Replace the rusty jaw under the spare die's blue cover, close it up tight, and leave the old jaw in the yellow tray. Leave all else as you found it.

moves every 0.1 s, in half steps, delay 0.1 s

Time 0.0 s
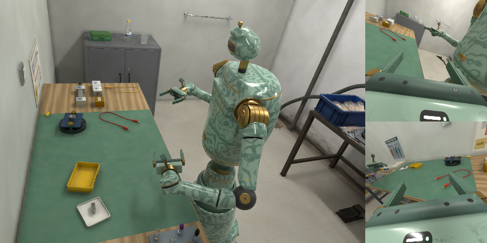C532 R503697624432507427427500569110e604696629 L513698496492507599598483509110e588686427

hold
L499494498498500499500
L494484492494498500500
L486468484487498503500
L478450475481498503500
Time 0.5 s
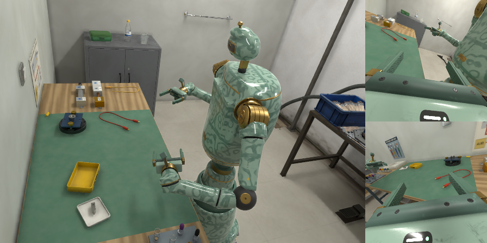C532 R503697624432507427427500569110e604696628 L511694494491511599598484510110e587684424

L467436468475496502500
L462422463470494502500
L461416459468494504500
L460416456468494504500
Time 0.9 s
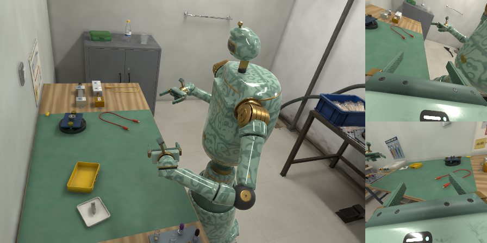C532 R503697624432507427427500569110e604696628 L504678486487532594598489517110e580672416

L460416456468494504500
L460416456469494506500
L464420457472494505500
L467428462474494503500
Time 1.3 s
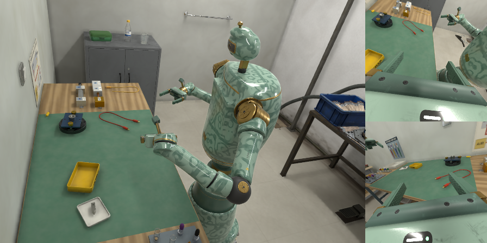C532 R503697624432507427427500569110e604696628 L495661477482552583597497523110e570659411

L474444472479496503500
L484464481487498503500
L492480490493498502500
hold
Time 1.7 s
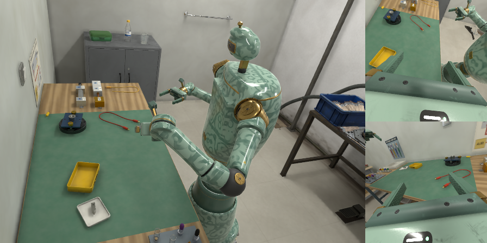C532 R503698624432507427427500569110e604696628 L491652472479561576597501526110e564652410

hold
hold
B501498499
B505493496
B509487492
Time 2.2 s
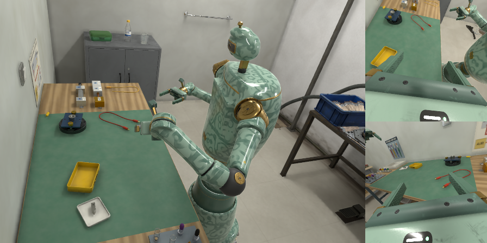C532 R503697624431507428427500569110e604696630 L491652473479561576597501526110e563652411

B514480487
B518474483
B521468480
B524463478
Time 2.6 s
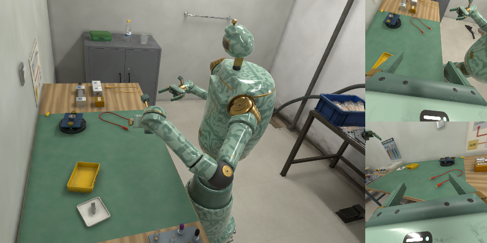C532 R499697637428507431430500572110e599696639 L480652486482561577598501522110e548652423

B527459475
R500500502 B530456473
B531453471
B532451470
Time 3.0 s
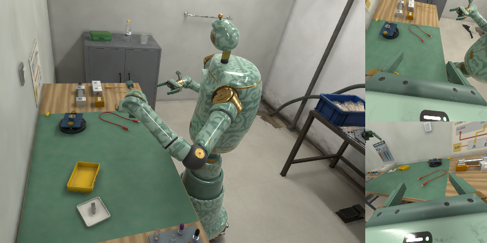C532 R492697661423507436436500577110e593696656 L462652512488561578599501514110e524652444

B532451470
B532452470
B531453471
B529455473
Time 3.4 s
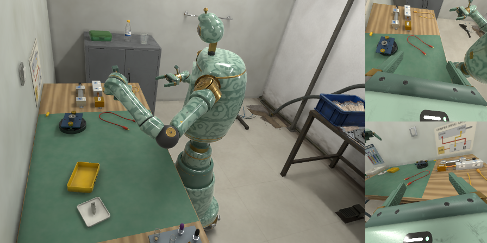C532 R487697690418507443443500582110e587696675 L444652544495561579600501505110e500652471

B527459475
B524463477
B521468480
B518474484
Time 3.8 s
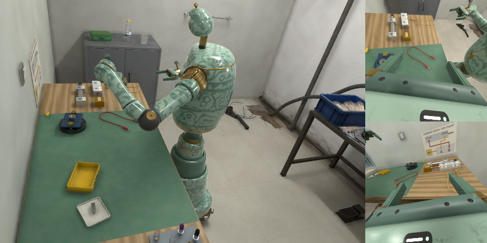C532 R486698713414507450449500586110e584696690 L431652571501561579600501497110e482652493

B514480487
B509486491
B505493496
hold
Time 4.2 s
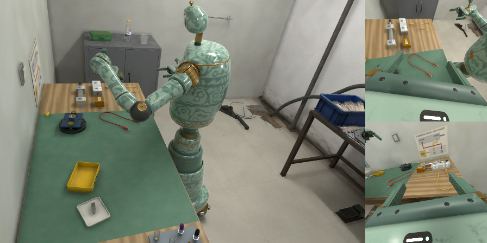C532 R485698724412507453452500588110e583696696 L426652584504561579600501494110e476652502

hold
hold
hold
hold
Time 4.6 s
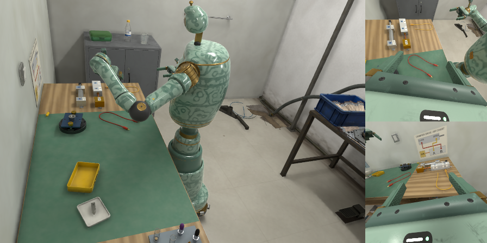C532 R485697724412507453452500588110e583696696 L426652584504561579600501494110e476652502

R500502500 L500502500
R500510500e511500511 L500512498e500506496
R500524500e517506517 L500524500e500514494
R502534500e517516515 L500534502e498526492
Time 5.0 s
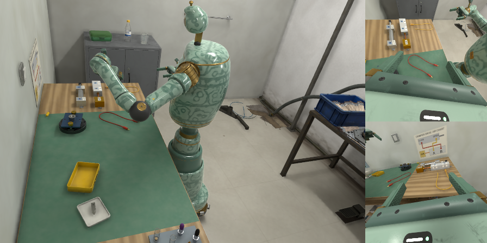C532 R485699724412507452452500588110e585697698 L426654584504561579600501494110e476653501

R500542500e513524513 L498542500e498532492
R500550500500500498500e509528512 L500552500500500498500e500538492
R500552500e506528508 L500552500e500540492
R502546500e504528506 L500546500e498538494
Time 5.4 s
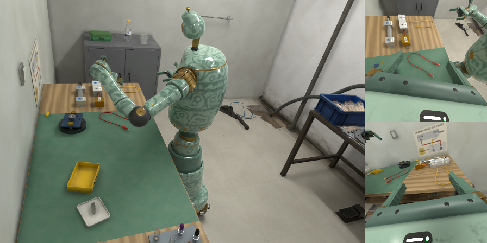C532 R485709724412508453452500588110e587702701 L426664584504561579600501494110e476661499

R502538500e504528504 L500538500e496536494
R500536500e502530504 L500536500e496536494
R500540500e502532504 L500540500e498538494
R500542500e500532504 L500542500e498540494
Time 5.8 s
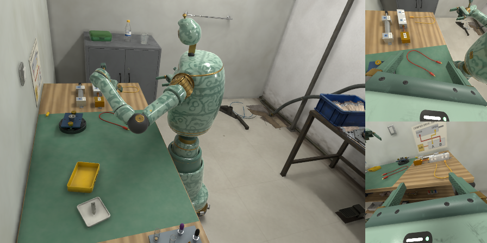C532 R485719724412508452452500588110e587709702 L426673584504561579600500494110e475669498

R500542500e500532502 L500542500e498540494
R500540500e500530502 L500538500e496538494
R500540500e500530502 L502538500e496538494
R500540502e500530502 L502540500e498538494
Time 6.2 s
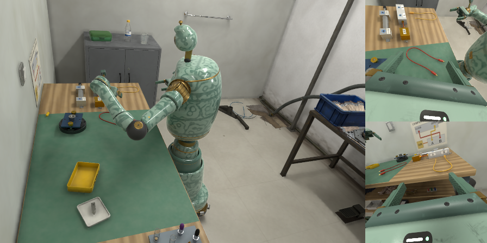C532 R485728724412508452452500588110e587715702 L426682584504561579600501494110e474678497

R502538502e500530500 L500540500e498536494
R502540500e500530500 L500540500e498534494
R500542500e500530500 L502540500e498536494
R500540500e498530500 L502540500e498536494
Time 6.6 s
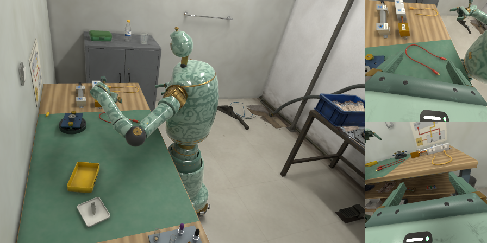C532 R485737724412508452452500588110e587722702 L426692584504561579600501494110e474685495

R500536500e500528500 L502536500e498534494
R502534500e500526500 L502534500e498532494
R502530500e500526500 L502530500e496530494
R500520500500500502500e502520500 L502520500e496524494
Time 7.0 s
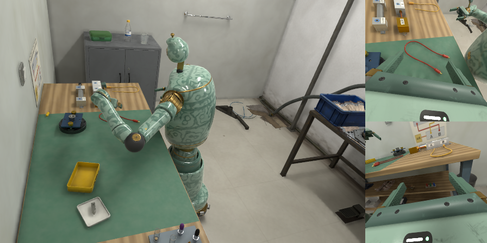C532 R485745724412508452452500588110e587728702 L426700584504561579600500494110e473692494

R500510500 L502508500500500502500e500514496
Le502502498
L504498500
hold
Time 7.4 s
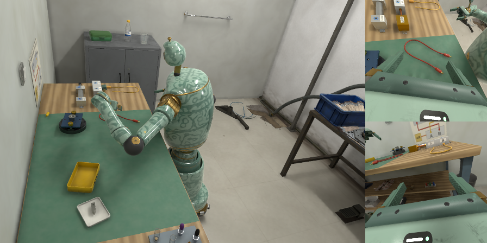C532 R485747724412507452452500588110e587729703 L426701584503561579600502494110e473694493

R500500500
hold
L500500500 E511505
E535515
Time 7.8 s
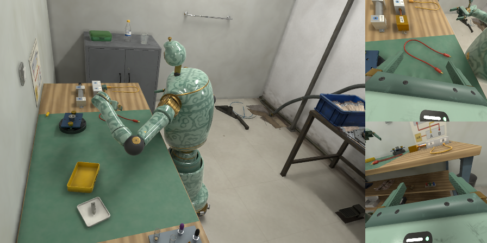C532 R485747724412507452452500588110e587729703 L426701584504561579600501494110e473694494

E568529
E601542
E625553
E637558
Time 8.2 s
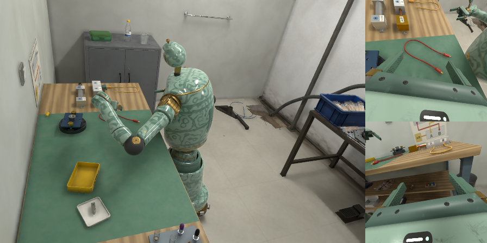C532 R485747724412507452452500588110e587729703 L426701584504561579600501494110e473694494

E635557
E618549
E588537
E552522
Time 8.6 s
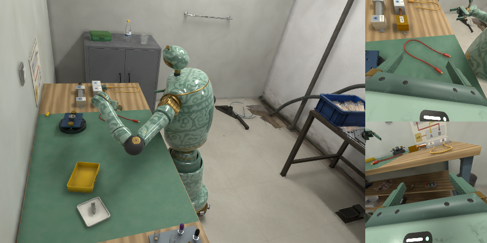C532 R485747724412507452452500588110e587729703 L426701584504561579600501494110e473694494

hold
hold
hold
hold
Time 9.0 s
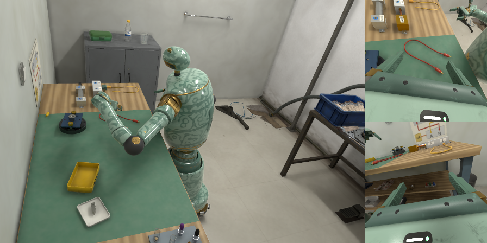C532 R485747724412507452452500588110e587729703 L426701584504561579600501494110e473694494

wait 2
L493502500496498498500
L484504502492496496500
L471508502487494492500
L460510503480490490500
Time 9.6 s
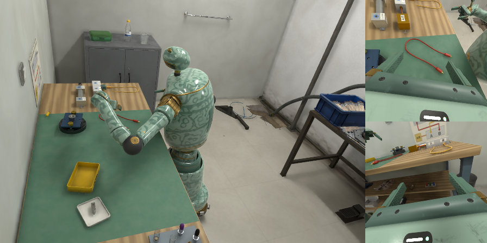C532 R485747724412507452452500588110e587729703 L424702584504564576600499496110e469695496

L446512505473486488500
L439514505470484487500
L436514505469482488500
L438514504469482488460
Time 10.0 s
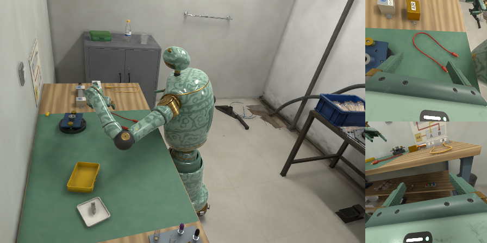C532 R485747724412507452452500588110e587729703 L412705585503578563599490508110e455694506

L438514504469480488460
L437514502468478491460
L435512503468478494462
L435512503468480494500
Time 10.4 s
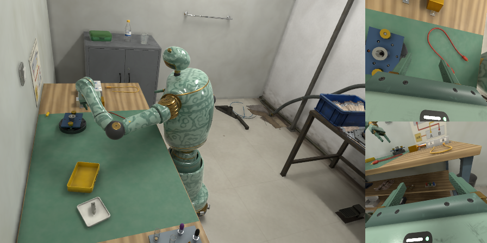C532 R485747724412507452452500588110e587729703 L398708586502590544596485525069e444687518

L437512502468478494500
L437512502469478496500
L435512503470478497500
L438512504470478497500
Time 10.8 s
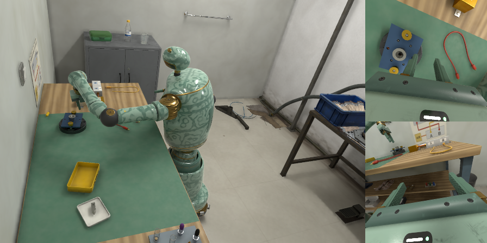C532 R485747724412507452452500588110e587729703 L384710587502597522589489543042e435679532

L442510503473480500500
L451508501477482502500
L466506501482488503500
L480504500488492501500
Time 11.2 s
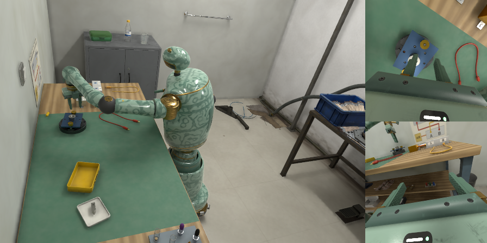C532 R485747724412507452452500588110e587729703 L373712588501600504582497557042e431673547

L490502500
hold
hold
hold
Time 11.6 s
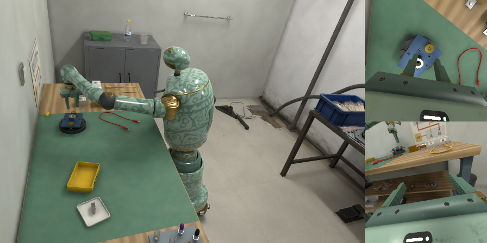C532 R485747724412507452452500588110e587729703 L371712588500600500580500559042e431672549

hold
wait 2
L502500499500542500500
L502500499500582500500
L500498500501598502500
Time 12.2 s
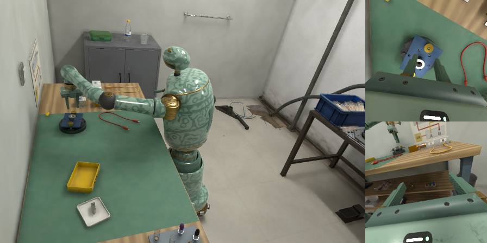C532 R485747724412507452452500588110e587729703 L371713588500600500594500533042e431671549

L500498500503598500500
L502498499502598499500e500496500
L500498500500598500500
L500500500500598500500
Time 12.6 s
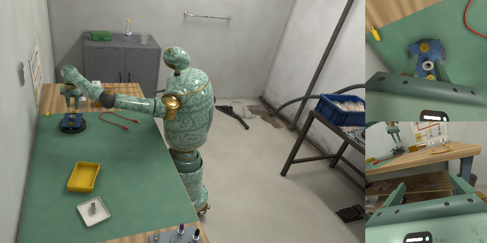C532 R485747724412507452452500588110e587729703 L371713588500600500592500461042e431670549

L500498500501598502500
L502498499502590499500
L502498499502578499500
L501498502500554500500
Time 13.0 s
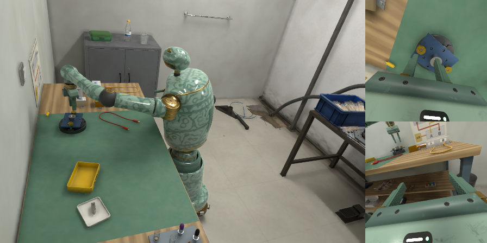C532 R485747724412507452452500588110e587729703 L371713588500600500548500412042e431667549

L500500500500532500500
L502500499
hold
hold
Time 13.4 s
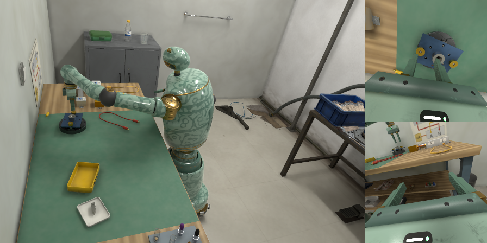C532 R485747724412507452452500588110e587729703 L371713588500600500535500406042e431667549

L500498500500500500500
hold
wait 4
L503498500
hold
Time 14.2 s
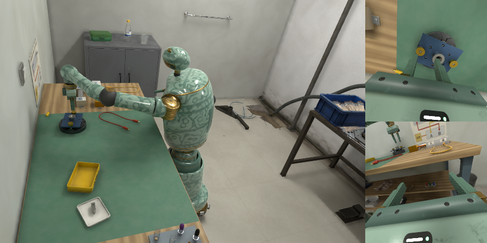C532 R485747724412507452452500588110e587729703 L371713588500600500535500406042e431667549

L502498499
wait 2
L500502503500504500500
L498506507500510500500
L495516514501514502500
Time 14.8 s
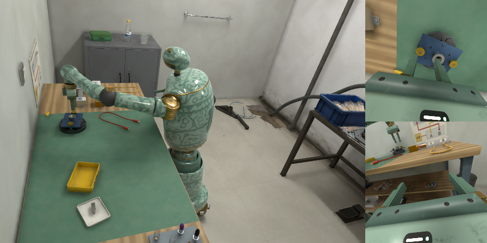C532 R485747724412507452452500588110e587729703 L371713588500600500533500406042e431667550

L495524516501518502500
L496532515500518500500
L497536512500514500500
L498534507
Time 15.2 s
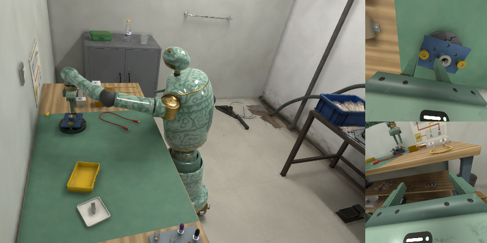C532 R485747724412507452452500588110e587729703 L369719591500600500521500402042e430671552

L501528502
L502518499
L500510500
L500502500
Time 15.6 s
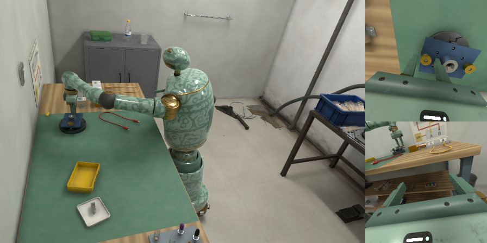C532 R485747724412507452452500588110e587729703 L369724592500600500519500402042e430673552

hold
hold
L500498500500500500460
L500498500500500500460
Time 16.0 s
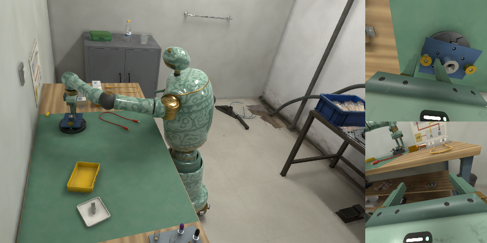C532 R485747724412507452452500588110e587729703 L369724592500600500519500402030e430673552

L502500499500500500470
hold
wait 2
L502500499500458500500
L502500499498414501500e500514500
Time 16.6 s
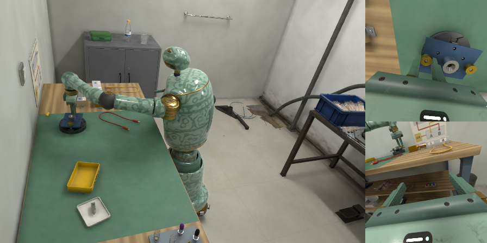C532 R485747724412507452452500588110e587729703 L369724592500600500531500405027e430673552

L502500499498398501500
L502500499498396501500
L500500500497396500500
L500500500497396500500
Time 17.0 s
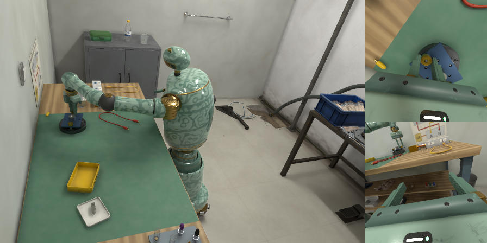C532 R485747724412507452452500588110e587729703 L369724592500600501588501453027e430676552

L500500500497396500500
L500500500497396500500
L500500500499396498500
L500500500499396498500e496516508
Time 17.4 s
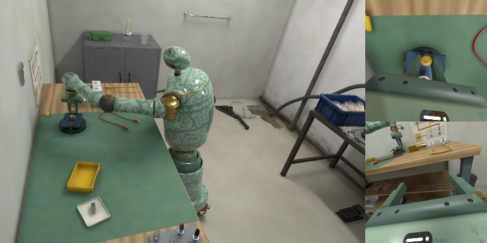C532 R485747724412507452452500588110e587729703 L369724592499600501596501529027e430678551

L497500500499394498500
L497500500499396498500
L497500500499396498500
L497500500499396498500e499498506
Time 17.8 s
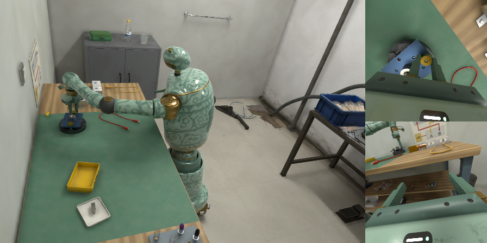C532 R485747724412507452452500588110e587729703 L370724592499600500547500588027e430681552

L497500500500396500500
L496500498500396500500e500496503
L496500498500396500500
L496500498499396498500
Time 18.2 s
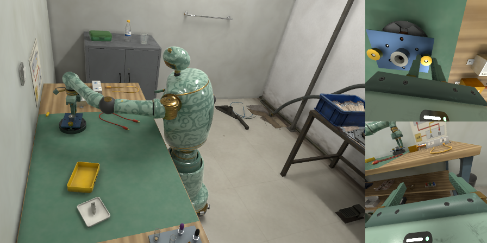C532 R485747724412507452452500588110e587729703 L370724592499600500472499596027e430681552

L496500498499394498500e500494503
L496500498497396500500
L496500495497396500500e500496503
L496502495497396500500
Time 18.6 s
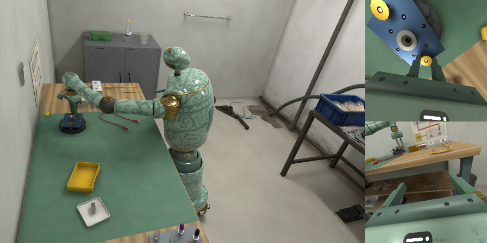C532 R485747724412507452452500588110e587729703 L370724593499600501412499548027e430680552

L496502495497396500500e501496504
L498502497497396500500
L499502496499396498500e498498501
L499502496499394498500
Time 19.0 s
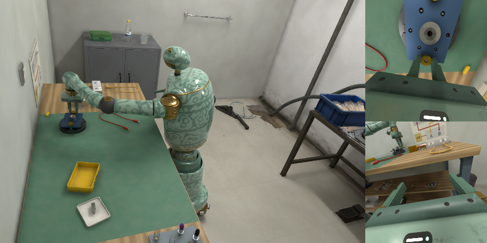C532 R485747724412507452452500588110e587729703 L369724593499600501404499473027e430680552

L499502496498394497500e501496504
L499502496498396497500
L499502496498396497500
L502502496499402498500
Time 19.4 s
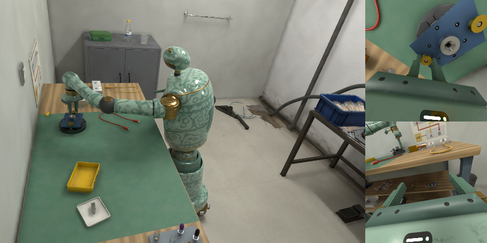C532 R485747724412507452452500588110e587729703 L369724592499600500451500413027e430681553

L502502496499440498500
L500502497499478498500
hold
hold
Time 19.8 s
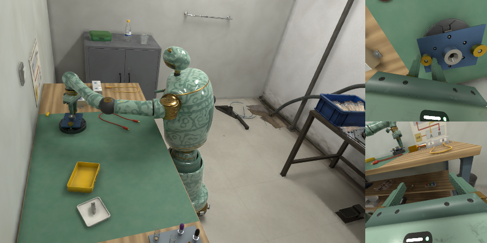C532 R485747724412507452452500588110e587729703 L369724592499600500477500403027e430682553

L502502496499500498510
hold
hold
L501498502500502500500
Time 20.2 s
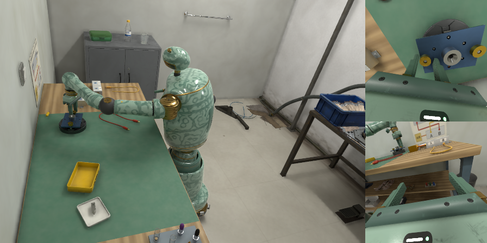C532 R485747724412507452452500588110e587729703 L369725592500600500477500403037e430682553

L501498502500510500500
L500498500502546499500
L500498500502586499500
L502498499500606500500
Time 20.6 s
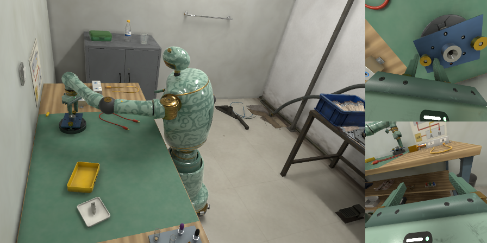C532 R485747724412507452452500588110e587729703 L369724592500600500446500416037e430680553

L502500499501610502500
L500498500501612502500
L500498500500612500500
L501498502500610500500
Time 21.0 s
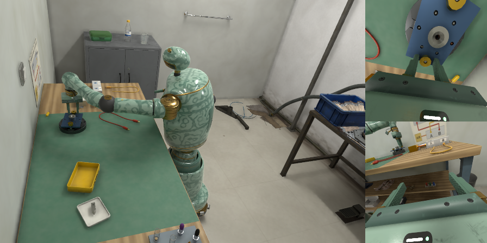C532 R485747724412507452452500588110e587729703 L369724592499600500401499483037e430678552

L503500500502610499500
L502500499502610499500
L499498498500610500500
L500498500501610502500
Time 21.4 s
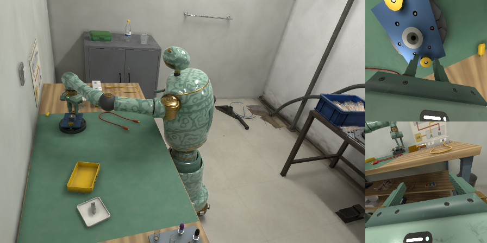C532 R485747724412507452452500588110e587729703 L369725592500600500421500561037e430675552

L501498502501610502500
L502498499500612500500
L502498499500612500500
L500500500502610499500
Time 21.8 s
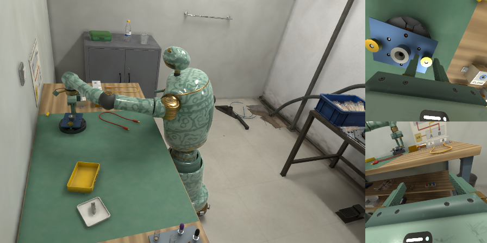C532 R485747724412507452452500588110e587729703 L369725592500600500492500600037e430673552

L500498500502610499500
L500498500501610502500
L501498502501610502500
L502500499500610500500
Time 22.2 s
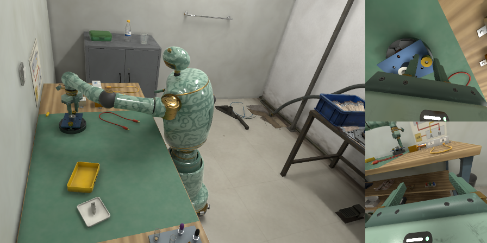C532 R485747724412507452452500588110e587729703 L369725592499600500568500574037e430671552

L500498500500612500500
L500498500502610499500
L502498499502610499500
L502500499500612500500
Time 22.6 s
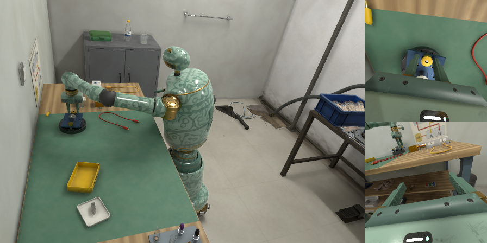C532 R485747724412507452452500588110e587729703 L369724592500600500600500500037e430669552

L500500500501612502500
L500498500502610499500
L502498499500610500500
L501498502500610500500
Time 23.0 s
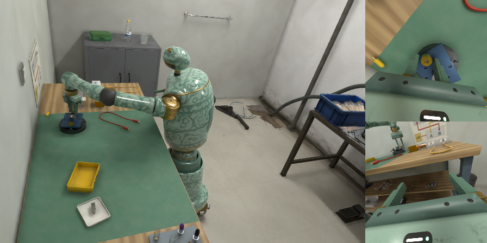C532 R485747724412507452452500588110e587729703 L369724592500600500567500426037e431668553

L502500499500602500500
L500498500500564500500
L500498500500524500500
hold
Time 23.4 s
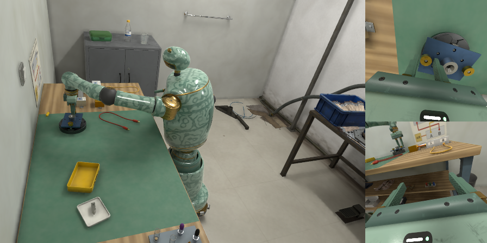C532 R485747724412507452452500588110e587729703 L369724592500600500524500403037e431667553

L502500499500500500463
hold
hold
hold
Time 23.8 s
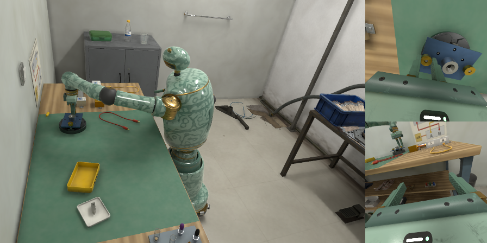C532 R485747724412507452452500588110e587729703 L369724592500600500524500403025e431667553

L502500499500492500500
L502500499500456500500
L502500499500416500500
L502500499500400500500e499512496
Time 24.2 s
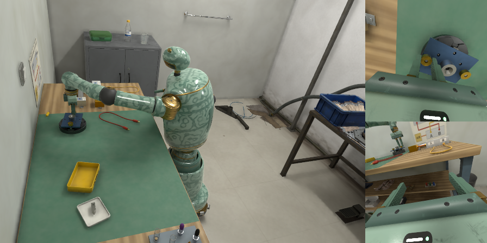C532 R485747724412507452452500588110e587729703 L369724592500600500561500421025e431667553

L500500500500398500500
L500500500500396500500
L500500500500396500500
L500500500500396500500
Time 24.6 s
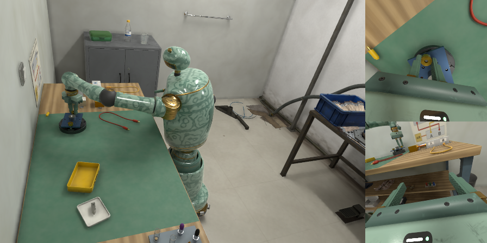C532 R485747724412507452452500588110e587729703 L369724592500600500597501477025e430669552

L500500500500396500500
L498500501499396498500
L498500501499396498500
L497500500500396500500
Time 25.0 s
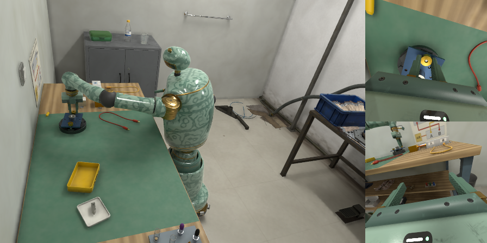C532 R485747724412507452452500588110e587729703 L370724592500600500586500552025e430670552

L497500500500394500500
L497500500500394500500
L497500500498396501500
L496500498498396501500
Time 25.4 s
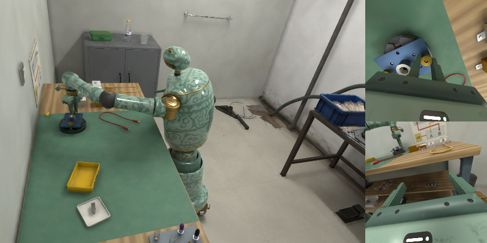C532 R485747724412507452452500588110e587729703 L370724592500600501524500597025e430672551

L496500498498396501500
L496500498497396500500e498514507
L496500498497396500500
L496500498497396500500
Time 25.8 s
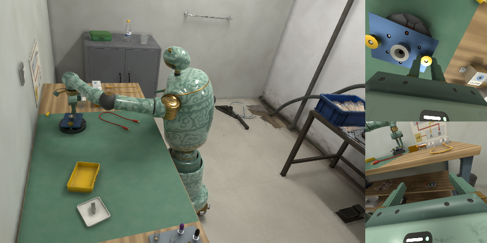C532 R485747724412507452452500588110e587729703 L370724592500600501449499586025e430674551

L495500496497396500500
L496502495497396500500
L496502495497396500500
L496502495498394497500
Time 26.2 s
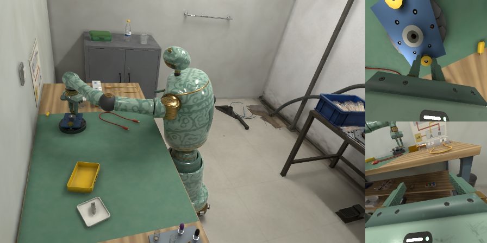C532 R485747724412507452452500588110e587729703 L369724593499600501403499526025e430676551

L499502496498394497500
L499502496499396498500
L499502496499396498500
L499502496499396498500
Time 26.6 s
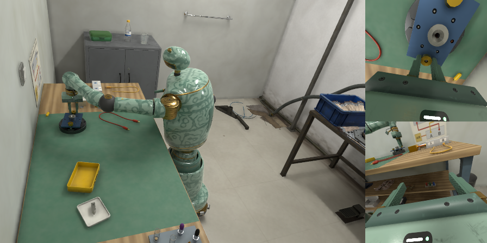C532 R485747724412507452452500588110e587729703 L369724593499600500413499450025e430678552

L499502496499396498500
L500502497499396498500
L502502496499402498500
L502502496499438498500
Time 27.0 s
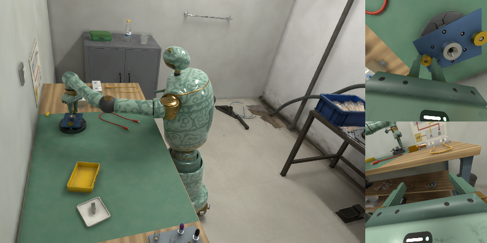C532 R485747724412507452452500588110e587729703 L369724592499600500472500404025e430680553

L502502496499478498500
hold
hold
L500502497500500500511
hold
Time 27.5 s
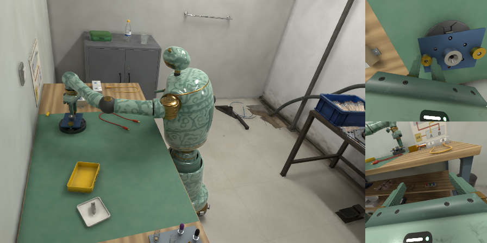C532 R485747724412507452452500588110e587729703 L369724592499600500482500402025e430680552

hold
L503500500
L503498500499524498500
L502498499500566500500
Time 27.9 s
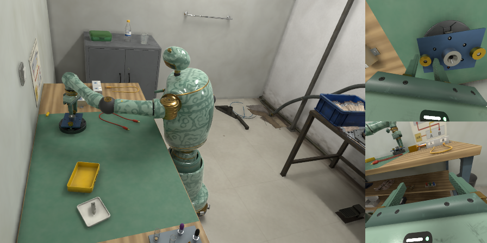C532 R485747724412507452452500588110e587729703 L369725592499600500480500402036e430680552

L500498500502594499500
L500498500502602499500
L501498502500604500500
L501498502501606502500e500498497
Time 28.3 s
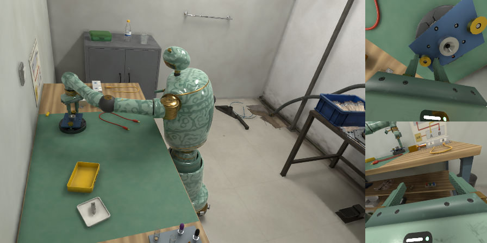C532 R485747724412507452452500588110e587729703 L369725592500600500423500437036e430678552

L502498499501604502500
L502500499500604500500
L500498500500604500500
L500500500500604500500
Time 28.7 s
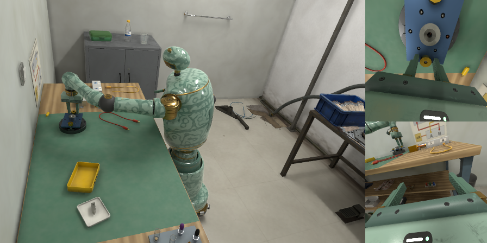C532 R485747724412507452452500588110e587729703 L369724592500600500401500510036e430676552

L502500499502604499500
L502498499502604499500
L500498500500604500500
L500498500501604502500
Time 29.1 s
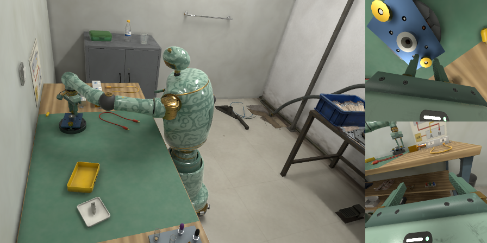C532 R485747724412507452452500588110e587729703 L369725592500600500436500577036e430674552

L500498500501604502500
L502500499500604500500
L501498502500604500500
L501498502502602499500
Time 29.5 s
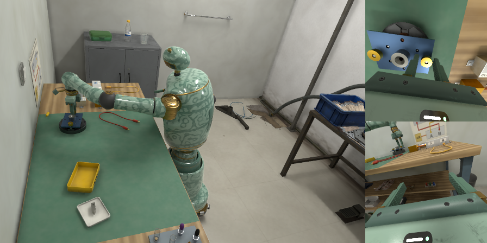C532 R485747724412507452452500588110e587729703 L369725592500600500509500600036e430672552

L500498500502604499500
L500500500501604502500
L500498500501604502500
L502498499500604500500
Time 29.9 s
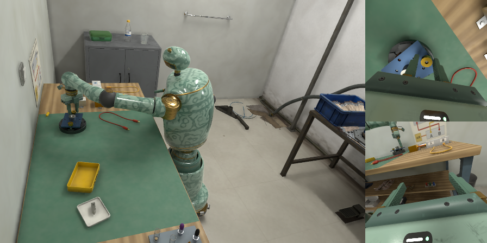C532 R485747724412507452452500588110e587729703 L369725592499600500576501565036e430670552

L502498499502604499500
L502500499502604499500
L500498500500604500500
L501498502500604500500
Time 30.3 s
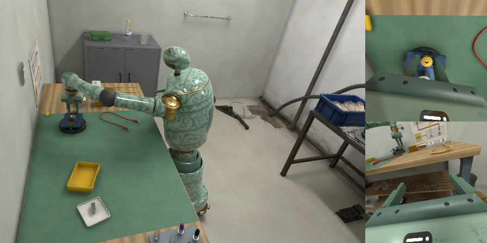C532 R485747724412507452452500588110e587729703 L369725592500600500600500492036e430669553

L500498500501604502500
L502500499503604500500
L502500499500604500500
L500498500500604500500
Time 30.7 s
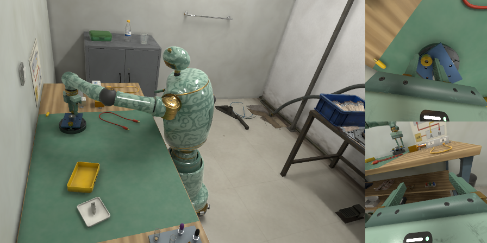C532 R485747724412507452452500588110e587729703 L369725592499600501565501424036e431668552

L500498500500580500500
L500498500500540500500
hold
hold
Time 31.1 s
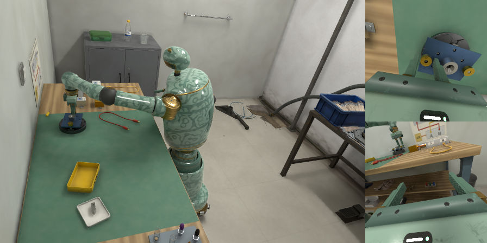C532 R485747724412507452452500588110e587729703 L369724592500600500524500403036e431667553

L502500499500498500464
hold
hold
hold
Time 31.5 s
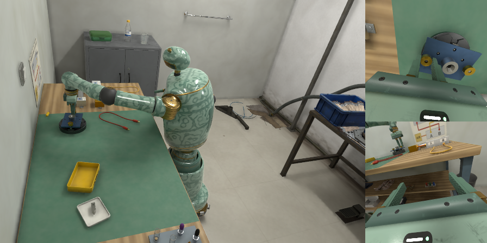C532 R485747724412507452452500588110e587729703 L369724592500600500524500403027e431667553

L502500499500476500500
L502500499500436500500
L502500499500406500500
L502500499500398500500e498510497
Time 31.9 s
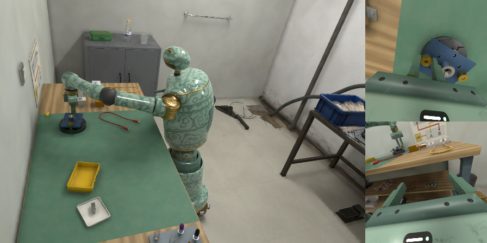C532 R485747724412507452452500588110e587729703 L369724592499600500561501421027e431668553

L500500500500396500500
L500500500500396500500
L500500500499396498500
L500500500499396498500
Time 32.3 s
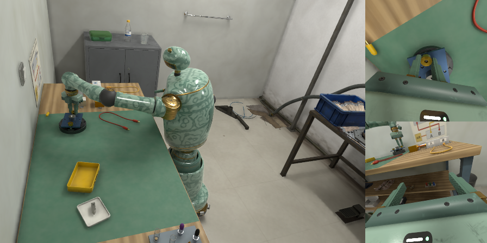C532 R485747724412507452452500588110e587729703 L369724592499600500599501486027e431669552

L500500500499396498500
L498500501499396498500
L498500501499396498500
L497500500499396498500
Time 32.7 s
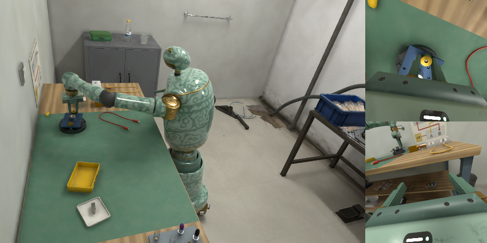C532 R485747724412507452452500588110e587729703 L370724592499600500580500560027e430670552

L497500500499396498500
L497500500499396498500e498514504
L497500500499396498500
L496500498500396500500
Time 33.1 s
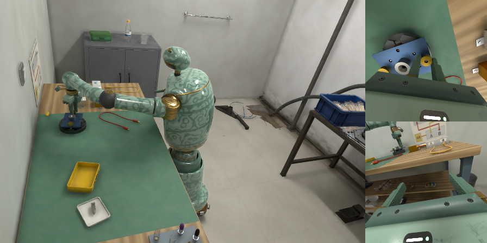C532 R485747724412507452452500588110e587729703 L370724592500600500515500599027e430673551

L496500498500394500500
L496500498500396500500
L496500498500396500500
L496502498497396500500
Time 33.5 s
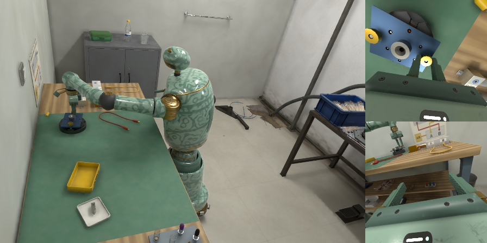C532 R485747724412507452452500588110e587729703 L370724592500600501441499581027e430674551

L496502498497396500500
L496502495499396498500
L496502495499394498500
L498502494499394498500
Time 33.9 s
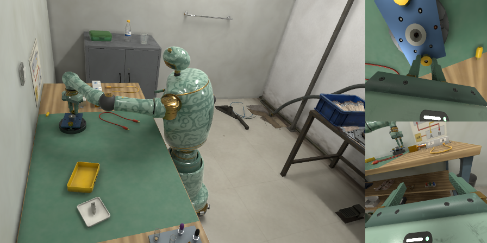C532 R485747724412507452452500588110e587729703 L369724593499600501401499516027e430676552

L499502496499396498500
L499502496499396498500
L499502496499396498500
L499502496499396498500
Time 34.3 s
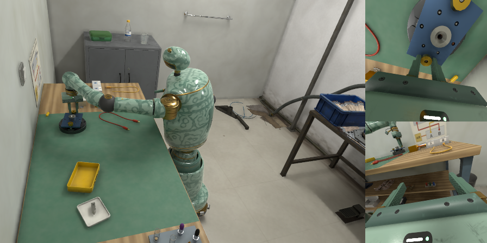C532 R485747724412507452452500588110e587729703 L369724593499600501418499442027e430678552

L501502494499394498500
L502502496499394498500e498518507
L502500496499420498500
L502496496500462497500
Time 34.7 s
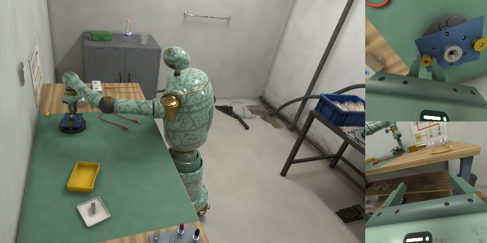C532 R485747724412507452452500588110e587729703 L369724592498600500477500403027e430681552

L503494498500490497500
hold
hold
L503492498
L503490498
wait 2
L503492498
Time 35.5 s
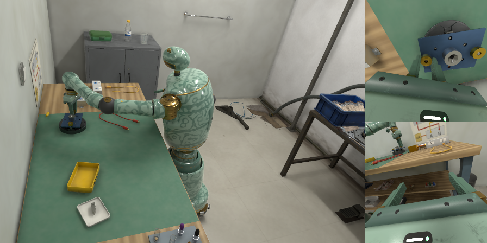C532 R485747724412507452452500588110e587729703 L369724592499600500482500402027e430681552

L503494498
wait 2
L503498498
L503502498499500498510
hold
L502500499502508499500
L500500500502544499500
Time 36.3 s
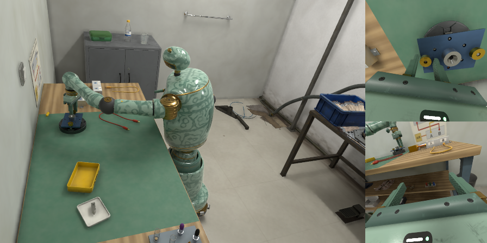C532 R485747724412507452452500588110e587729703 L369725592499600500481500402037e430681552

L500498500502584499500
L500498500500602500500
L500498500500604500500
L500498500500604500500
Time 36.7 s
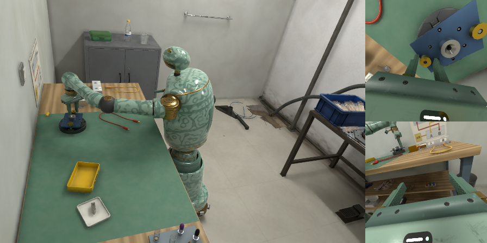C532 R485747724412507452452500588110e587729703 L369725592500600500429500430037e430678552

L503498500500604500500
L503498500501604502500
L500498500503604500500
L499498498502604499500
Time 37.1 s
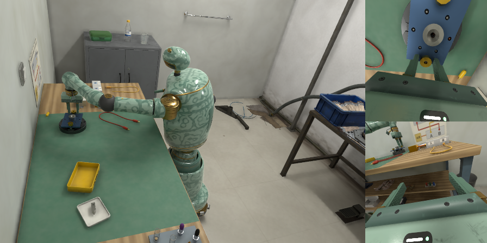C532 R485747724412507452452500588110e587729703 L369725592499600500400499501037e430676552

L500498500500604500500
L502500499500604500500
L502498499500604500500
L500498500501604502500
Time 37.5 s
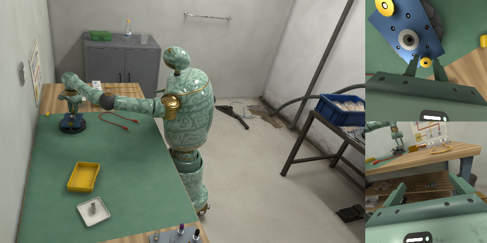C532 R485747724412507452452500588110e587729703 L369725592500600500429500571037e430674552

L501498502501604502500
L500498500500604500500
L502498499500604500500
L500498500502604499500
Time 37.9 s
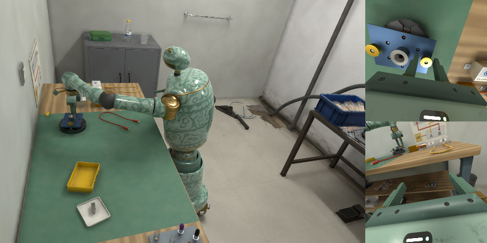C532 R485747724412507452452500588110e587729703 L369724592500600500500500600037e430672552

L500500500502604499500
L500500500501604502500
L502498499501604502500
L502498499500602500500
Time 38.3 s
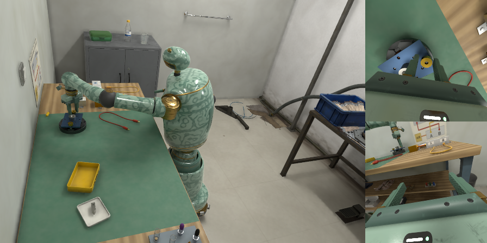C532 R485747724412507452452500588110e587729703 L369725592499600500570500571037e430670552

L500498500500604500500
L501498502502604499500
L502498499502604499500
L502498499500604500500
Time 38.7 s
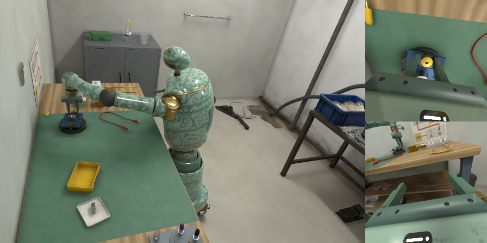C532 R485747724412507452452500588110e587729703 L369725592500600500600500502037e430669552

L500498500500604500500
L500500500500604500500
L500500500501604502500
L502498499502604499500
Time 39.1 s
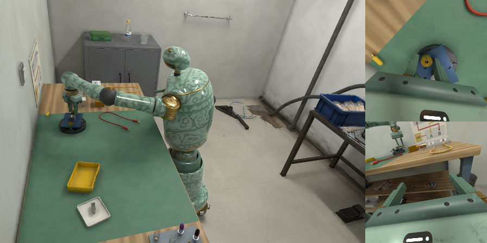C532 R485747724412507452452500588110e587729703 L369725592499600500572500431037e431668553

L502498499502596499500
L501498502500560500500
L500500500500522500500
L500498500500504500500
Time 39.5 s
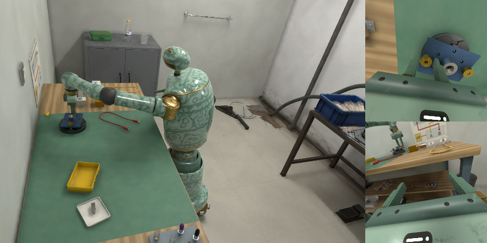C532 R485747724412507452452500588110e587729703 L369724592500600500524500403037e431667553

L502500499500500500464
hold
hold
hold
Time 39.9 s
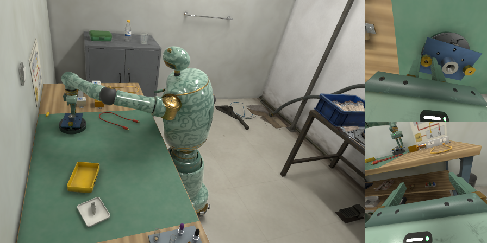C532 R485747724412507452452500588110e587729703 L369725592500600500524500403026e431667553

L502498499500492500500
L502498499500456500500
L502498499500418500500e499510496
L502498499500400500500
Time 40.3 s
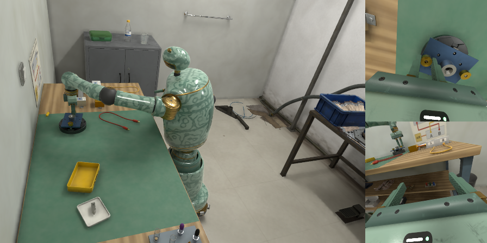C532 R485747724412507452452500588110e587729703 L369724592500600500553500415026e431668553

L500500500500396500500
L500500500498396501500
L500500500497396500500
L500500500499396498500
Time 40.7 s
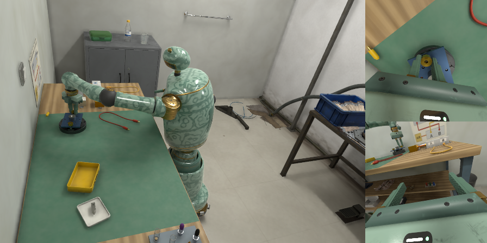C532 R485747724412507452452500588110e587729703 L369724592500600501597501477026e431669552

L500500500499396498500
L500500500499396498500
L498500501499396498500
L497500500499396498500
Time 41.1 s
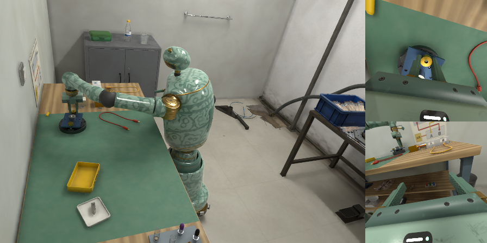C532 R485747724412507452452500588110e587729703 L370724592499600500585500552026e430670552

L497500500499396498500
L497500500500396500500
L497500500498396501500
L497500500498396501500
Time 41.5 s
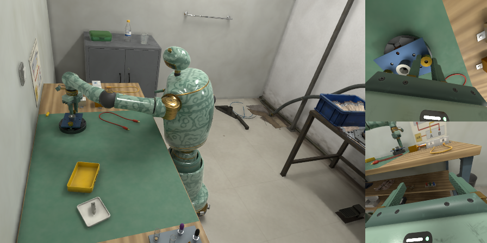C532 R485747724412507452452500588110e587729703 L370724592500600500524500597026e430671552

L496500498500396500500e495514504
L496500498500396500500
L496500498498396501500
L496500498497396500500
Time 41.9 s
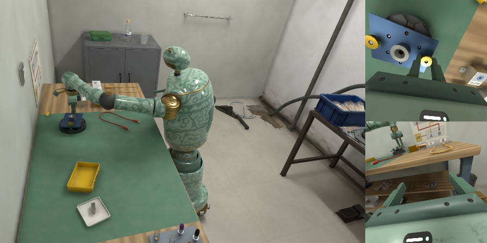C532 R485747724412507452452500588110e587729703 L370724592500600501449499586026e430674552

L498500497498396501500
L498500497498394501500
L498500497498396501500
L498500497497396500500
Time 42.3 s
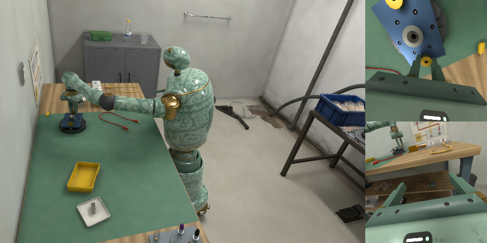C532 R485747724412507452452500588110e587729703 L369724592500600501403500525026e430675552

L499500496498396501500
L499500496498396501500
L499500496500396500500
L500500497499396498500
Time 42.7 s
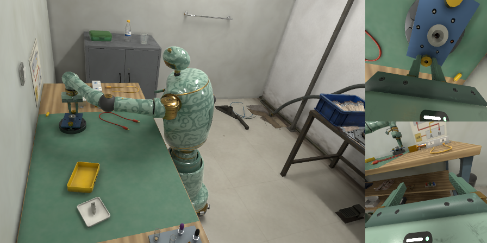C532 R485747724412507452452500588110e587729703 L369724592500600501413500450026e430677552

L500500497497394500500
L500500497497394500500e499518506
L500500497500404500500
L500498497500440500500
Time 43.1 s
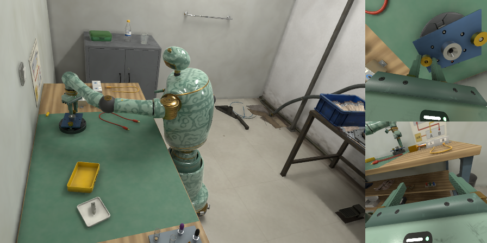C532 R485747724412507452452500588110e587729703 L369724592500600500472500404026e430680553

L502494499500478500500
L502492499
hold
L502498499
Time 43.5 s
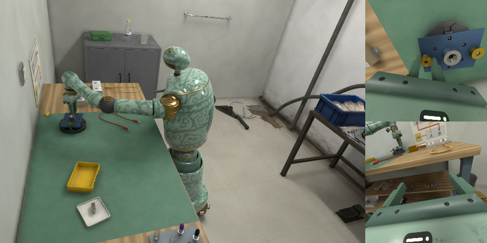C532 R485747724412507452452500588110e587729703 L369723592500600501481501402026e430680553

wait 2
L502492499500504500500
L502484499500510500500
L502472499500518500500
L503464500500526500500
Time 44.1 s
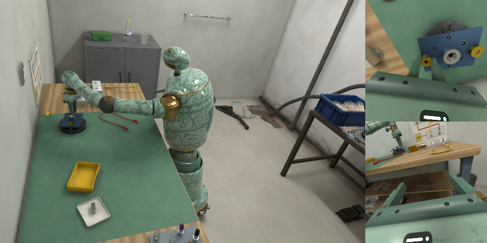C532 R485747724412507452452500588110e587729703 L369721592500600501476501403026e430678553

L507464510500532500500
L514468519500536500500
L524482529500538500500
L530496537500538500500
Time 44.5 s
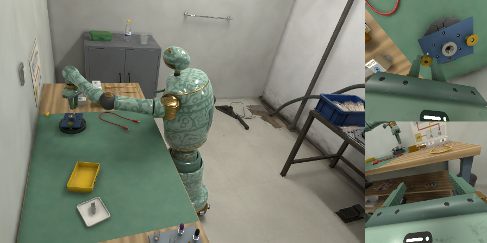C532 R485747724412507452452500588110e587729703 L371715595500600500453500412026e430674553

L534512542500538500500
L534522542500540500500
L532532536500540500500
L526540528502538499500
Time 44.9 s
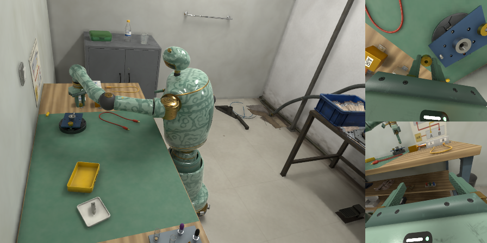C532 R485747724412507452452500588110e587729703 L378718604499600500429499429026e430677553

L517548520502538499500
L511554514500536500500
L508554507500532500500
L504550502500526500500
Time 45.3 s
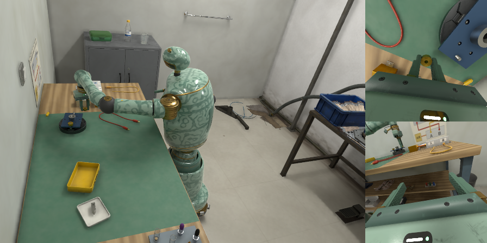C532 R485747724412507452452500588110e587729703 L382729608500600500413500452026e430683553

L503540500500518500500
L501530502500510500500
L500518500
L502510499
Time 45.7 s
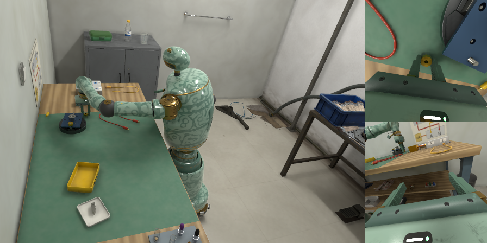C532 R485747724412507452452500588110e587729703 L382737608500600500407500462026e430687553

hold
hold
L500498500500502500516
hold
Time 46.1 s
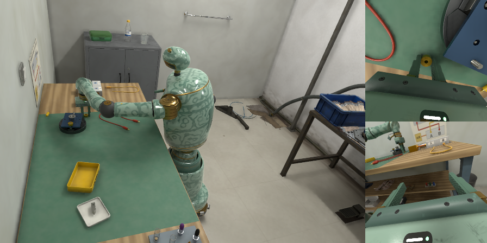C532 R485747724412507452452500588110e587729703 L382738608500600500407500462027e430687553

hold
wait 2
L502494499500502500500
L502488499500508500500
L500476500500516500500
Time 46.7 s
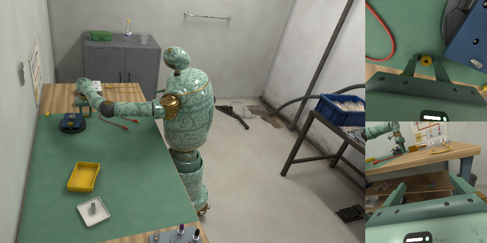C532 R485747724412507452452500588110e587729703 L382737608500600500407500464042e430686553

L499464498500524500500
L499450496500530500500
L500442490502532499500
L498440477500534500500
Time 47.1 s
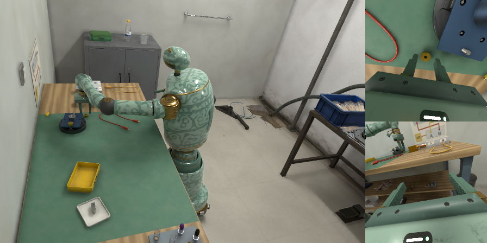C532 R485747724412507452452500588110e587729703 L382729607500600500402500483042e430680552

L496444461501536502500
L493454440500534500500
L489466426500534500500
L487478415502534499500
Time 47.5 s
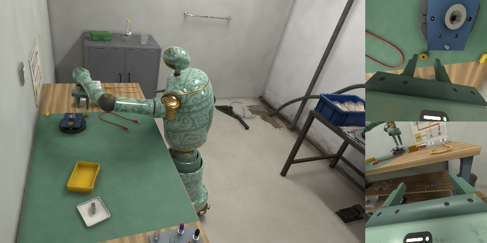C532 R485747724412507452452500588110e587729703 L380718597499600500400499508042e432672544

L486486408500534500500
L487490405500536500500
L488492407500534500500
L489492416500530500500
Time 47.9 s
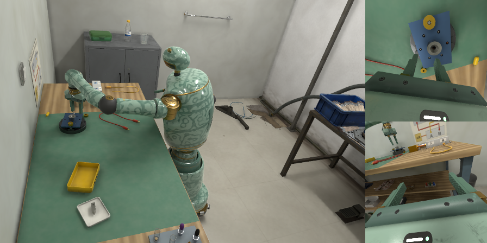C532 R485747724412507452452500588110e587729703 L377715577500600500406500534042e436670532

L492494429500526500500
L493496448500520500500
L496496468498520501500
L498498484498548501500
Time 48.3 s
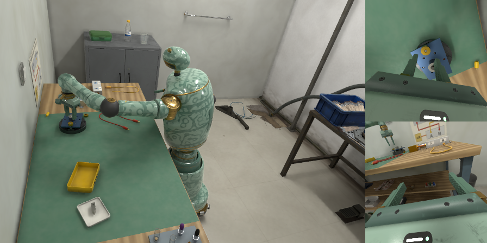C532 R485747724412507452452500588110e587729703 L375714564500600501414499551042e438669527

L499498496500580500500
L500498500500596500500
L501498502500602500500
L501500502500602500500
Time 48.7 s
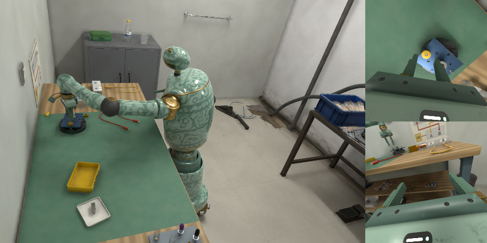C532 R485747724412507452452500588110e587729703 L375714562500600500457500590042e439666527

L500500500503602500500
L502500499503602500500
L502498499501600502500
L500498500500600500500
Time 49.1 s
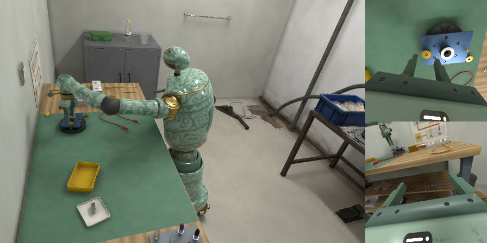C532 R485747724412507452452500588110e587729703 L375714562500600500532500595042e439665527

L500498500500602500500
L501498502500602500500
L502498499501602502500
L500498500503600500500
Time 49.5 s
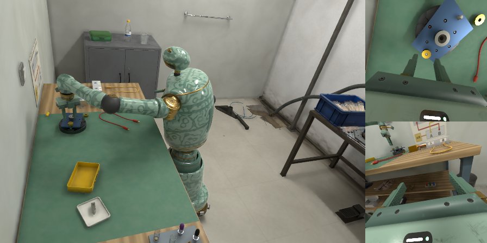C532 R485747724412507452452500588110e587729703 L375714563500600500588500547042e439663528

L500500500500600500500
L501500502500602500500
L503498500500602500500
L502498499500600500500
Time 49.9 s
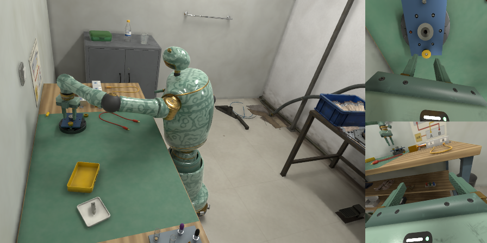C532 R485747724412507452452500588110e587729703 L375714563500600500596500473042e439661528

L500500500502600499500
L500500500502594499500
L500498500501582502500
L502498499501556502500
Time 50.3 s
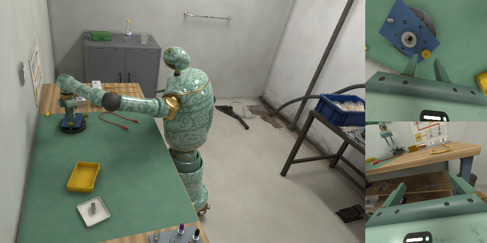C532 R485747724412507452452500588110e587729703 L375714563500600500555500417042e439660528

L502498499500530500500
L500498500500512500500
L501498502500504500500
hold
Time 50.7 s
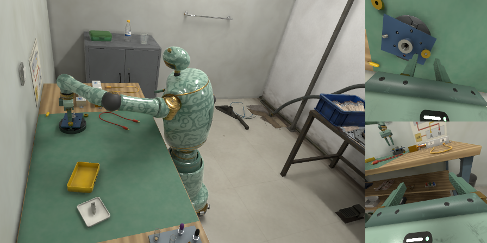C532 R485747724412507452452500588110e587729703 L375714563500600500537500407042e440660528

hold
L500500500
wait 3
L502504499500504500500
L502508499500508500500
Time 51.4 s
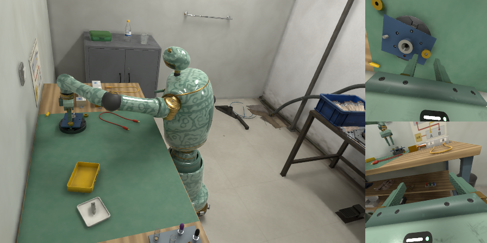C532 R485747724412507452452500588110e587729703 L375714563500600500536500407042e440660528

L500516500500514500500
L500524500500520500500
L500530500500520500500
L500530500500516500500
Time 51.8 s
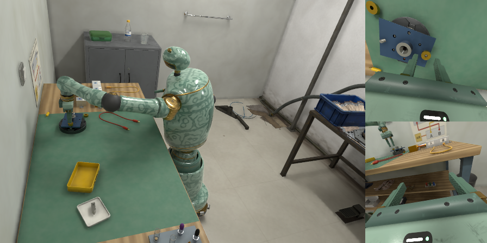C532 R485747724412507452452500588110e587729703 L375719563500600500525500403042e439662528

L500524500500510500500
L500520500500506500500
L502514499
L502508499
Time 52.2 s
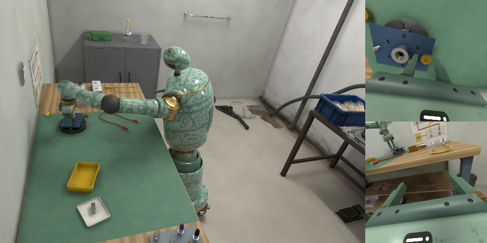C532 R485747724412507452452500588110e587729703 L375724563500600500518500402042e439665528

hold
hold
L500498500500500500460
L500498500500500500460
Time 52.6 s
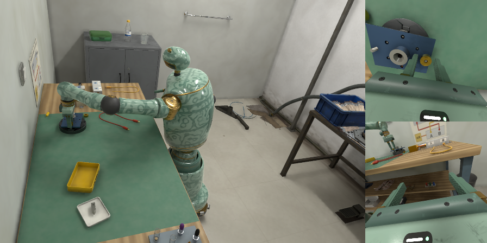C532 R485747724412507452452500588110e587729703 L375725563500600500518500402042e439665528

L501498502500500500467
hold
hold
hold
L502498499498456501500
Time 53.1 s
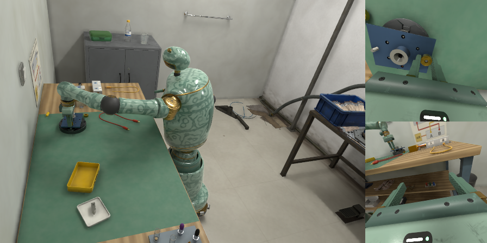C532 R485747724412507452452500588110e587729703 L375725563500600500518500402027e439665528

L502498499498414501500
L502498499498398501500
L500498500497396500500
L500500500497396500500
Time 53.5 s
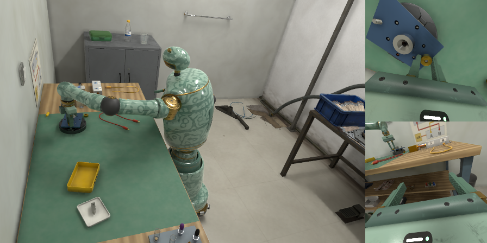C532 R485747724412507452452500588110e587729703 L375725562500600501577501437027e439666527

L500500500497396500500
L500500500497396500500
L500500500496396498500
L498500501498396497500
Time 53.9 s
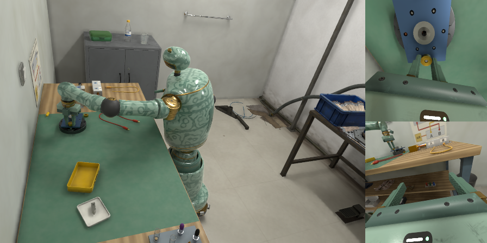C532 R485747724412507452452500588110e587729703 L375725562499600501600501509027e439668526

L498500501498396497500
L498500501499394498500
L498500501499396498500
L497500500499396498500
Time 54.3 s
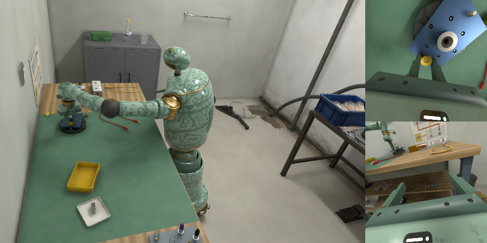C532 R485747724412507452452500588110e587729703 L375725563499600500564500577027e439669526

L496500501499396498500
L496500501499396498500
L496500501499396498500
L496500498497396500500
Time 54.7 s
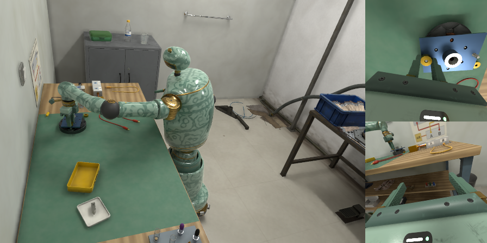C532 R485747724412507452452500588110e587729703 L375725563500600500492500600027e438671526

L496500498497396500500
L496500498497394500500
L496500498497394500500
L496500498497396500500
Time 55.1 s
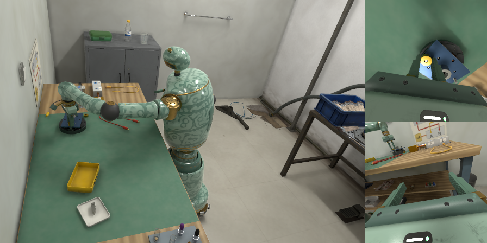C532 R485747724412507452452500588110e587729703 L375725563500600501424499565027e438673526

L496500495496396498500
L496500495496396498500
L498500497496396498500
L499500496496396498500
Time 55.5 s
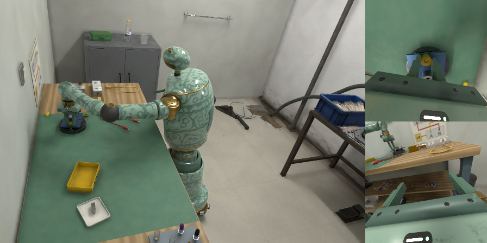C532 R485747724412507452452500588110e587729703 L375725563499600501400499493027e438675526

L499500496498396497500
L499500496498394497500
L499502496498394497500e496518508
L500502497498396497500
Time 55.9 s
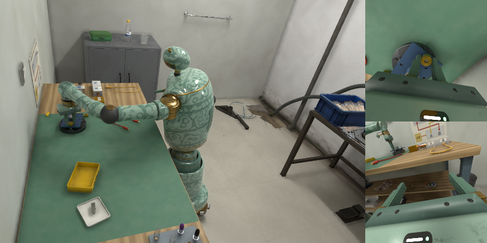C532 R485747724412507452452500588110e587729703 L375724563499600500434499425027e438679526

L500502497499404498500
L500502497499438498500
hold
hold
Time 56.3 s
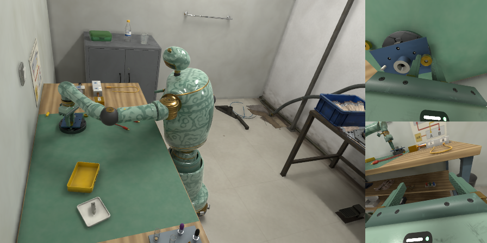C532 R485747724412507452452500588110e587729703 L375724563499600500475500403027e438680527

hold
L503502498500500497510
hold
hold
L500498500
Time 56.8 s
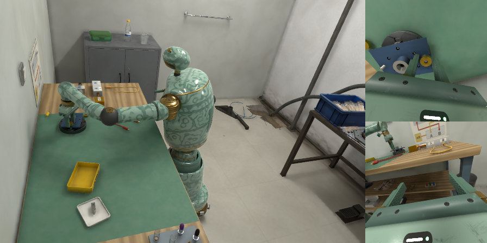C532 R485747724412507452452500588110e587729703 L375725562500600500476500403037e438681527

L500498500500526500500
L500498500500568500500
L500498500500600500500
L501498502500610500500
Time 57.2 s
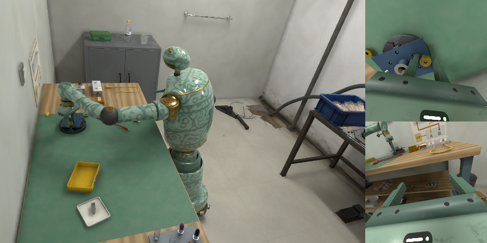C532 R485747724412507452452500588110e587729703 L375725562500600500445500416037e438679527

L503500500502610499500
L502498499502610499500
L500498500503610500500
L500498500503610500500
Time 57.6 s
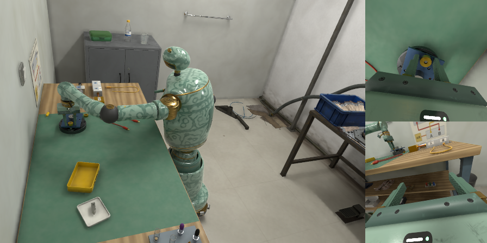C532 R485747724412507452452500588110e587729703 L375725563500600500401500484037e438676527

L502500499500610500500
L500498500500610500500
L501498502501610502500
L500498500503608500500
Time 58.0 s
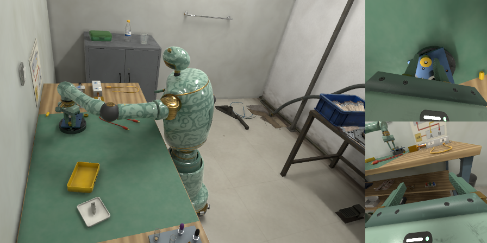C532 R485747724412507452452500588110e587729703 L375725563500600500421500561037e438673527

L502500499502610499500
L500500500500610500500
L500498500501610502500
L500498500503610500500
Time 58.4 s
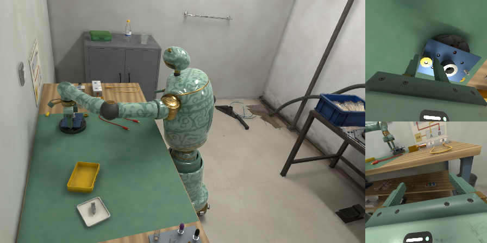C532 R485747724412507452452500588110e587729703 L375725563500600500491500600037e438671527

L502498499502610499500
L501498502500610500500
L501500502500610500500
L500498500503610500500
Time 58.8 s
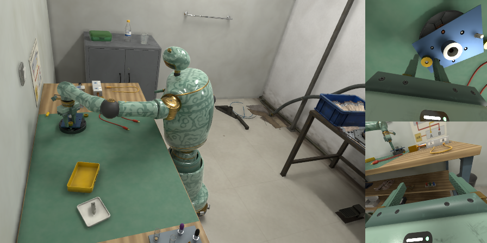C532 R485747724412507452452500588110e587729703 L375725563500600499567500574037e438669527

L500498497503610500500
L502500499502608499500
L500500500500610500500
L500498500501610502500
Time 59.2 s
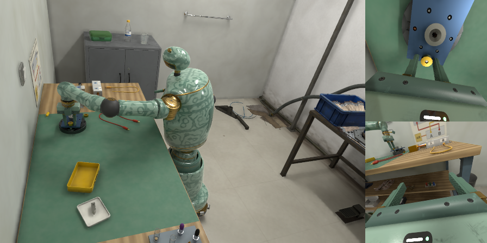C532 R485747724412507452452500588110e587729703 L375725563500600500600500502037e438667528

L502498499502610499500
L502500499502610499500
L501498502500610500500
L500498500501610502500
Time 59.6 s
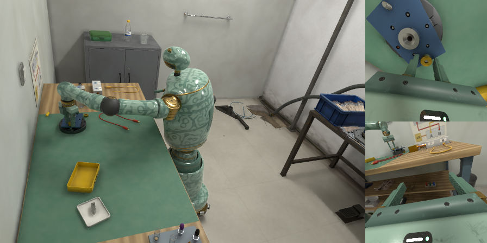C532 R485747724412507452452500588110e587729703 L375725563500600500569500427037e439666528

L500498500502586499500
L502500499500542500500
hold
hold
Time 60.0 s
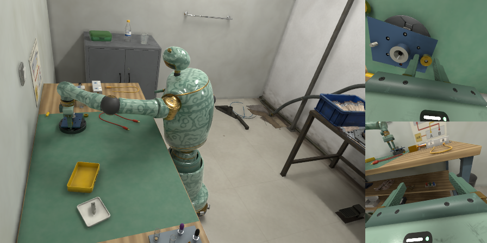C532 R485747724412507452452500588110e587729703 L375725563500600500526500403037e439665528

L500498500500498500463
hold
hold
hold
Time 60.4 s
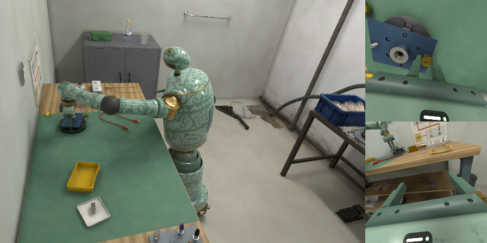C532 R485747724412507452452500588110e587729703 L375725563500600500526500404026e439665528

L500500500500476500500
L500500500500436500500
L500500500500406500500
L500500500499398498500
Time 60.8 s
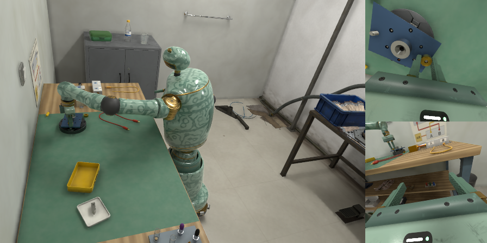C532 R485747724412507452452500588110e587729703 L375725563500600500563500422026e439666527

L500500500499396498500
L500500500499396498500
L500500500499396498500
L500500500499396498500
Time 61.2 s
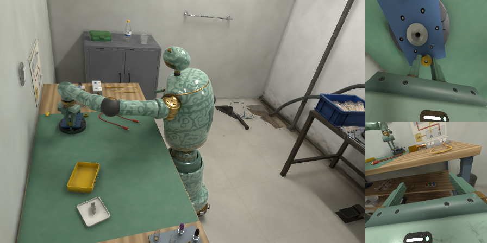C532 R485747724412507452452500588110e587729703 L375725562499600501599501489026e439667527

L500500500499396498500
L498500501499396498500
L498500501499396498500
L498500501499396498500
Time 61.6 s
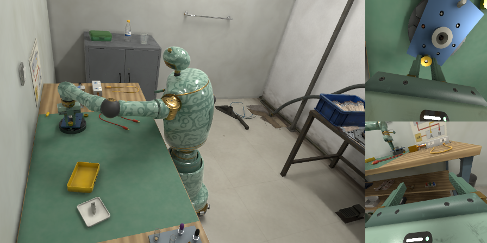C532 R485747724412507452452500588110e587729703 L375725563499600500579500561026e439669526

L497500500499394498500
L497500500499396498500
L497500500497396500500
L497500500497396500500
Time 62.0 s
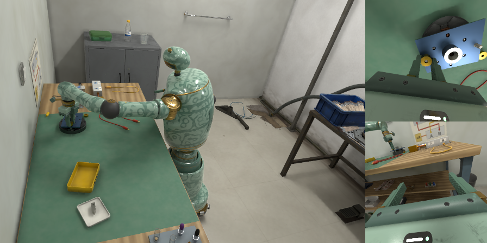C532 R485747724412507452452500588110e587729703 L375725563500600501513499599026e438671526

L497500500497396500500
L496500498497396500500
L496500498497396500500
L498500497496396498500
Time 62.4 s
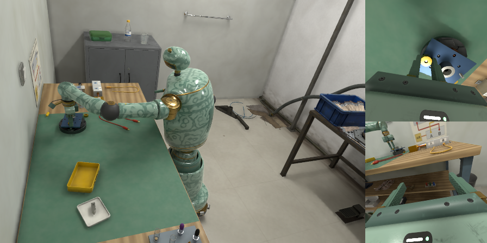C532 R485747724412507452452500588110e587729703 L375725563499600501439499579026e438673526

L498500497496396498500
L498500497496394498500
L498500497496394498500
L498502497498396497500
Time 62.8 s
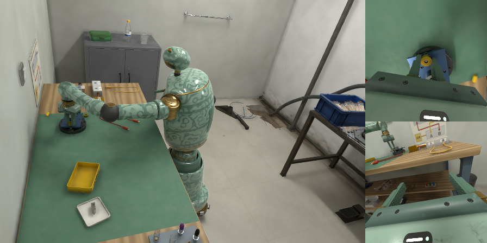C532 R485747724412507452452500588110e587729703 L375724563499600500401499513025e438675526

L498502497498396497500
L499502496499396498500
L500502497499396498500
L500502497499394498500
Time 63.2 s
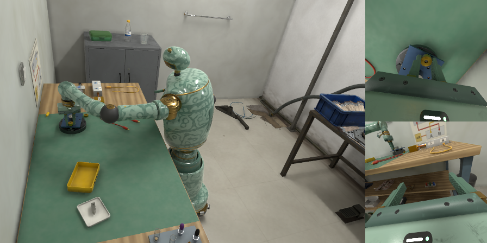C532 R485747724412507452452500588110e587729703 L375724563499600500420499440025e438677526

L500502497499396498500
L500502497499396498500
L500502497499418498500
L500502497499460498500
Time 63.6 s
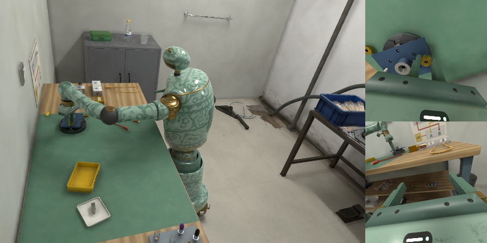C532 R485747724412507452452500588110e587729703 L375724563500600500479500402025e438680527

hold
hold
L500502497499500498511
hold
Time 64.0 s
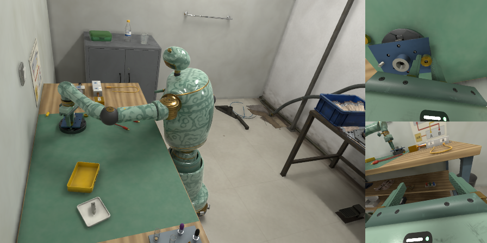C532 R485747724412507452452500588110e587729703 L375725563500600500484500401036e438680527

hold
hold
L501498502500508500500
L501498502500546500500
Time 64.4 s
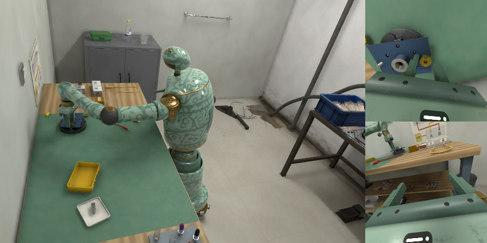C532 R485747724412507452452500588110e587729703 L375725563500600500482500402036e438680527

L503498500503588500500
L502498499503608500500
L502500499500612500500
L500500500500612500500
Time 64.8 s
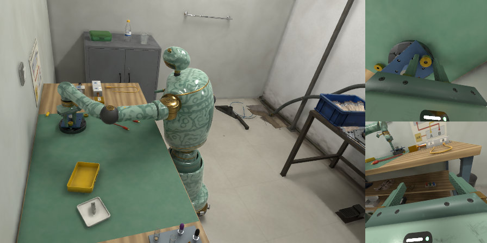C532 R485747724412507452452500588110e587729703 L375725563500600500421500439036e438677527

L500500500502612499500
L500498500502610499500
L500498500501612502500
L500498500501612502500
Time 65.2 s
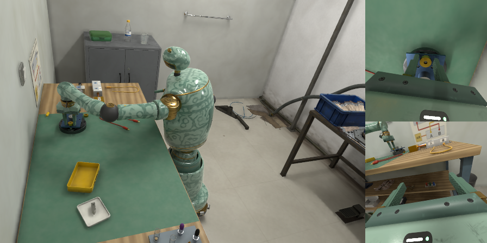C532 R485747724412507452452500588110e587729703 L375725563500600500402500518036e438674527

L502498499500612500500
L502498499502610499500
L500500500502612499500
L500500500501612502500
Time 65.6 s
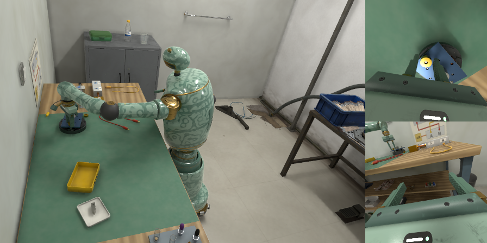C532 R485747724412507452452500588110e587729703 L375725562500600500448500585036e438672527

L501498502501612502500
L502498499502612499500
L500498500502612499500
L500498500503610500500
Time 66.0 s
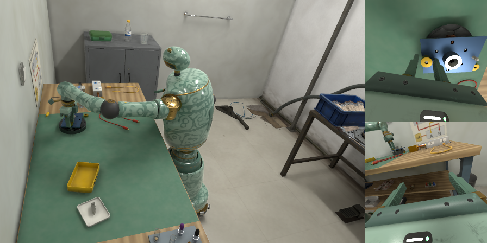C532 R485747724412507452452500588110e587729703 L375725563500600500528500596036e438670527

L502500499501610502500
L502500499500612500500
L500498500500612500500
L501498502502612499500
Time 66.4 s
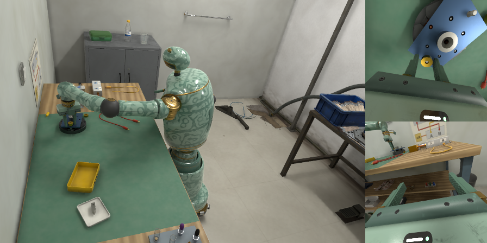C532 R485747724412507452452500588110e587729703 L375725563500600500590500544036e438668527

L500498500502612499500
L500498500503612500500
L500498500503610500500
L502500499500610500500
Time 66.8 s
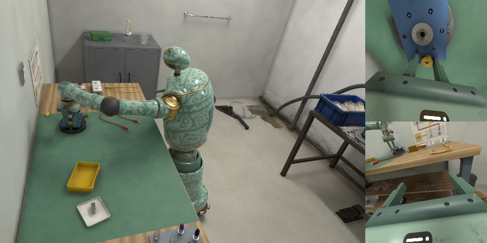C532 R485747724412507452452500588110e587729703 L375725563500600500593500463036e438666527

L502500499500612500500
L501498502500612500500
L501498502502604499500
L502500499502566499500
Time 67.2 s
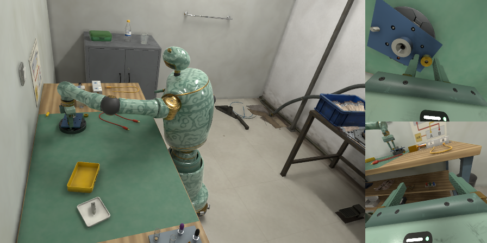C532 R485747724412507452452500588110e587729703 L375725563500600500536500407036e438665528

hold
hold
L500498500500500500464
hold
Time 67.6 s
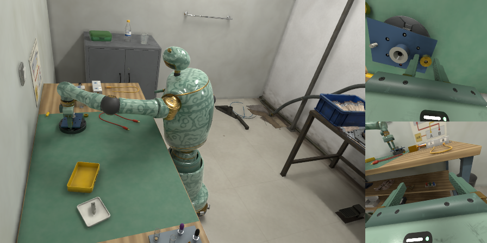C532 R485747724412507452452500588110e587729703 L375725562500600500526500403034e439665528

hold
hold
L500498500498492501500
L500498500498456501500
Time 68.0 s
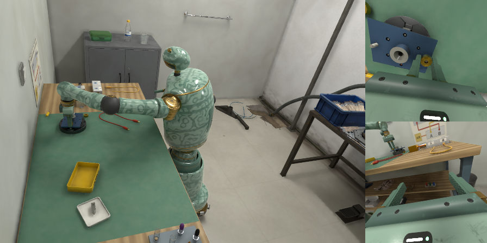C532 R485747724412507452452500588110e587729703 L375725563500600500528500404026e438665528

L500498500498418501500
L500500500498400501500
L500500500498396501500
L500500500497396500500
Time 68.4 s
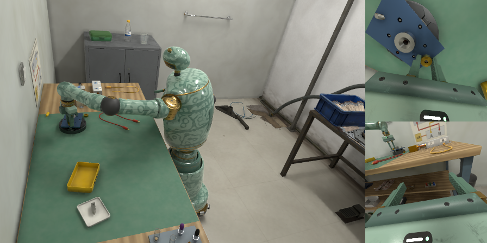C532 R485747724412507452452500588110e587729703 L375725562500600501582500443026e439666527

L500500500497396500500
L500500500497396500500
L500500500497396500500
L498500501496396498500
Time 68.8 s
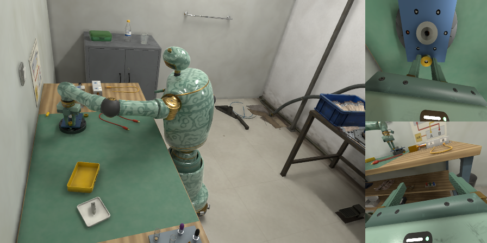C532 R485747724412507452452500588110e587729703 L375725562499600501598501518026e439668526

L498500501496396498500
L498500501499396498500
L498500501499396498500
L497500500499396498500
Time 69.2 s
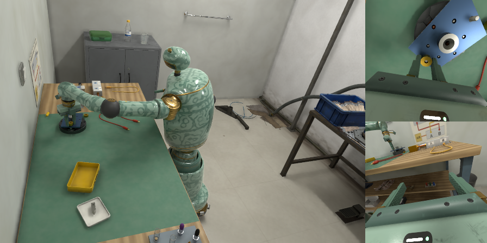C532 R485747724412507452452500588110e587729703 L375725563499600500558500582026e439669526

L497500500499394498500
L497500500499394498500
L497500500499396498500
L496500498497396500500
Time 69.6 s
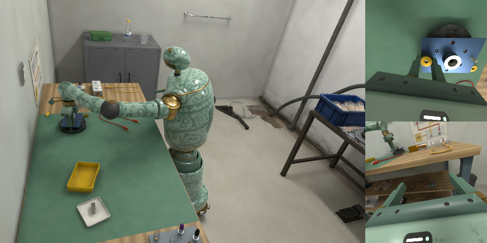C532 R485747724412507452452500588110e587729703 L375725563500600500483500599026e438671526

L496500498497396500500
L496500498497396500500
L496500498497396500500
L498500497497394500500
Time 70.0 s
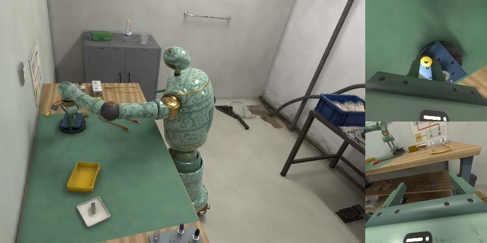C532 R485747724412507452452500588110e587729703 L375725563499600501419499559026e438673526

L498500497497394500500
L498500497498396497500
L498500497498396497500
L499500496498396497500
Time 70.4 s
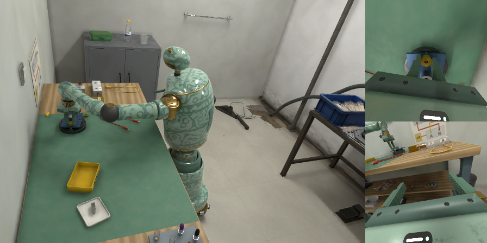C532 R485747724412507452452500588110e587729703 L375725563499600501401499484026e438676526

L499500496498396497500
L499502496498396497500
L500502497498396497500
L500502497498394497500
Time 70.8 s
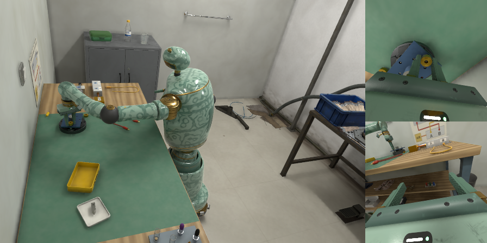C532 R485747724412507452452500588110e587729703 L375724563499600500441499420026e438678526

L500502497499402498500
L500502497499438498500
hold
hold
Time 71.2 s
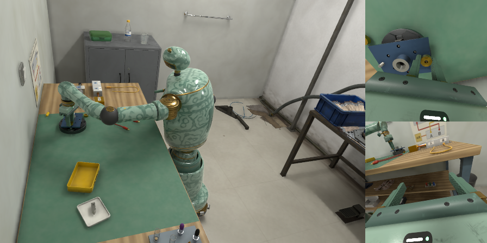C532 R485747724412507452452500588110e587729703 L375724563499600500484500401026e438680527

hold
L502502499500500497510
hold
hold
hold
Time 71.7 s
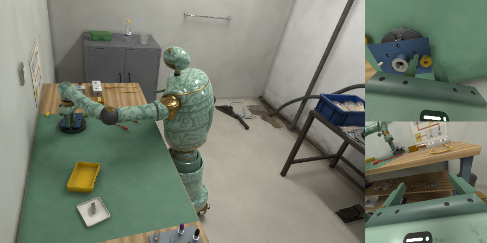C532 R485747724412507452452500588110e587729703 L375725563500600500484500401036e438680527

L502496499500524500500
L502498499500566500500
L500500500500594500500
L501500502502602499500
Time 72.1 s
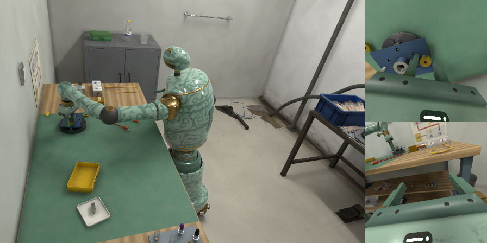C532 R485747724412507452452500588110e587729703 L375725563500600500454500411036e438678527

L500498500503604500500
L502498499501604502500
L502498499500604500500
L500498500500604500500
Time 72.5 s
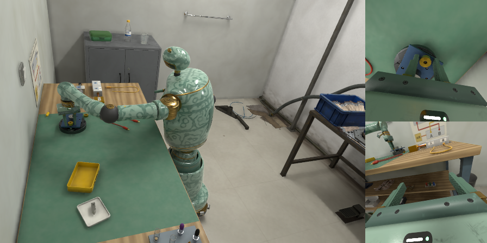C532 R485747724412507452452500588110e587729703 L375725563500600500405500469036e438675527

L500500500502604499500
L503500500502604499500
L500498500501604502500
L500498500501604502500
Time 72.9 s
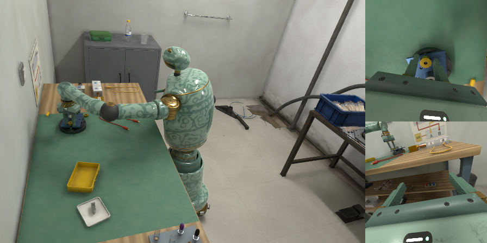C532 R485747724412507452452500588110e587729703 L375725563500600500411500545036e438673527

L500500500502604499500
L500500500502604499500
L500498500501604502500
L503498500501604502500
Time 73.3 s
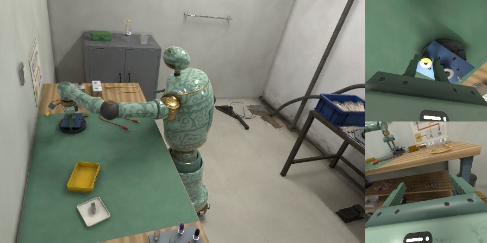C532 R485747724412507452452500588110e587729703 L375725563500600500468500595036e438671527

L502498499500604500500
L500498500502604499500
L500500500502604499500
L500498500501604502500
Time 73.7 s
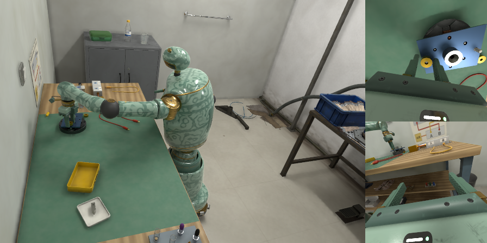C532 R485747724412507452452500588110e587729703 L375725563500600500544500590036e438669527

L502498499501604502500
L503498500502604499500
L500500500502604499500
L500498500500604500500
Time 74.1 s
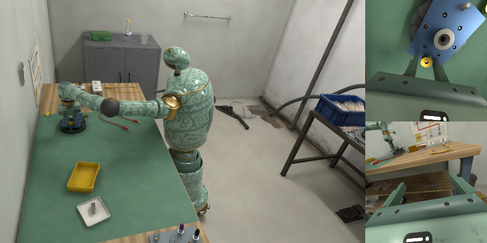C532 R485747724412507452452500588110e587729703 L375725563500600500595500533036e438668527

L502498499500604500500
L502498499502604499500
L500500500502604499500
L500500500501604502500
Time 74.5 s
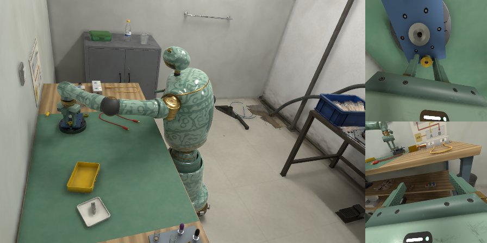C532 R485747724412507452452500588110e587729703 L375725562500600500590499457036e438666528

L501498502501604502500
L503498500502604499500
L500500500502580499500
L500500500500538500500
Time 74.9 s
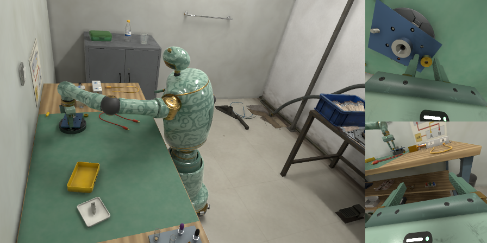C532 R485747724412507452452500588110e587729703 L375725563500600500536500407036e439665528

L500498500500510500500
hold
L502500499500500500464
L502500499
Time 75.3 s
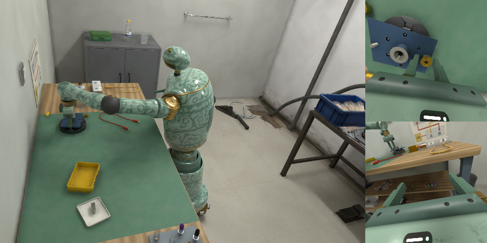C532 R485747724412507452452500588110e587729703 L375725563500600500526500404036e439665528

hold
hold
L500498500500476500500
L500498500500434500500
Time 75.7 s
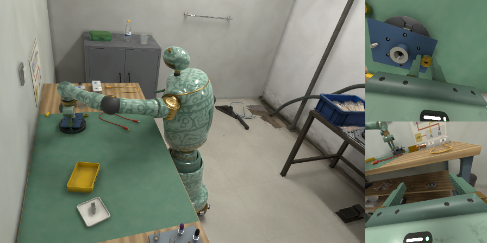C532 R485747724412507452452500588110e587729703 L375725563500600500528500404026e439665528

L500498500498406501500
L500498500498398501500
L500498500497396500500
L500498500497396500500
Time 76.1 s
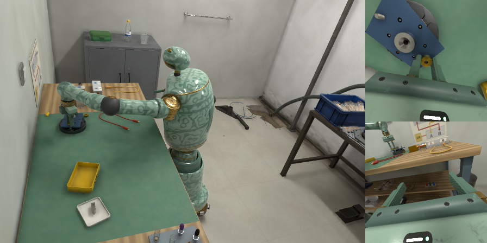C532 R485747724412507452452500588110e587729703 L375725562500600501582500443026e439666527

L500498500497396500500
L500500500497396500500
L500500500497396500500
L498500501499396498500
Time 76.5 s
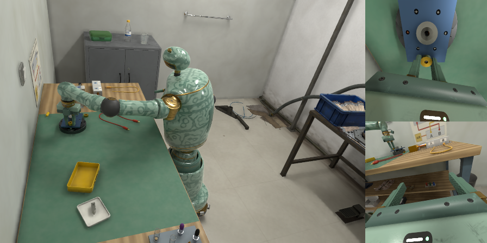C532 R485747724412507452452500588110e587729703 L375725562499600501598500518026e439668527

L498500501499396498500
L498500501499396498500
L497500500499396498500
L497500500499396498500
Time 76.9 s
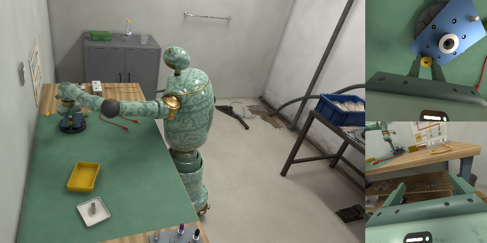C532 R485747724412507452452500588110e587729703 L375725563500600500558500582026e439669526

L497500500497396500500
L497500500497396500500
L497500500497394500500
L497500500498396501500
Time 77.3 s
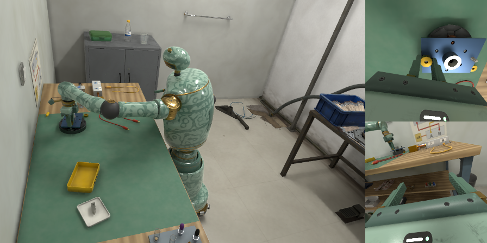C532 R485747724412507452452500588110e587729703 L375725563500600500483500599026e438671527

L496500498498396501500
L496500498498396501500
L498500497498396501500
L498500497498396501500
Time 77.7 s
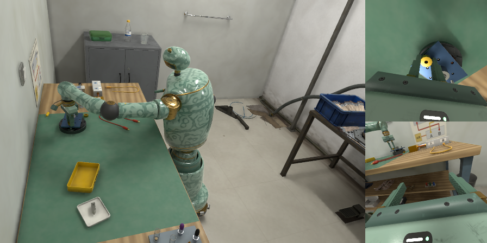C532 R485747724412507452452500588110e587729703 L375725563500600500419500558026e438673527

L498500497498396501500
L498500497498396501500
L499500498498396501500
L500500497497394500500
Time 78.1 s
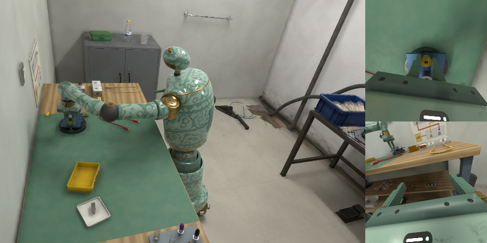C532 R485747724412507452452500588110e587729703 L375725563500600500401500485026e438676526

L500500497499394498500
L500500497500396500500
L500500497498396501500
L500500497497396500500
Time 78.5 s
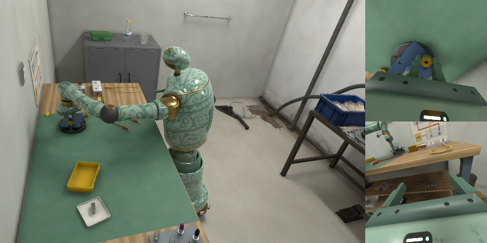C532 R485747724412507452452500588110e587729703 L375725563500600500441500419026e438678527

L502498499499420498500
L502494499500460500500
L502492499
hold
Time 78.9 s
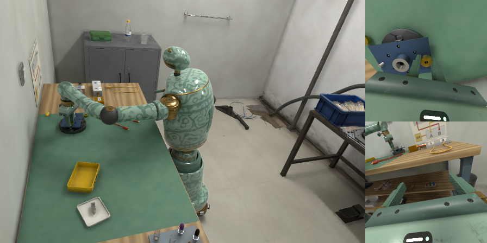C532 R485747724412507452452500588110e587729703 L375724563500600500484500401026e438679527

hold
hold
L502492499500506500500
L502484499500510500500
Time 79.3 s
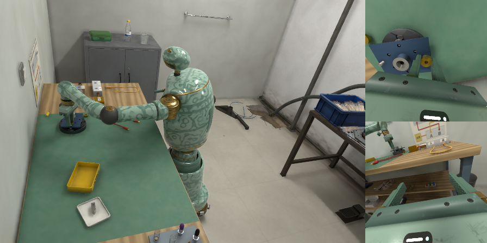C532 R485747724412507452452500588110e587729703 L375723563500600500482500402026e438679527

L503474500500518500500
L504464502500526500500
L514462512500532500500
L526468525500536500500
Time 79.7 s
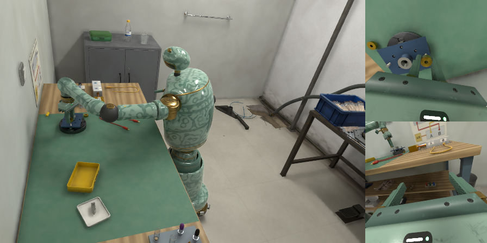C532 R485747724412507452452500588110e587729703 L376717564500600500465500406026e438674527

L544480539500538500500
L561492552500538500500
L570504560502538499500
L572512563500538497500
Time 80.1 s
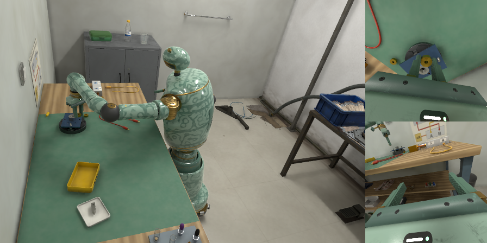C532 R485747724412507452452500588110e587729703 L388715574499600500440499420026e439674524

L567524557500538497500
L560538550502540499500
L543552538502538499500
L528562524502536499500
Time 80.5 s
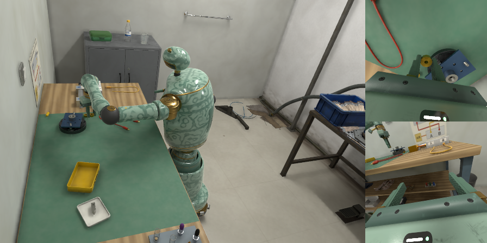C532 R485747724412507452452500588110e587729703 L400723585500600500419499441026e439678524

L517562512502532499500
L508558504500528500500
L503544500500520500500
L501532502500510500500
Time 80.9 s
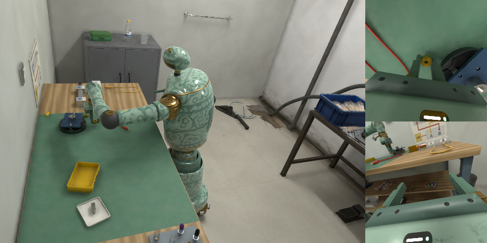C532 R485747724412507452452500588110e587729703 L402735586500600500409500459026e439684524

L500518500
L502510499
hold
hold
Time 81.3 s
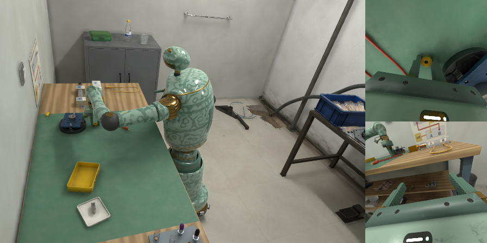C532 R485747724412507452452500588110e587729703 L402738586500600500408500460026e440686524

L500498500
L500498500500502500500
hold
hold
L500500500500500500516
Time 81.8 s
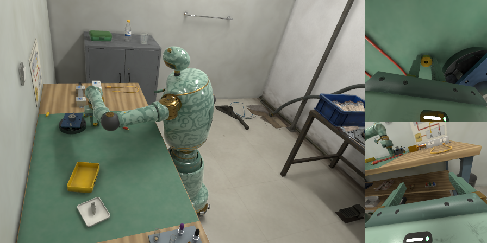C532 R485747724412507452452500588110e587729703 L402738586500600500408500461026e440686524

hold
hold
hold
L502498499
L502492499500502500500
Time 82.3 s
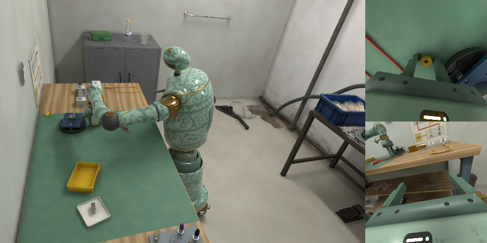C532 R485747724412507452452500588110e587729703 L402738586500600500408500461042e440686524

L500486500501508502500
L500476500501516502500
L500464500500524500516
L497450500500528500500
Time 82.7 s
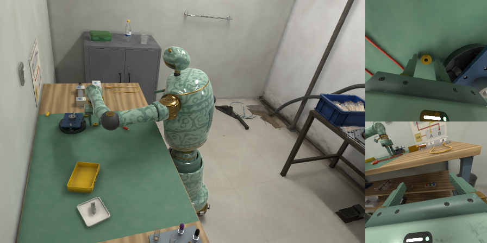C532 R485747724412507452452500588110e587729703 L402734586500600500405500469042e439683524

L490440497501532504500
L478438494500530510500
L462442489499524516500
L445452483501516522500
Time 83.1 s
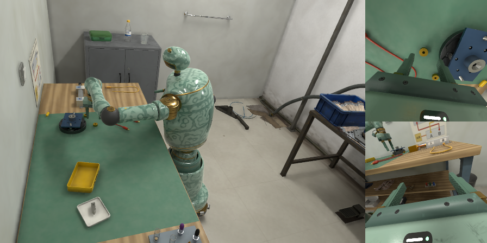C532 R485747724412507452452500588110e587729703 L399722585495600500401495491058e440675524

L432464479502512529500
L423476477502506533500
L420484477504502535500
L429488478502502533500
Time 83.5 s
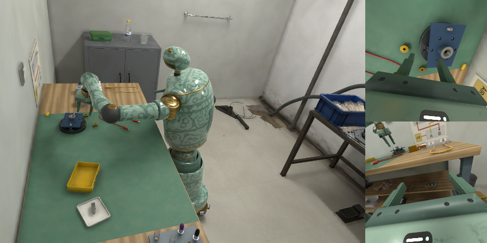C532 R485747724412507452452500588110e587729703 L383715581474596503404474498058e441674521

L438490481502502529500
L455492486503500520500
L474496492500506513500
L488498497484534509500
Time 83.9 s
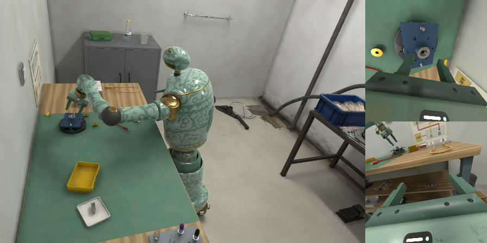C532 R485747724412507452452500588110e587729703 L372713578457590505410457498058e442676520

L497498500469564506500
L500498500462578506500
L502500499461580504500
L502500499461580504500
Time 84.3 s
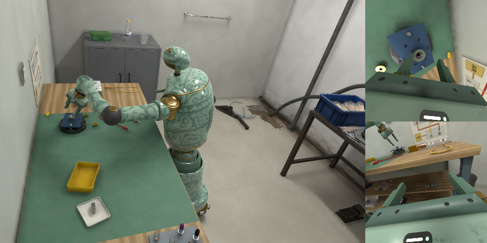C532 R485747724412507452452500588110e587729703 L371713578455589505423458549058e442674520

L502498499461580504500
L500498500461580504500
L500498500461580504500
L501500502464574502500
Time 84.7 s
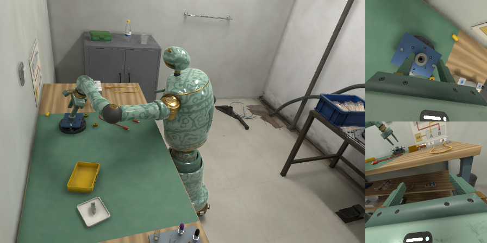C532 R485747724412507452452500588110e587729703 L371713577455589505468479592058e443671519

L503500500470564503500
L502498499480546503500
L502498499488526501500
L500498500493510500500
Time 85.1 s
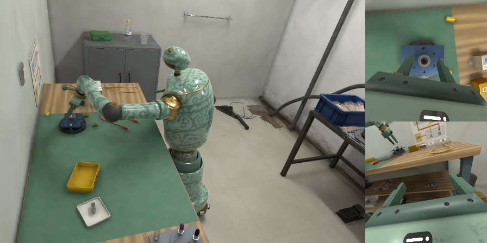C532 R485747724412507452452500588110e587729703 L371713577455589505509498600058e443669519

hold
hold
L502500499
hold
hold
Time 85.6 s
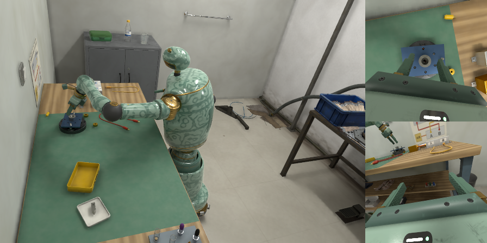C532 R485747724412507452452500588110e587729703 L371713577455589504511501599058e443669520

hold
L502506499
L503514500
L503524500
L503530500503500500500
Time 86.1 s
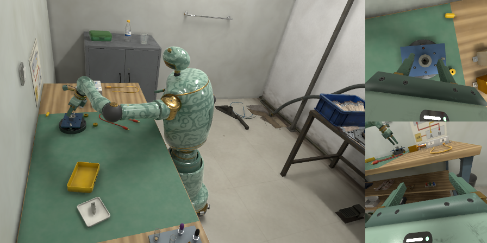C532 R485747724412507452452500588110e587729703 L371716578455589504511501599058e443670519

L503532500
L503530500
L503524500
L500518500
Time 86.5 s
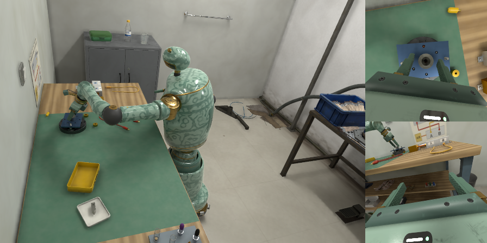C532 R485747724412507452452500588110e587729703 L371722578455589506511499599058e443674519

L500512500
L500506500
hold
hold
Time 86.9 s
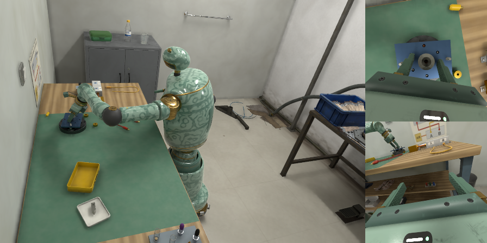C532 R485747724412507452452500588110e587729703 L371724578455589506511499599058e443675519

L502500499500500500460
L502500499500500500460
L501498502500500500460
L500498500500498500490
L500498500500500500490
L500498500500500500490
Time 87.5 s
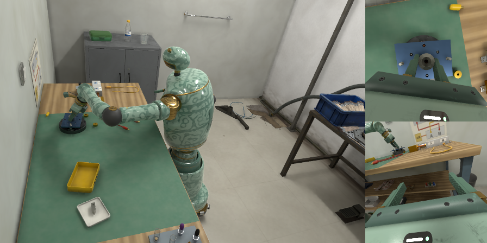C532 R485747724412507452452500588110e587729703 L371724578455589506511499599036e443675519

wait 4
L503492500
L503486500
L500474500
L500460500e501476502
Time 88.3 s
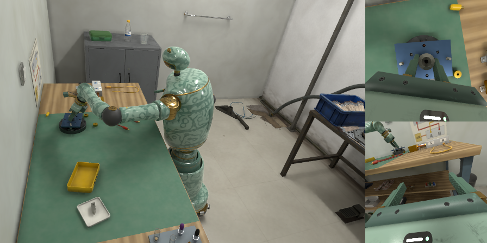C532 R485747724412507452452500588110e587729703 L371723578456590505511499599036e443674519

L505454496
L510450487500496503500
L523458470500492500500
L535470454500490500500
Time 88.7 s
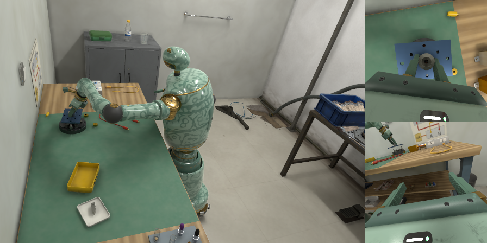C532 R485747724412507452452500588110e587729703 L373714574455589504508500600036e445669516

L548484434500486500500
L556492418499482498500
L560500413499480498500
L559510416500480500500
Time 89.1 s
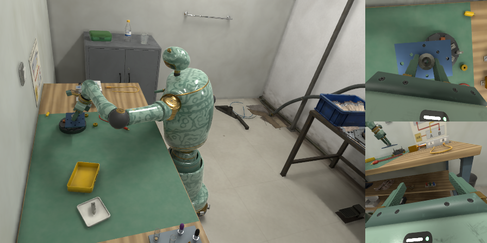C532 R485747724412507452452500588110e587729703 L384713558456590498496500600036e456670504

L559524419500480500500
L557536423498480501500
L550548430498480501500
L545556439500482500500
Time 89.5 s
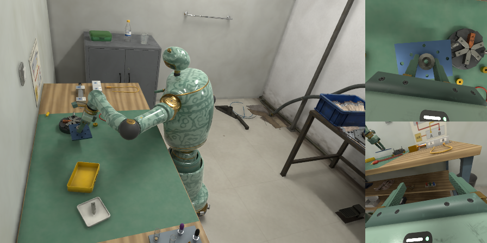C532 R485747724412507452452500588110e587729703 L395722541456589491481500598036e470675494

L535554454500486500500
L526546468500492500500
L515536484500496500500
L509524496
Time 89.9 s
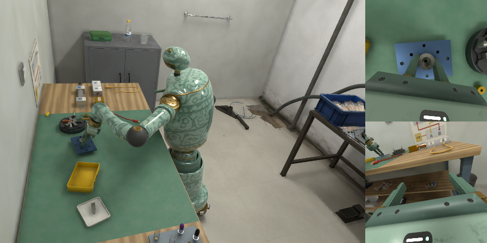C532 R485747724412507452452500588110e587729703 L400733534457589489474499596036e477679490

L503512500
L503504500
hold
hold
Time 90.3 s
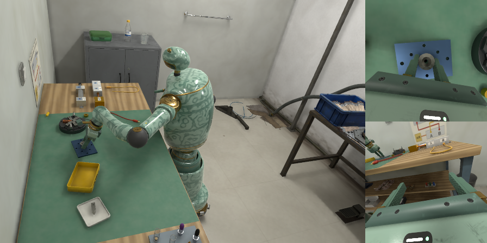C532 R485747724412507452452500588110e587729703 L401736534456589489474499596036e478679490

hold
L500500500500500500522
hold
hold
hold
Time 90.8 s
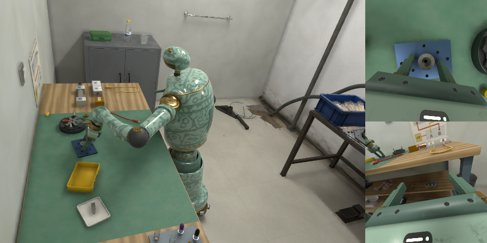C532 R485747724412507452452500588110e587729703 L401736534456589489474499596058e477679490

L501498502
L501492502
L500486500
L500476500
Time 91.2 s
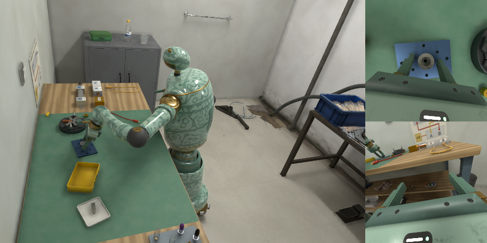C532 R485747724412507452452500588110e587729703 L401734534456589489474499597058e477679490

L497464502500500500465
L490458513
L476456525
L461458541499502498500e444476529
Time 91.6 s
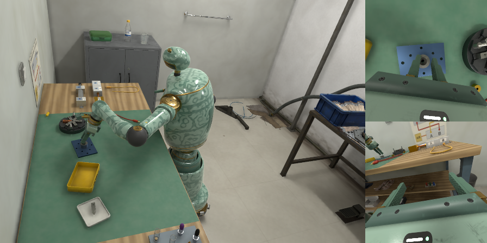C532 R485747724412507452452500588110e587729703 L398726537456589489474499597023e474677492

L449462555500504497500e431472539
L442466566e426474548
L436470568499504498500e426476555
L434474572500504500500
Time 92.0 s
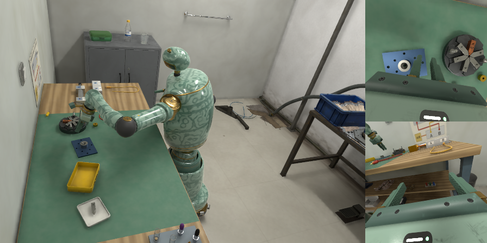C532 R485747724412507452452500588110e587729703 L386719550458590490476500597023e458671502

L435484573502504499500
L434494572
L433500570500504500500
L441502564500504500500
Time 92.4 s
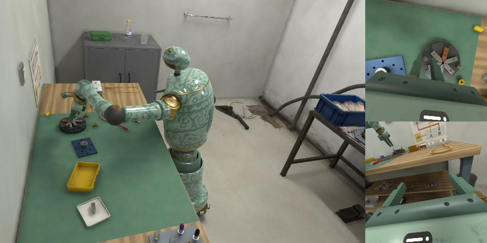C532 R485747724412507452452500588110e587729703 L371717566459591491479500598023e444669518

L449502555
L463502540501502502500
L478500524
L490500510
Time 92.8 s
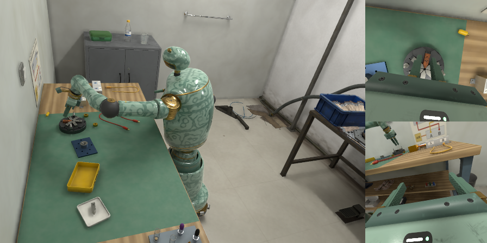C532 R485747724412507452452500588110e587729703 L363717575459591492480500598023e438669528

L497500502500500500500
hold
hold
hold
L502506499
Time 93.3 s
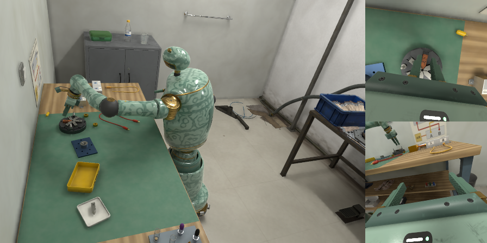C532 R485747724412507452452500588110e587729703 L363717576459591492480500598023e437669529

L502514499
L500522500
L500528500
L500532500500502500500
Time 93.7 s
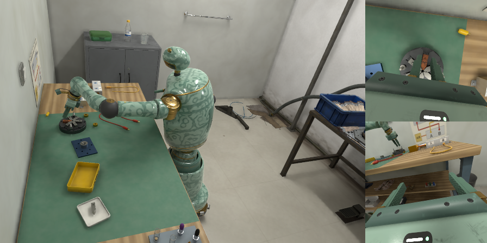C532 R485747724412507452452500588110e587729703 L362722576459591492480500598023e437672529

L500530500
L502524499
L503520500
L500516500
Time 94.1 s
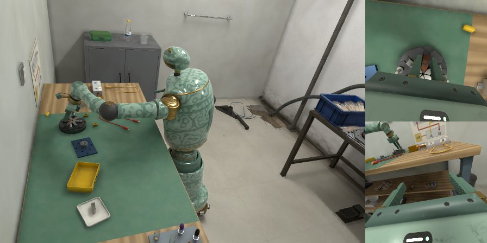C532 R485747724412507452452500588110e587729703 L363728576459591493481500598023e437675529

L500514500
L502510499
hold
L500500500
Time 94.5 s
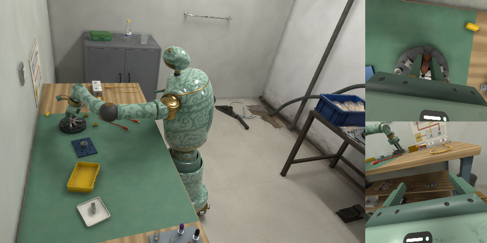C532 R485747724412507452452500588110e587729703 L362730576459591492481500598023e437676529

L500500500500500500477
hold
hold
hold
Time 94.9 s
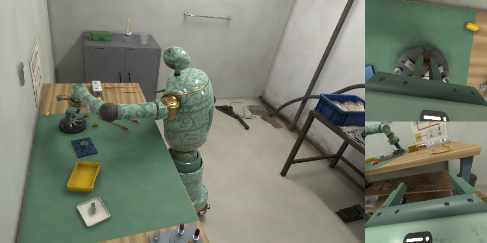C532 R485747724412507452452500588110e587729703 L362730576459591492481500598015e437676529

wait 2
L500496500
L500488500
L500474500
L500458500
L503448500
L504452499
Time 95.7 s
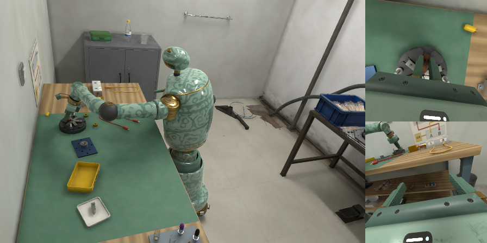C532 R485747724412507452452500588110e587729703 L362724576459591493481499598015e437673529

L506460488500498500500
L514462475500496500500
L527470455500496500500
L538480437499494498500
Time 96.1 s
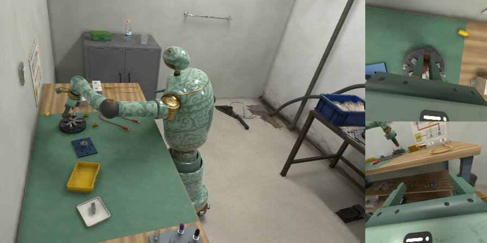C532 R485747724412507452452500588110e587729703 L364715572459591492479500598015e440669524

L546490421499492498500
L551496412502492499500
L552500409502492499500
L553504408499490498500
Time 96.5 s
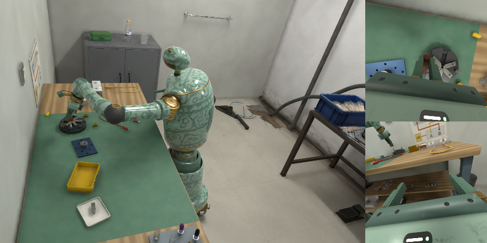C532 R485747724412507452452500588110e587729703 L374714555459591490474499597015e451669509

L555508409499490498500
L555508409499490498500
L553506408500492500500
L553508408500492500500
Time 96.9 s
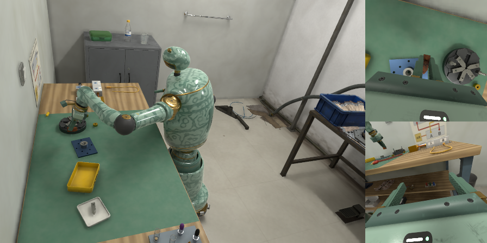C532 R485747724412507452452500588110e587729703 L386715535461591487468500595015e467673496

L553508408499490498500
L553508411499490498500
L553508411500492500500
L552508409500492500500
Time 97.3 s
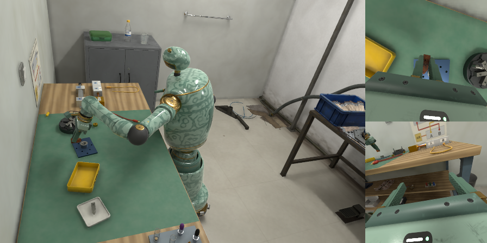C532 R485747724412507452452500588110e587729703 L397717515462591484462500592015e484678488

L552508409500490500500
L552508409499490498500e570524487
Re500502500 L553506411499492498500e567528490
L551506412500492500500e565524497
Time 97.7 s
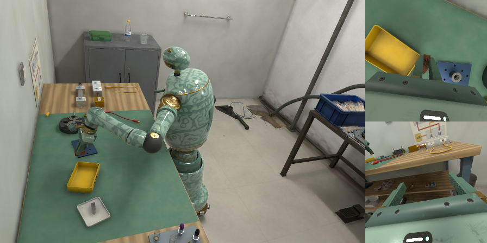C532 R485747724412507452452500588110e587729703 L408719495463591482456500590015e499683485

L547506420500492500500e558516497
L541506432498492501500e544514499
L527504450498494501500e530512500
L517502470
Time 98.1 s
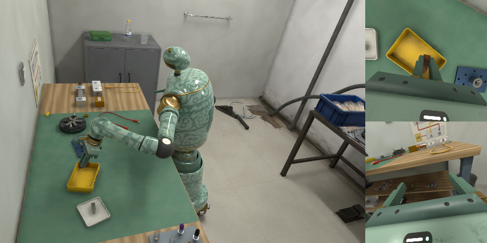C532 R485747724412507452452500588110e587729703 L417721478463591480451500587015e509686484

L509500486
L505498496500498500500
L500498500
hold
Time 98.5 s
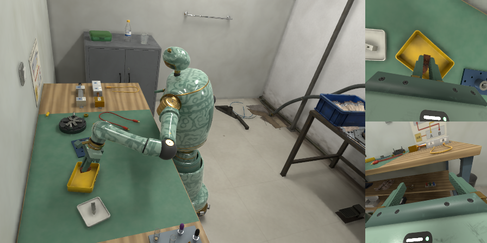C532 R485747724412507452452500588110e587729703 L419721476464591479450500586015e510686485

hold
hold
L501506502
L501514502
L501526502
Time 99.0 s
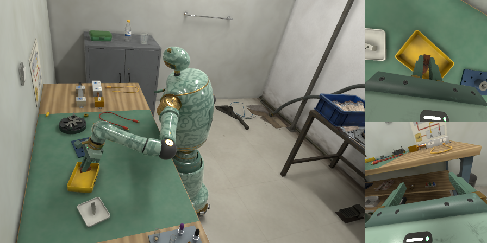C532 R485747724412507452452500588110e587729703 L419722476464591479450500586015e510687485

L501536502499500498500
L501540502
L501538502
L503530500
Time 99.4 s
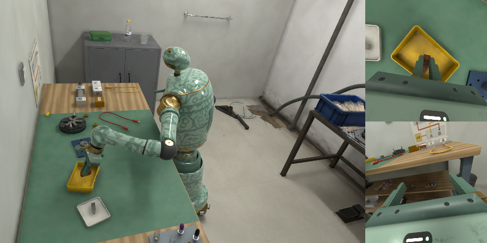C532 R485747724412507452452500588110e587729703 L419730476465591479450501586015e511687485

L503522500
L501512502e502508503
L500506500
hold
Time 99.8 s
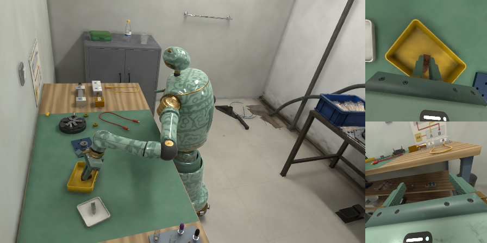C532 R485747724412507452452500588110e587729703 L419735476464591479450500586015e511688485

hold
hold
L500498500500500500517
hold
hold
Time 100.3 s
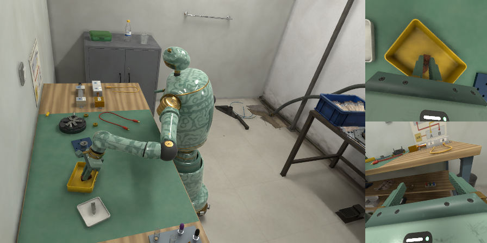C532 R485747724412507452452500588110e587729703 L419735476464591479450500586032e511688485

hold
L501496502
L501490502
L500480500
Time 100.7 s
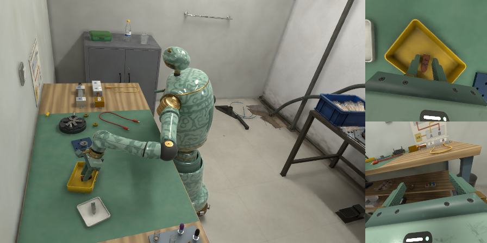C532 R485747724412507452452500588110e587729703 L419734476464591479450500586032e511688485

L500468500
L504460495502502499500
L508458487502504496500
L516464471503506490500
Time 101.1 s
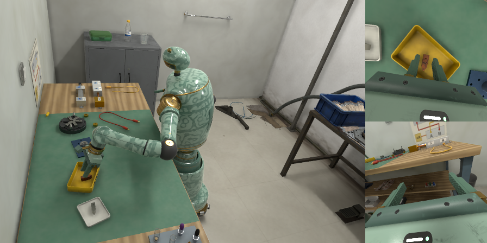C532 R485747724412507452452500588110e587729703 L420726475465592480451500587032e511686485

L527476452504510485500e494490499
L538488434506514478500e494492499
L547496420508518474500e484486499
L551500412510522473500
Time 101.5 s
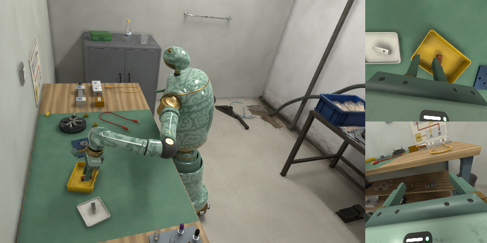C532 R485747724412507452452500588110e587729703 L427723461478597487460503592032e509684484

L553502411510522473500
L549500416509520476500
L544498425509518478500
L535500439507514482500
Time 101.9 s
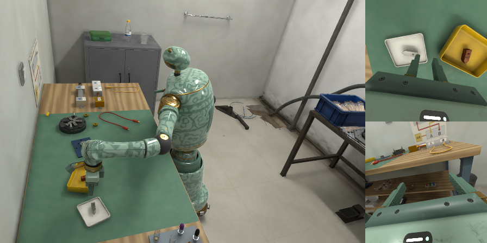C532 R485747724412507452452500588110e587729703 L438723443494600498476501597032e501679484

L523500460503510488500
L513500478500526493500
L507500490499560496500
L503500498499584498500
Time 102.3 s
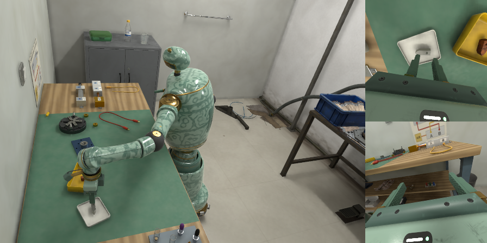C532 R485747724412507452452500588110e587729703 L441724438500600500500500600032e495677485

L500498500500594500500
L500498500500594500500e499504498
L500498500502594499500
L500500500502588499500
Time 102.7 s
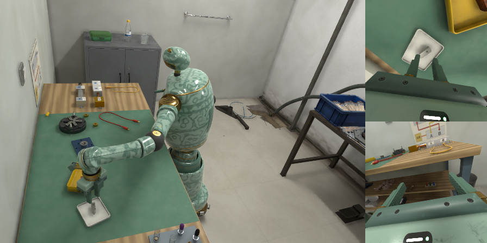C532 R485747724412507452452500588110e587729703 L441724438500600500564500577032e495678485

L500500500500582500500
L500498500501564502500
L500498500503540500500
L500500500500520500500
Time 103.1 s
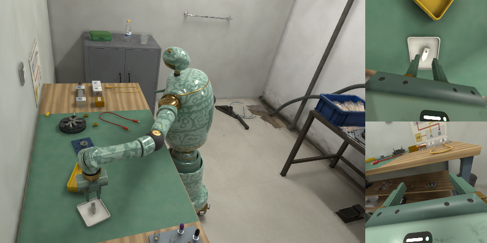C532 R485747724412507452452500588110e587729703 L441723438500600500592500539032e495677485

hold
hold
hold
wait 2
L502506499500498500495
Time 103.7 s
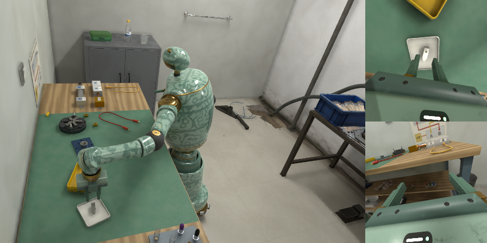C532 R485747724412507452452500588110e587729703 L441724438500600500593500536032e495677485

L502514499
L500524500500496500500
L500532500500494500500
L500534500500494500500
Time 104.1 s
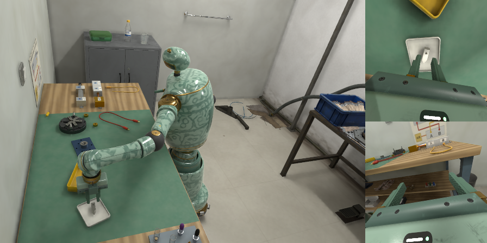C532 R485747724412507452452500588110e587729703 L441729438500600500592500539027e496677485

L502532499
L502524499
L500516500
L500510500
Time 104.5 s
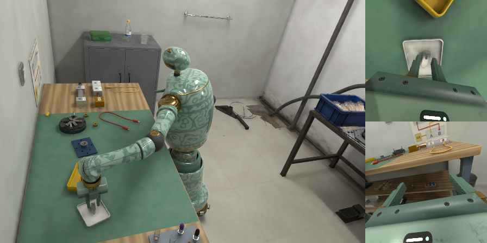C532 R485747724412507452452500588110e587729703 L441735437500600500592500540027e496678485

L501506502
hold
hold
hold
L500500500501498502473
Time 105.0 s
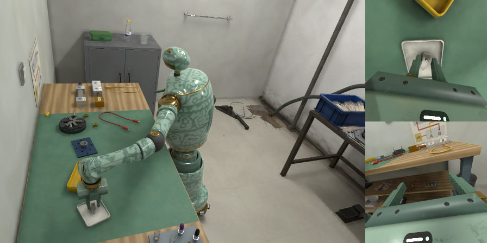C532 R485747724412507452452500588110e587729703 L441735438500600500592500540027e496678485

hold
L500498500500500500500
hold
hold
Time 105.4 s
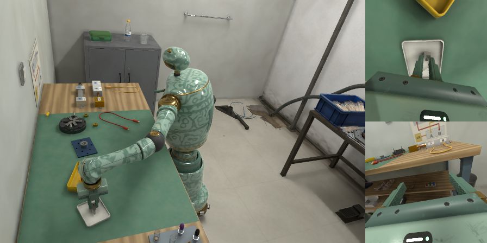C532 R485747724412507452452500588110e587729703 L441735438500600500591500540015e496678485

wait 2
L500494500
L501484502
L498474504
L494466512498496501500
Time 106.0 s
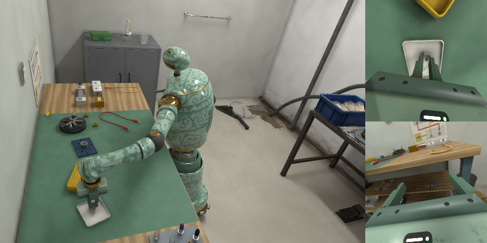C532 R485747724412507452452500588110e587729703 L441733438500600500591500540015e496678485

L483464528498492504500
L472466546496488508500
L459476568496482511500
L449484583495478514500
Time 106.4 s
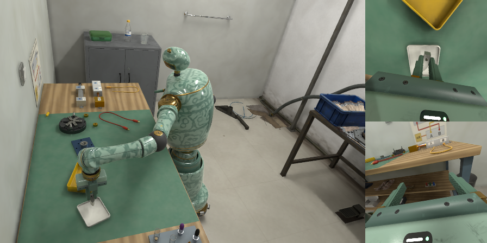C532 R485747724412507452452500588110e587729703 L436726445496600497588505547015e501676484

L445488591495476516500
L442488593496474518500e509514498
L442490593499474518500
L442488593499476518500
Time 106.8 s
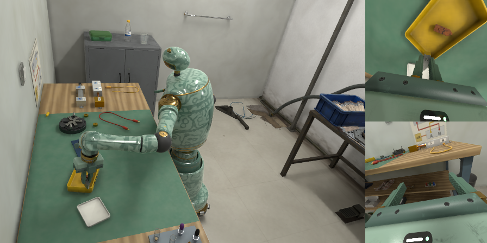C532 R485747724412507452452500588110e587729703 L424723465485598491577517562015e503678484

L443490595498476517500
L442488593497474520500
L442488593499474518500
L444488592502476519500
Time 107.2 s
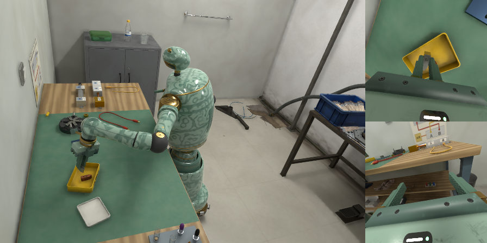C532 R485747724412507452452500588110e587729703 L412721485473595485560528574015e497678485

L444488592500476517500
L445488593502476513500
L446490595508476507500
L449490595511476502500
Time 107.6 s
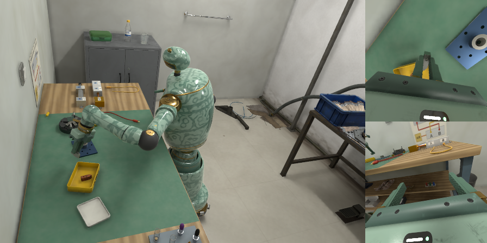C532 R485747724412507452452500588110e587729703 L400718505466592482543532584015e482678488

L449490595514476495500
L450490597516476491500
L450490597514476489500
L452490596514476489500
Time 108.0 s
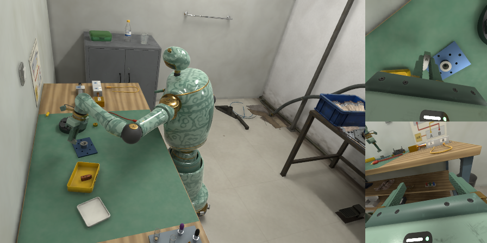C532 R485747724412507452452500588110e587729703 L389717526474596486528521594015e462677499

L452490596514476489500
L450490597512476489500
L450490597512474489500
L452492596512474489500
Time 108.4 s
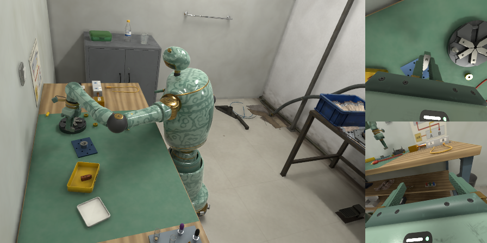C532 R485747724412507452452500588110e587729703 L378715548485599492511510599015e444676516

L452498593510474487500
L454504592509474488500
L460510580508476491500
L467516562507478492500
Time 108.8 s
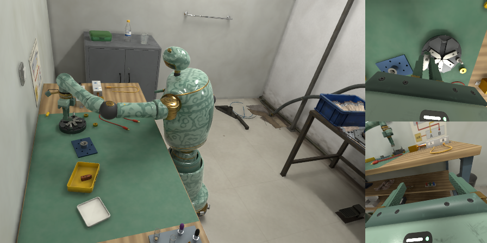C532 R485747724412507452452500588110e587729703 L368715568496600498492502600015e433674539

L477518540504484495500
L488516521502490499500
L498510507500494500500
hold
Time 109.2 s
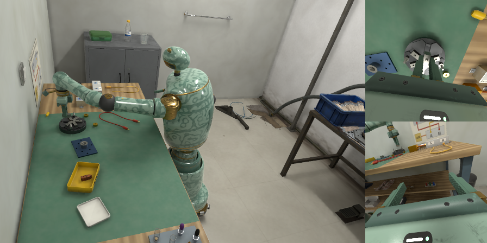C532 R485747724412507452452500588110e587729703 L364719576500600500481500598015e430675549

hold
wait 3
L500498500
hold
hold
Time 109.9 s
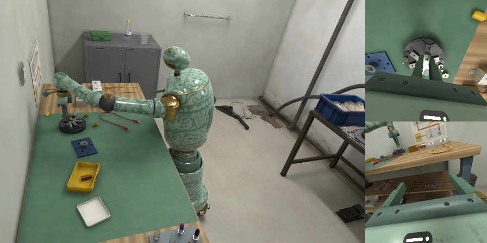C532 R485747724412507452452500588110e587729703 L364719576500600500480500598015e430675549

hold
L500502500
L500508500
L501516502
L503522500
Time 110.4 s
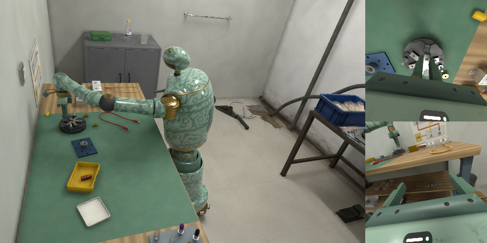C532 R485747724412507452452500588110e587729703 L363720576500600500480500598015e430676549

L503526500
L502528499
L500524500
L500522500
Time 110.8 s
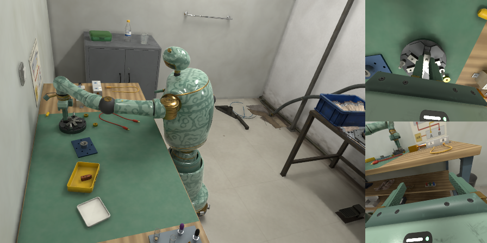C532 R485747724412507452452500588110e587729703 L364726576500600500480500598015e430680548

L500518500
L502514499
L501512502
L501508502
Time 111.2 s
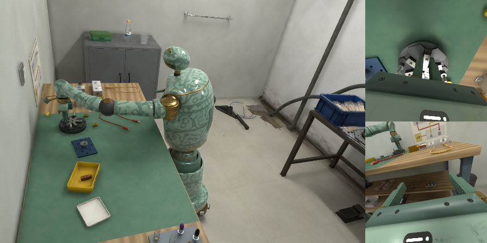C532 R485747724412507452452500588110e587729703 L363730576500600500480500598015e430681548

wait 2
L500504500
L501500502
L501490502
L501476502
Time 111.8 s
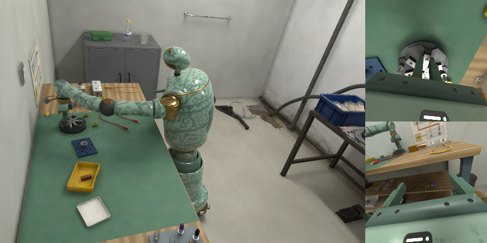C532 R485747724412507452452500588110e587729703 L363729576500600500480500598015e430681548

L501464502
L501462502
L502466499
L502470499
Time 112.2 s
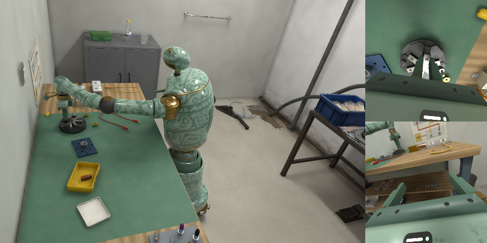C532 R485747724412507452452500588110e587729703 L364723576500600500480500598015e430677549

L502478499
L500486500
hold
hold
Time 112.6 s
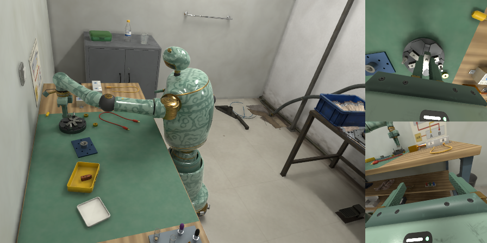C532 R485747724412507452452500588110e587729703 L364719576500600500480500598015e430675549

L502498499
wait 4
L501504502
L503508500
L503516500
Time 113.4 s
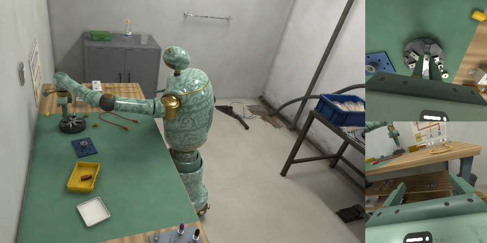C532 R485747724412507452452500588110e587729703 L364719576500600500480500598015e430675549

L504522499500498500500
L504526499
L502528499
L500524500
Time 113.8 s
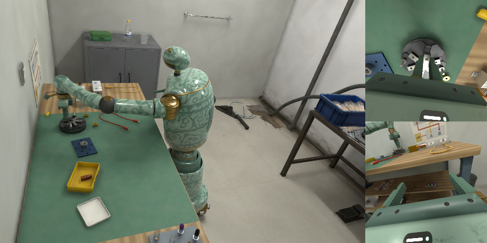C532 R485747724412507452452500588110e587729703 L364725576500600500480500598015e431679548

L501522502
L501518502
L500514500
L500512500
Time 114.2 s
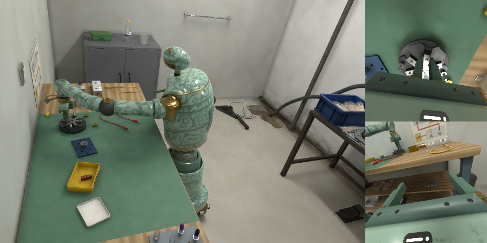C532 R485747724412507452452500588110e587729703 L364729576500600500480500598015e431681547

hold
L500510500500500500500
hold
hold
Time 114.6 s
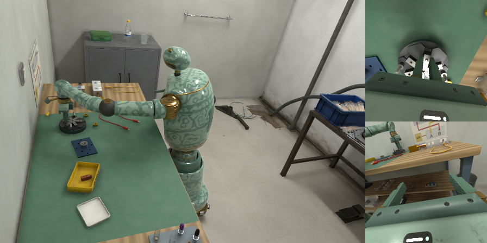C532 R485747724412507452452500588110e587729703 L364730576500600500480500598015e431681547

L500506500
L500500500
L501490502
L501478502
L501464502
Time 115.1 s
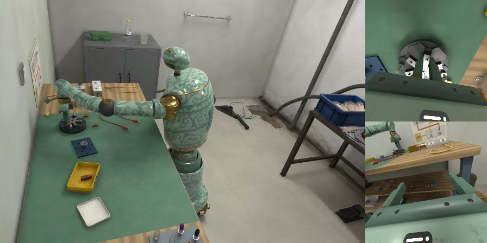C532 R485747724412507452452500588110e587729703 L364728576500600500480500598015e431680547

L501460502
L500466500
L502470499
L502478499
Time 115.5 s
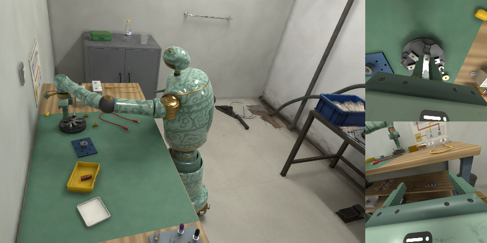C532 R485747724412507452452500588110e587729703 L364721576500600500480500598015e431676548

L500486500
L500494500
hold
L502498499
hold
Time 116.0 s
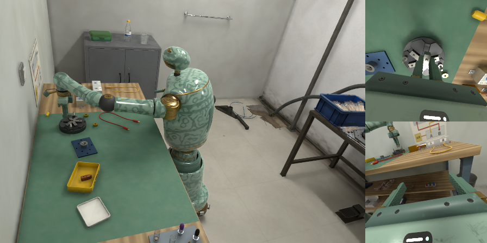C532 R485747724412507452452500588110e587729703 L364719576500600500480500598015e431675548

hold
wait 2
L500504500
L500508500
L500516500
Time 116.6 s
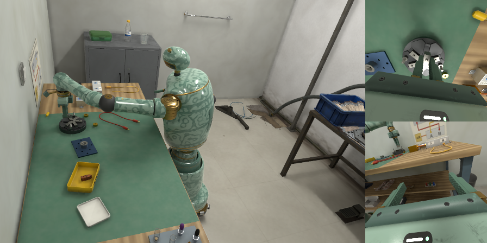C532 R485747724412507452452500588110e587729703 L364720576500600500480500598015e431675548

L500522497
L500526497
L502526499
L500524500
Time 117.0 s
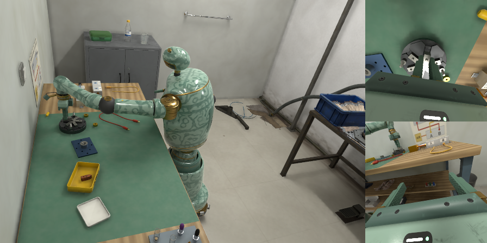C532 R485747724412507452452500588110e587729703 L364725576500600500480500598015e431678547

L500522500
L503520500
L502516499
L500508500
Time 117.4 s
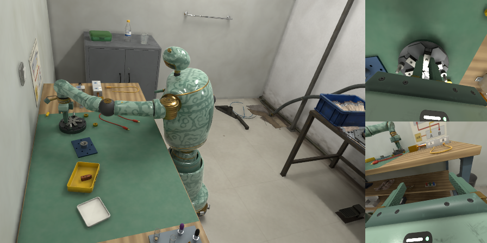C532 R485747724412507452452500588110e587729703 L364730576500600500480500598015e431681547

L500508500
hold
L500510500
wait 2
L500506500
L500500500
L500490500
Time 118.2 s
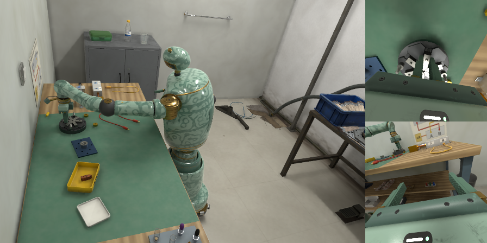C532 R485747724412507452452500588110e587729703 L364730576500600500480500598015e431681547

L500478500
L500464500
L502462499
L503466500
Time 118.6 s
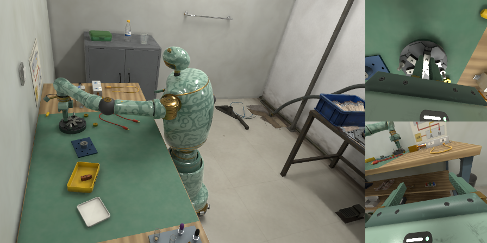C532 R485747724412507452452500588110e587729703 L364724576500600500480500598015e431677548

L500470500
L500478500
L501486502
L502494499
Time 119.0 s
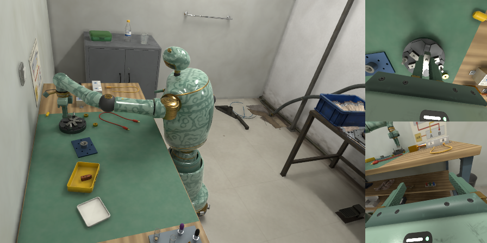C532 R485747724412507452452500588110e587729703 L364719576500600500480500598015e431674548

hold
hold
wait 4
L501502502
L501508502
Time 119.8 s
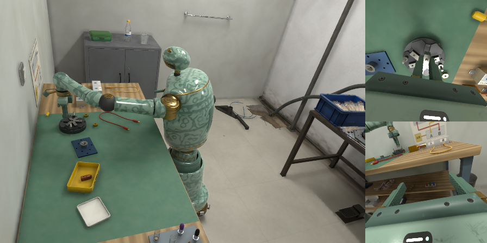C532 R485747724412507452452500588110e587729703 L364719576500600500480500598015e431674548

L501516502
L501524502
L501526502
L500526500
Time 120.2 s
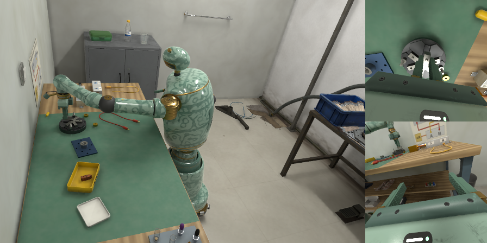C532 R485747724412507452452500588110e587729703 L364724576500600500480500598015e431677548

L500524500
L500528500
L500536500499500498500
L499542498
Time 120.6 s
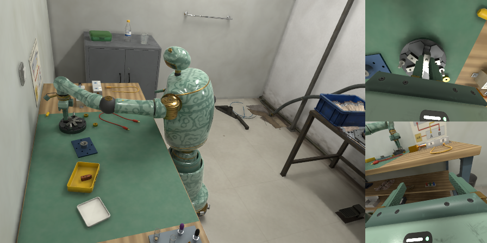C532 R486747724412507452452500588110e587729703 L364725576500600501480499598015e430678549

L499544498
L499546498
hold
hold
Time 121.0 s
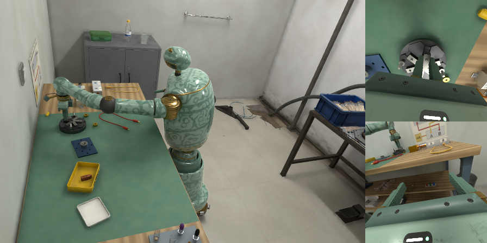C532 R486747724412507452452500588110e587729703 L364725576500600502479498598015e430678549

hold
L500538500
L500532500
L500522500
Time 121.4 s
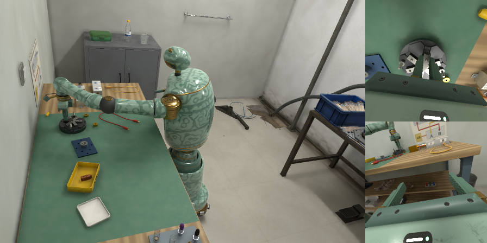C532 R486747724412507452452500588110e587729703 L364725576500600501480499598015e430678549

L500510500
L500494500
L500480500
L502468499
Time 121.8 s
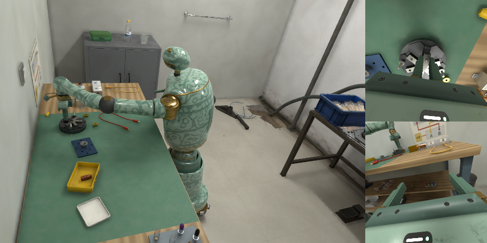C532 R485747724412507452452500588110e587729703 L364724577501600500480500598015e430677549

L503468500
L500478500
L500488500
hold
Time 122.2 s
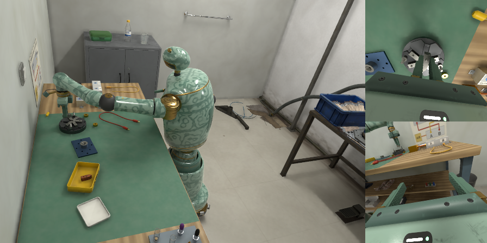C532 R485747724412507452452500588110e587729703 L364719576501600500480500598015e430674549

hold
L500498500
hold
hold
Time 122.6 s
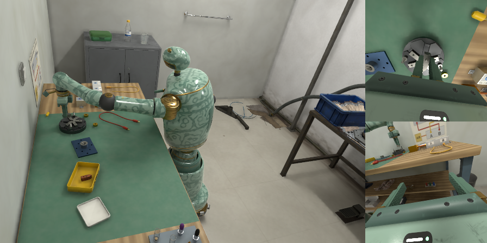C532 R485747724412507452452500588110e587729703 L364719576500600500480500598015e430674550

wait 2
L502502499500500503500e499512488
L502504499499500506500
L500508497498500507500
L502510499499502508500
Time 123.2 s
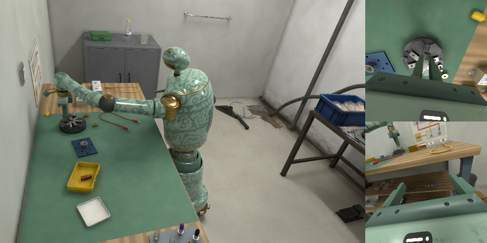C532 R485747724412507452452500588110e587729703 L364719576498600500480500598015e431676546

L502514499497502510500
L500512497497500510500
L500510497499500508500
hold
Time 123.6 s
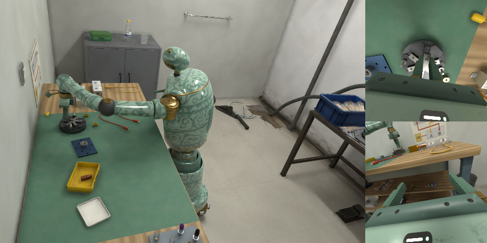C532 R485747724412507452452500588110e587729703 L364722576491600498480500598015e432679541

L500502500
L501500502
hold
hold
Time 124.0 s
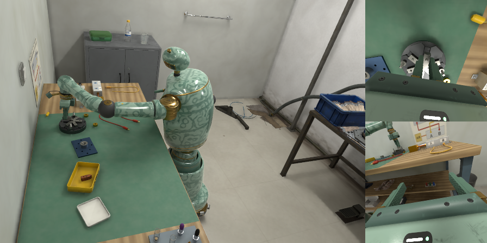C532 R485747724412507452452500588110e587729703 L364723576490599498481500598015e432679541

hold
L500500500
L500504500
L502508499500500503500
L502510499
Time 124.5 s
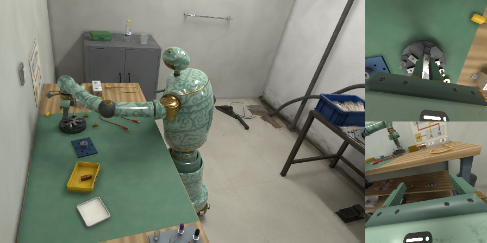C532 R485747724412507452452500588110e587729703 L363723576489599498481500598015e432680541

L502512499
L500514500
L500516500
L500516500
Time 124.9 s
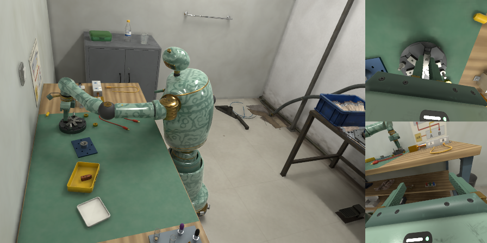C532 R485747724412507452452500588110e587729703 L363726576488599498481500598015e432682540

L500514500
L500512500
L500508500
L502504499
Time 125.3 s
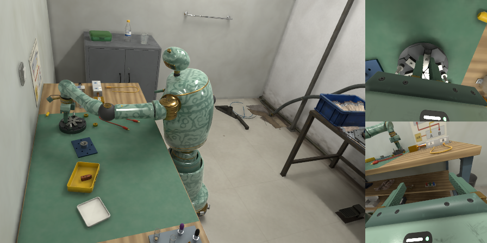C532 R485747724412507452452500588110e587729703 L363730576488599498481500598015e432683540

hold
hold
L500504500500500500510
L500504500500500500508
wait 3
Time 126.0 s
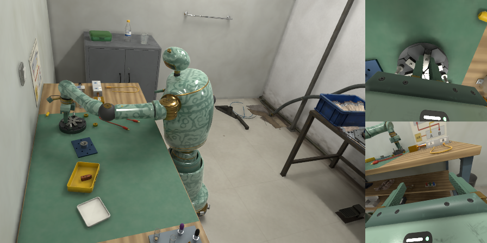C532 R485747724412507452452500588110e587729703 L363730576489599498481500598023e432684540

hold
L503494500
L502488499
L500478500
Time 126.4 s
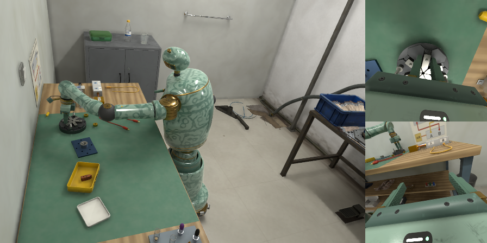C532 R485747724412507452452500588110e587729703 L363730576488599498480500598023e432683540

L500466500
L506458495498500501535
L515456486500500503500
L526462471499498506500
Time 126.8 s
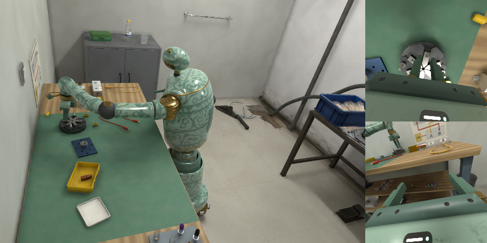C532 R485747724412507452452500588110e587729703 L364722575488599497481500598041e433679538

L543472453497498510500
L556482438495498514500
L563492428495496516500
L568500424496496518500
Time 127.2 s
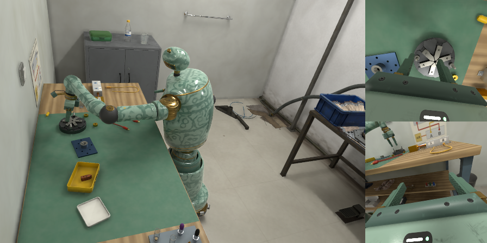C532 R485747724412507452452500588110e587729703 L374717564479598495479501598058e442679519

L571506422496496518500
L571512422495496516500
L570522423496496515500
L563524428496496515500
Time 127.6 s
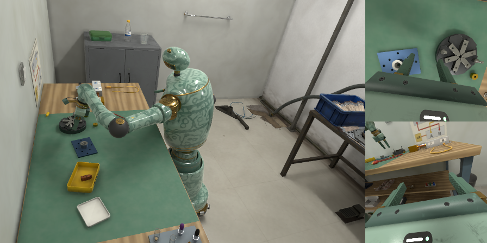C532 R485747724412507452452500588110e587729703 L388719548466593491476501597058e460682500

L557522435495498514500
L546516451498498511500
L530510467499498506500
L516506481500500503500
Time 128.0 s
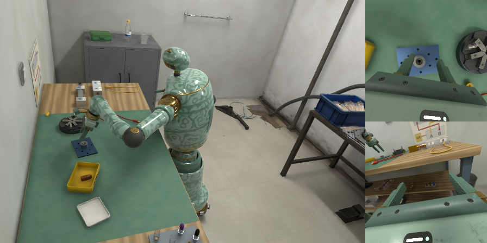C532 R485747724412507452452500588110e587729703 L400724535457589489474500596058e476681491

L507504492498500501500
hold
hold
hold
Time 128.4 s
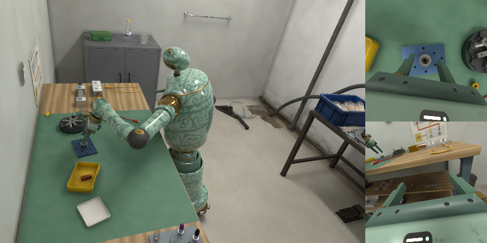C532 R485747724412507452452500588110e587729703 L401724534456589488474500596058e477681490

L500498500
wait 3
L500506500
L500514500
L500524500
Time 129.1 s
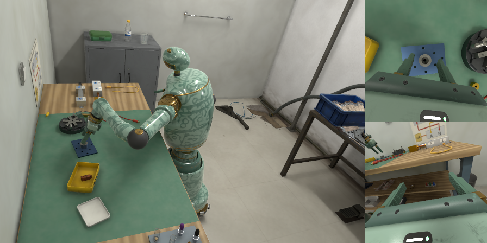C532 R485747724412507452452500588110e587729703 L401726534456589488474500596058e477682490

L500530500
L500534500502500499500
L501532502
L501524502
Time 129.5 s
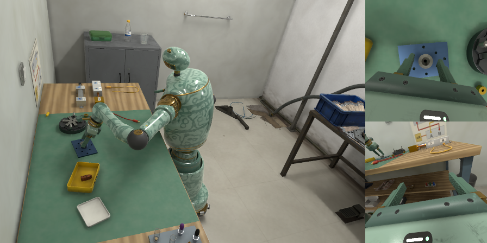C532 R485747724412507452452500588110e587729703 L401733534457589488474500596058e477683490

L500516500
L502510499
L501506502
L501502502
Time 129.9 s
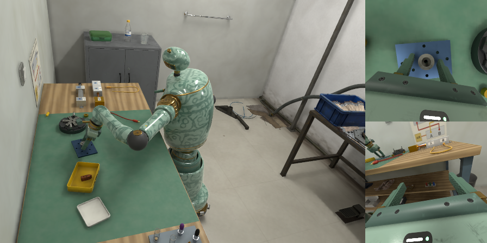C532 R485747724412507452452500588110e587729703 L401735534457589488474500596058e477683490

L500500500
L502500499500500500460
L500498500500500500460
L500498500500500500460
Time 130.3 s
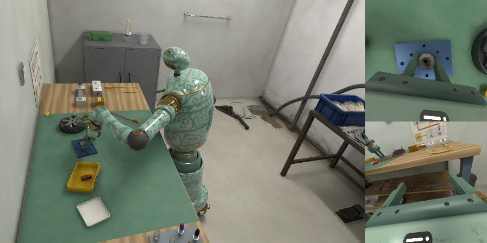C532 R485747724412507452452500588110e587729703 L401736534457589488474500596036e477683490

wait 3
L500492500
L500484500
L498468504
L496454511500502503500
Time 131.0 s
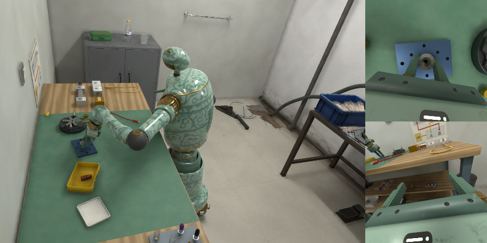C532 R485747724412507452452500588110e587729703 L400733534457590488474500596036e477683490

L488442524498506501500
L474440539500510500500
L462442556500514500500
L453446570500518500500
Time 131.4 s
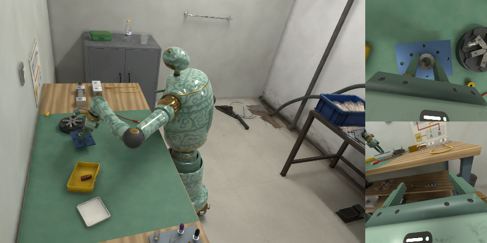C532 R485747724412507452452500588110e587729703 L395722542457590491481500598036e469683494

L449452578501520502500
L447458582500522503500
L445470583500522503500
L443482585501520502500
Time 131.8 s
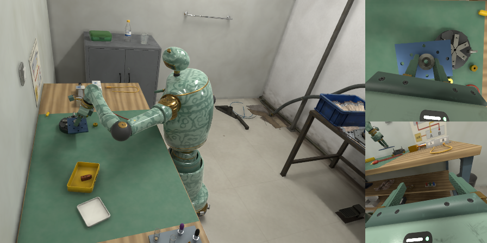C532 R485747724412507452452500588110e587729703 L383714559456590498496501600036e453683506

L447494582501518502500
L452502573500518503500
L465506556500514503500
L476508538500510503500
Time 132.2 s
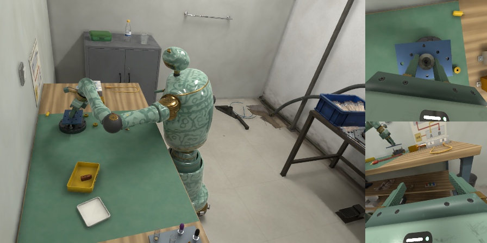C532 R485747724412507452452500588110e587729703 L373715575456590503509501600036e442684519

L489506518
L498504504
hold
L504496499
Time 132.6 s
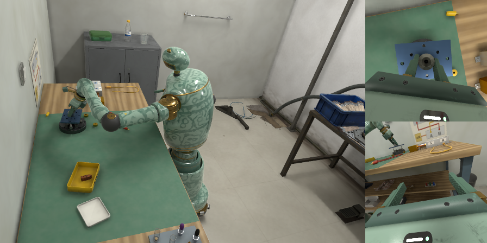C532 R485747724412507452452500588110e587729703 L371717577455589504511501599036e441685521

L503494500
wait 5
L503494500
L503496500
L504500499
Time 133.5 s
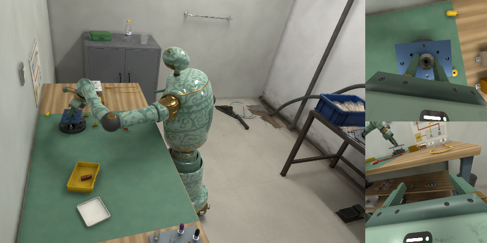C532 R485747724412507452452500588110e587729703 L371718578455589504511501599036e441685521

L504502499
L503502500501500502500
L503500500
L503498500
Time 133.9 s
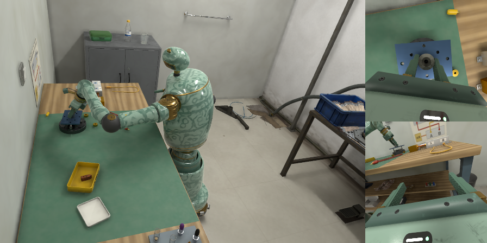C532 R485747724412507452452500588110e587729703 L371719578455589505511500599036e442686520

L503498500
L503496500
hold
hold
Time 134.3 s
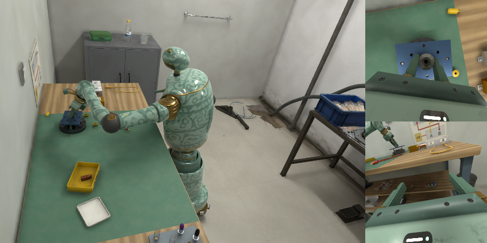C532 R485747724412507452452500588110e587729703 L371720578455589505511500599036e442686520

hold
hold
L503492500
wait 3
L503496500
L504498499
L504504499
L502508499
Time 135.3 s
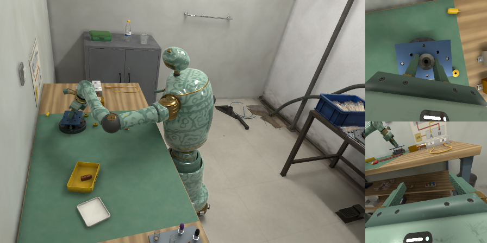C532 R485747724412507452452500588110e587729703 L371721578455589505511500599036e442687520

L503510500
L503508500
L503504500
L502500499
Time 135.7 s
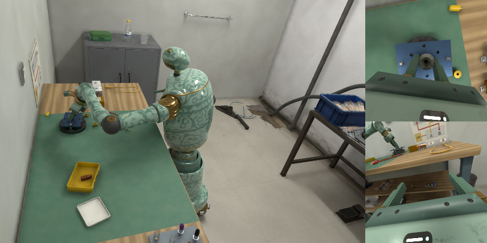C532 R485747724412507452452500588110e587729703 L371724578455589505511500599036e442688520

hold
hold
L503500500500500500522
hold
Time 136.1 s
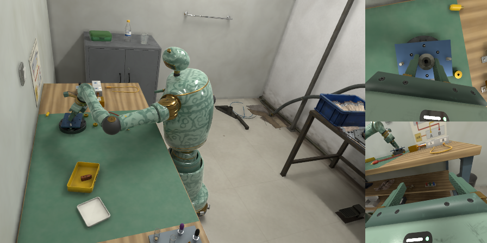C532 R485747724412507452452500588110e587729703 L371724578455589505511500599051e442688520

hold
hold
L500498500
L500490500
L502480499
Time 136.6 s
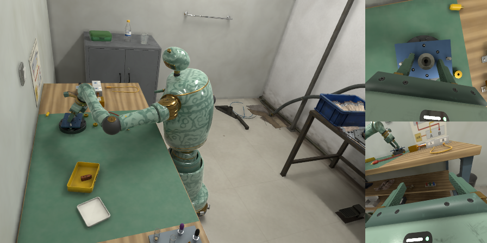C532 R485747724412507452452500588110e587729703 L371724578455589505511500599058e442688520

L503470500
L510466503499500496486
L520466507498500491500
L536474511498500484500
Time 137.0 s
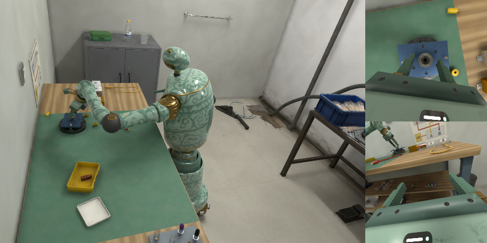C532 R485747724412507452452500588110e587729703 L373718578457590504511500599058e441684521

L555486517498500477500
L567496520498498471500
L576502521498498467500
L578512521498496467500
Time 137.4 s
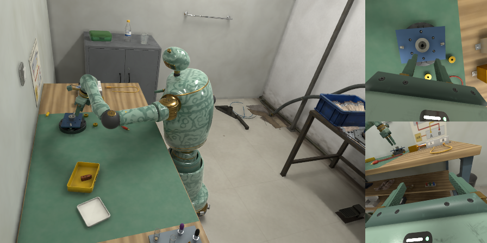C532 R485747724412507452452500588110e587729703 L385716582473596503510500599044e440680522

L574522522499492468500
L563534518498488471500
L548540514499486478500
L532538509499486486500
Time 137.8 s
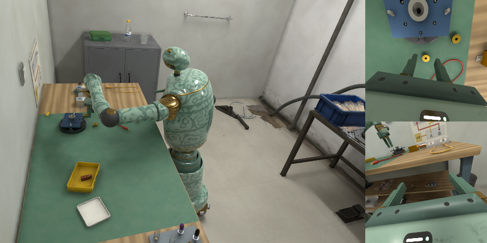C532 R485747724412507452452500588110e587729703 L399721586495600500504500600044e439682524

L518526504500488493500
L508516501500474497500
L503506500502444499500
L500502500500424500500
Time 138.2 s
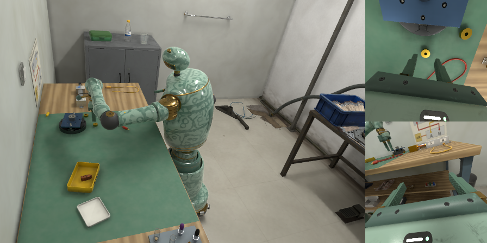C532 R485747724412507452452500588110e587729703 L402727587500600500486500599044e439686524

L500498500497418500500
L500498500499420498500
L500498500500426500500e501506502
L502500499500442500500
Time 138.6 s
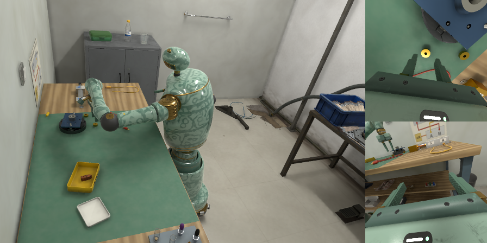C532 R485747724412507452452500588110e587729703 L402727587500600500432500573044e439689525

L503500500498464501500
L500500500498484501500
L500498500500494500500
hold
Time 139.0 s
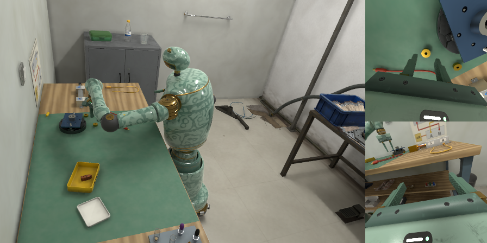C532 R485747724412507452452500588110e587729703 L402727587500600500417500555044e439689526

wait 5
L500500500
hold
hold
hold
L502506499500498500500
L502512499500494500500
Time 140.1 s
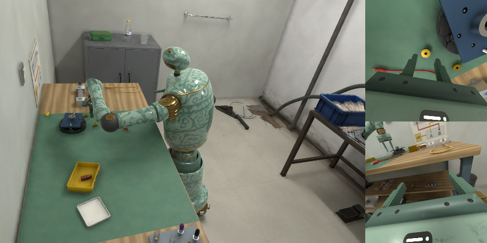C532 R485747724412507452452500588110e587729703 L402727587500600500416500555044e439690526

L500522497500488500500
L500528497500484500500
L500534497500484500500
L502532499500486500500
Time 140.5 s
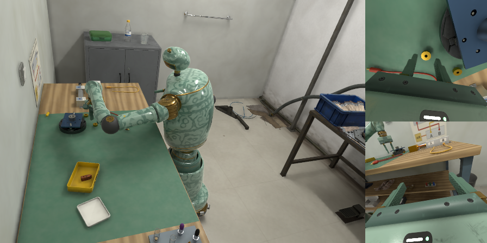C532 R485747724412507452452500588110e587729703 L402732586500600500412500547044e440694525

L502526499
L500518500
L500512500
L500506500
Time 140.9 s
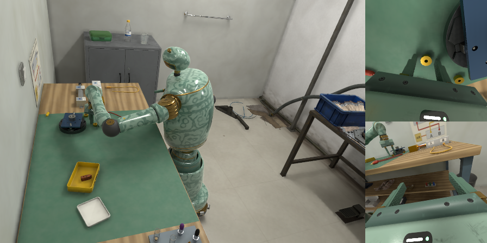C532 R485747724412507452452500588110e587729703 L402738586500600500410500543044e441696525

L500502500
hold
L502500499498500501460
L502500499498500501460
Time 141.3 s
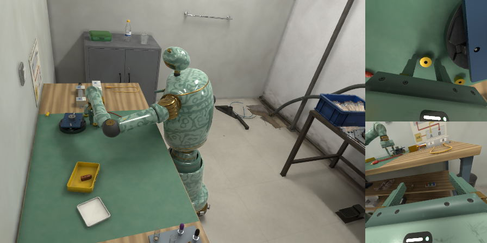C532 R485747724412507452452500588110e587729703 L402738586500600500410500543042e441697525

L500498500500500500460
hold
hold
hold
L503494500500496500500
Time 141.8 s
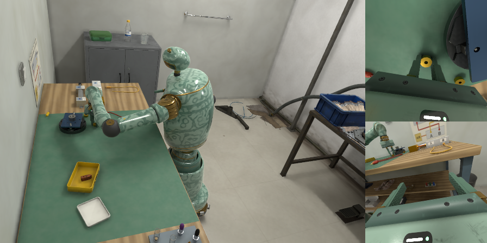C532 R485747724412507452452500588110e587729703 L402738586500600500410500543026e441697525

L502486499500490500500
L500474500500484500500e495478496
L500464500500478500500e493466498
L500456500500472500500
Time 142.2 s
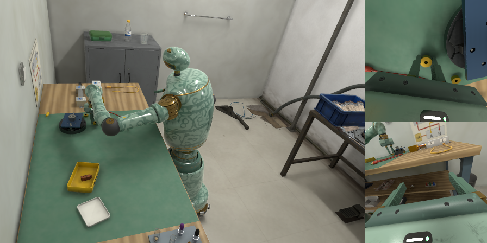C532 R485747724412507452452500588110e587729703 L402734586500600500405500532026e440693525

L500450500500468500500
L496448495500466500500e494468502
L488444491500466500500e496458498
L477450480500466500500
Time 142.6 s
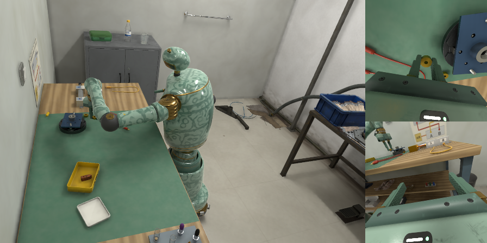C532 R485747724412507452452500588110e587729703 L401723585500600500400500508026e439685525

L467458470500466500500
L455470459500466500500e502470496
L444478452498466501500e502470496
L437484445498466501500
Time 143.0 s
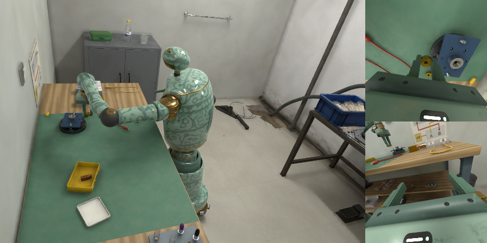C532 R485747724412507452452500588110e587729703 L392715577500600500402500482026e439679524

L434490442498466501500
L439492445498470501500
L448492454498476501500
L462494466500482503500
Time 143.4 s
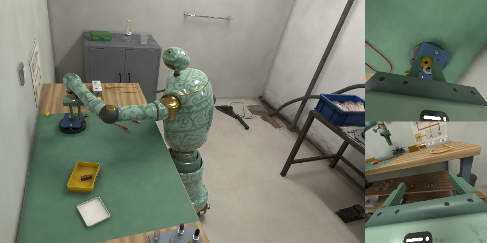C532 R485747724412507452452500588110e587729703 L378714565501600500408501460026e438676527

L474496479500482503500
L488498491498452501500e498496507
L499498498500418500500e498496501
L503498500500402500500
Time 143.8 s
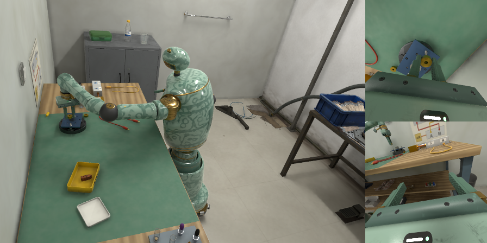C532 R485747724412507452452500588110e587729703 L375713563500600500429500430026e437675528

L502500499500400500500
L500500500499406498500
L500498500497418500500
L501498502498442501500
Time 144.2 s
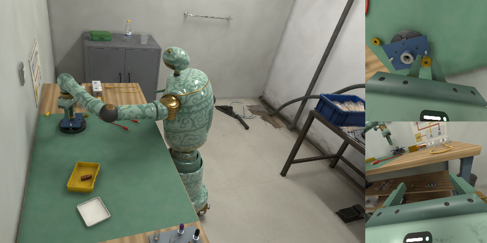C532 R485747724412507452452500588110e587729703 L375713563500600500490500401026e437677529

L501500502500468500500
L502498499500486500500
hold
hold
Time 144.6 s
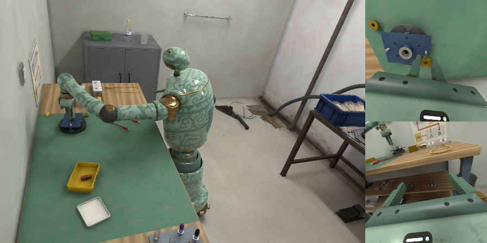C532 R485747724412507452452500588110e587729703 L375713563500600500505500400026e437678529

hold
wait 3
L500506500500502500500
L500514500500504500500
L500524500500504500500
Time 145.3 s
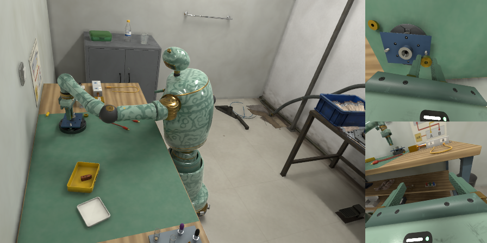C532 R485747724412507452452500588110e587729703 L375715563500600500503500400026e437679529

L502532499500506500500
L502534499
L503532500500504500500
L500524500
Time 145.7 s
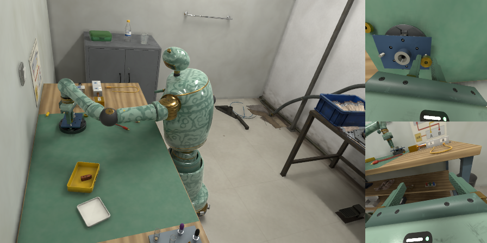C532 R485747724412507452452500588110e587729703 L375722563500600500500500400026e437683528

L500518500
L502510499
L502506499
L500502500500500500500
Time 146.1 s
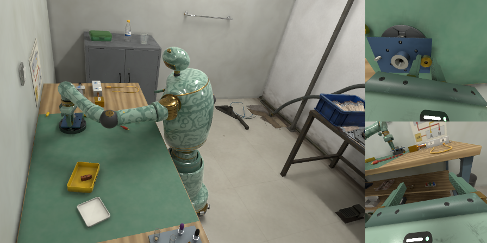C532 R485747724412507452452500588110e587729703 L375725563500600500500500400026e437685528

hold
hold
L500502500500544500500
L500502500501586502500
L500502500503604500500
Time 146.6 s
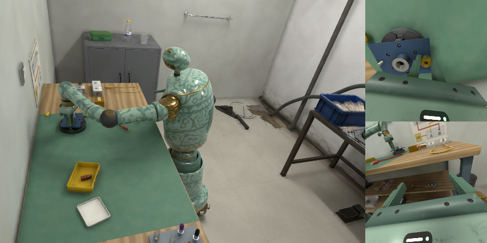C532 R485747724412507452452500588110e587729703 L375725563500600500469500405026e437684527

L500502500503604500500
L500502500503606500500
L500502500503606500500
L500502500503606498500
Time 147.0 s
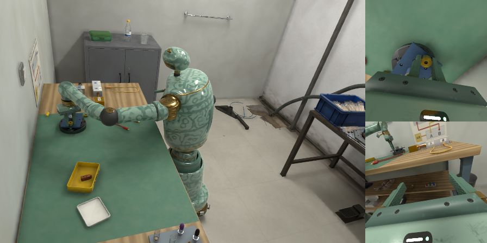C532 R485747724412507452452500588110e587729703 L375725563499600499411499455026e438680527

L500502500503604498500
L500502500503604498500
L500502500503604498500
L500502500503604498500
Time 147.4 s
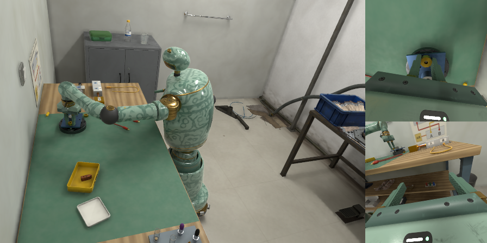C532 R485747724412507452452500588110e587729703 L375725563499600499405499531026e438678526

L500502500502604496500
L500502500500606497500
L500502500500606497500
L502502499500604497500
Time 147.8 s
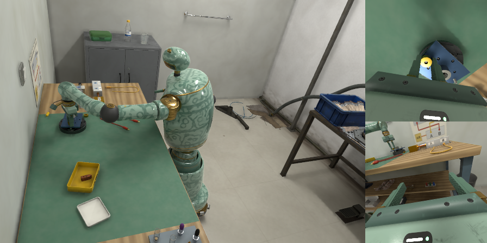C532 R485747724412507452452500588110e587729703 L375725563499600500455499589026e438675526

L502502499500604497500
L500502500500604497500
L500502500502604499500
L500502500502604499500
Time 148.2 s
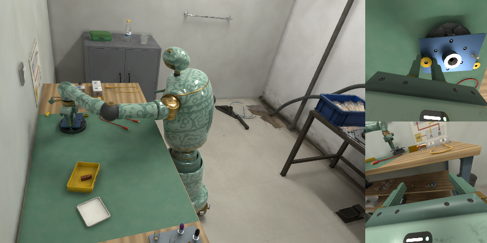C532 R485747724412507452452500588110e587729703 L375725563500600500530500595025e438673526

L500502500500604500500
L500502500502606499500
L500502500502606499500
L500502500502604499500
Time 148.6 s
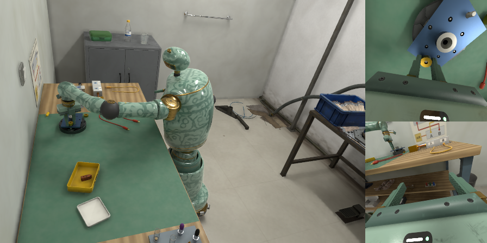C532 R485747724412507452452500588110e587729703 L375725563500600500589500546025e438670526

L500500500502604499500
L500500500502604499500
L500500500502606499500
L500500500502606499500
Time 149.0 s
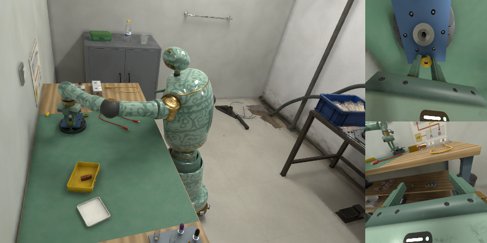C532 R485747724412507452452500588110e587729703 L375725563499600499595501470025e438669527

L500500500502604499500
L500500500502604499500
L500500500502598499500
L500500500502562499500
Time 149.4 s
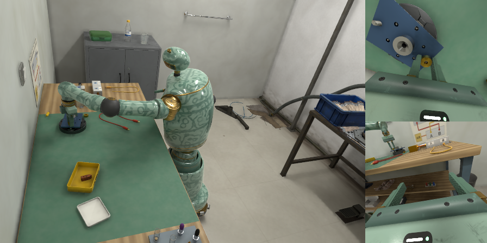C532 R485747724412507452452500588110e587729703 L375725563499600500548500412025e439667527

hold
hold
hold
L500500500500500497511
hold
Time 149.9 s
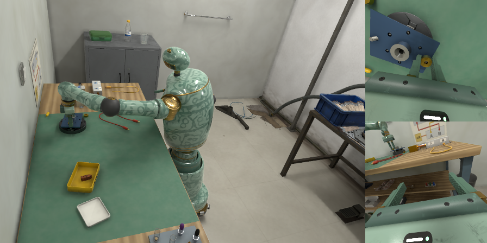C532 R485747724412507452452500588110e587729703 L375725563499600500539500408025e439667527

hold
hold
L502498499500476500500
L502500499500434500500
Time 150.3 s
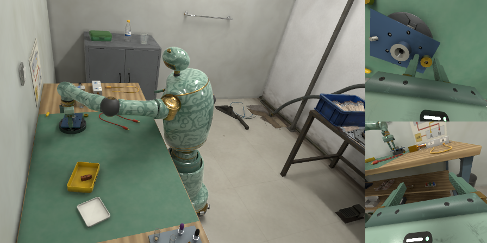C532 R485747724412507452452500588110e587729703 L375725563500600500541500409036e438667527

L500500500500404500500
L501500502498394501500
L502500499497392500500
L502498499500392500500
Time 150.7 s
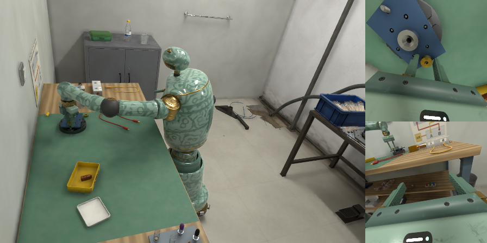C532 R485747724412507452452500588110e587729703 L375725563500600500590500457036e438668527

L500498500500392500500
L500500500500392500500
L501500502497392500500
L502498499497392500500
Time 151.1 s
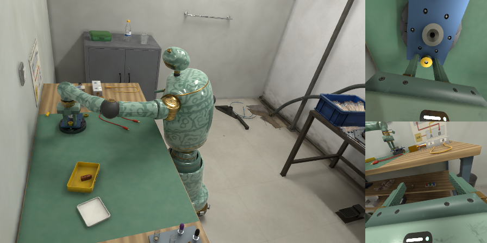C532 R485747724412507452452500588110e587729703 L375725563500600501593500536036e438670527

L500498500500394500500
L500500500500394500500
L503500500498392501500
L502498499497392500500
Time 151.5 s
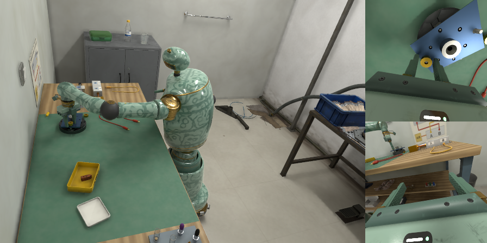C532 R485747724412507452452500588110e587729703 L375725563500600501540499592036e438672526

L500498500499392498500
L500500500500392500500
L500500500498394501500
L502500499497394500500
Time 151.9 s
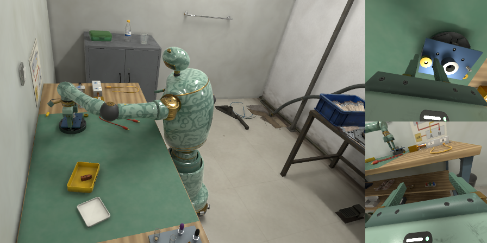C532 R485747724412507452452500588110e587729703 L375725563500600501461499592036e438674526

L503500500499392498500
L501498502500392500500
L500498500498392501500
L502500499497394500500
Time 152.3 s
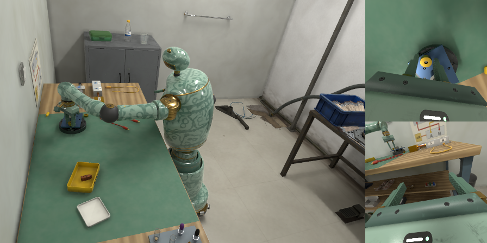C532 R485747724412507452452500588110e587729703 L375725563500600501406500535036e438677526

L502500499499394498500
L500500500500392500500
L500498500498392501500
L502500499497394500500
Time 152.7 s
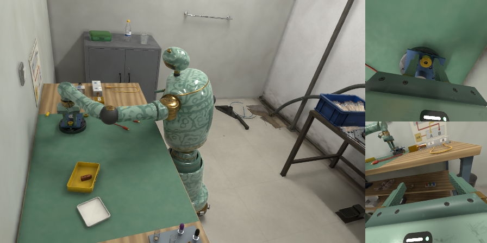C532 R485747724412507452452500588110e587729703 L375725563500600500410500457036e438679526

L500498500499394498500
L501500502500392500500
L501500502500416500500
L502500499500460500500
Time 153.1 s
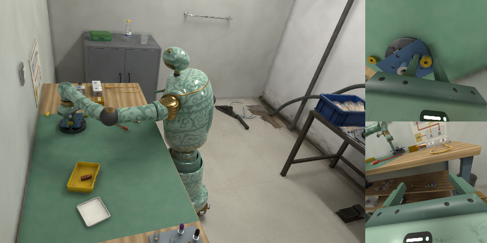C532 R485747724412507452452500588110e587729703 L375725563500600500466500406036e437682527

hold
hold
L500498500500502500464
hold
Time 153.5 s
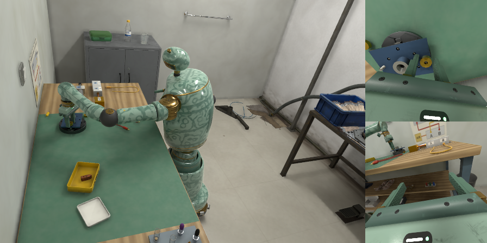C532 R485747724412507452452500588110e587729703 L375725563500600500476500403036e437682527

hold
hold
L502498499500522500500
L502498499500564500500
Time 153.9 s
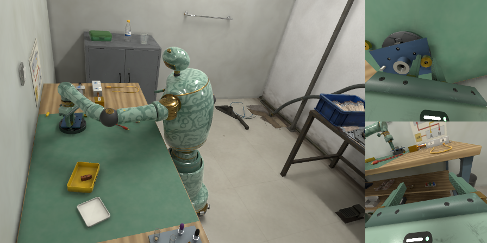C532 R485747724412507452452500588110e587729703 L375725563500600500473500404026e437682527

L502498499501594502500
L500498500501604502500
L500498500503604500500
L500498500503604500500
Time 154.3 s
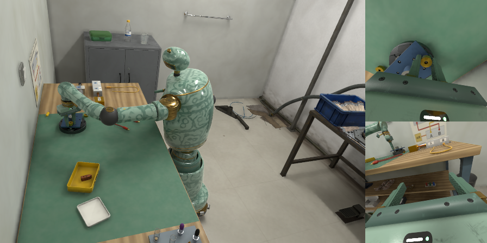C532 R485747724412507452452500588110e587729703 L375725563500600500418500442026e438679527

L502498499503604500500
L502498499503606500500
L500498500503604498500
L500498500503604498500
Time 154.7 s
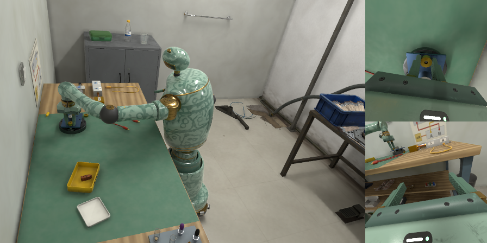C532 R485747724412507452452500588110e587729703 L375725563499600499401500517026e438676526

L500498500503606498500
L502498499502604499500
L502498499502604499500
L500498500502604499500
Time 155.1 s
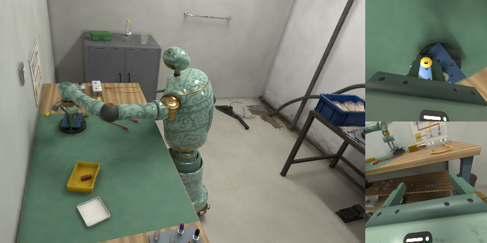C532 R485747724412507452452500588110e587729703 L375725563499600500442500581026e438674526

L500498500502606499500
L500498500502606499500
L500498500502604499500
L500498500502604499500
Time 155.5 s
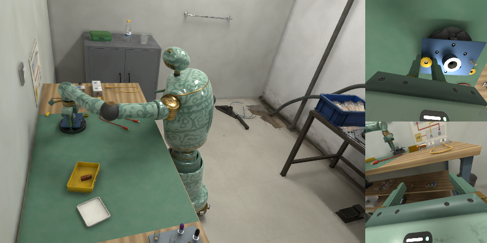C532 R485747724412507452452500588110e587729703 L375725563499600500517501599026e438672526

L500498500502604499500
L500498500503606498500
L500498500503606498500
L500498500502604499500
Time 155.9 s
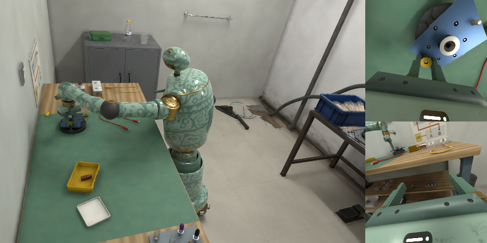C532 R485747724412507452452500588110e587729703 L375725563499600500581501558026e439670526

L500498500500604497500
L501496502502604496500
L501496502502604496500
L501496502500606497500
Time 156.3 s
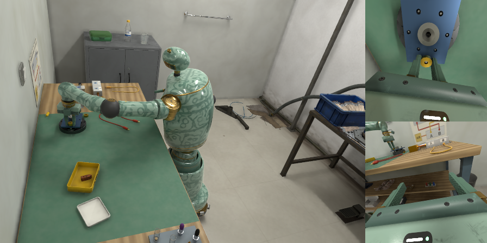C532 R485747724412507452452500588110e587729703 L375725563499600500599501484026e439668526

L501496502500606497500
L501496502500604497500
L500496500500604497500
L500496500500604497500
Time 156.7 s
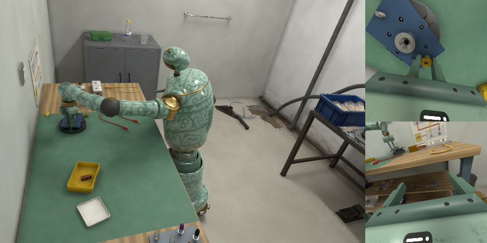C532 R485747724412507452452500588110e587729703 L375725563499600500559501419026e439667527

L500496500500582497500
L500496500500540497500
hold
hold
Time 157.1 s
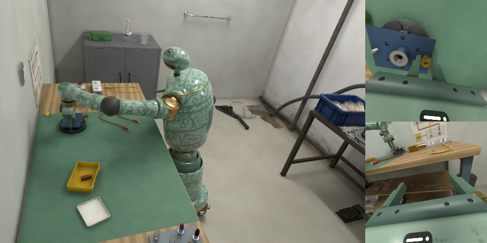C532 R485747724412507452452500588110e587729703 L375725563500600501516501401026e439666527

L500496500500500500510
hold
hold
L503500500
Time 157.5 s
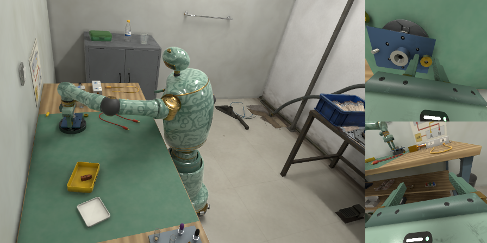C532 R485747724412507452452500588110e587729703 L375725563499600501515501401036e439666527

L503500500499492498500
L502500499499456498500
L500500500499418498500
L502498499498398501500
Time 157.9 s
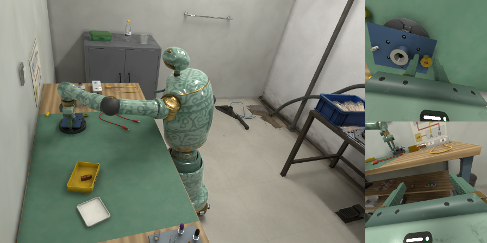C532 R485747724412507452452500588110e587729703 L375725563500600500537500407036e438666528

L502498499498396501500
L502498499500396500500
L500500500500394500500
L500500500499394498500
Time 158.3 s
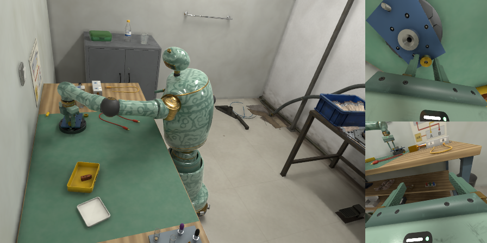C532 R485747724412507452452500588110e587729703 L375725563500600500592500460036e438668527

L500498500497396500500
L501498502498396501500
L503500500498396501500
L502500499500396500500
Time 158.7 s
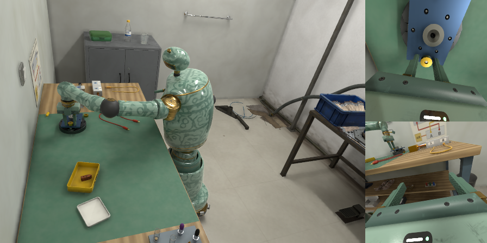C532 R485747724412507452452500588110e587729703 L375725563500600500593500536036e438669527

L500500500500396500500
L500498500498396501500
L500498500497394500500
L502500499499394498500
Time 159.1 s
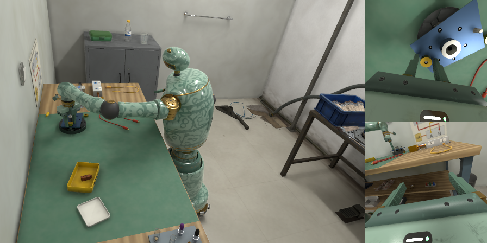C532 R485747724412507452452500588110e587729703 L375725563500600500541500591036e438671527

L501500502500396500500e499518498
L502498499498396501500
L502498499498396501500
L500500500500396500500
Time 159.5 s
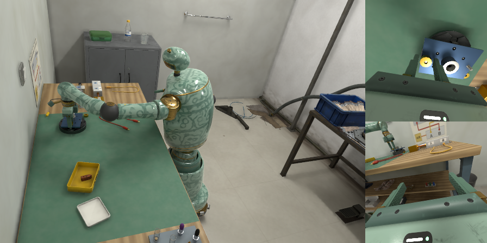C532 R485747724412507452452500588110e587729703 L375725563500600500464500593036e438674526

L500500500499394498500
L502498499499394498500
L503498500497396500500
L500500500498396501500
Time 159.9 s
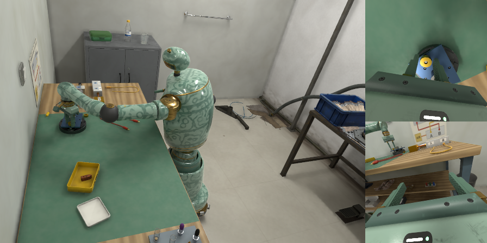C532 R485747724412507452452500588110e587729703 L375725563500600500405500531036e438677526

L500500500500396500500
L502500499500396500500
L500498500497396500500
L501498502499396498500
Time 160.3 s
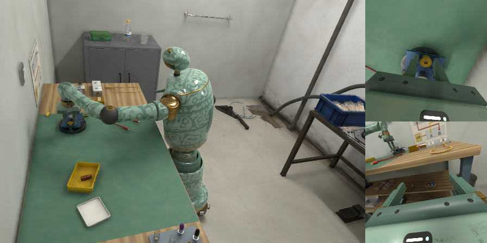C532 R485747724412507452452500588110e587729703 L375725563500600500407500464036e438679526

L501498502500396500500
L502500499498396501500
L502500499497402500500
L501500502499438498500
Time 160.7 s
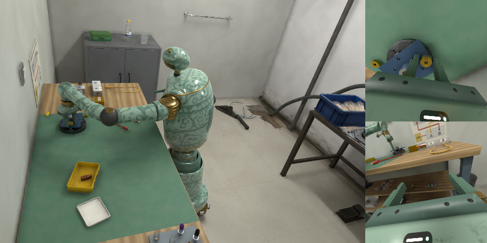C532 R485747724412507452452500588110e587729703 L375725563500600500459500409036e437682527

hold
hold
L502498499501500502464
hold
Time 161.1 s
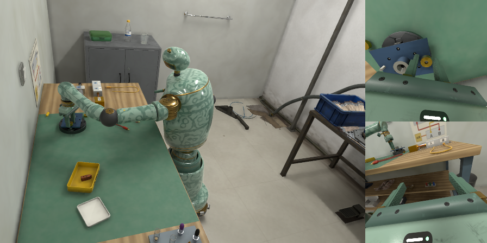C532 R485747724412507452452500588110e587729703 L375725563500600500476500403035e437682527

hold
hold
L500500500500508500500
L500500500500544500500
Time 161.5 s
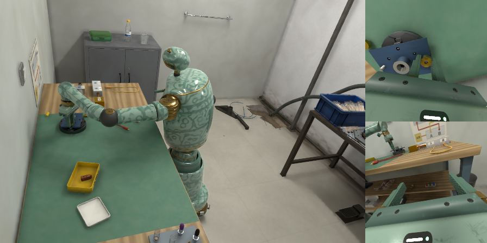C532 R485747724412507452452500588110e587729703 L375725563500600500474500403026e437682527

L500500500500582500500
L502500499502602499500
L502500499502604499500
L500498500502604499500
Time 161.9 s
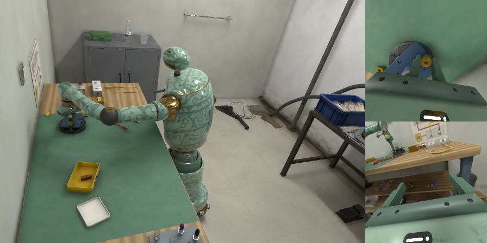C532 R485747724412507452452500588110e587729703 L375725563500600500419499442026e438680527

L500498500502604499500
L500498500502604499500
L500498500503604498500
L500498500503606498500
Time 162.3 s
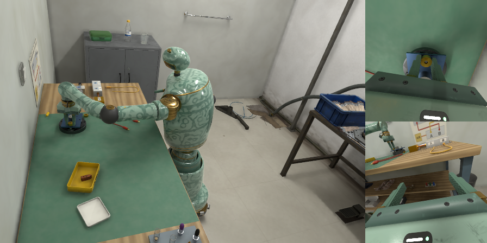C532 R485747724412507452452500588110e587729703 L375725563499600500401499516026e438677526

L502498499502604499500
L500498500502604499500
L500498500502604499500
L500498500502606499500
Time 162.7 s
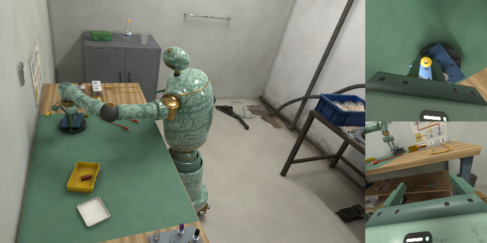C532 R485747724412507452452500588110e587729703 L375725563500600500441500581026e438674526

L500498500502604499500
L500498500502604499500
L500498500502606499500
L500498500502604499500
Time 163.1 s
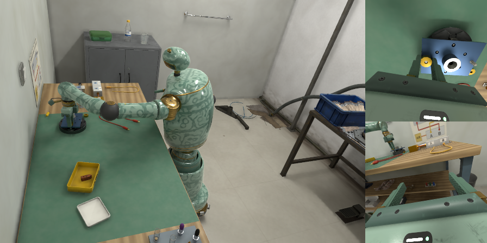C532 R485747724412507452452500588110e587729703 L375725563499600499526501597026e438672526

L500498500503604498500
L500498500503606498500
L500498500503606498500
L500498500503604498500
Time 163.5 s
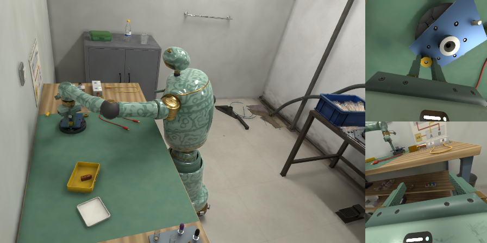C532 R485747724412507452452500588110e587729703 L375725563499600499581501558026e438670526

L500498500503604498500
L500498500503604498500
L500498500502606496500
L500498500500606497500
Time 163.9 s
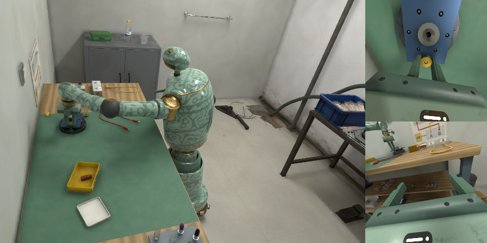C532 R485747724412507452452500588110e587729703 L375725563499600500599501484026e439668526

L500498500500604497500
L500498500500604497500
L500498500500604497500
L500498500502606499500
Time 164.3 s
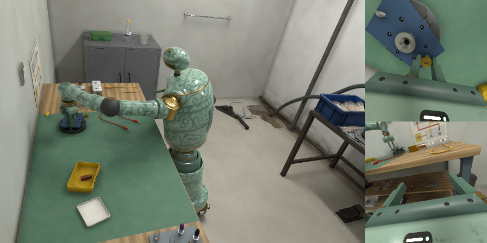C532 R485747724412507452452500588110e587729703 L375725563499600500559501419026e439667527

L500496500502598499500
L500496500500560500500
L500496500500522500500
hold
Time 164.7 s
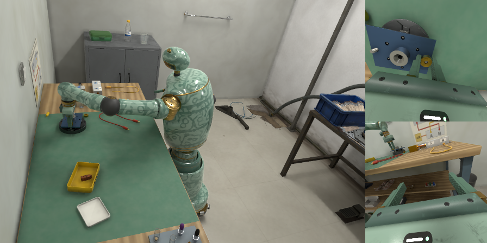C532 R485747724412507452452500588110e587729703 L375725563500600500516500401026e439666527

hold
L500496500500500500511
hold
hold
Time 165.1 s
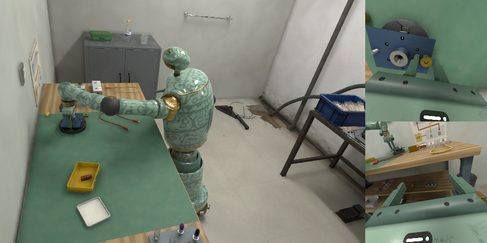C532 R485747724412507452452500588110e587729703 L375725563499600500515500401037e439666527

hold
L502500499500492500500
L503500500500454500500
L503500500499412498500
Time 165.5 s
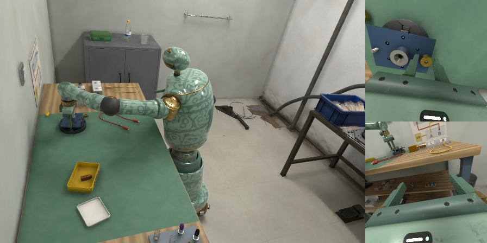C532 R485747724412507452452500588110e587729703 L375725563500600500529500404037e439666527

L500500500499392498500
L500500500500390500500
L500498500498390501500
L502498499500390500500
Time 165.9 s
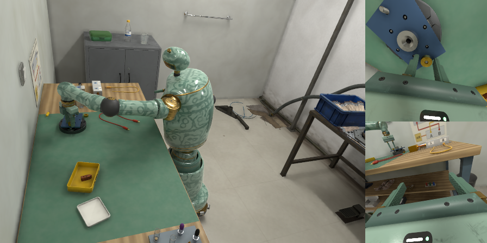C532 R485747724412507452452500588110e587729703 L375725563500600500590500456037e438668527

L502500499500390500500
L502500499498390501500
L501498502497390500500
L501498502499390498500
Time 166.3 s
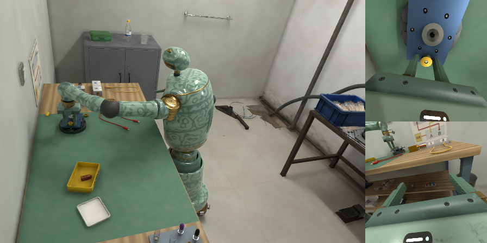C532 R485747724412507452452500588110e587729703 L375725563500600500593500536037e438669527

L500500500500390500500
L499500498498390501500
L500498500498390501500
L501498502500390500500
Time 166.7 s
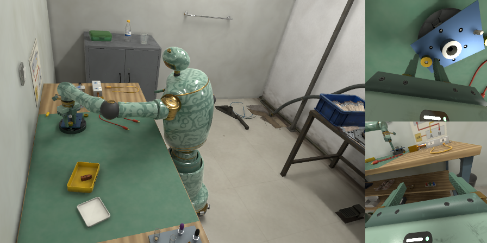C532 R485747724412507452452500588110e587729703 L375725563500600500537500593037e438671526

L503498500500390500500
L502500499499390498500
L502500499497390500500
L500500500497398500500
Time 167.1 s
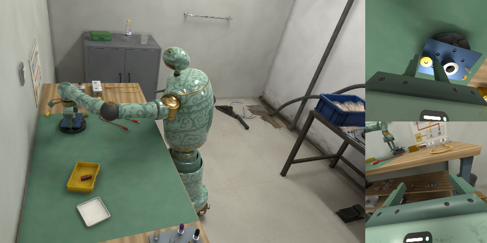C532 R485747724412507452452500588110e587729703 L375725563500600500457500590037e438673526

L500498500500436500500
L500498500500476500500
hold
L502500499500502500463
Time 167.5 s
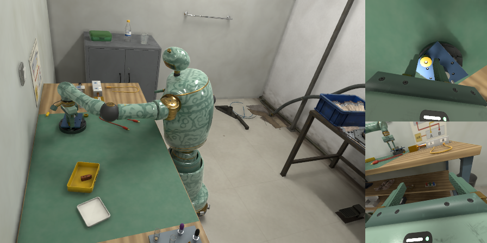C532 R485747724412507452452500588110e587729703 L375725563500600500433500574037e438674526

hold
hold
hold
L501500502500504500500
L501500502500532500500
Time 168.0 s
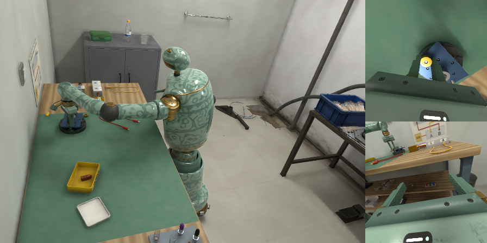C532 R485747724412507452452500588110e587729703 L375725563500600500434500575027e438674526

L501500502500562500500
L500500500501576502500
L502500499503578500500
L502500499503578500500
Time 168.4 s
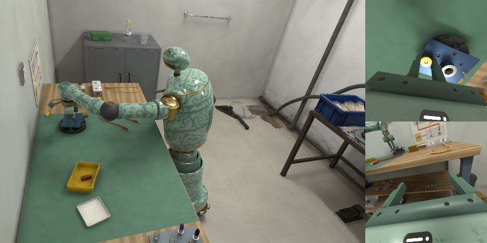C532 R485747724412507452452500588110e587729703 L375725563500600500480500598027e438672526

L501498502503576500500
L501498502503568500500
L501498502503560500500
L502498499502552499500
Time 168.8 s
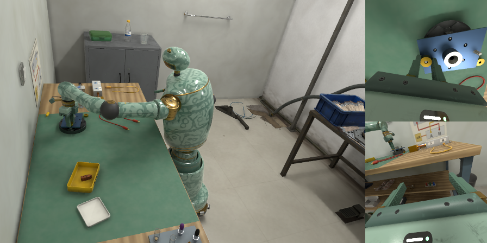C532 R485747724412507452452500588110e587729703 L375725563500600499531501595027e438671527

L502498499502544499500
L502498499503530498500
L502498499503518498500
hold
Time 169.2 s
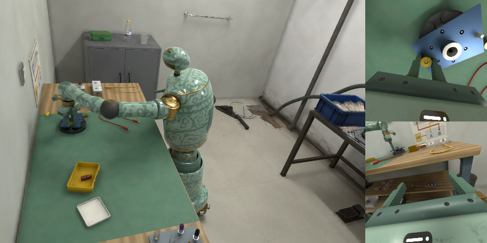C532 R485747724412507452452500588110e587729703 L375725563499600499553501585027e438670527

hold
hold
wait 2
L502498499503522498500
L502498499503544498500
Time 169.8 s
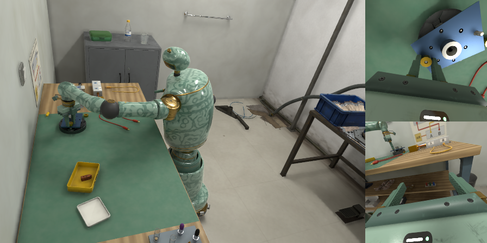C532 R485747724412507452452500588110e587729703 L375725563499600499559501580027e438670527

L502498499503548498500
L502498499503542498500
L502498499503530498500
L502498499503518498500
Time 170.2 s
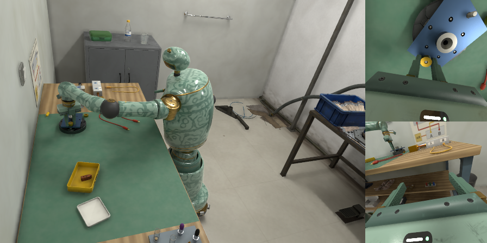C532 R485747724412507452452500588110e587729703 L375725563499600499581501559027e438670527

hold
hold
hold
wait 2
L502498499503522498500
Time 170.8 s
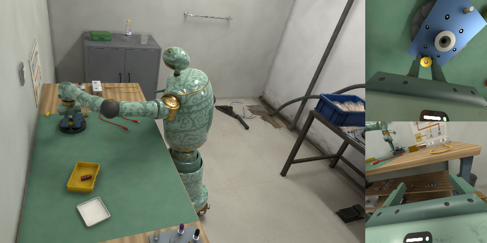C532 R485747724412507452452500588110e587729703 L375725563499600499583501556027e438669526

L502498499503544498500
L502498499503548498500
L502498499503544498500
L502498499503530498500
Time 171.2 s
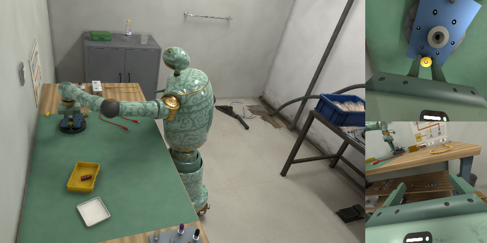C532 R485747724412507452452500588110e587729703 L375725563499600499597502526027e439669526

L502498499502516496500
hold
L500498500502502496500
hold
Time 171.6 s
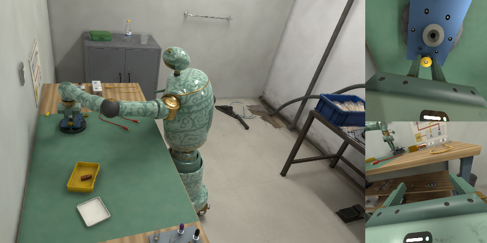C532 R485747724412507452452500588110e587729703 L375725563499600499598501518027e439669526

hold
hold
L502498499502522496500
L502498499502544496500
L502498499502548496500
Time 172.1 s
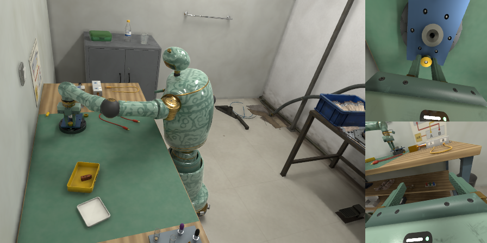C532 R485747724412507452452500588110e587729703 L375725563499600499600501507027e439668526

L500498500502542496500
L500498500502530496500
L500498500500518497500
hold
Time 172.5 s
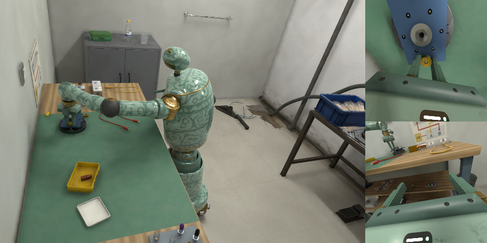C532 R485747724412507452452500588110e587729703 L375725563499600500598501479027e439668526

L502498499500502497500
hold
hold
hold
L500498500500522497500
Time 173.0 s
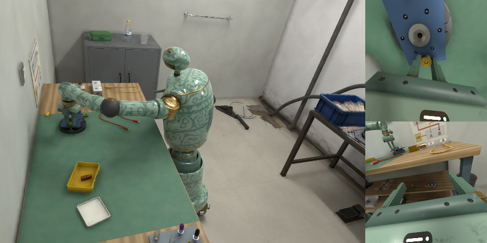C532 R485747724412507452452500588110e587729703 L375725563499600500597501477027e439668526

L500498500500544497500
L500498500500548497500
L500498500500544497500
L500498500500532497500
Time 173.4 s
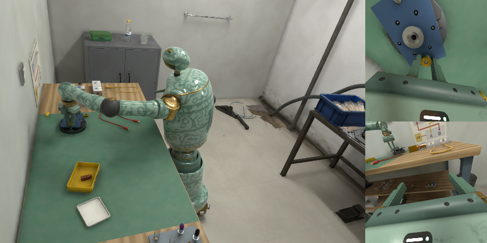C532 R485747724412507452452500588110e587729703 L375725563499600500587501451027e439667527

L500498500500520497500
hold
hold
hold
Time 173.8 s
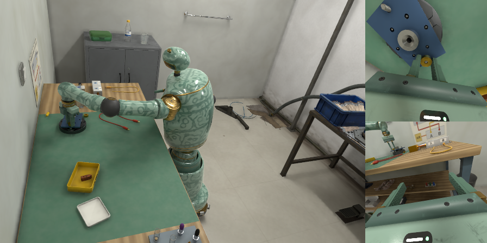C532 R485747724412507452452500588110e587729703 L375725563499600500581501441027e439667527

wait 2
L500498500499522498500
L500498500499542498500
L500498500499548498500
L500498500499544498500
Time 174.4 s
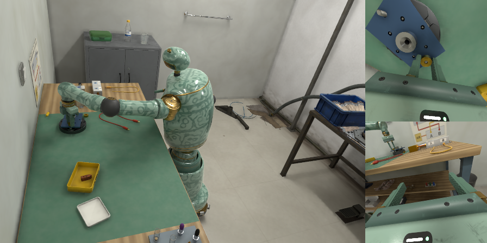C532 R485747724412507452452500588110e587729703 L375725563499600500570501428027e439667527

L500498500499532498500
L500498500499520498500
L500498500500514500500
hold
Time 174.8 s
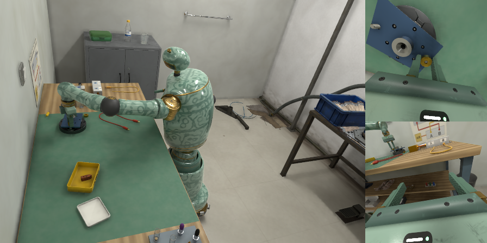C532 R485747724412507452452500588110e587729703 L375725563500600500557500418027e439666527

hold
hold
hold
L500498500500504500515
hold
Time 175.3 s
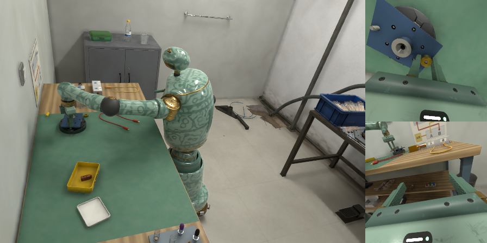C532 R485747724412507452452500588110e587729703 L375725563500600500555500417036e439666527

L501498502500504500500
L503500500
L502496499500500500500
L502490499500494500500
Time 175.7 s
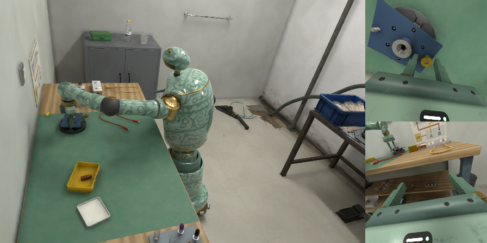C532 R485747724412507452452500588110e587729703 L375725563500600500554500416042e439666527

L500482500500488500500
L501472502500480500500
L503468510500472500503
L504468525500466500500
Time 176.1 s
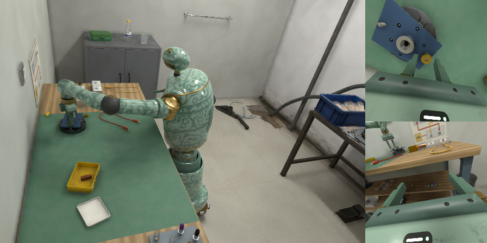C532 R485747724412507452452500588110e587729703 L375720564500600500566500425045e439664528

L507476542499464498500
L509486558499464498500
L511494569500464500500
L512500573500464500500
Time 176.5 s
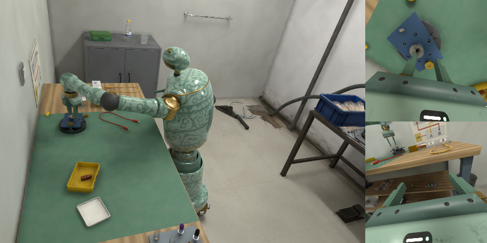C532 R485747724412507452452500588110e587729703 L377716575500600500584500445045e436662534

L512500576500464500500
L512500576500464500500
L512500573500464500500
L511502572500464500500
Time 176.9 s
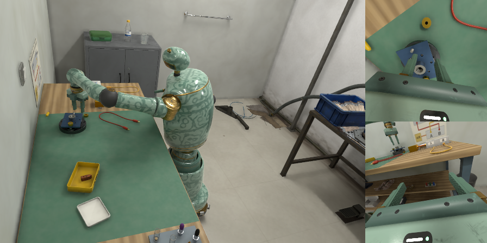C532 R485747724412507452452500588110e587729703 L379717592500600500595500470045e433663543

L511510564500464500500
L509522556500464500500
L506530545501466502500
L506538535501470502500
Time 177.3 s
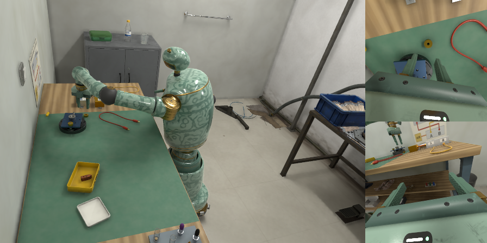C532 R485747724412507452452500588110e587729703 L381721604500600500600500497045e431666551

L505534524500476500500e494530512
L504526515500484500500
L502514506500492500500
L501504502
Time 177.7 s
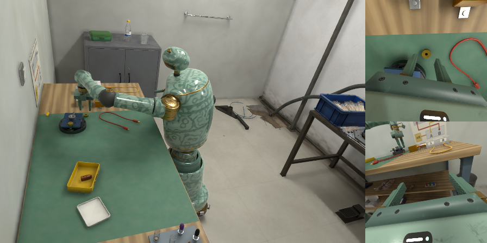C532 R485747724412507452452500588110e587729703 L382727608500600500600500510045e430671553

hold
hold
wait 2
L502504499498496501500
L502512499498492501500
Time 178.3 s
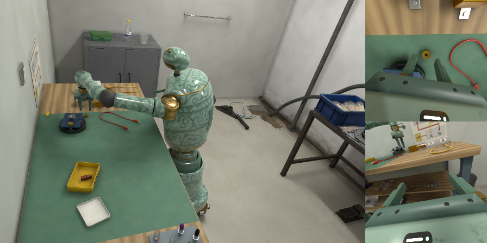C532 R485747724412507452452500588110e587729703 L382727608500600500600500510045e430671553

L502522499500486500500
L502528499500484500500
L502530499498486501500
L502530499498488501500
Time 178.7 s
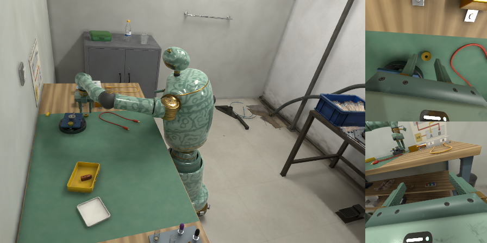C532 R485747724412507452452500588110e587729703 L382732608500600500598500520045e430674553

L502526499500492500500
L502520499
L502512499
L500506500
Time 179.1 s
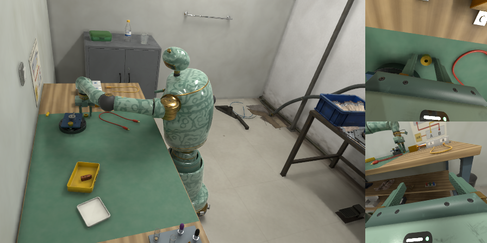C532 R485747724412507452452500588110e587729703 L382738607500600499597500525045e429677553

hold
hold
L502498499500500500460
L502498499500500500460
L500498500501500502460
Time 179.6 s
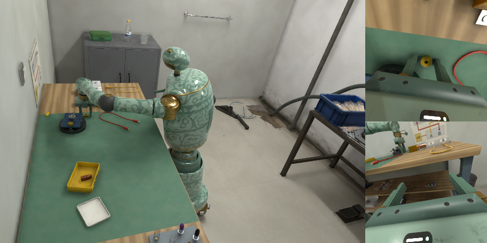C532 R485747724412507452452500588110e587729703 L382738607500600499597500525045e429677553

hold
L500500500500500500500
L502500499500500500490
L502500499500500500490
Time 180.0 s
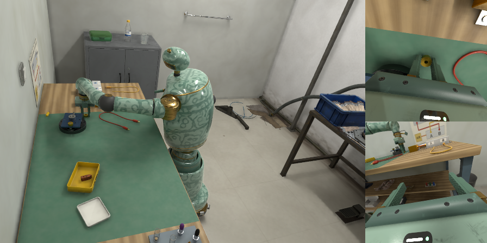C532 R485747724412507452452500588110e587729703 L382738608500600500597500524025e430677552

L502500499500500500490
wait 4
L500494500500496500500
L500488500500490500500
L500474500500484500500
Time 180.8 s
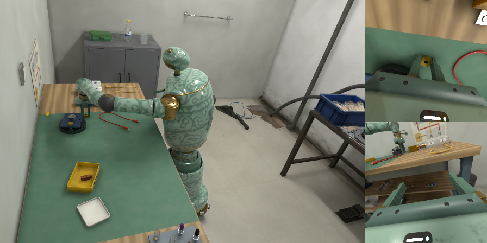C532 R485747724412507452452500588110e587729703 L382738607500600500596500527025e430677552

L500462500500478500500
L499450498500472500500
L498442497500468500500
L492436489500466500500
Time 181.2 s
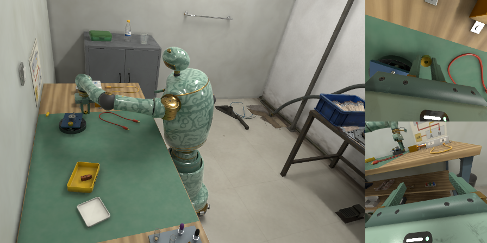C532 R485747724412507452452500588110e587729703 L382729607500600500590500544025e430672552

L483436478500466500500
L472446463500466500500
L464456455499468498500
L460468450497470500500
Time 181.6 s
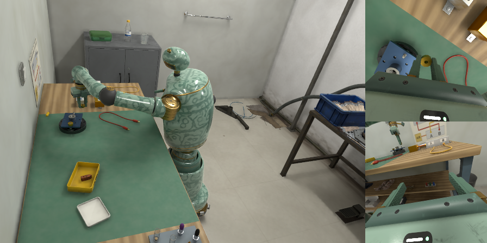C532 R485747724412507452452500588110e587729703 L377717601500600500576500565025e431666552

L463480453498474501500
L471488464500482503500
L483492478500482500500
L493496490498450501500
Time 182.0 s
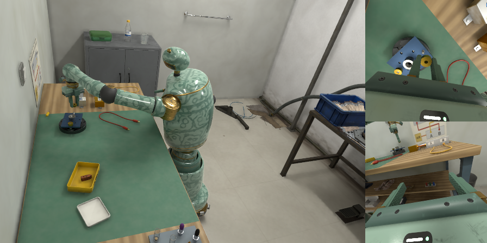C532 R485747724412507452452500588110e587729703 L370713593500600500564500577025e431665554

L498498497498414501500
L500498497498396501500
L502498499500392500500
L501500502500392500500
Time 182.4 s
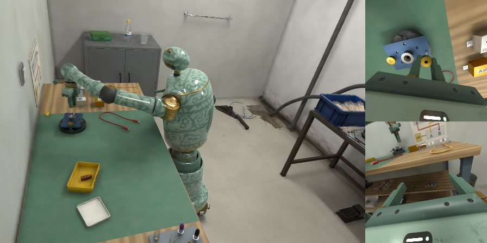C532 R485747724412507452452500588110e587729703 L369712592500600499505501600025e431666553

L501500502500392500500
L502500499498392501500
L502498499498392501500
L502498499500392500500e497514500
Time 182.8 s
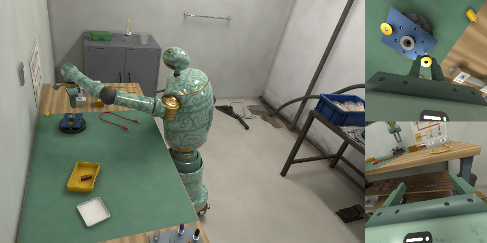C532 R485747724412507452452500588110e587729703 L369713592499600500431500572025e430667553

L500498500500392500500
L500500500499392498500
L501498502497392500500
L503498500498392501500
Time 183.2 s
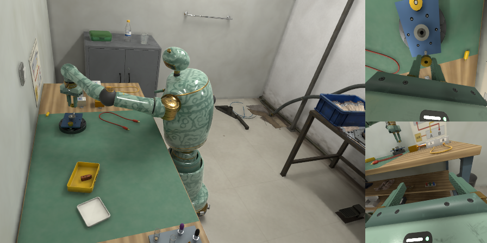C532 R485747724412507452452500588110e587729703 L369712592500600500400500500025e430670554

L502500499498392501500
L502500499500392500500
L500498500500392500500
L502498499500400500500
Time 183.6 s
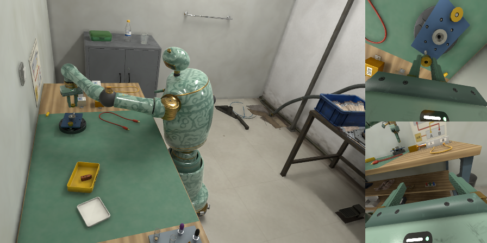C532 R485747724412507452452500588110e587729703 L369713592500600500431500428025e430672554

L502500499500414500500
L500498500498440501500
L501498502498466501500
L503498500500486500500
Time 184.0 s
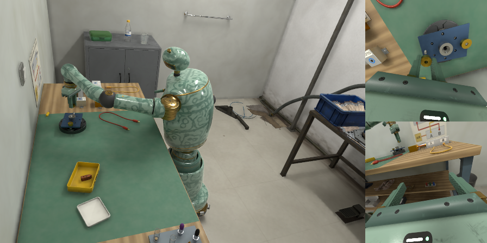C532 R485747724412507452452500588110e587729703 L369712592500600499479499402025e430673554

hold
hold
hold
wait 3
L500506500500498500500
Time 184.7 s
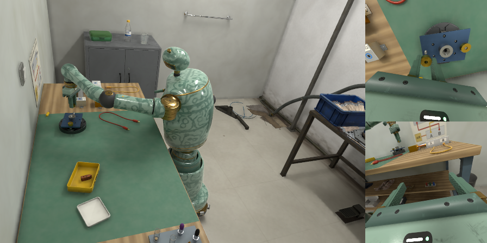C532 R485747724412507452452500588110e587729703 L369713592500600500483500401025e430673554

L500514500
L501524502500498500500
L501532502501498502500
L501536502501498502500
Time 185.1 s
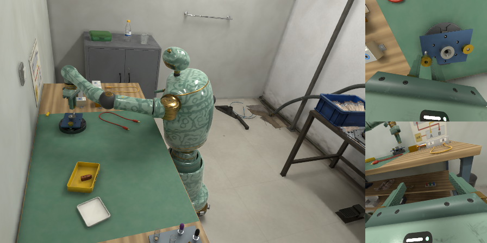C532 R485747724412507452452500588110e587729703 L369717592500600500484500401025e429676553

L503534500500498500500
L501526502500498500500
L500516500
L502510499
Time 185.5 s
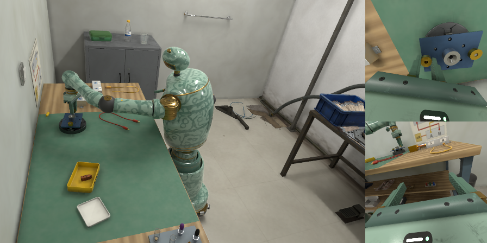C532 R485747724412507452452500588110e587729703 L369723592500600500486500401025e429680553

L500506500
hold
hold
L500502500500544500500
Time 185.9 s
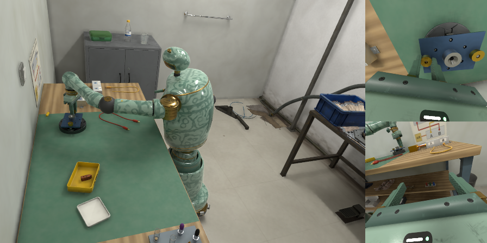C532 R485747724412507452452500588110e587729703 L369724592500600500486500401025e429680552

L500502500500588500500e500500500
L500502500502604499500
L500502500502604499500
L500502500502606499500
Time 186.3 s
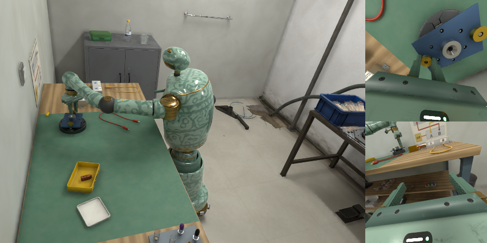C532 R485747724412507452452500588110e587729703 L369724592499600500432499427025e430679552

L500502500502606499500
L500502500502604499500
L500502500502604499500
L500502500502606499500
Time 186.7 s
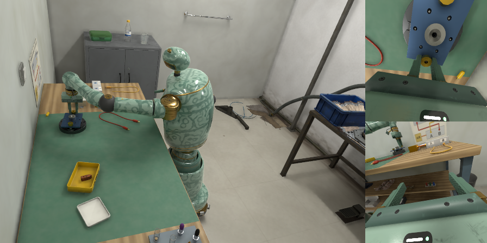C532 R485747724412507452452500588110e587729703 L369724592499600500400499496025e430677552

L500502500502606499500
L500502500502604499500
L500502500500604497500
L500502500500606497500
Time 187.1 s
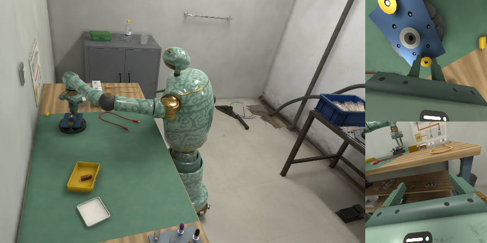C532 R485747724412507452452500588110e587729703 L369724592499600500427499568025e430674551

L500502500500604497500
L500502500500604497500
L500502500500604497500
L500502500500604497500
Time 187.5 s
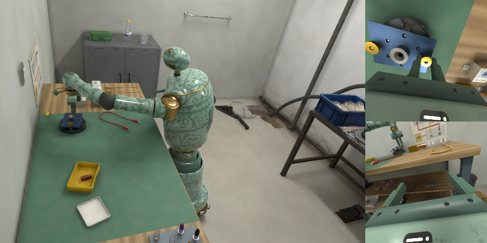C532 R485747724412507452452500588110e587729703 L369724592499600500496500600025e430672551

L498502501499606498500
L498502501499606498500
L498502501499604498500
L498500501499606498500
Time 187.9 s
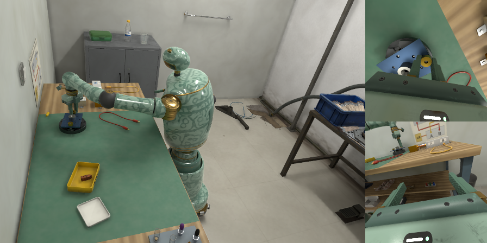C532 R485747724412507452452500588110e587729703 L369724592499600500568501574025e430671551

L498500501500606500500
L498500501500604500500
L498500501500604500500
L498500501500606500500
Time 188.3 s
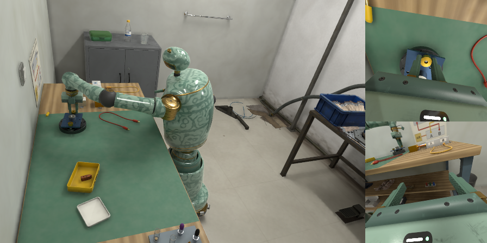C532 R485747724412507452452500588110e587729703 L369724592499600500600501504025e430669552

L500500503500606500500
L500500503500606500500
L500500503500604500500
L500500503500604500500
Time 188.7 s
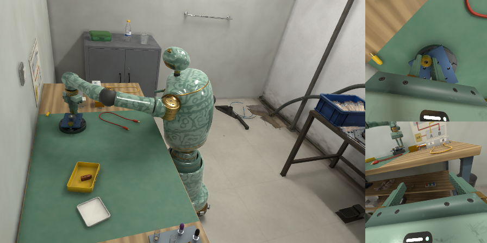C532 R485747724412507452452500588110e587729703 L369725592499600500573500432025e430668552

L498500501500598500500
L500500500500562500500
L500500500500522500500
hold
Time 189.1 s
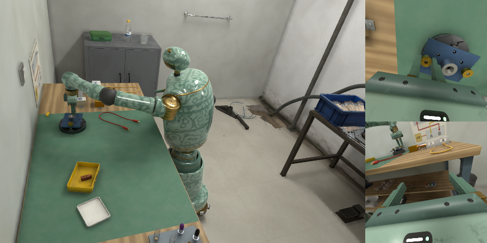C532 R485747724412507452452500588110e587729703 L369725592499600500526500403025e431667552

hold
L500500503500500500512
hold
hold
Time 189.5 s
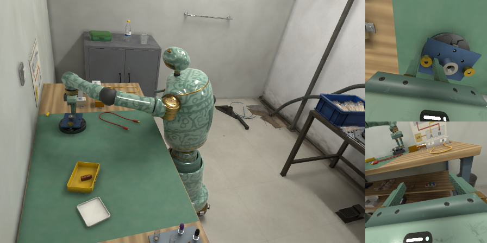C532 R485747724412507452452500588110e587729703 L369725592500600500525500403037e430667553

hold
L502498499500492500500
L502500499500454500500
L502500499500414500500
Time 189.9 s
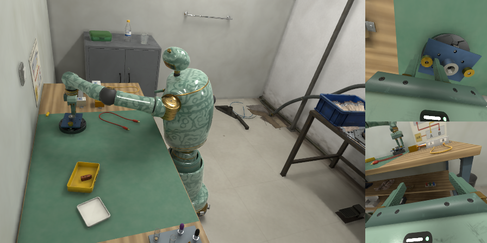C532 R485747724412507452452500588110e587729703 L369725592500600500539500408037e430667553

L502500499500394500500
L500498500500390500500e499512498
L500498500500390500500
L500500500500390500500
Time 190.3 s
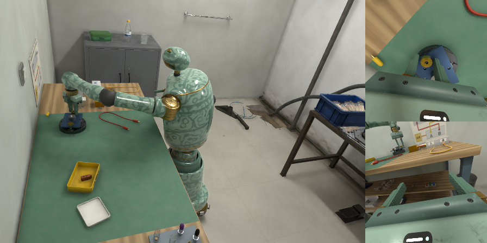C532 R485747724412507452452500588110e587729703 L369725592500600500593500464037e430669552

L502500499500392500500
L502498499498392501500
L500498500498392501500
L500498500500390500500
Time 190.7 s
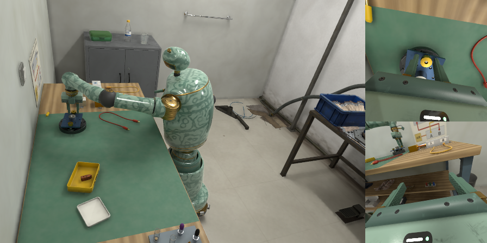C532 R485747724412507452452500588110e587729703 L369725592499600500590501543037e430670552

L502500499500390500500
L502500499500390500500
L500500500500392500500
L500498500500392500500
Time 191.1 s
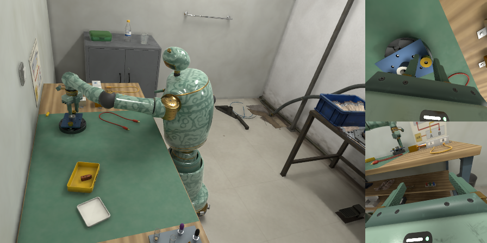C532 R485747724412507452452500588110e587729703 L369725592499600500530500595037e430672552

L503498500499390498500
L502500499499390498500
L500500500498390501500e499516498
L500500500498390501500
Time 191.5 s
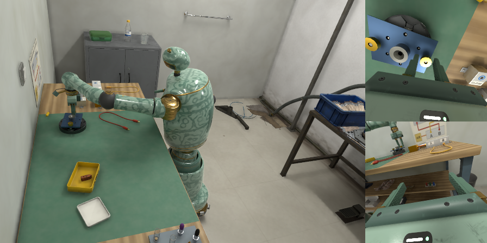C532 R485747724412507452452500588110e587729703 L369725592500600500450500587037e430674552

L502498499500392500500
L502498499500392500500
L502500499500390500500
L501500502499390498500
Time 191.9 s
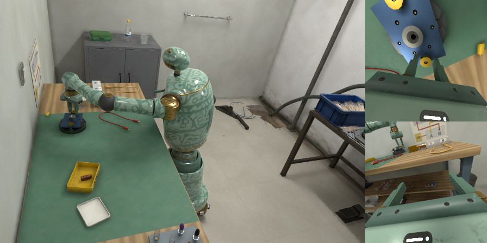C532 R485747724412507452452500588110e587729703 L369725592499600500403499523037e430676551

L500500500499392498500
L500498500498392501500
L502498499498390501500
L503500500500390500500
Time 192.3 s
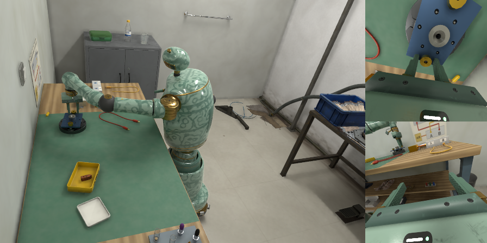C532 R485747724412507452452500588110e587729703 L369725592499600500417499445037e430678552

L501500502500392500500
L500498500500400500500
L502498499500436500500
L502500499500476500500
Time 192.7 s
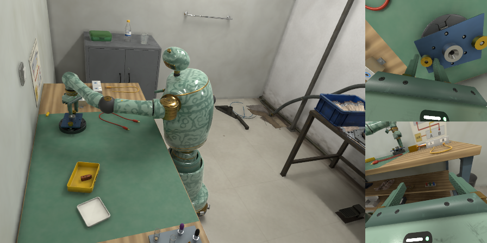C532 R485747724412507452452500588110e587729703 L369725592499600500470500405037e430680552

hold
L500500500500500500463
hold
hold
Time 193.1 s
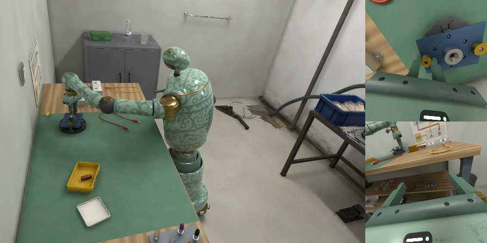C532 R485747724412507452452500588110e587729703 L369725592500600500472500404026e430680552

hold
L500498500500508500500
L500498500500544500500
L500498500500584500500
L500498500500602500500
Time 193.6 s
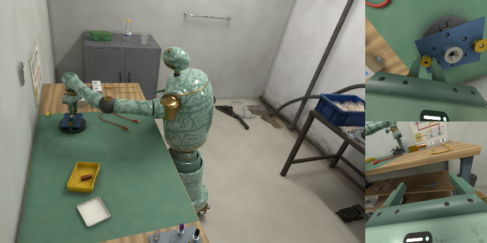C532 R485747724412507452452500588110e587729703 L369725592500600500451500413026e430679552

L500498500500604500500
L500498500500604500500
L500498500502604499500
L500498500502606499500
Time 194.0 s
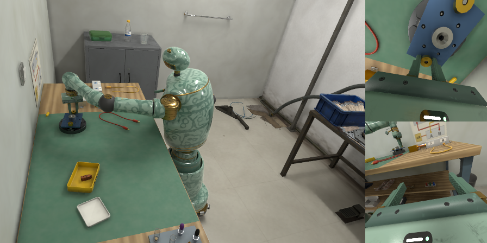C532 R485747724412507452452500588110e587729703 L369725592500600500404499473026e430677552

L500498500502606499500
L500498500502604499500
L500498500502604499500
L500498500502604499500
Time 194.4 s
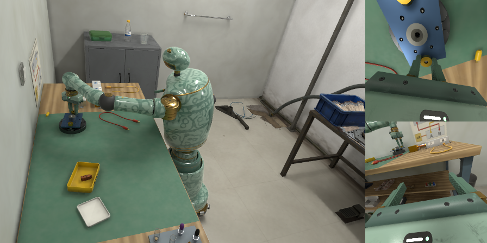C532 R485747724412507452452500588110e587729703 L369725592499600500413499549026e430674551

L500498500502604499500
L500498500502606499500
L498498501502606499500
L498498501502604499500
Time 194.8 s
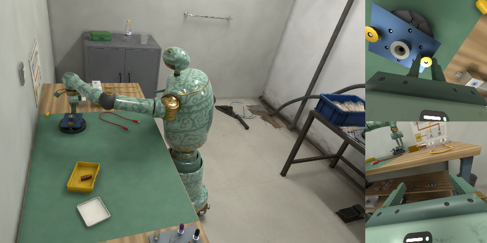C532 R485747724412507452452500588110e587729703 L370725592499600500473500596026e430672551

L498498501502604499500e499498506
L498496501502604499500
L498496501502604499500
L498496501500606500500
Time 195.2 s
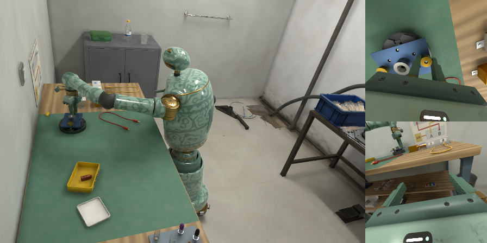C532 R485747724412507452452500588110e587729703 L370725592499600500548500588026e430672551

L498496501502606499500
L498496501502604499500
L498496501502604499500
L500496503502606499500
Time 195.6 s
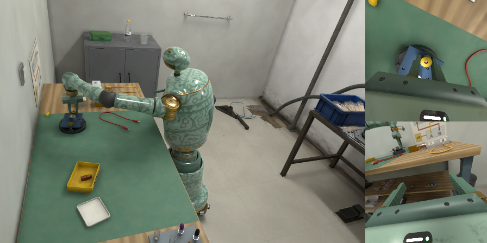C532 R485747724412507452452500588110e587729703 L369725592499600500596501528026e430670552

L500496503502606499500
L500496503502604499500
L500496503502604499500
L500496503502606499500
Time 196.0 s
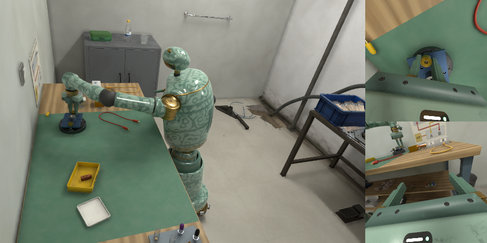C532 R485747724412507452452500588110e587729703 L369725592499600500588501452026e430669552

L500496503502606499500
L501496502502604499500
L501496502500598497500
L501496502500562497500
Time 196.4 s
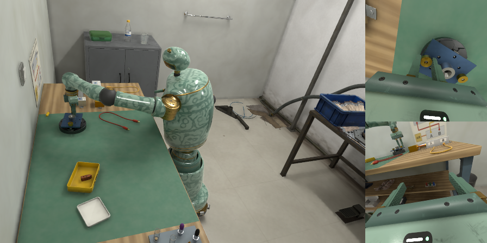C532 R485747724412507452452500588110e587729703 L369725592499600500529500404026e431667552

hold
L501496502500504500500
hold
hold
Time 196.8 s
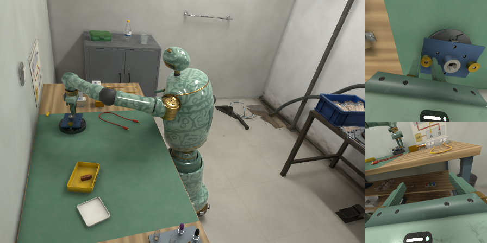C532 R485747724412507452452500588110e587729703 L369725592499600500510500401026e431667552

L501496502500498500510
hold
hold
hold
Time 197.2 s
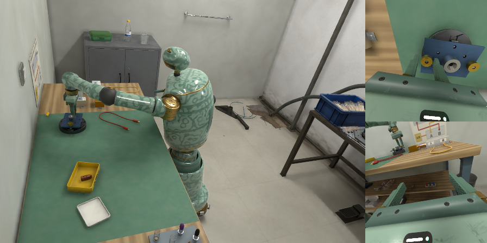C532 R485747724412507452452500588110e587729703 L369725592499600500511500401036e431667553

L502500499500494500500
L502500499500458500500
L500498500499418498500
L500498500499398498500
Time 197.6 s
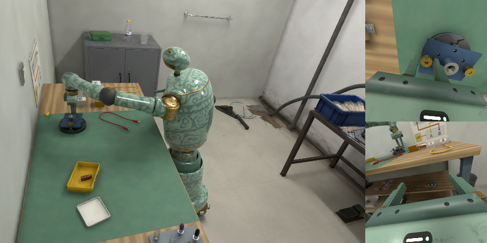C532 R485747724412507452452500588110e587729703 L369725592500600500541500409036e430667553

L500500500500396500500
L502500499500396500500
L502498499498394501500e499512496
L500498500498394501500
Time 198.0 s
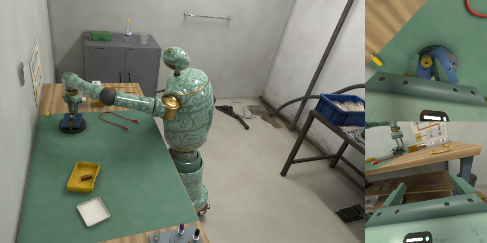C532 R485747724412507452452500588110e587729703 L369725592500600500593500465036e430669553

L502500499500396500500
L502498499500396500500
L500498500500396500500
L500500500500396500500
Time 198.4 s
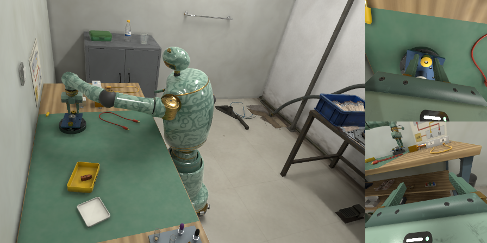C532 R485747724412507452452500588110e587729703 L369725592500600500591500541036e430671552

L500500500498396501500
L502498499498394501500
L502498499500396500500
L501498502500396500500
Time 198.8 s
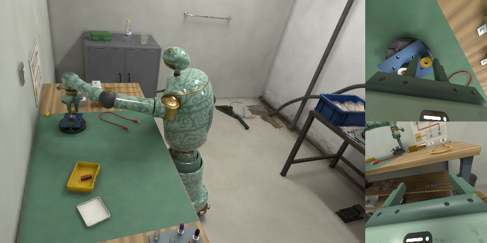C532 R485747724412507452452500588110e587729703 L369725592500600500536500593036e430672552

L500500500499396498500
L502500499500394500500
L502500499498396501500
L502498499498396501500
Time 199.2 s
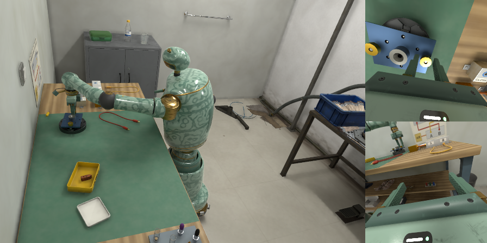C532 R485747724412507452452500588110e587729703 L369725592499600500460500591036e430673552

L501498502500396500500
L500498500500396500500
L502500499499394498500
L502500499499394498500
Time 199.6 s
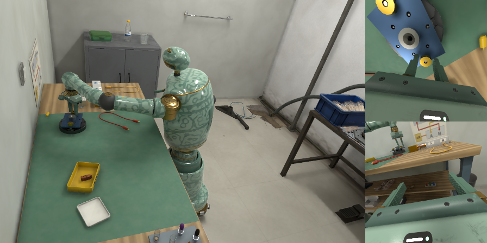C532 R485747724412507452452500588110e587729703 L369725592500600500407500536036e430675552

L500500500500396500500e498516501
L500498500498396501500
L502500499498396501500
L501498502500396500500
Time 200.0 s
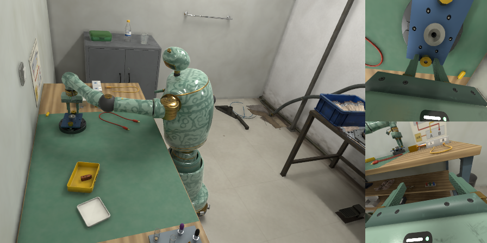C532 R485747724412507452452500588110e587729703 L369725592499600500408499460036e430678552

L503498500500396500500
L502500499500396500500
L500500500500402500500
L500500500500438500500
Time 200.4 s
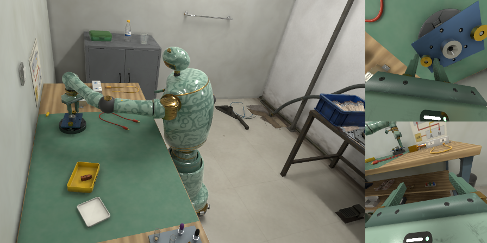C532 R485747724412507452452500588110e587729703 L369725592500600500462500408036e430680552

hold
hold
L502498499500500500464
hold
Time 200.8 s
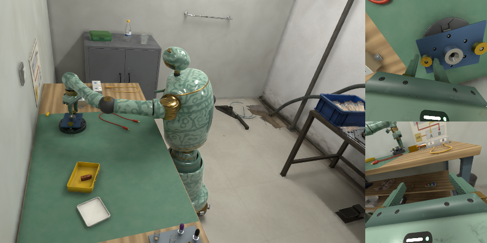C532 R485747724412507452452500588110e587729703 L369725592499600500471500404031e430680552

hold
hold
L500498500500508500500
L501498502500544500500
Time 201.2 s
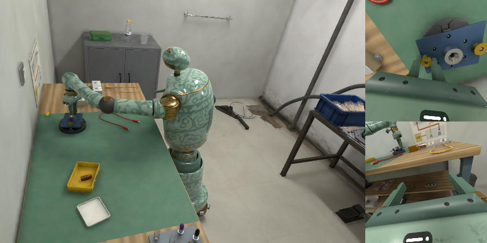C532 R485747724412507452452500588110e587729703 L369725592500600500469500405026e430680552

L500498500500582500500
L500498500500602500500
L502498499500604500500
L500498500502604499500
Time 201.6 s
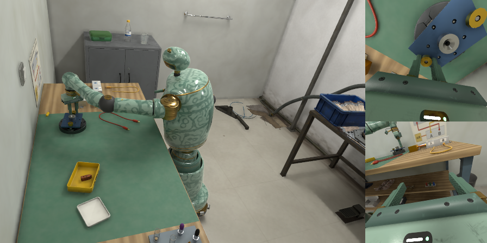C532 R485747724412507452452500588110e587729703 L369725592499600500416499446026e430678552

L500498500502604499500
L500498500502604499500
L500498500502604499500
L500498500502604499500
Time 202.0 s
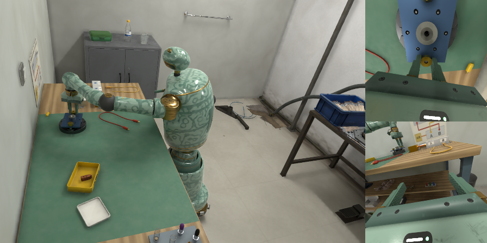C532 R485747724412507452452500588110e587729703 L369725592499600500402499521026e430676552

L500498500502606499500
L500498500502606499500
L500498500502604499500
L500496500502604499500
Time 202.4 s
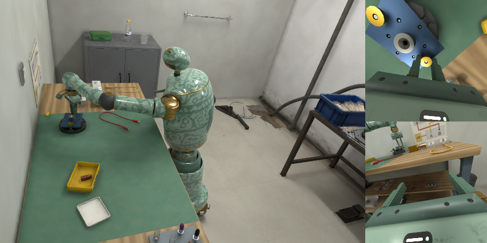C532 R485747724412507452452500588110e587729703 L369725592499600500446500584026e430673551

L498496501502604499500
L498496501502606499500
L498496501500606500500
L498496501503604500500
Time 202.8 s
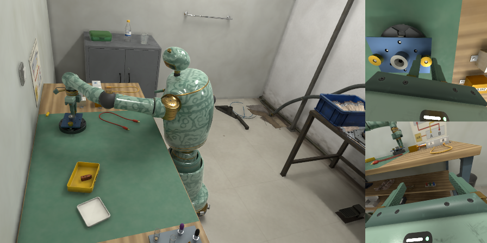C532 R485747724412507452452500588110e587729703 L370725592500600499521501598026e430672552

L498496501502604499500
L498496501502606499500
L498496501502606499500
L498496501502604499500
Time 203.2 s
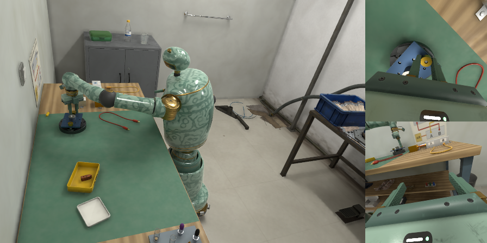C532 R485747724412507452452500588110e587729703 L369725592499600499584501554026e430670552

L500496503502604499500
L500496503502606499500
L500496503502606499500
L500496503502604499500
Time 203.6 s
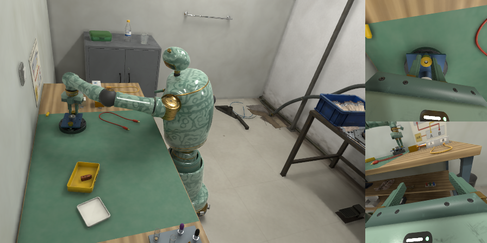C532 R485747724412507452452500588110e587729703 L369725592499600500598501479026e430669552

L500496503500604497500
L500496503500604497500
L501496502500604497500
L501496502500606497500
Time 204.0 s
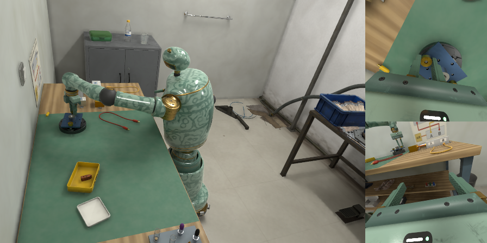C532 R485747724412507452452500588110e587729703 L369725592499600500555501416026e431667552

L501496502500598497500
L501496502500562500500
hold
hold
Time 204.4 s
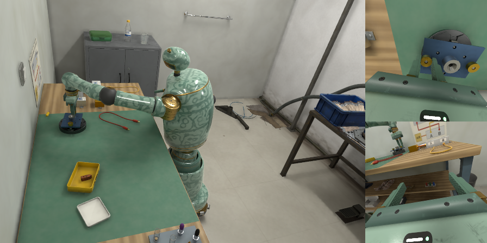C532 R485747724412507452452500588110e587729703 L369725592499600500511500401026e431667552

L501496502500500500500
hold
L501496502500500500511
hold
L500498500500492500500
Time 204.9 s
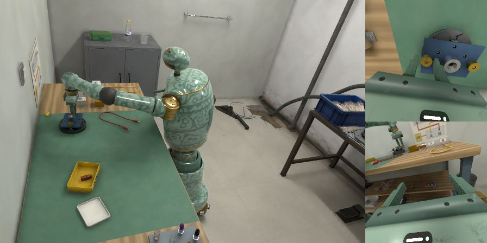C532 R485747724412507452452500588110e587729703 L369725592499600500511500401037e431667553

L500500497500454500500e498510497
L502500499499414498500
L502498499499396498500
L501498502500394500500
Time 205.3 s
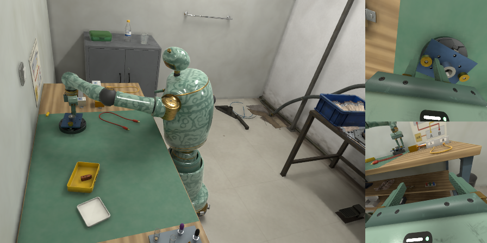C532 R485747724412507452452500588110e587729703 L369725592500600500559500419037e430668553

L500500500498392501500
L499500498498392501500
L500498500500392500500
L502498499500392500500
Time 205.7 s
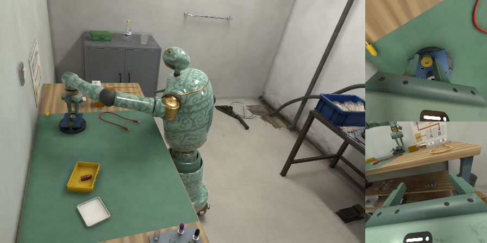C532 R485747724412507452452500588110e587729703 L369725592500600500599500487037e430669553

L502498499500392500500
L503500500498392501500
L502500499498390501500
L500498500500392500500
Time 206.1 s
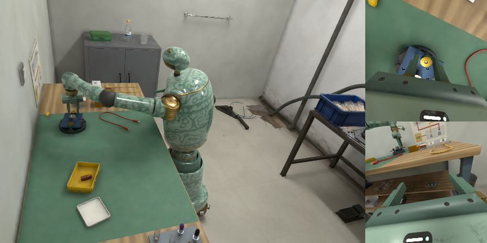C532 R485747724412507452452500588110e587729703 L369725592500600500577500563037e430670552

L500498500500392500500
L500500500498392501500
L503500500498392501500
L502498499500392500500
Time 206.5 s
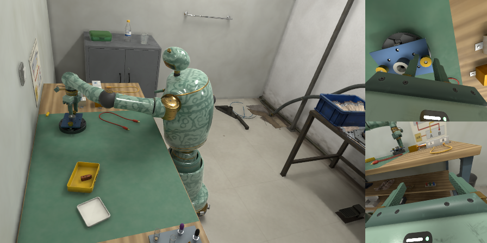C532 R485747724412507452452500588110e587729703 L369725592499600500508500600037e430672552

L500498500500390500500e498516501
L500500500500392500500
L502500499500392500500
L502498499500398500500
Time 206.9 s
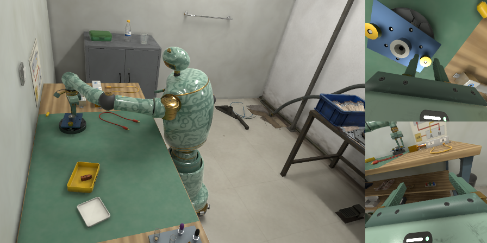C532 R485747724412507452452500588110e587729703 L369725592499600500433499574037e430674551

L503498500499436498500
hold
L500498500
L500500500500500500463
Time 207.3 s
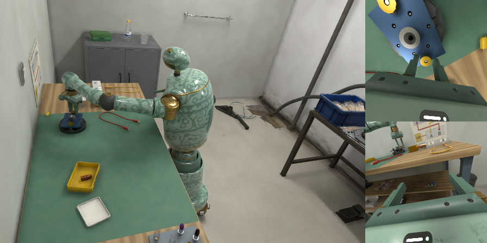C532 R485747724412507452452500588110e587729703 L369725592500600500415500552037e430675552

hold
hold
L500498500
L500498500501508502500
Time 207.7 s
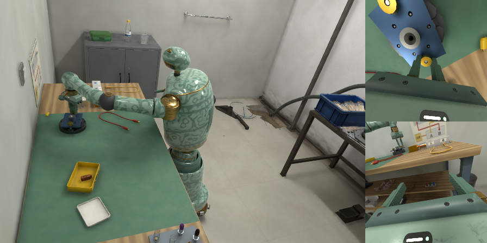C532 R485747724412507452452500588110e587729703 L369725592500600500415500552025e430675552

L500498500501542502500
L500498500501578502500
L500498500501596502500
L500498500501598502500
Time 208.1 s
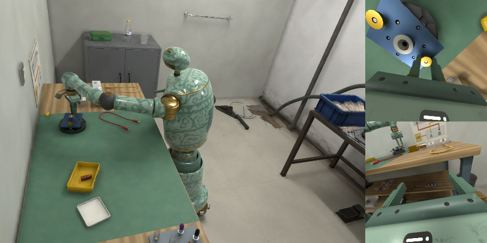C532 R485747724412507452452500588110e587729703 L369725592500600499449500586025e430674552

L500498500503598500500
L500498500503598500500
L500498500503598500500
L500498500503598500500
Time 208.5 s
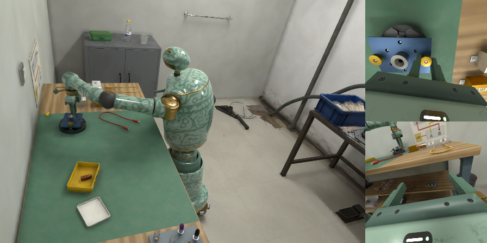C532 R485747724412507452452500588110e587729703 L369725592499600499520501598025e430672552

L500498500503598498500
L500498500503598498500
L500498500503600498500
L500498500503598498500
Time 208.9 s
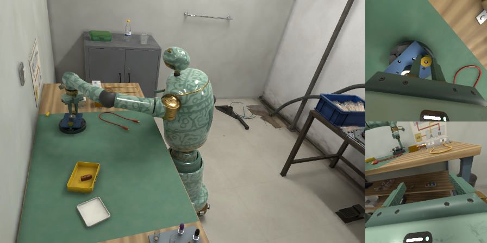C532 R485747724412507452452500588110e587729703 L369725592499600499581502559025e430670552

L500498500503598498500
L500498500503596498500
L500498500500582497500
L500498500500564497500
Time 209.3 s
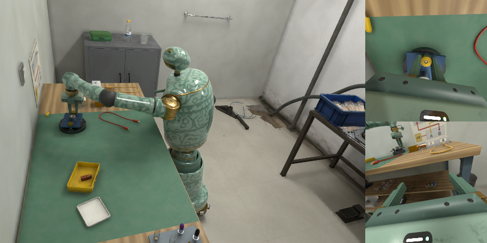C532 R485747724412507452452500588110e587729703 L369725592498600500600502495025e430669552

L500498500500552497500
L500498500500544497500
L500498500500532497500
L500498500500520497500
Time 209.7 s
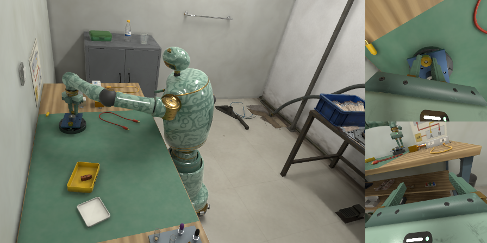C532 R485747724412507452452500588110e587729703 L369725592498600500593501464025e430669552

hold
L500498500500506497500
hold
hold
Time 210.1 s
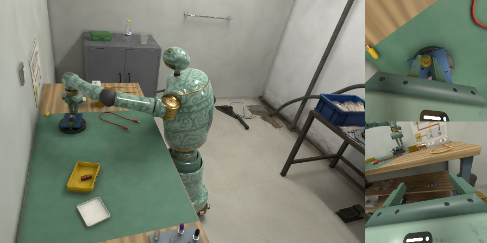C532 R485747724412507452452500588110e587729703 L369725592499600500592501461025e430669552

hold
L500498500499524498500
L500498500499544498500
L500498500500536500500
hold
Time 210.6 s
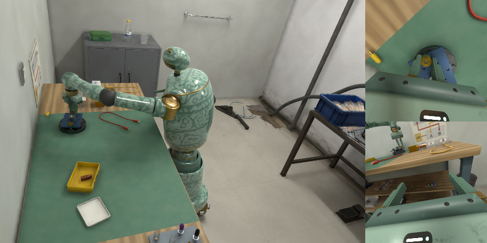C532 R485747724412507452452500588110e587729703 L369725592499600500584501446025e430668552

hold
hold
hold
L500498500500504500517
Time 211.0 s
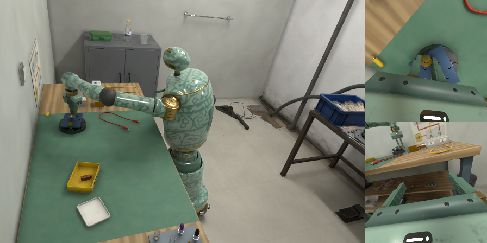C532 R485747724412507452452500588110e587729703 L369725592500600500582501443025e430668552

hold
hold
L501498502
L501494502
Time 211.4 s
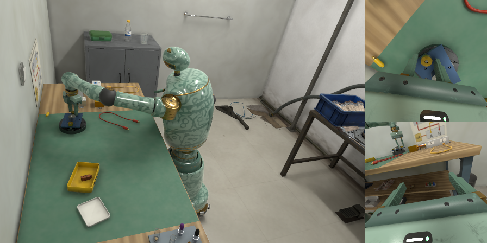C532 R485747724412507452452500588110e587729703 L369725592500600500582501442042e430668552

L502490499
L502480499
L503468498
L510458490501500504540
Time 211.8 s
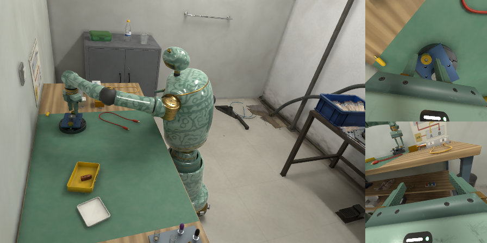C532 R485747724412507452452500588110e587729703 L369721592499600500582501442042e431666552

L520452480501500512540
L532446466504500519540
L543444453505500524528e541484387
L549444446506500528500e550488386
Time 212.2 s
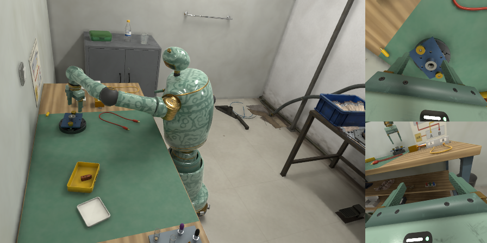C532 R485747724412507452452500588110e587729703 L376710585486599503581513442082e437660534

L553446443507500530500
L552448446507500530500
L547454453505500526500
L537464462504500519500
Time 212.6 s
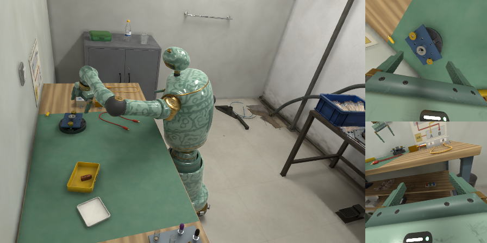C532 R485747724412507452452500588110e587729703 L386699574465593507575533443110e450659513

L524476475502500513500
L512486486
L505494494
L502498499500500500500
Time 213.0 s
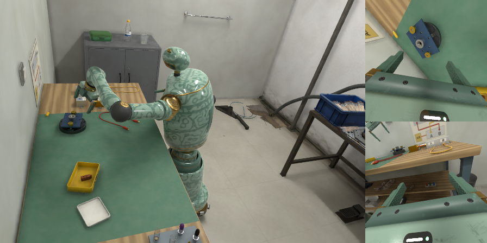C532 R485747724412507452452500588110e587729703 L390695570459591508573538444110e455660508

hold
hold
hold
hold
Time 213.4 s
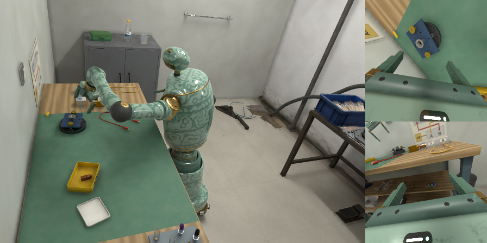C532 R485747724412507452452500588110e587729703 L390695570459591509573539444110e455660508

hold
hold
hold
hold
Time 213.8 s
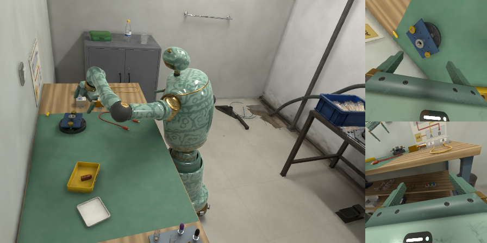C532 R485747724412507452452500588110e587729703 L390695570459591508573538444110e455660508

done
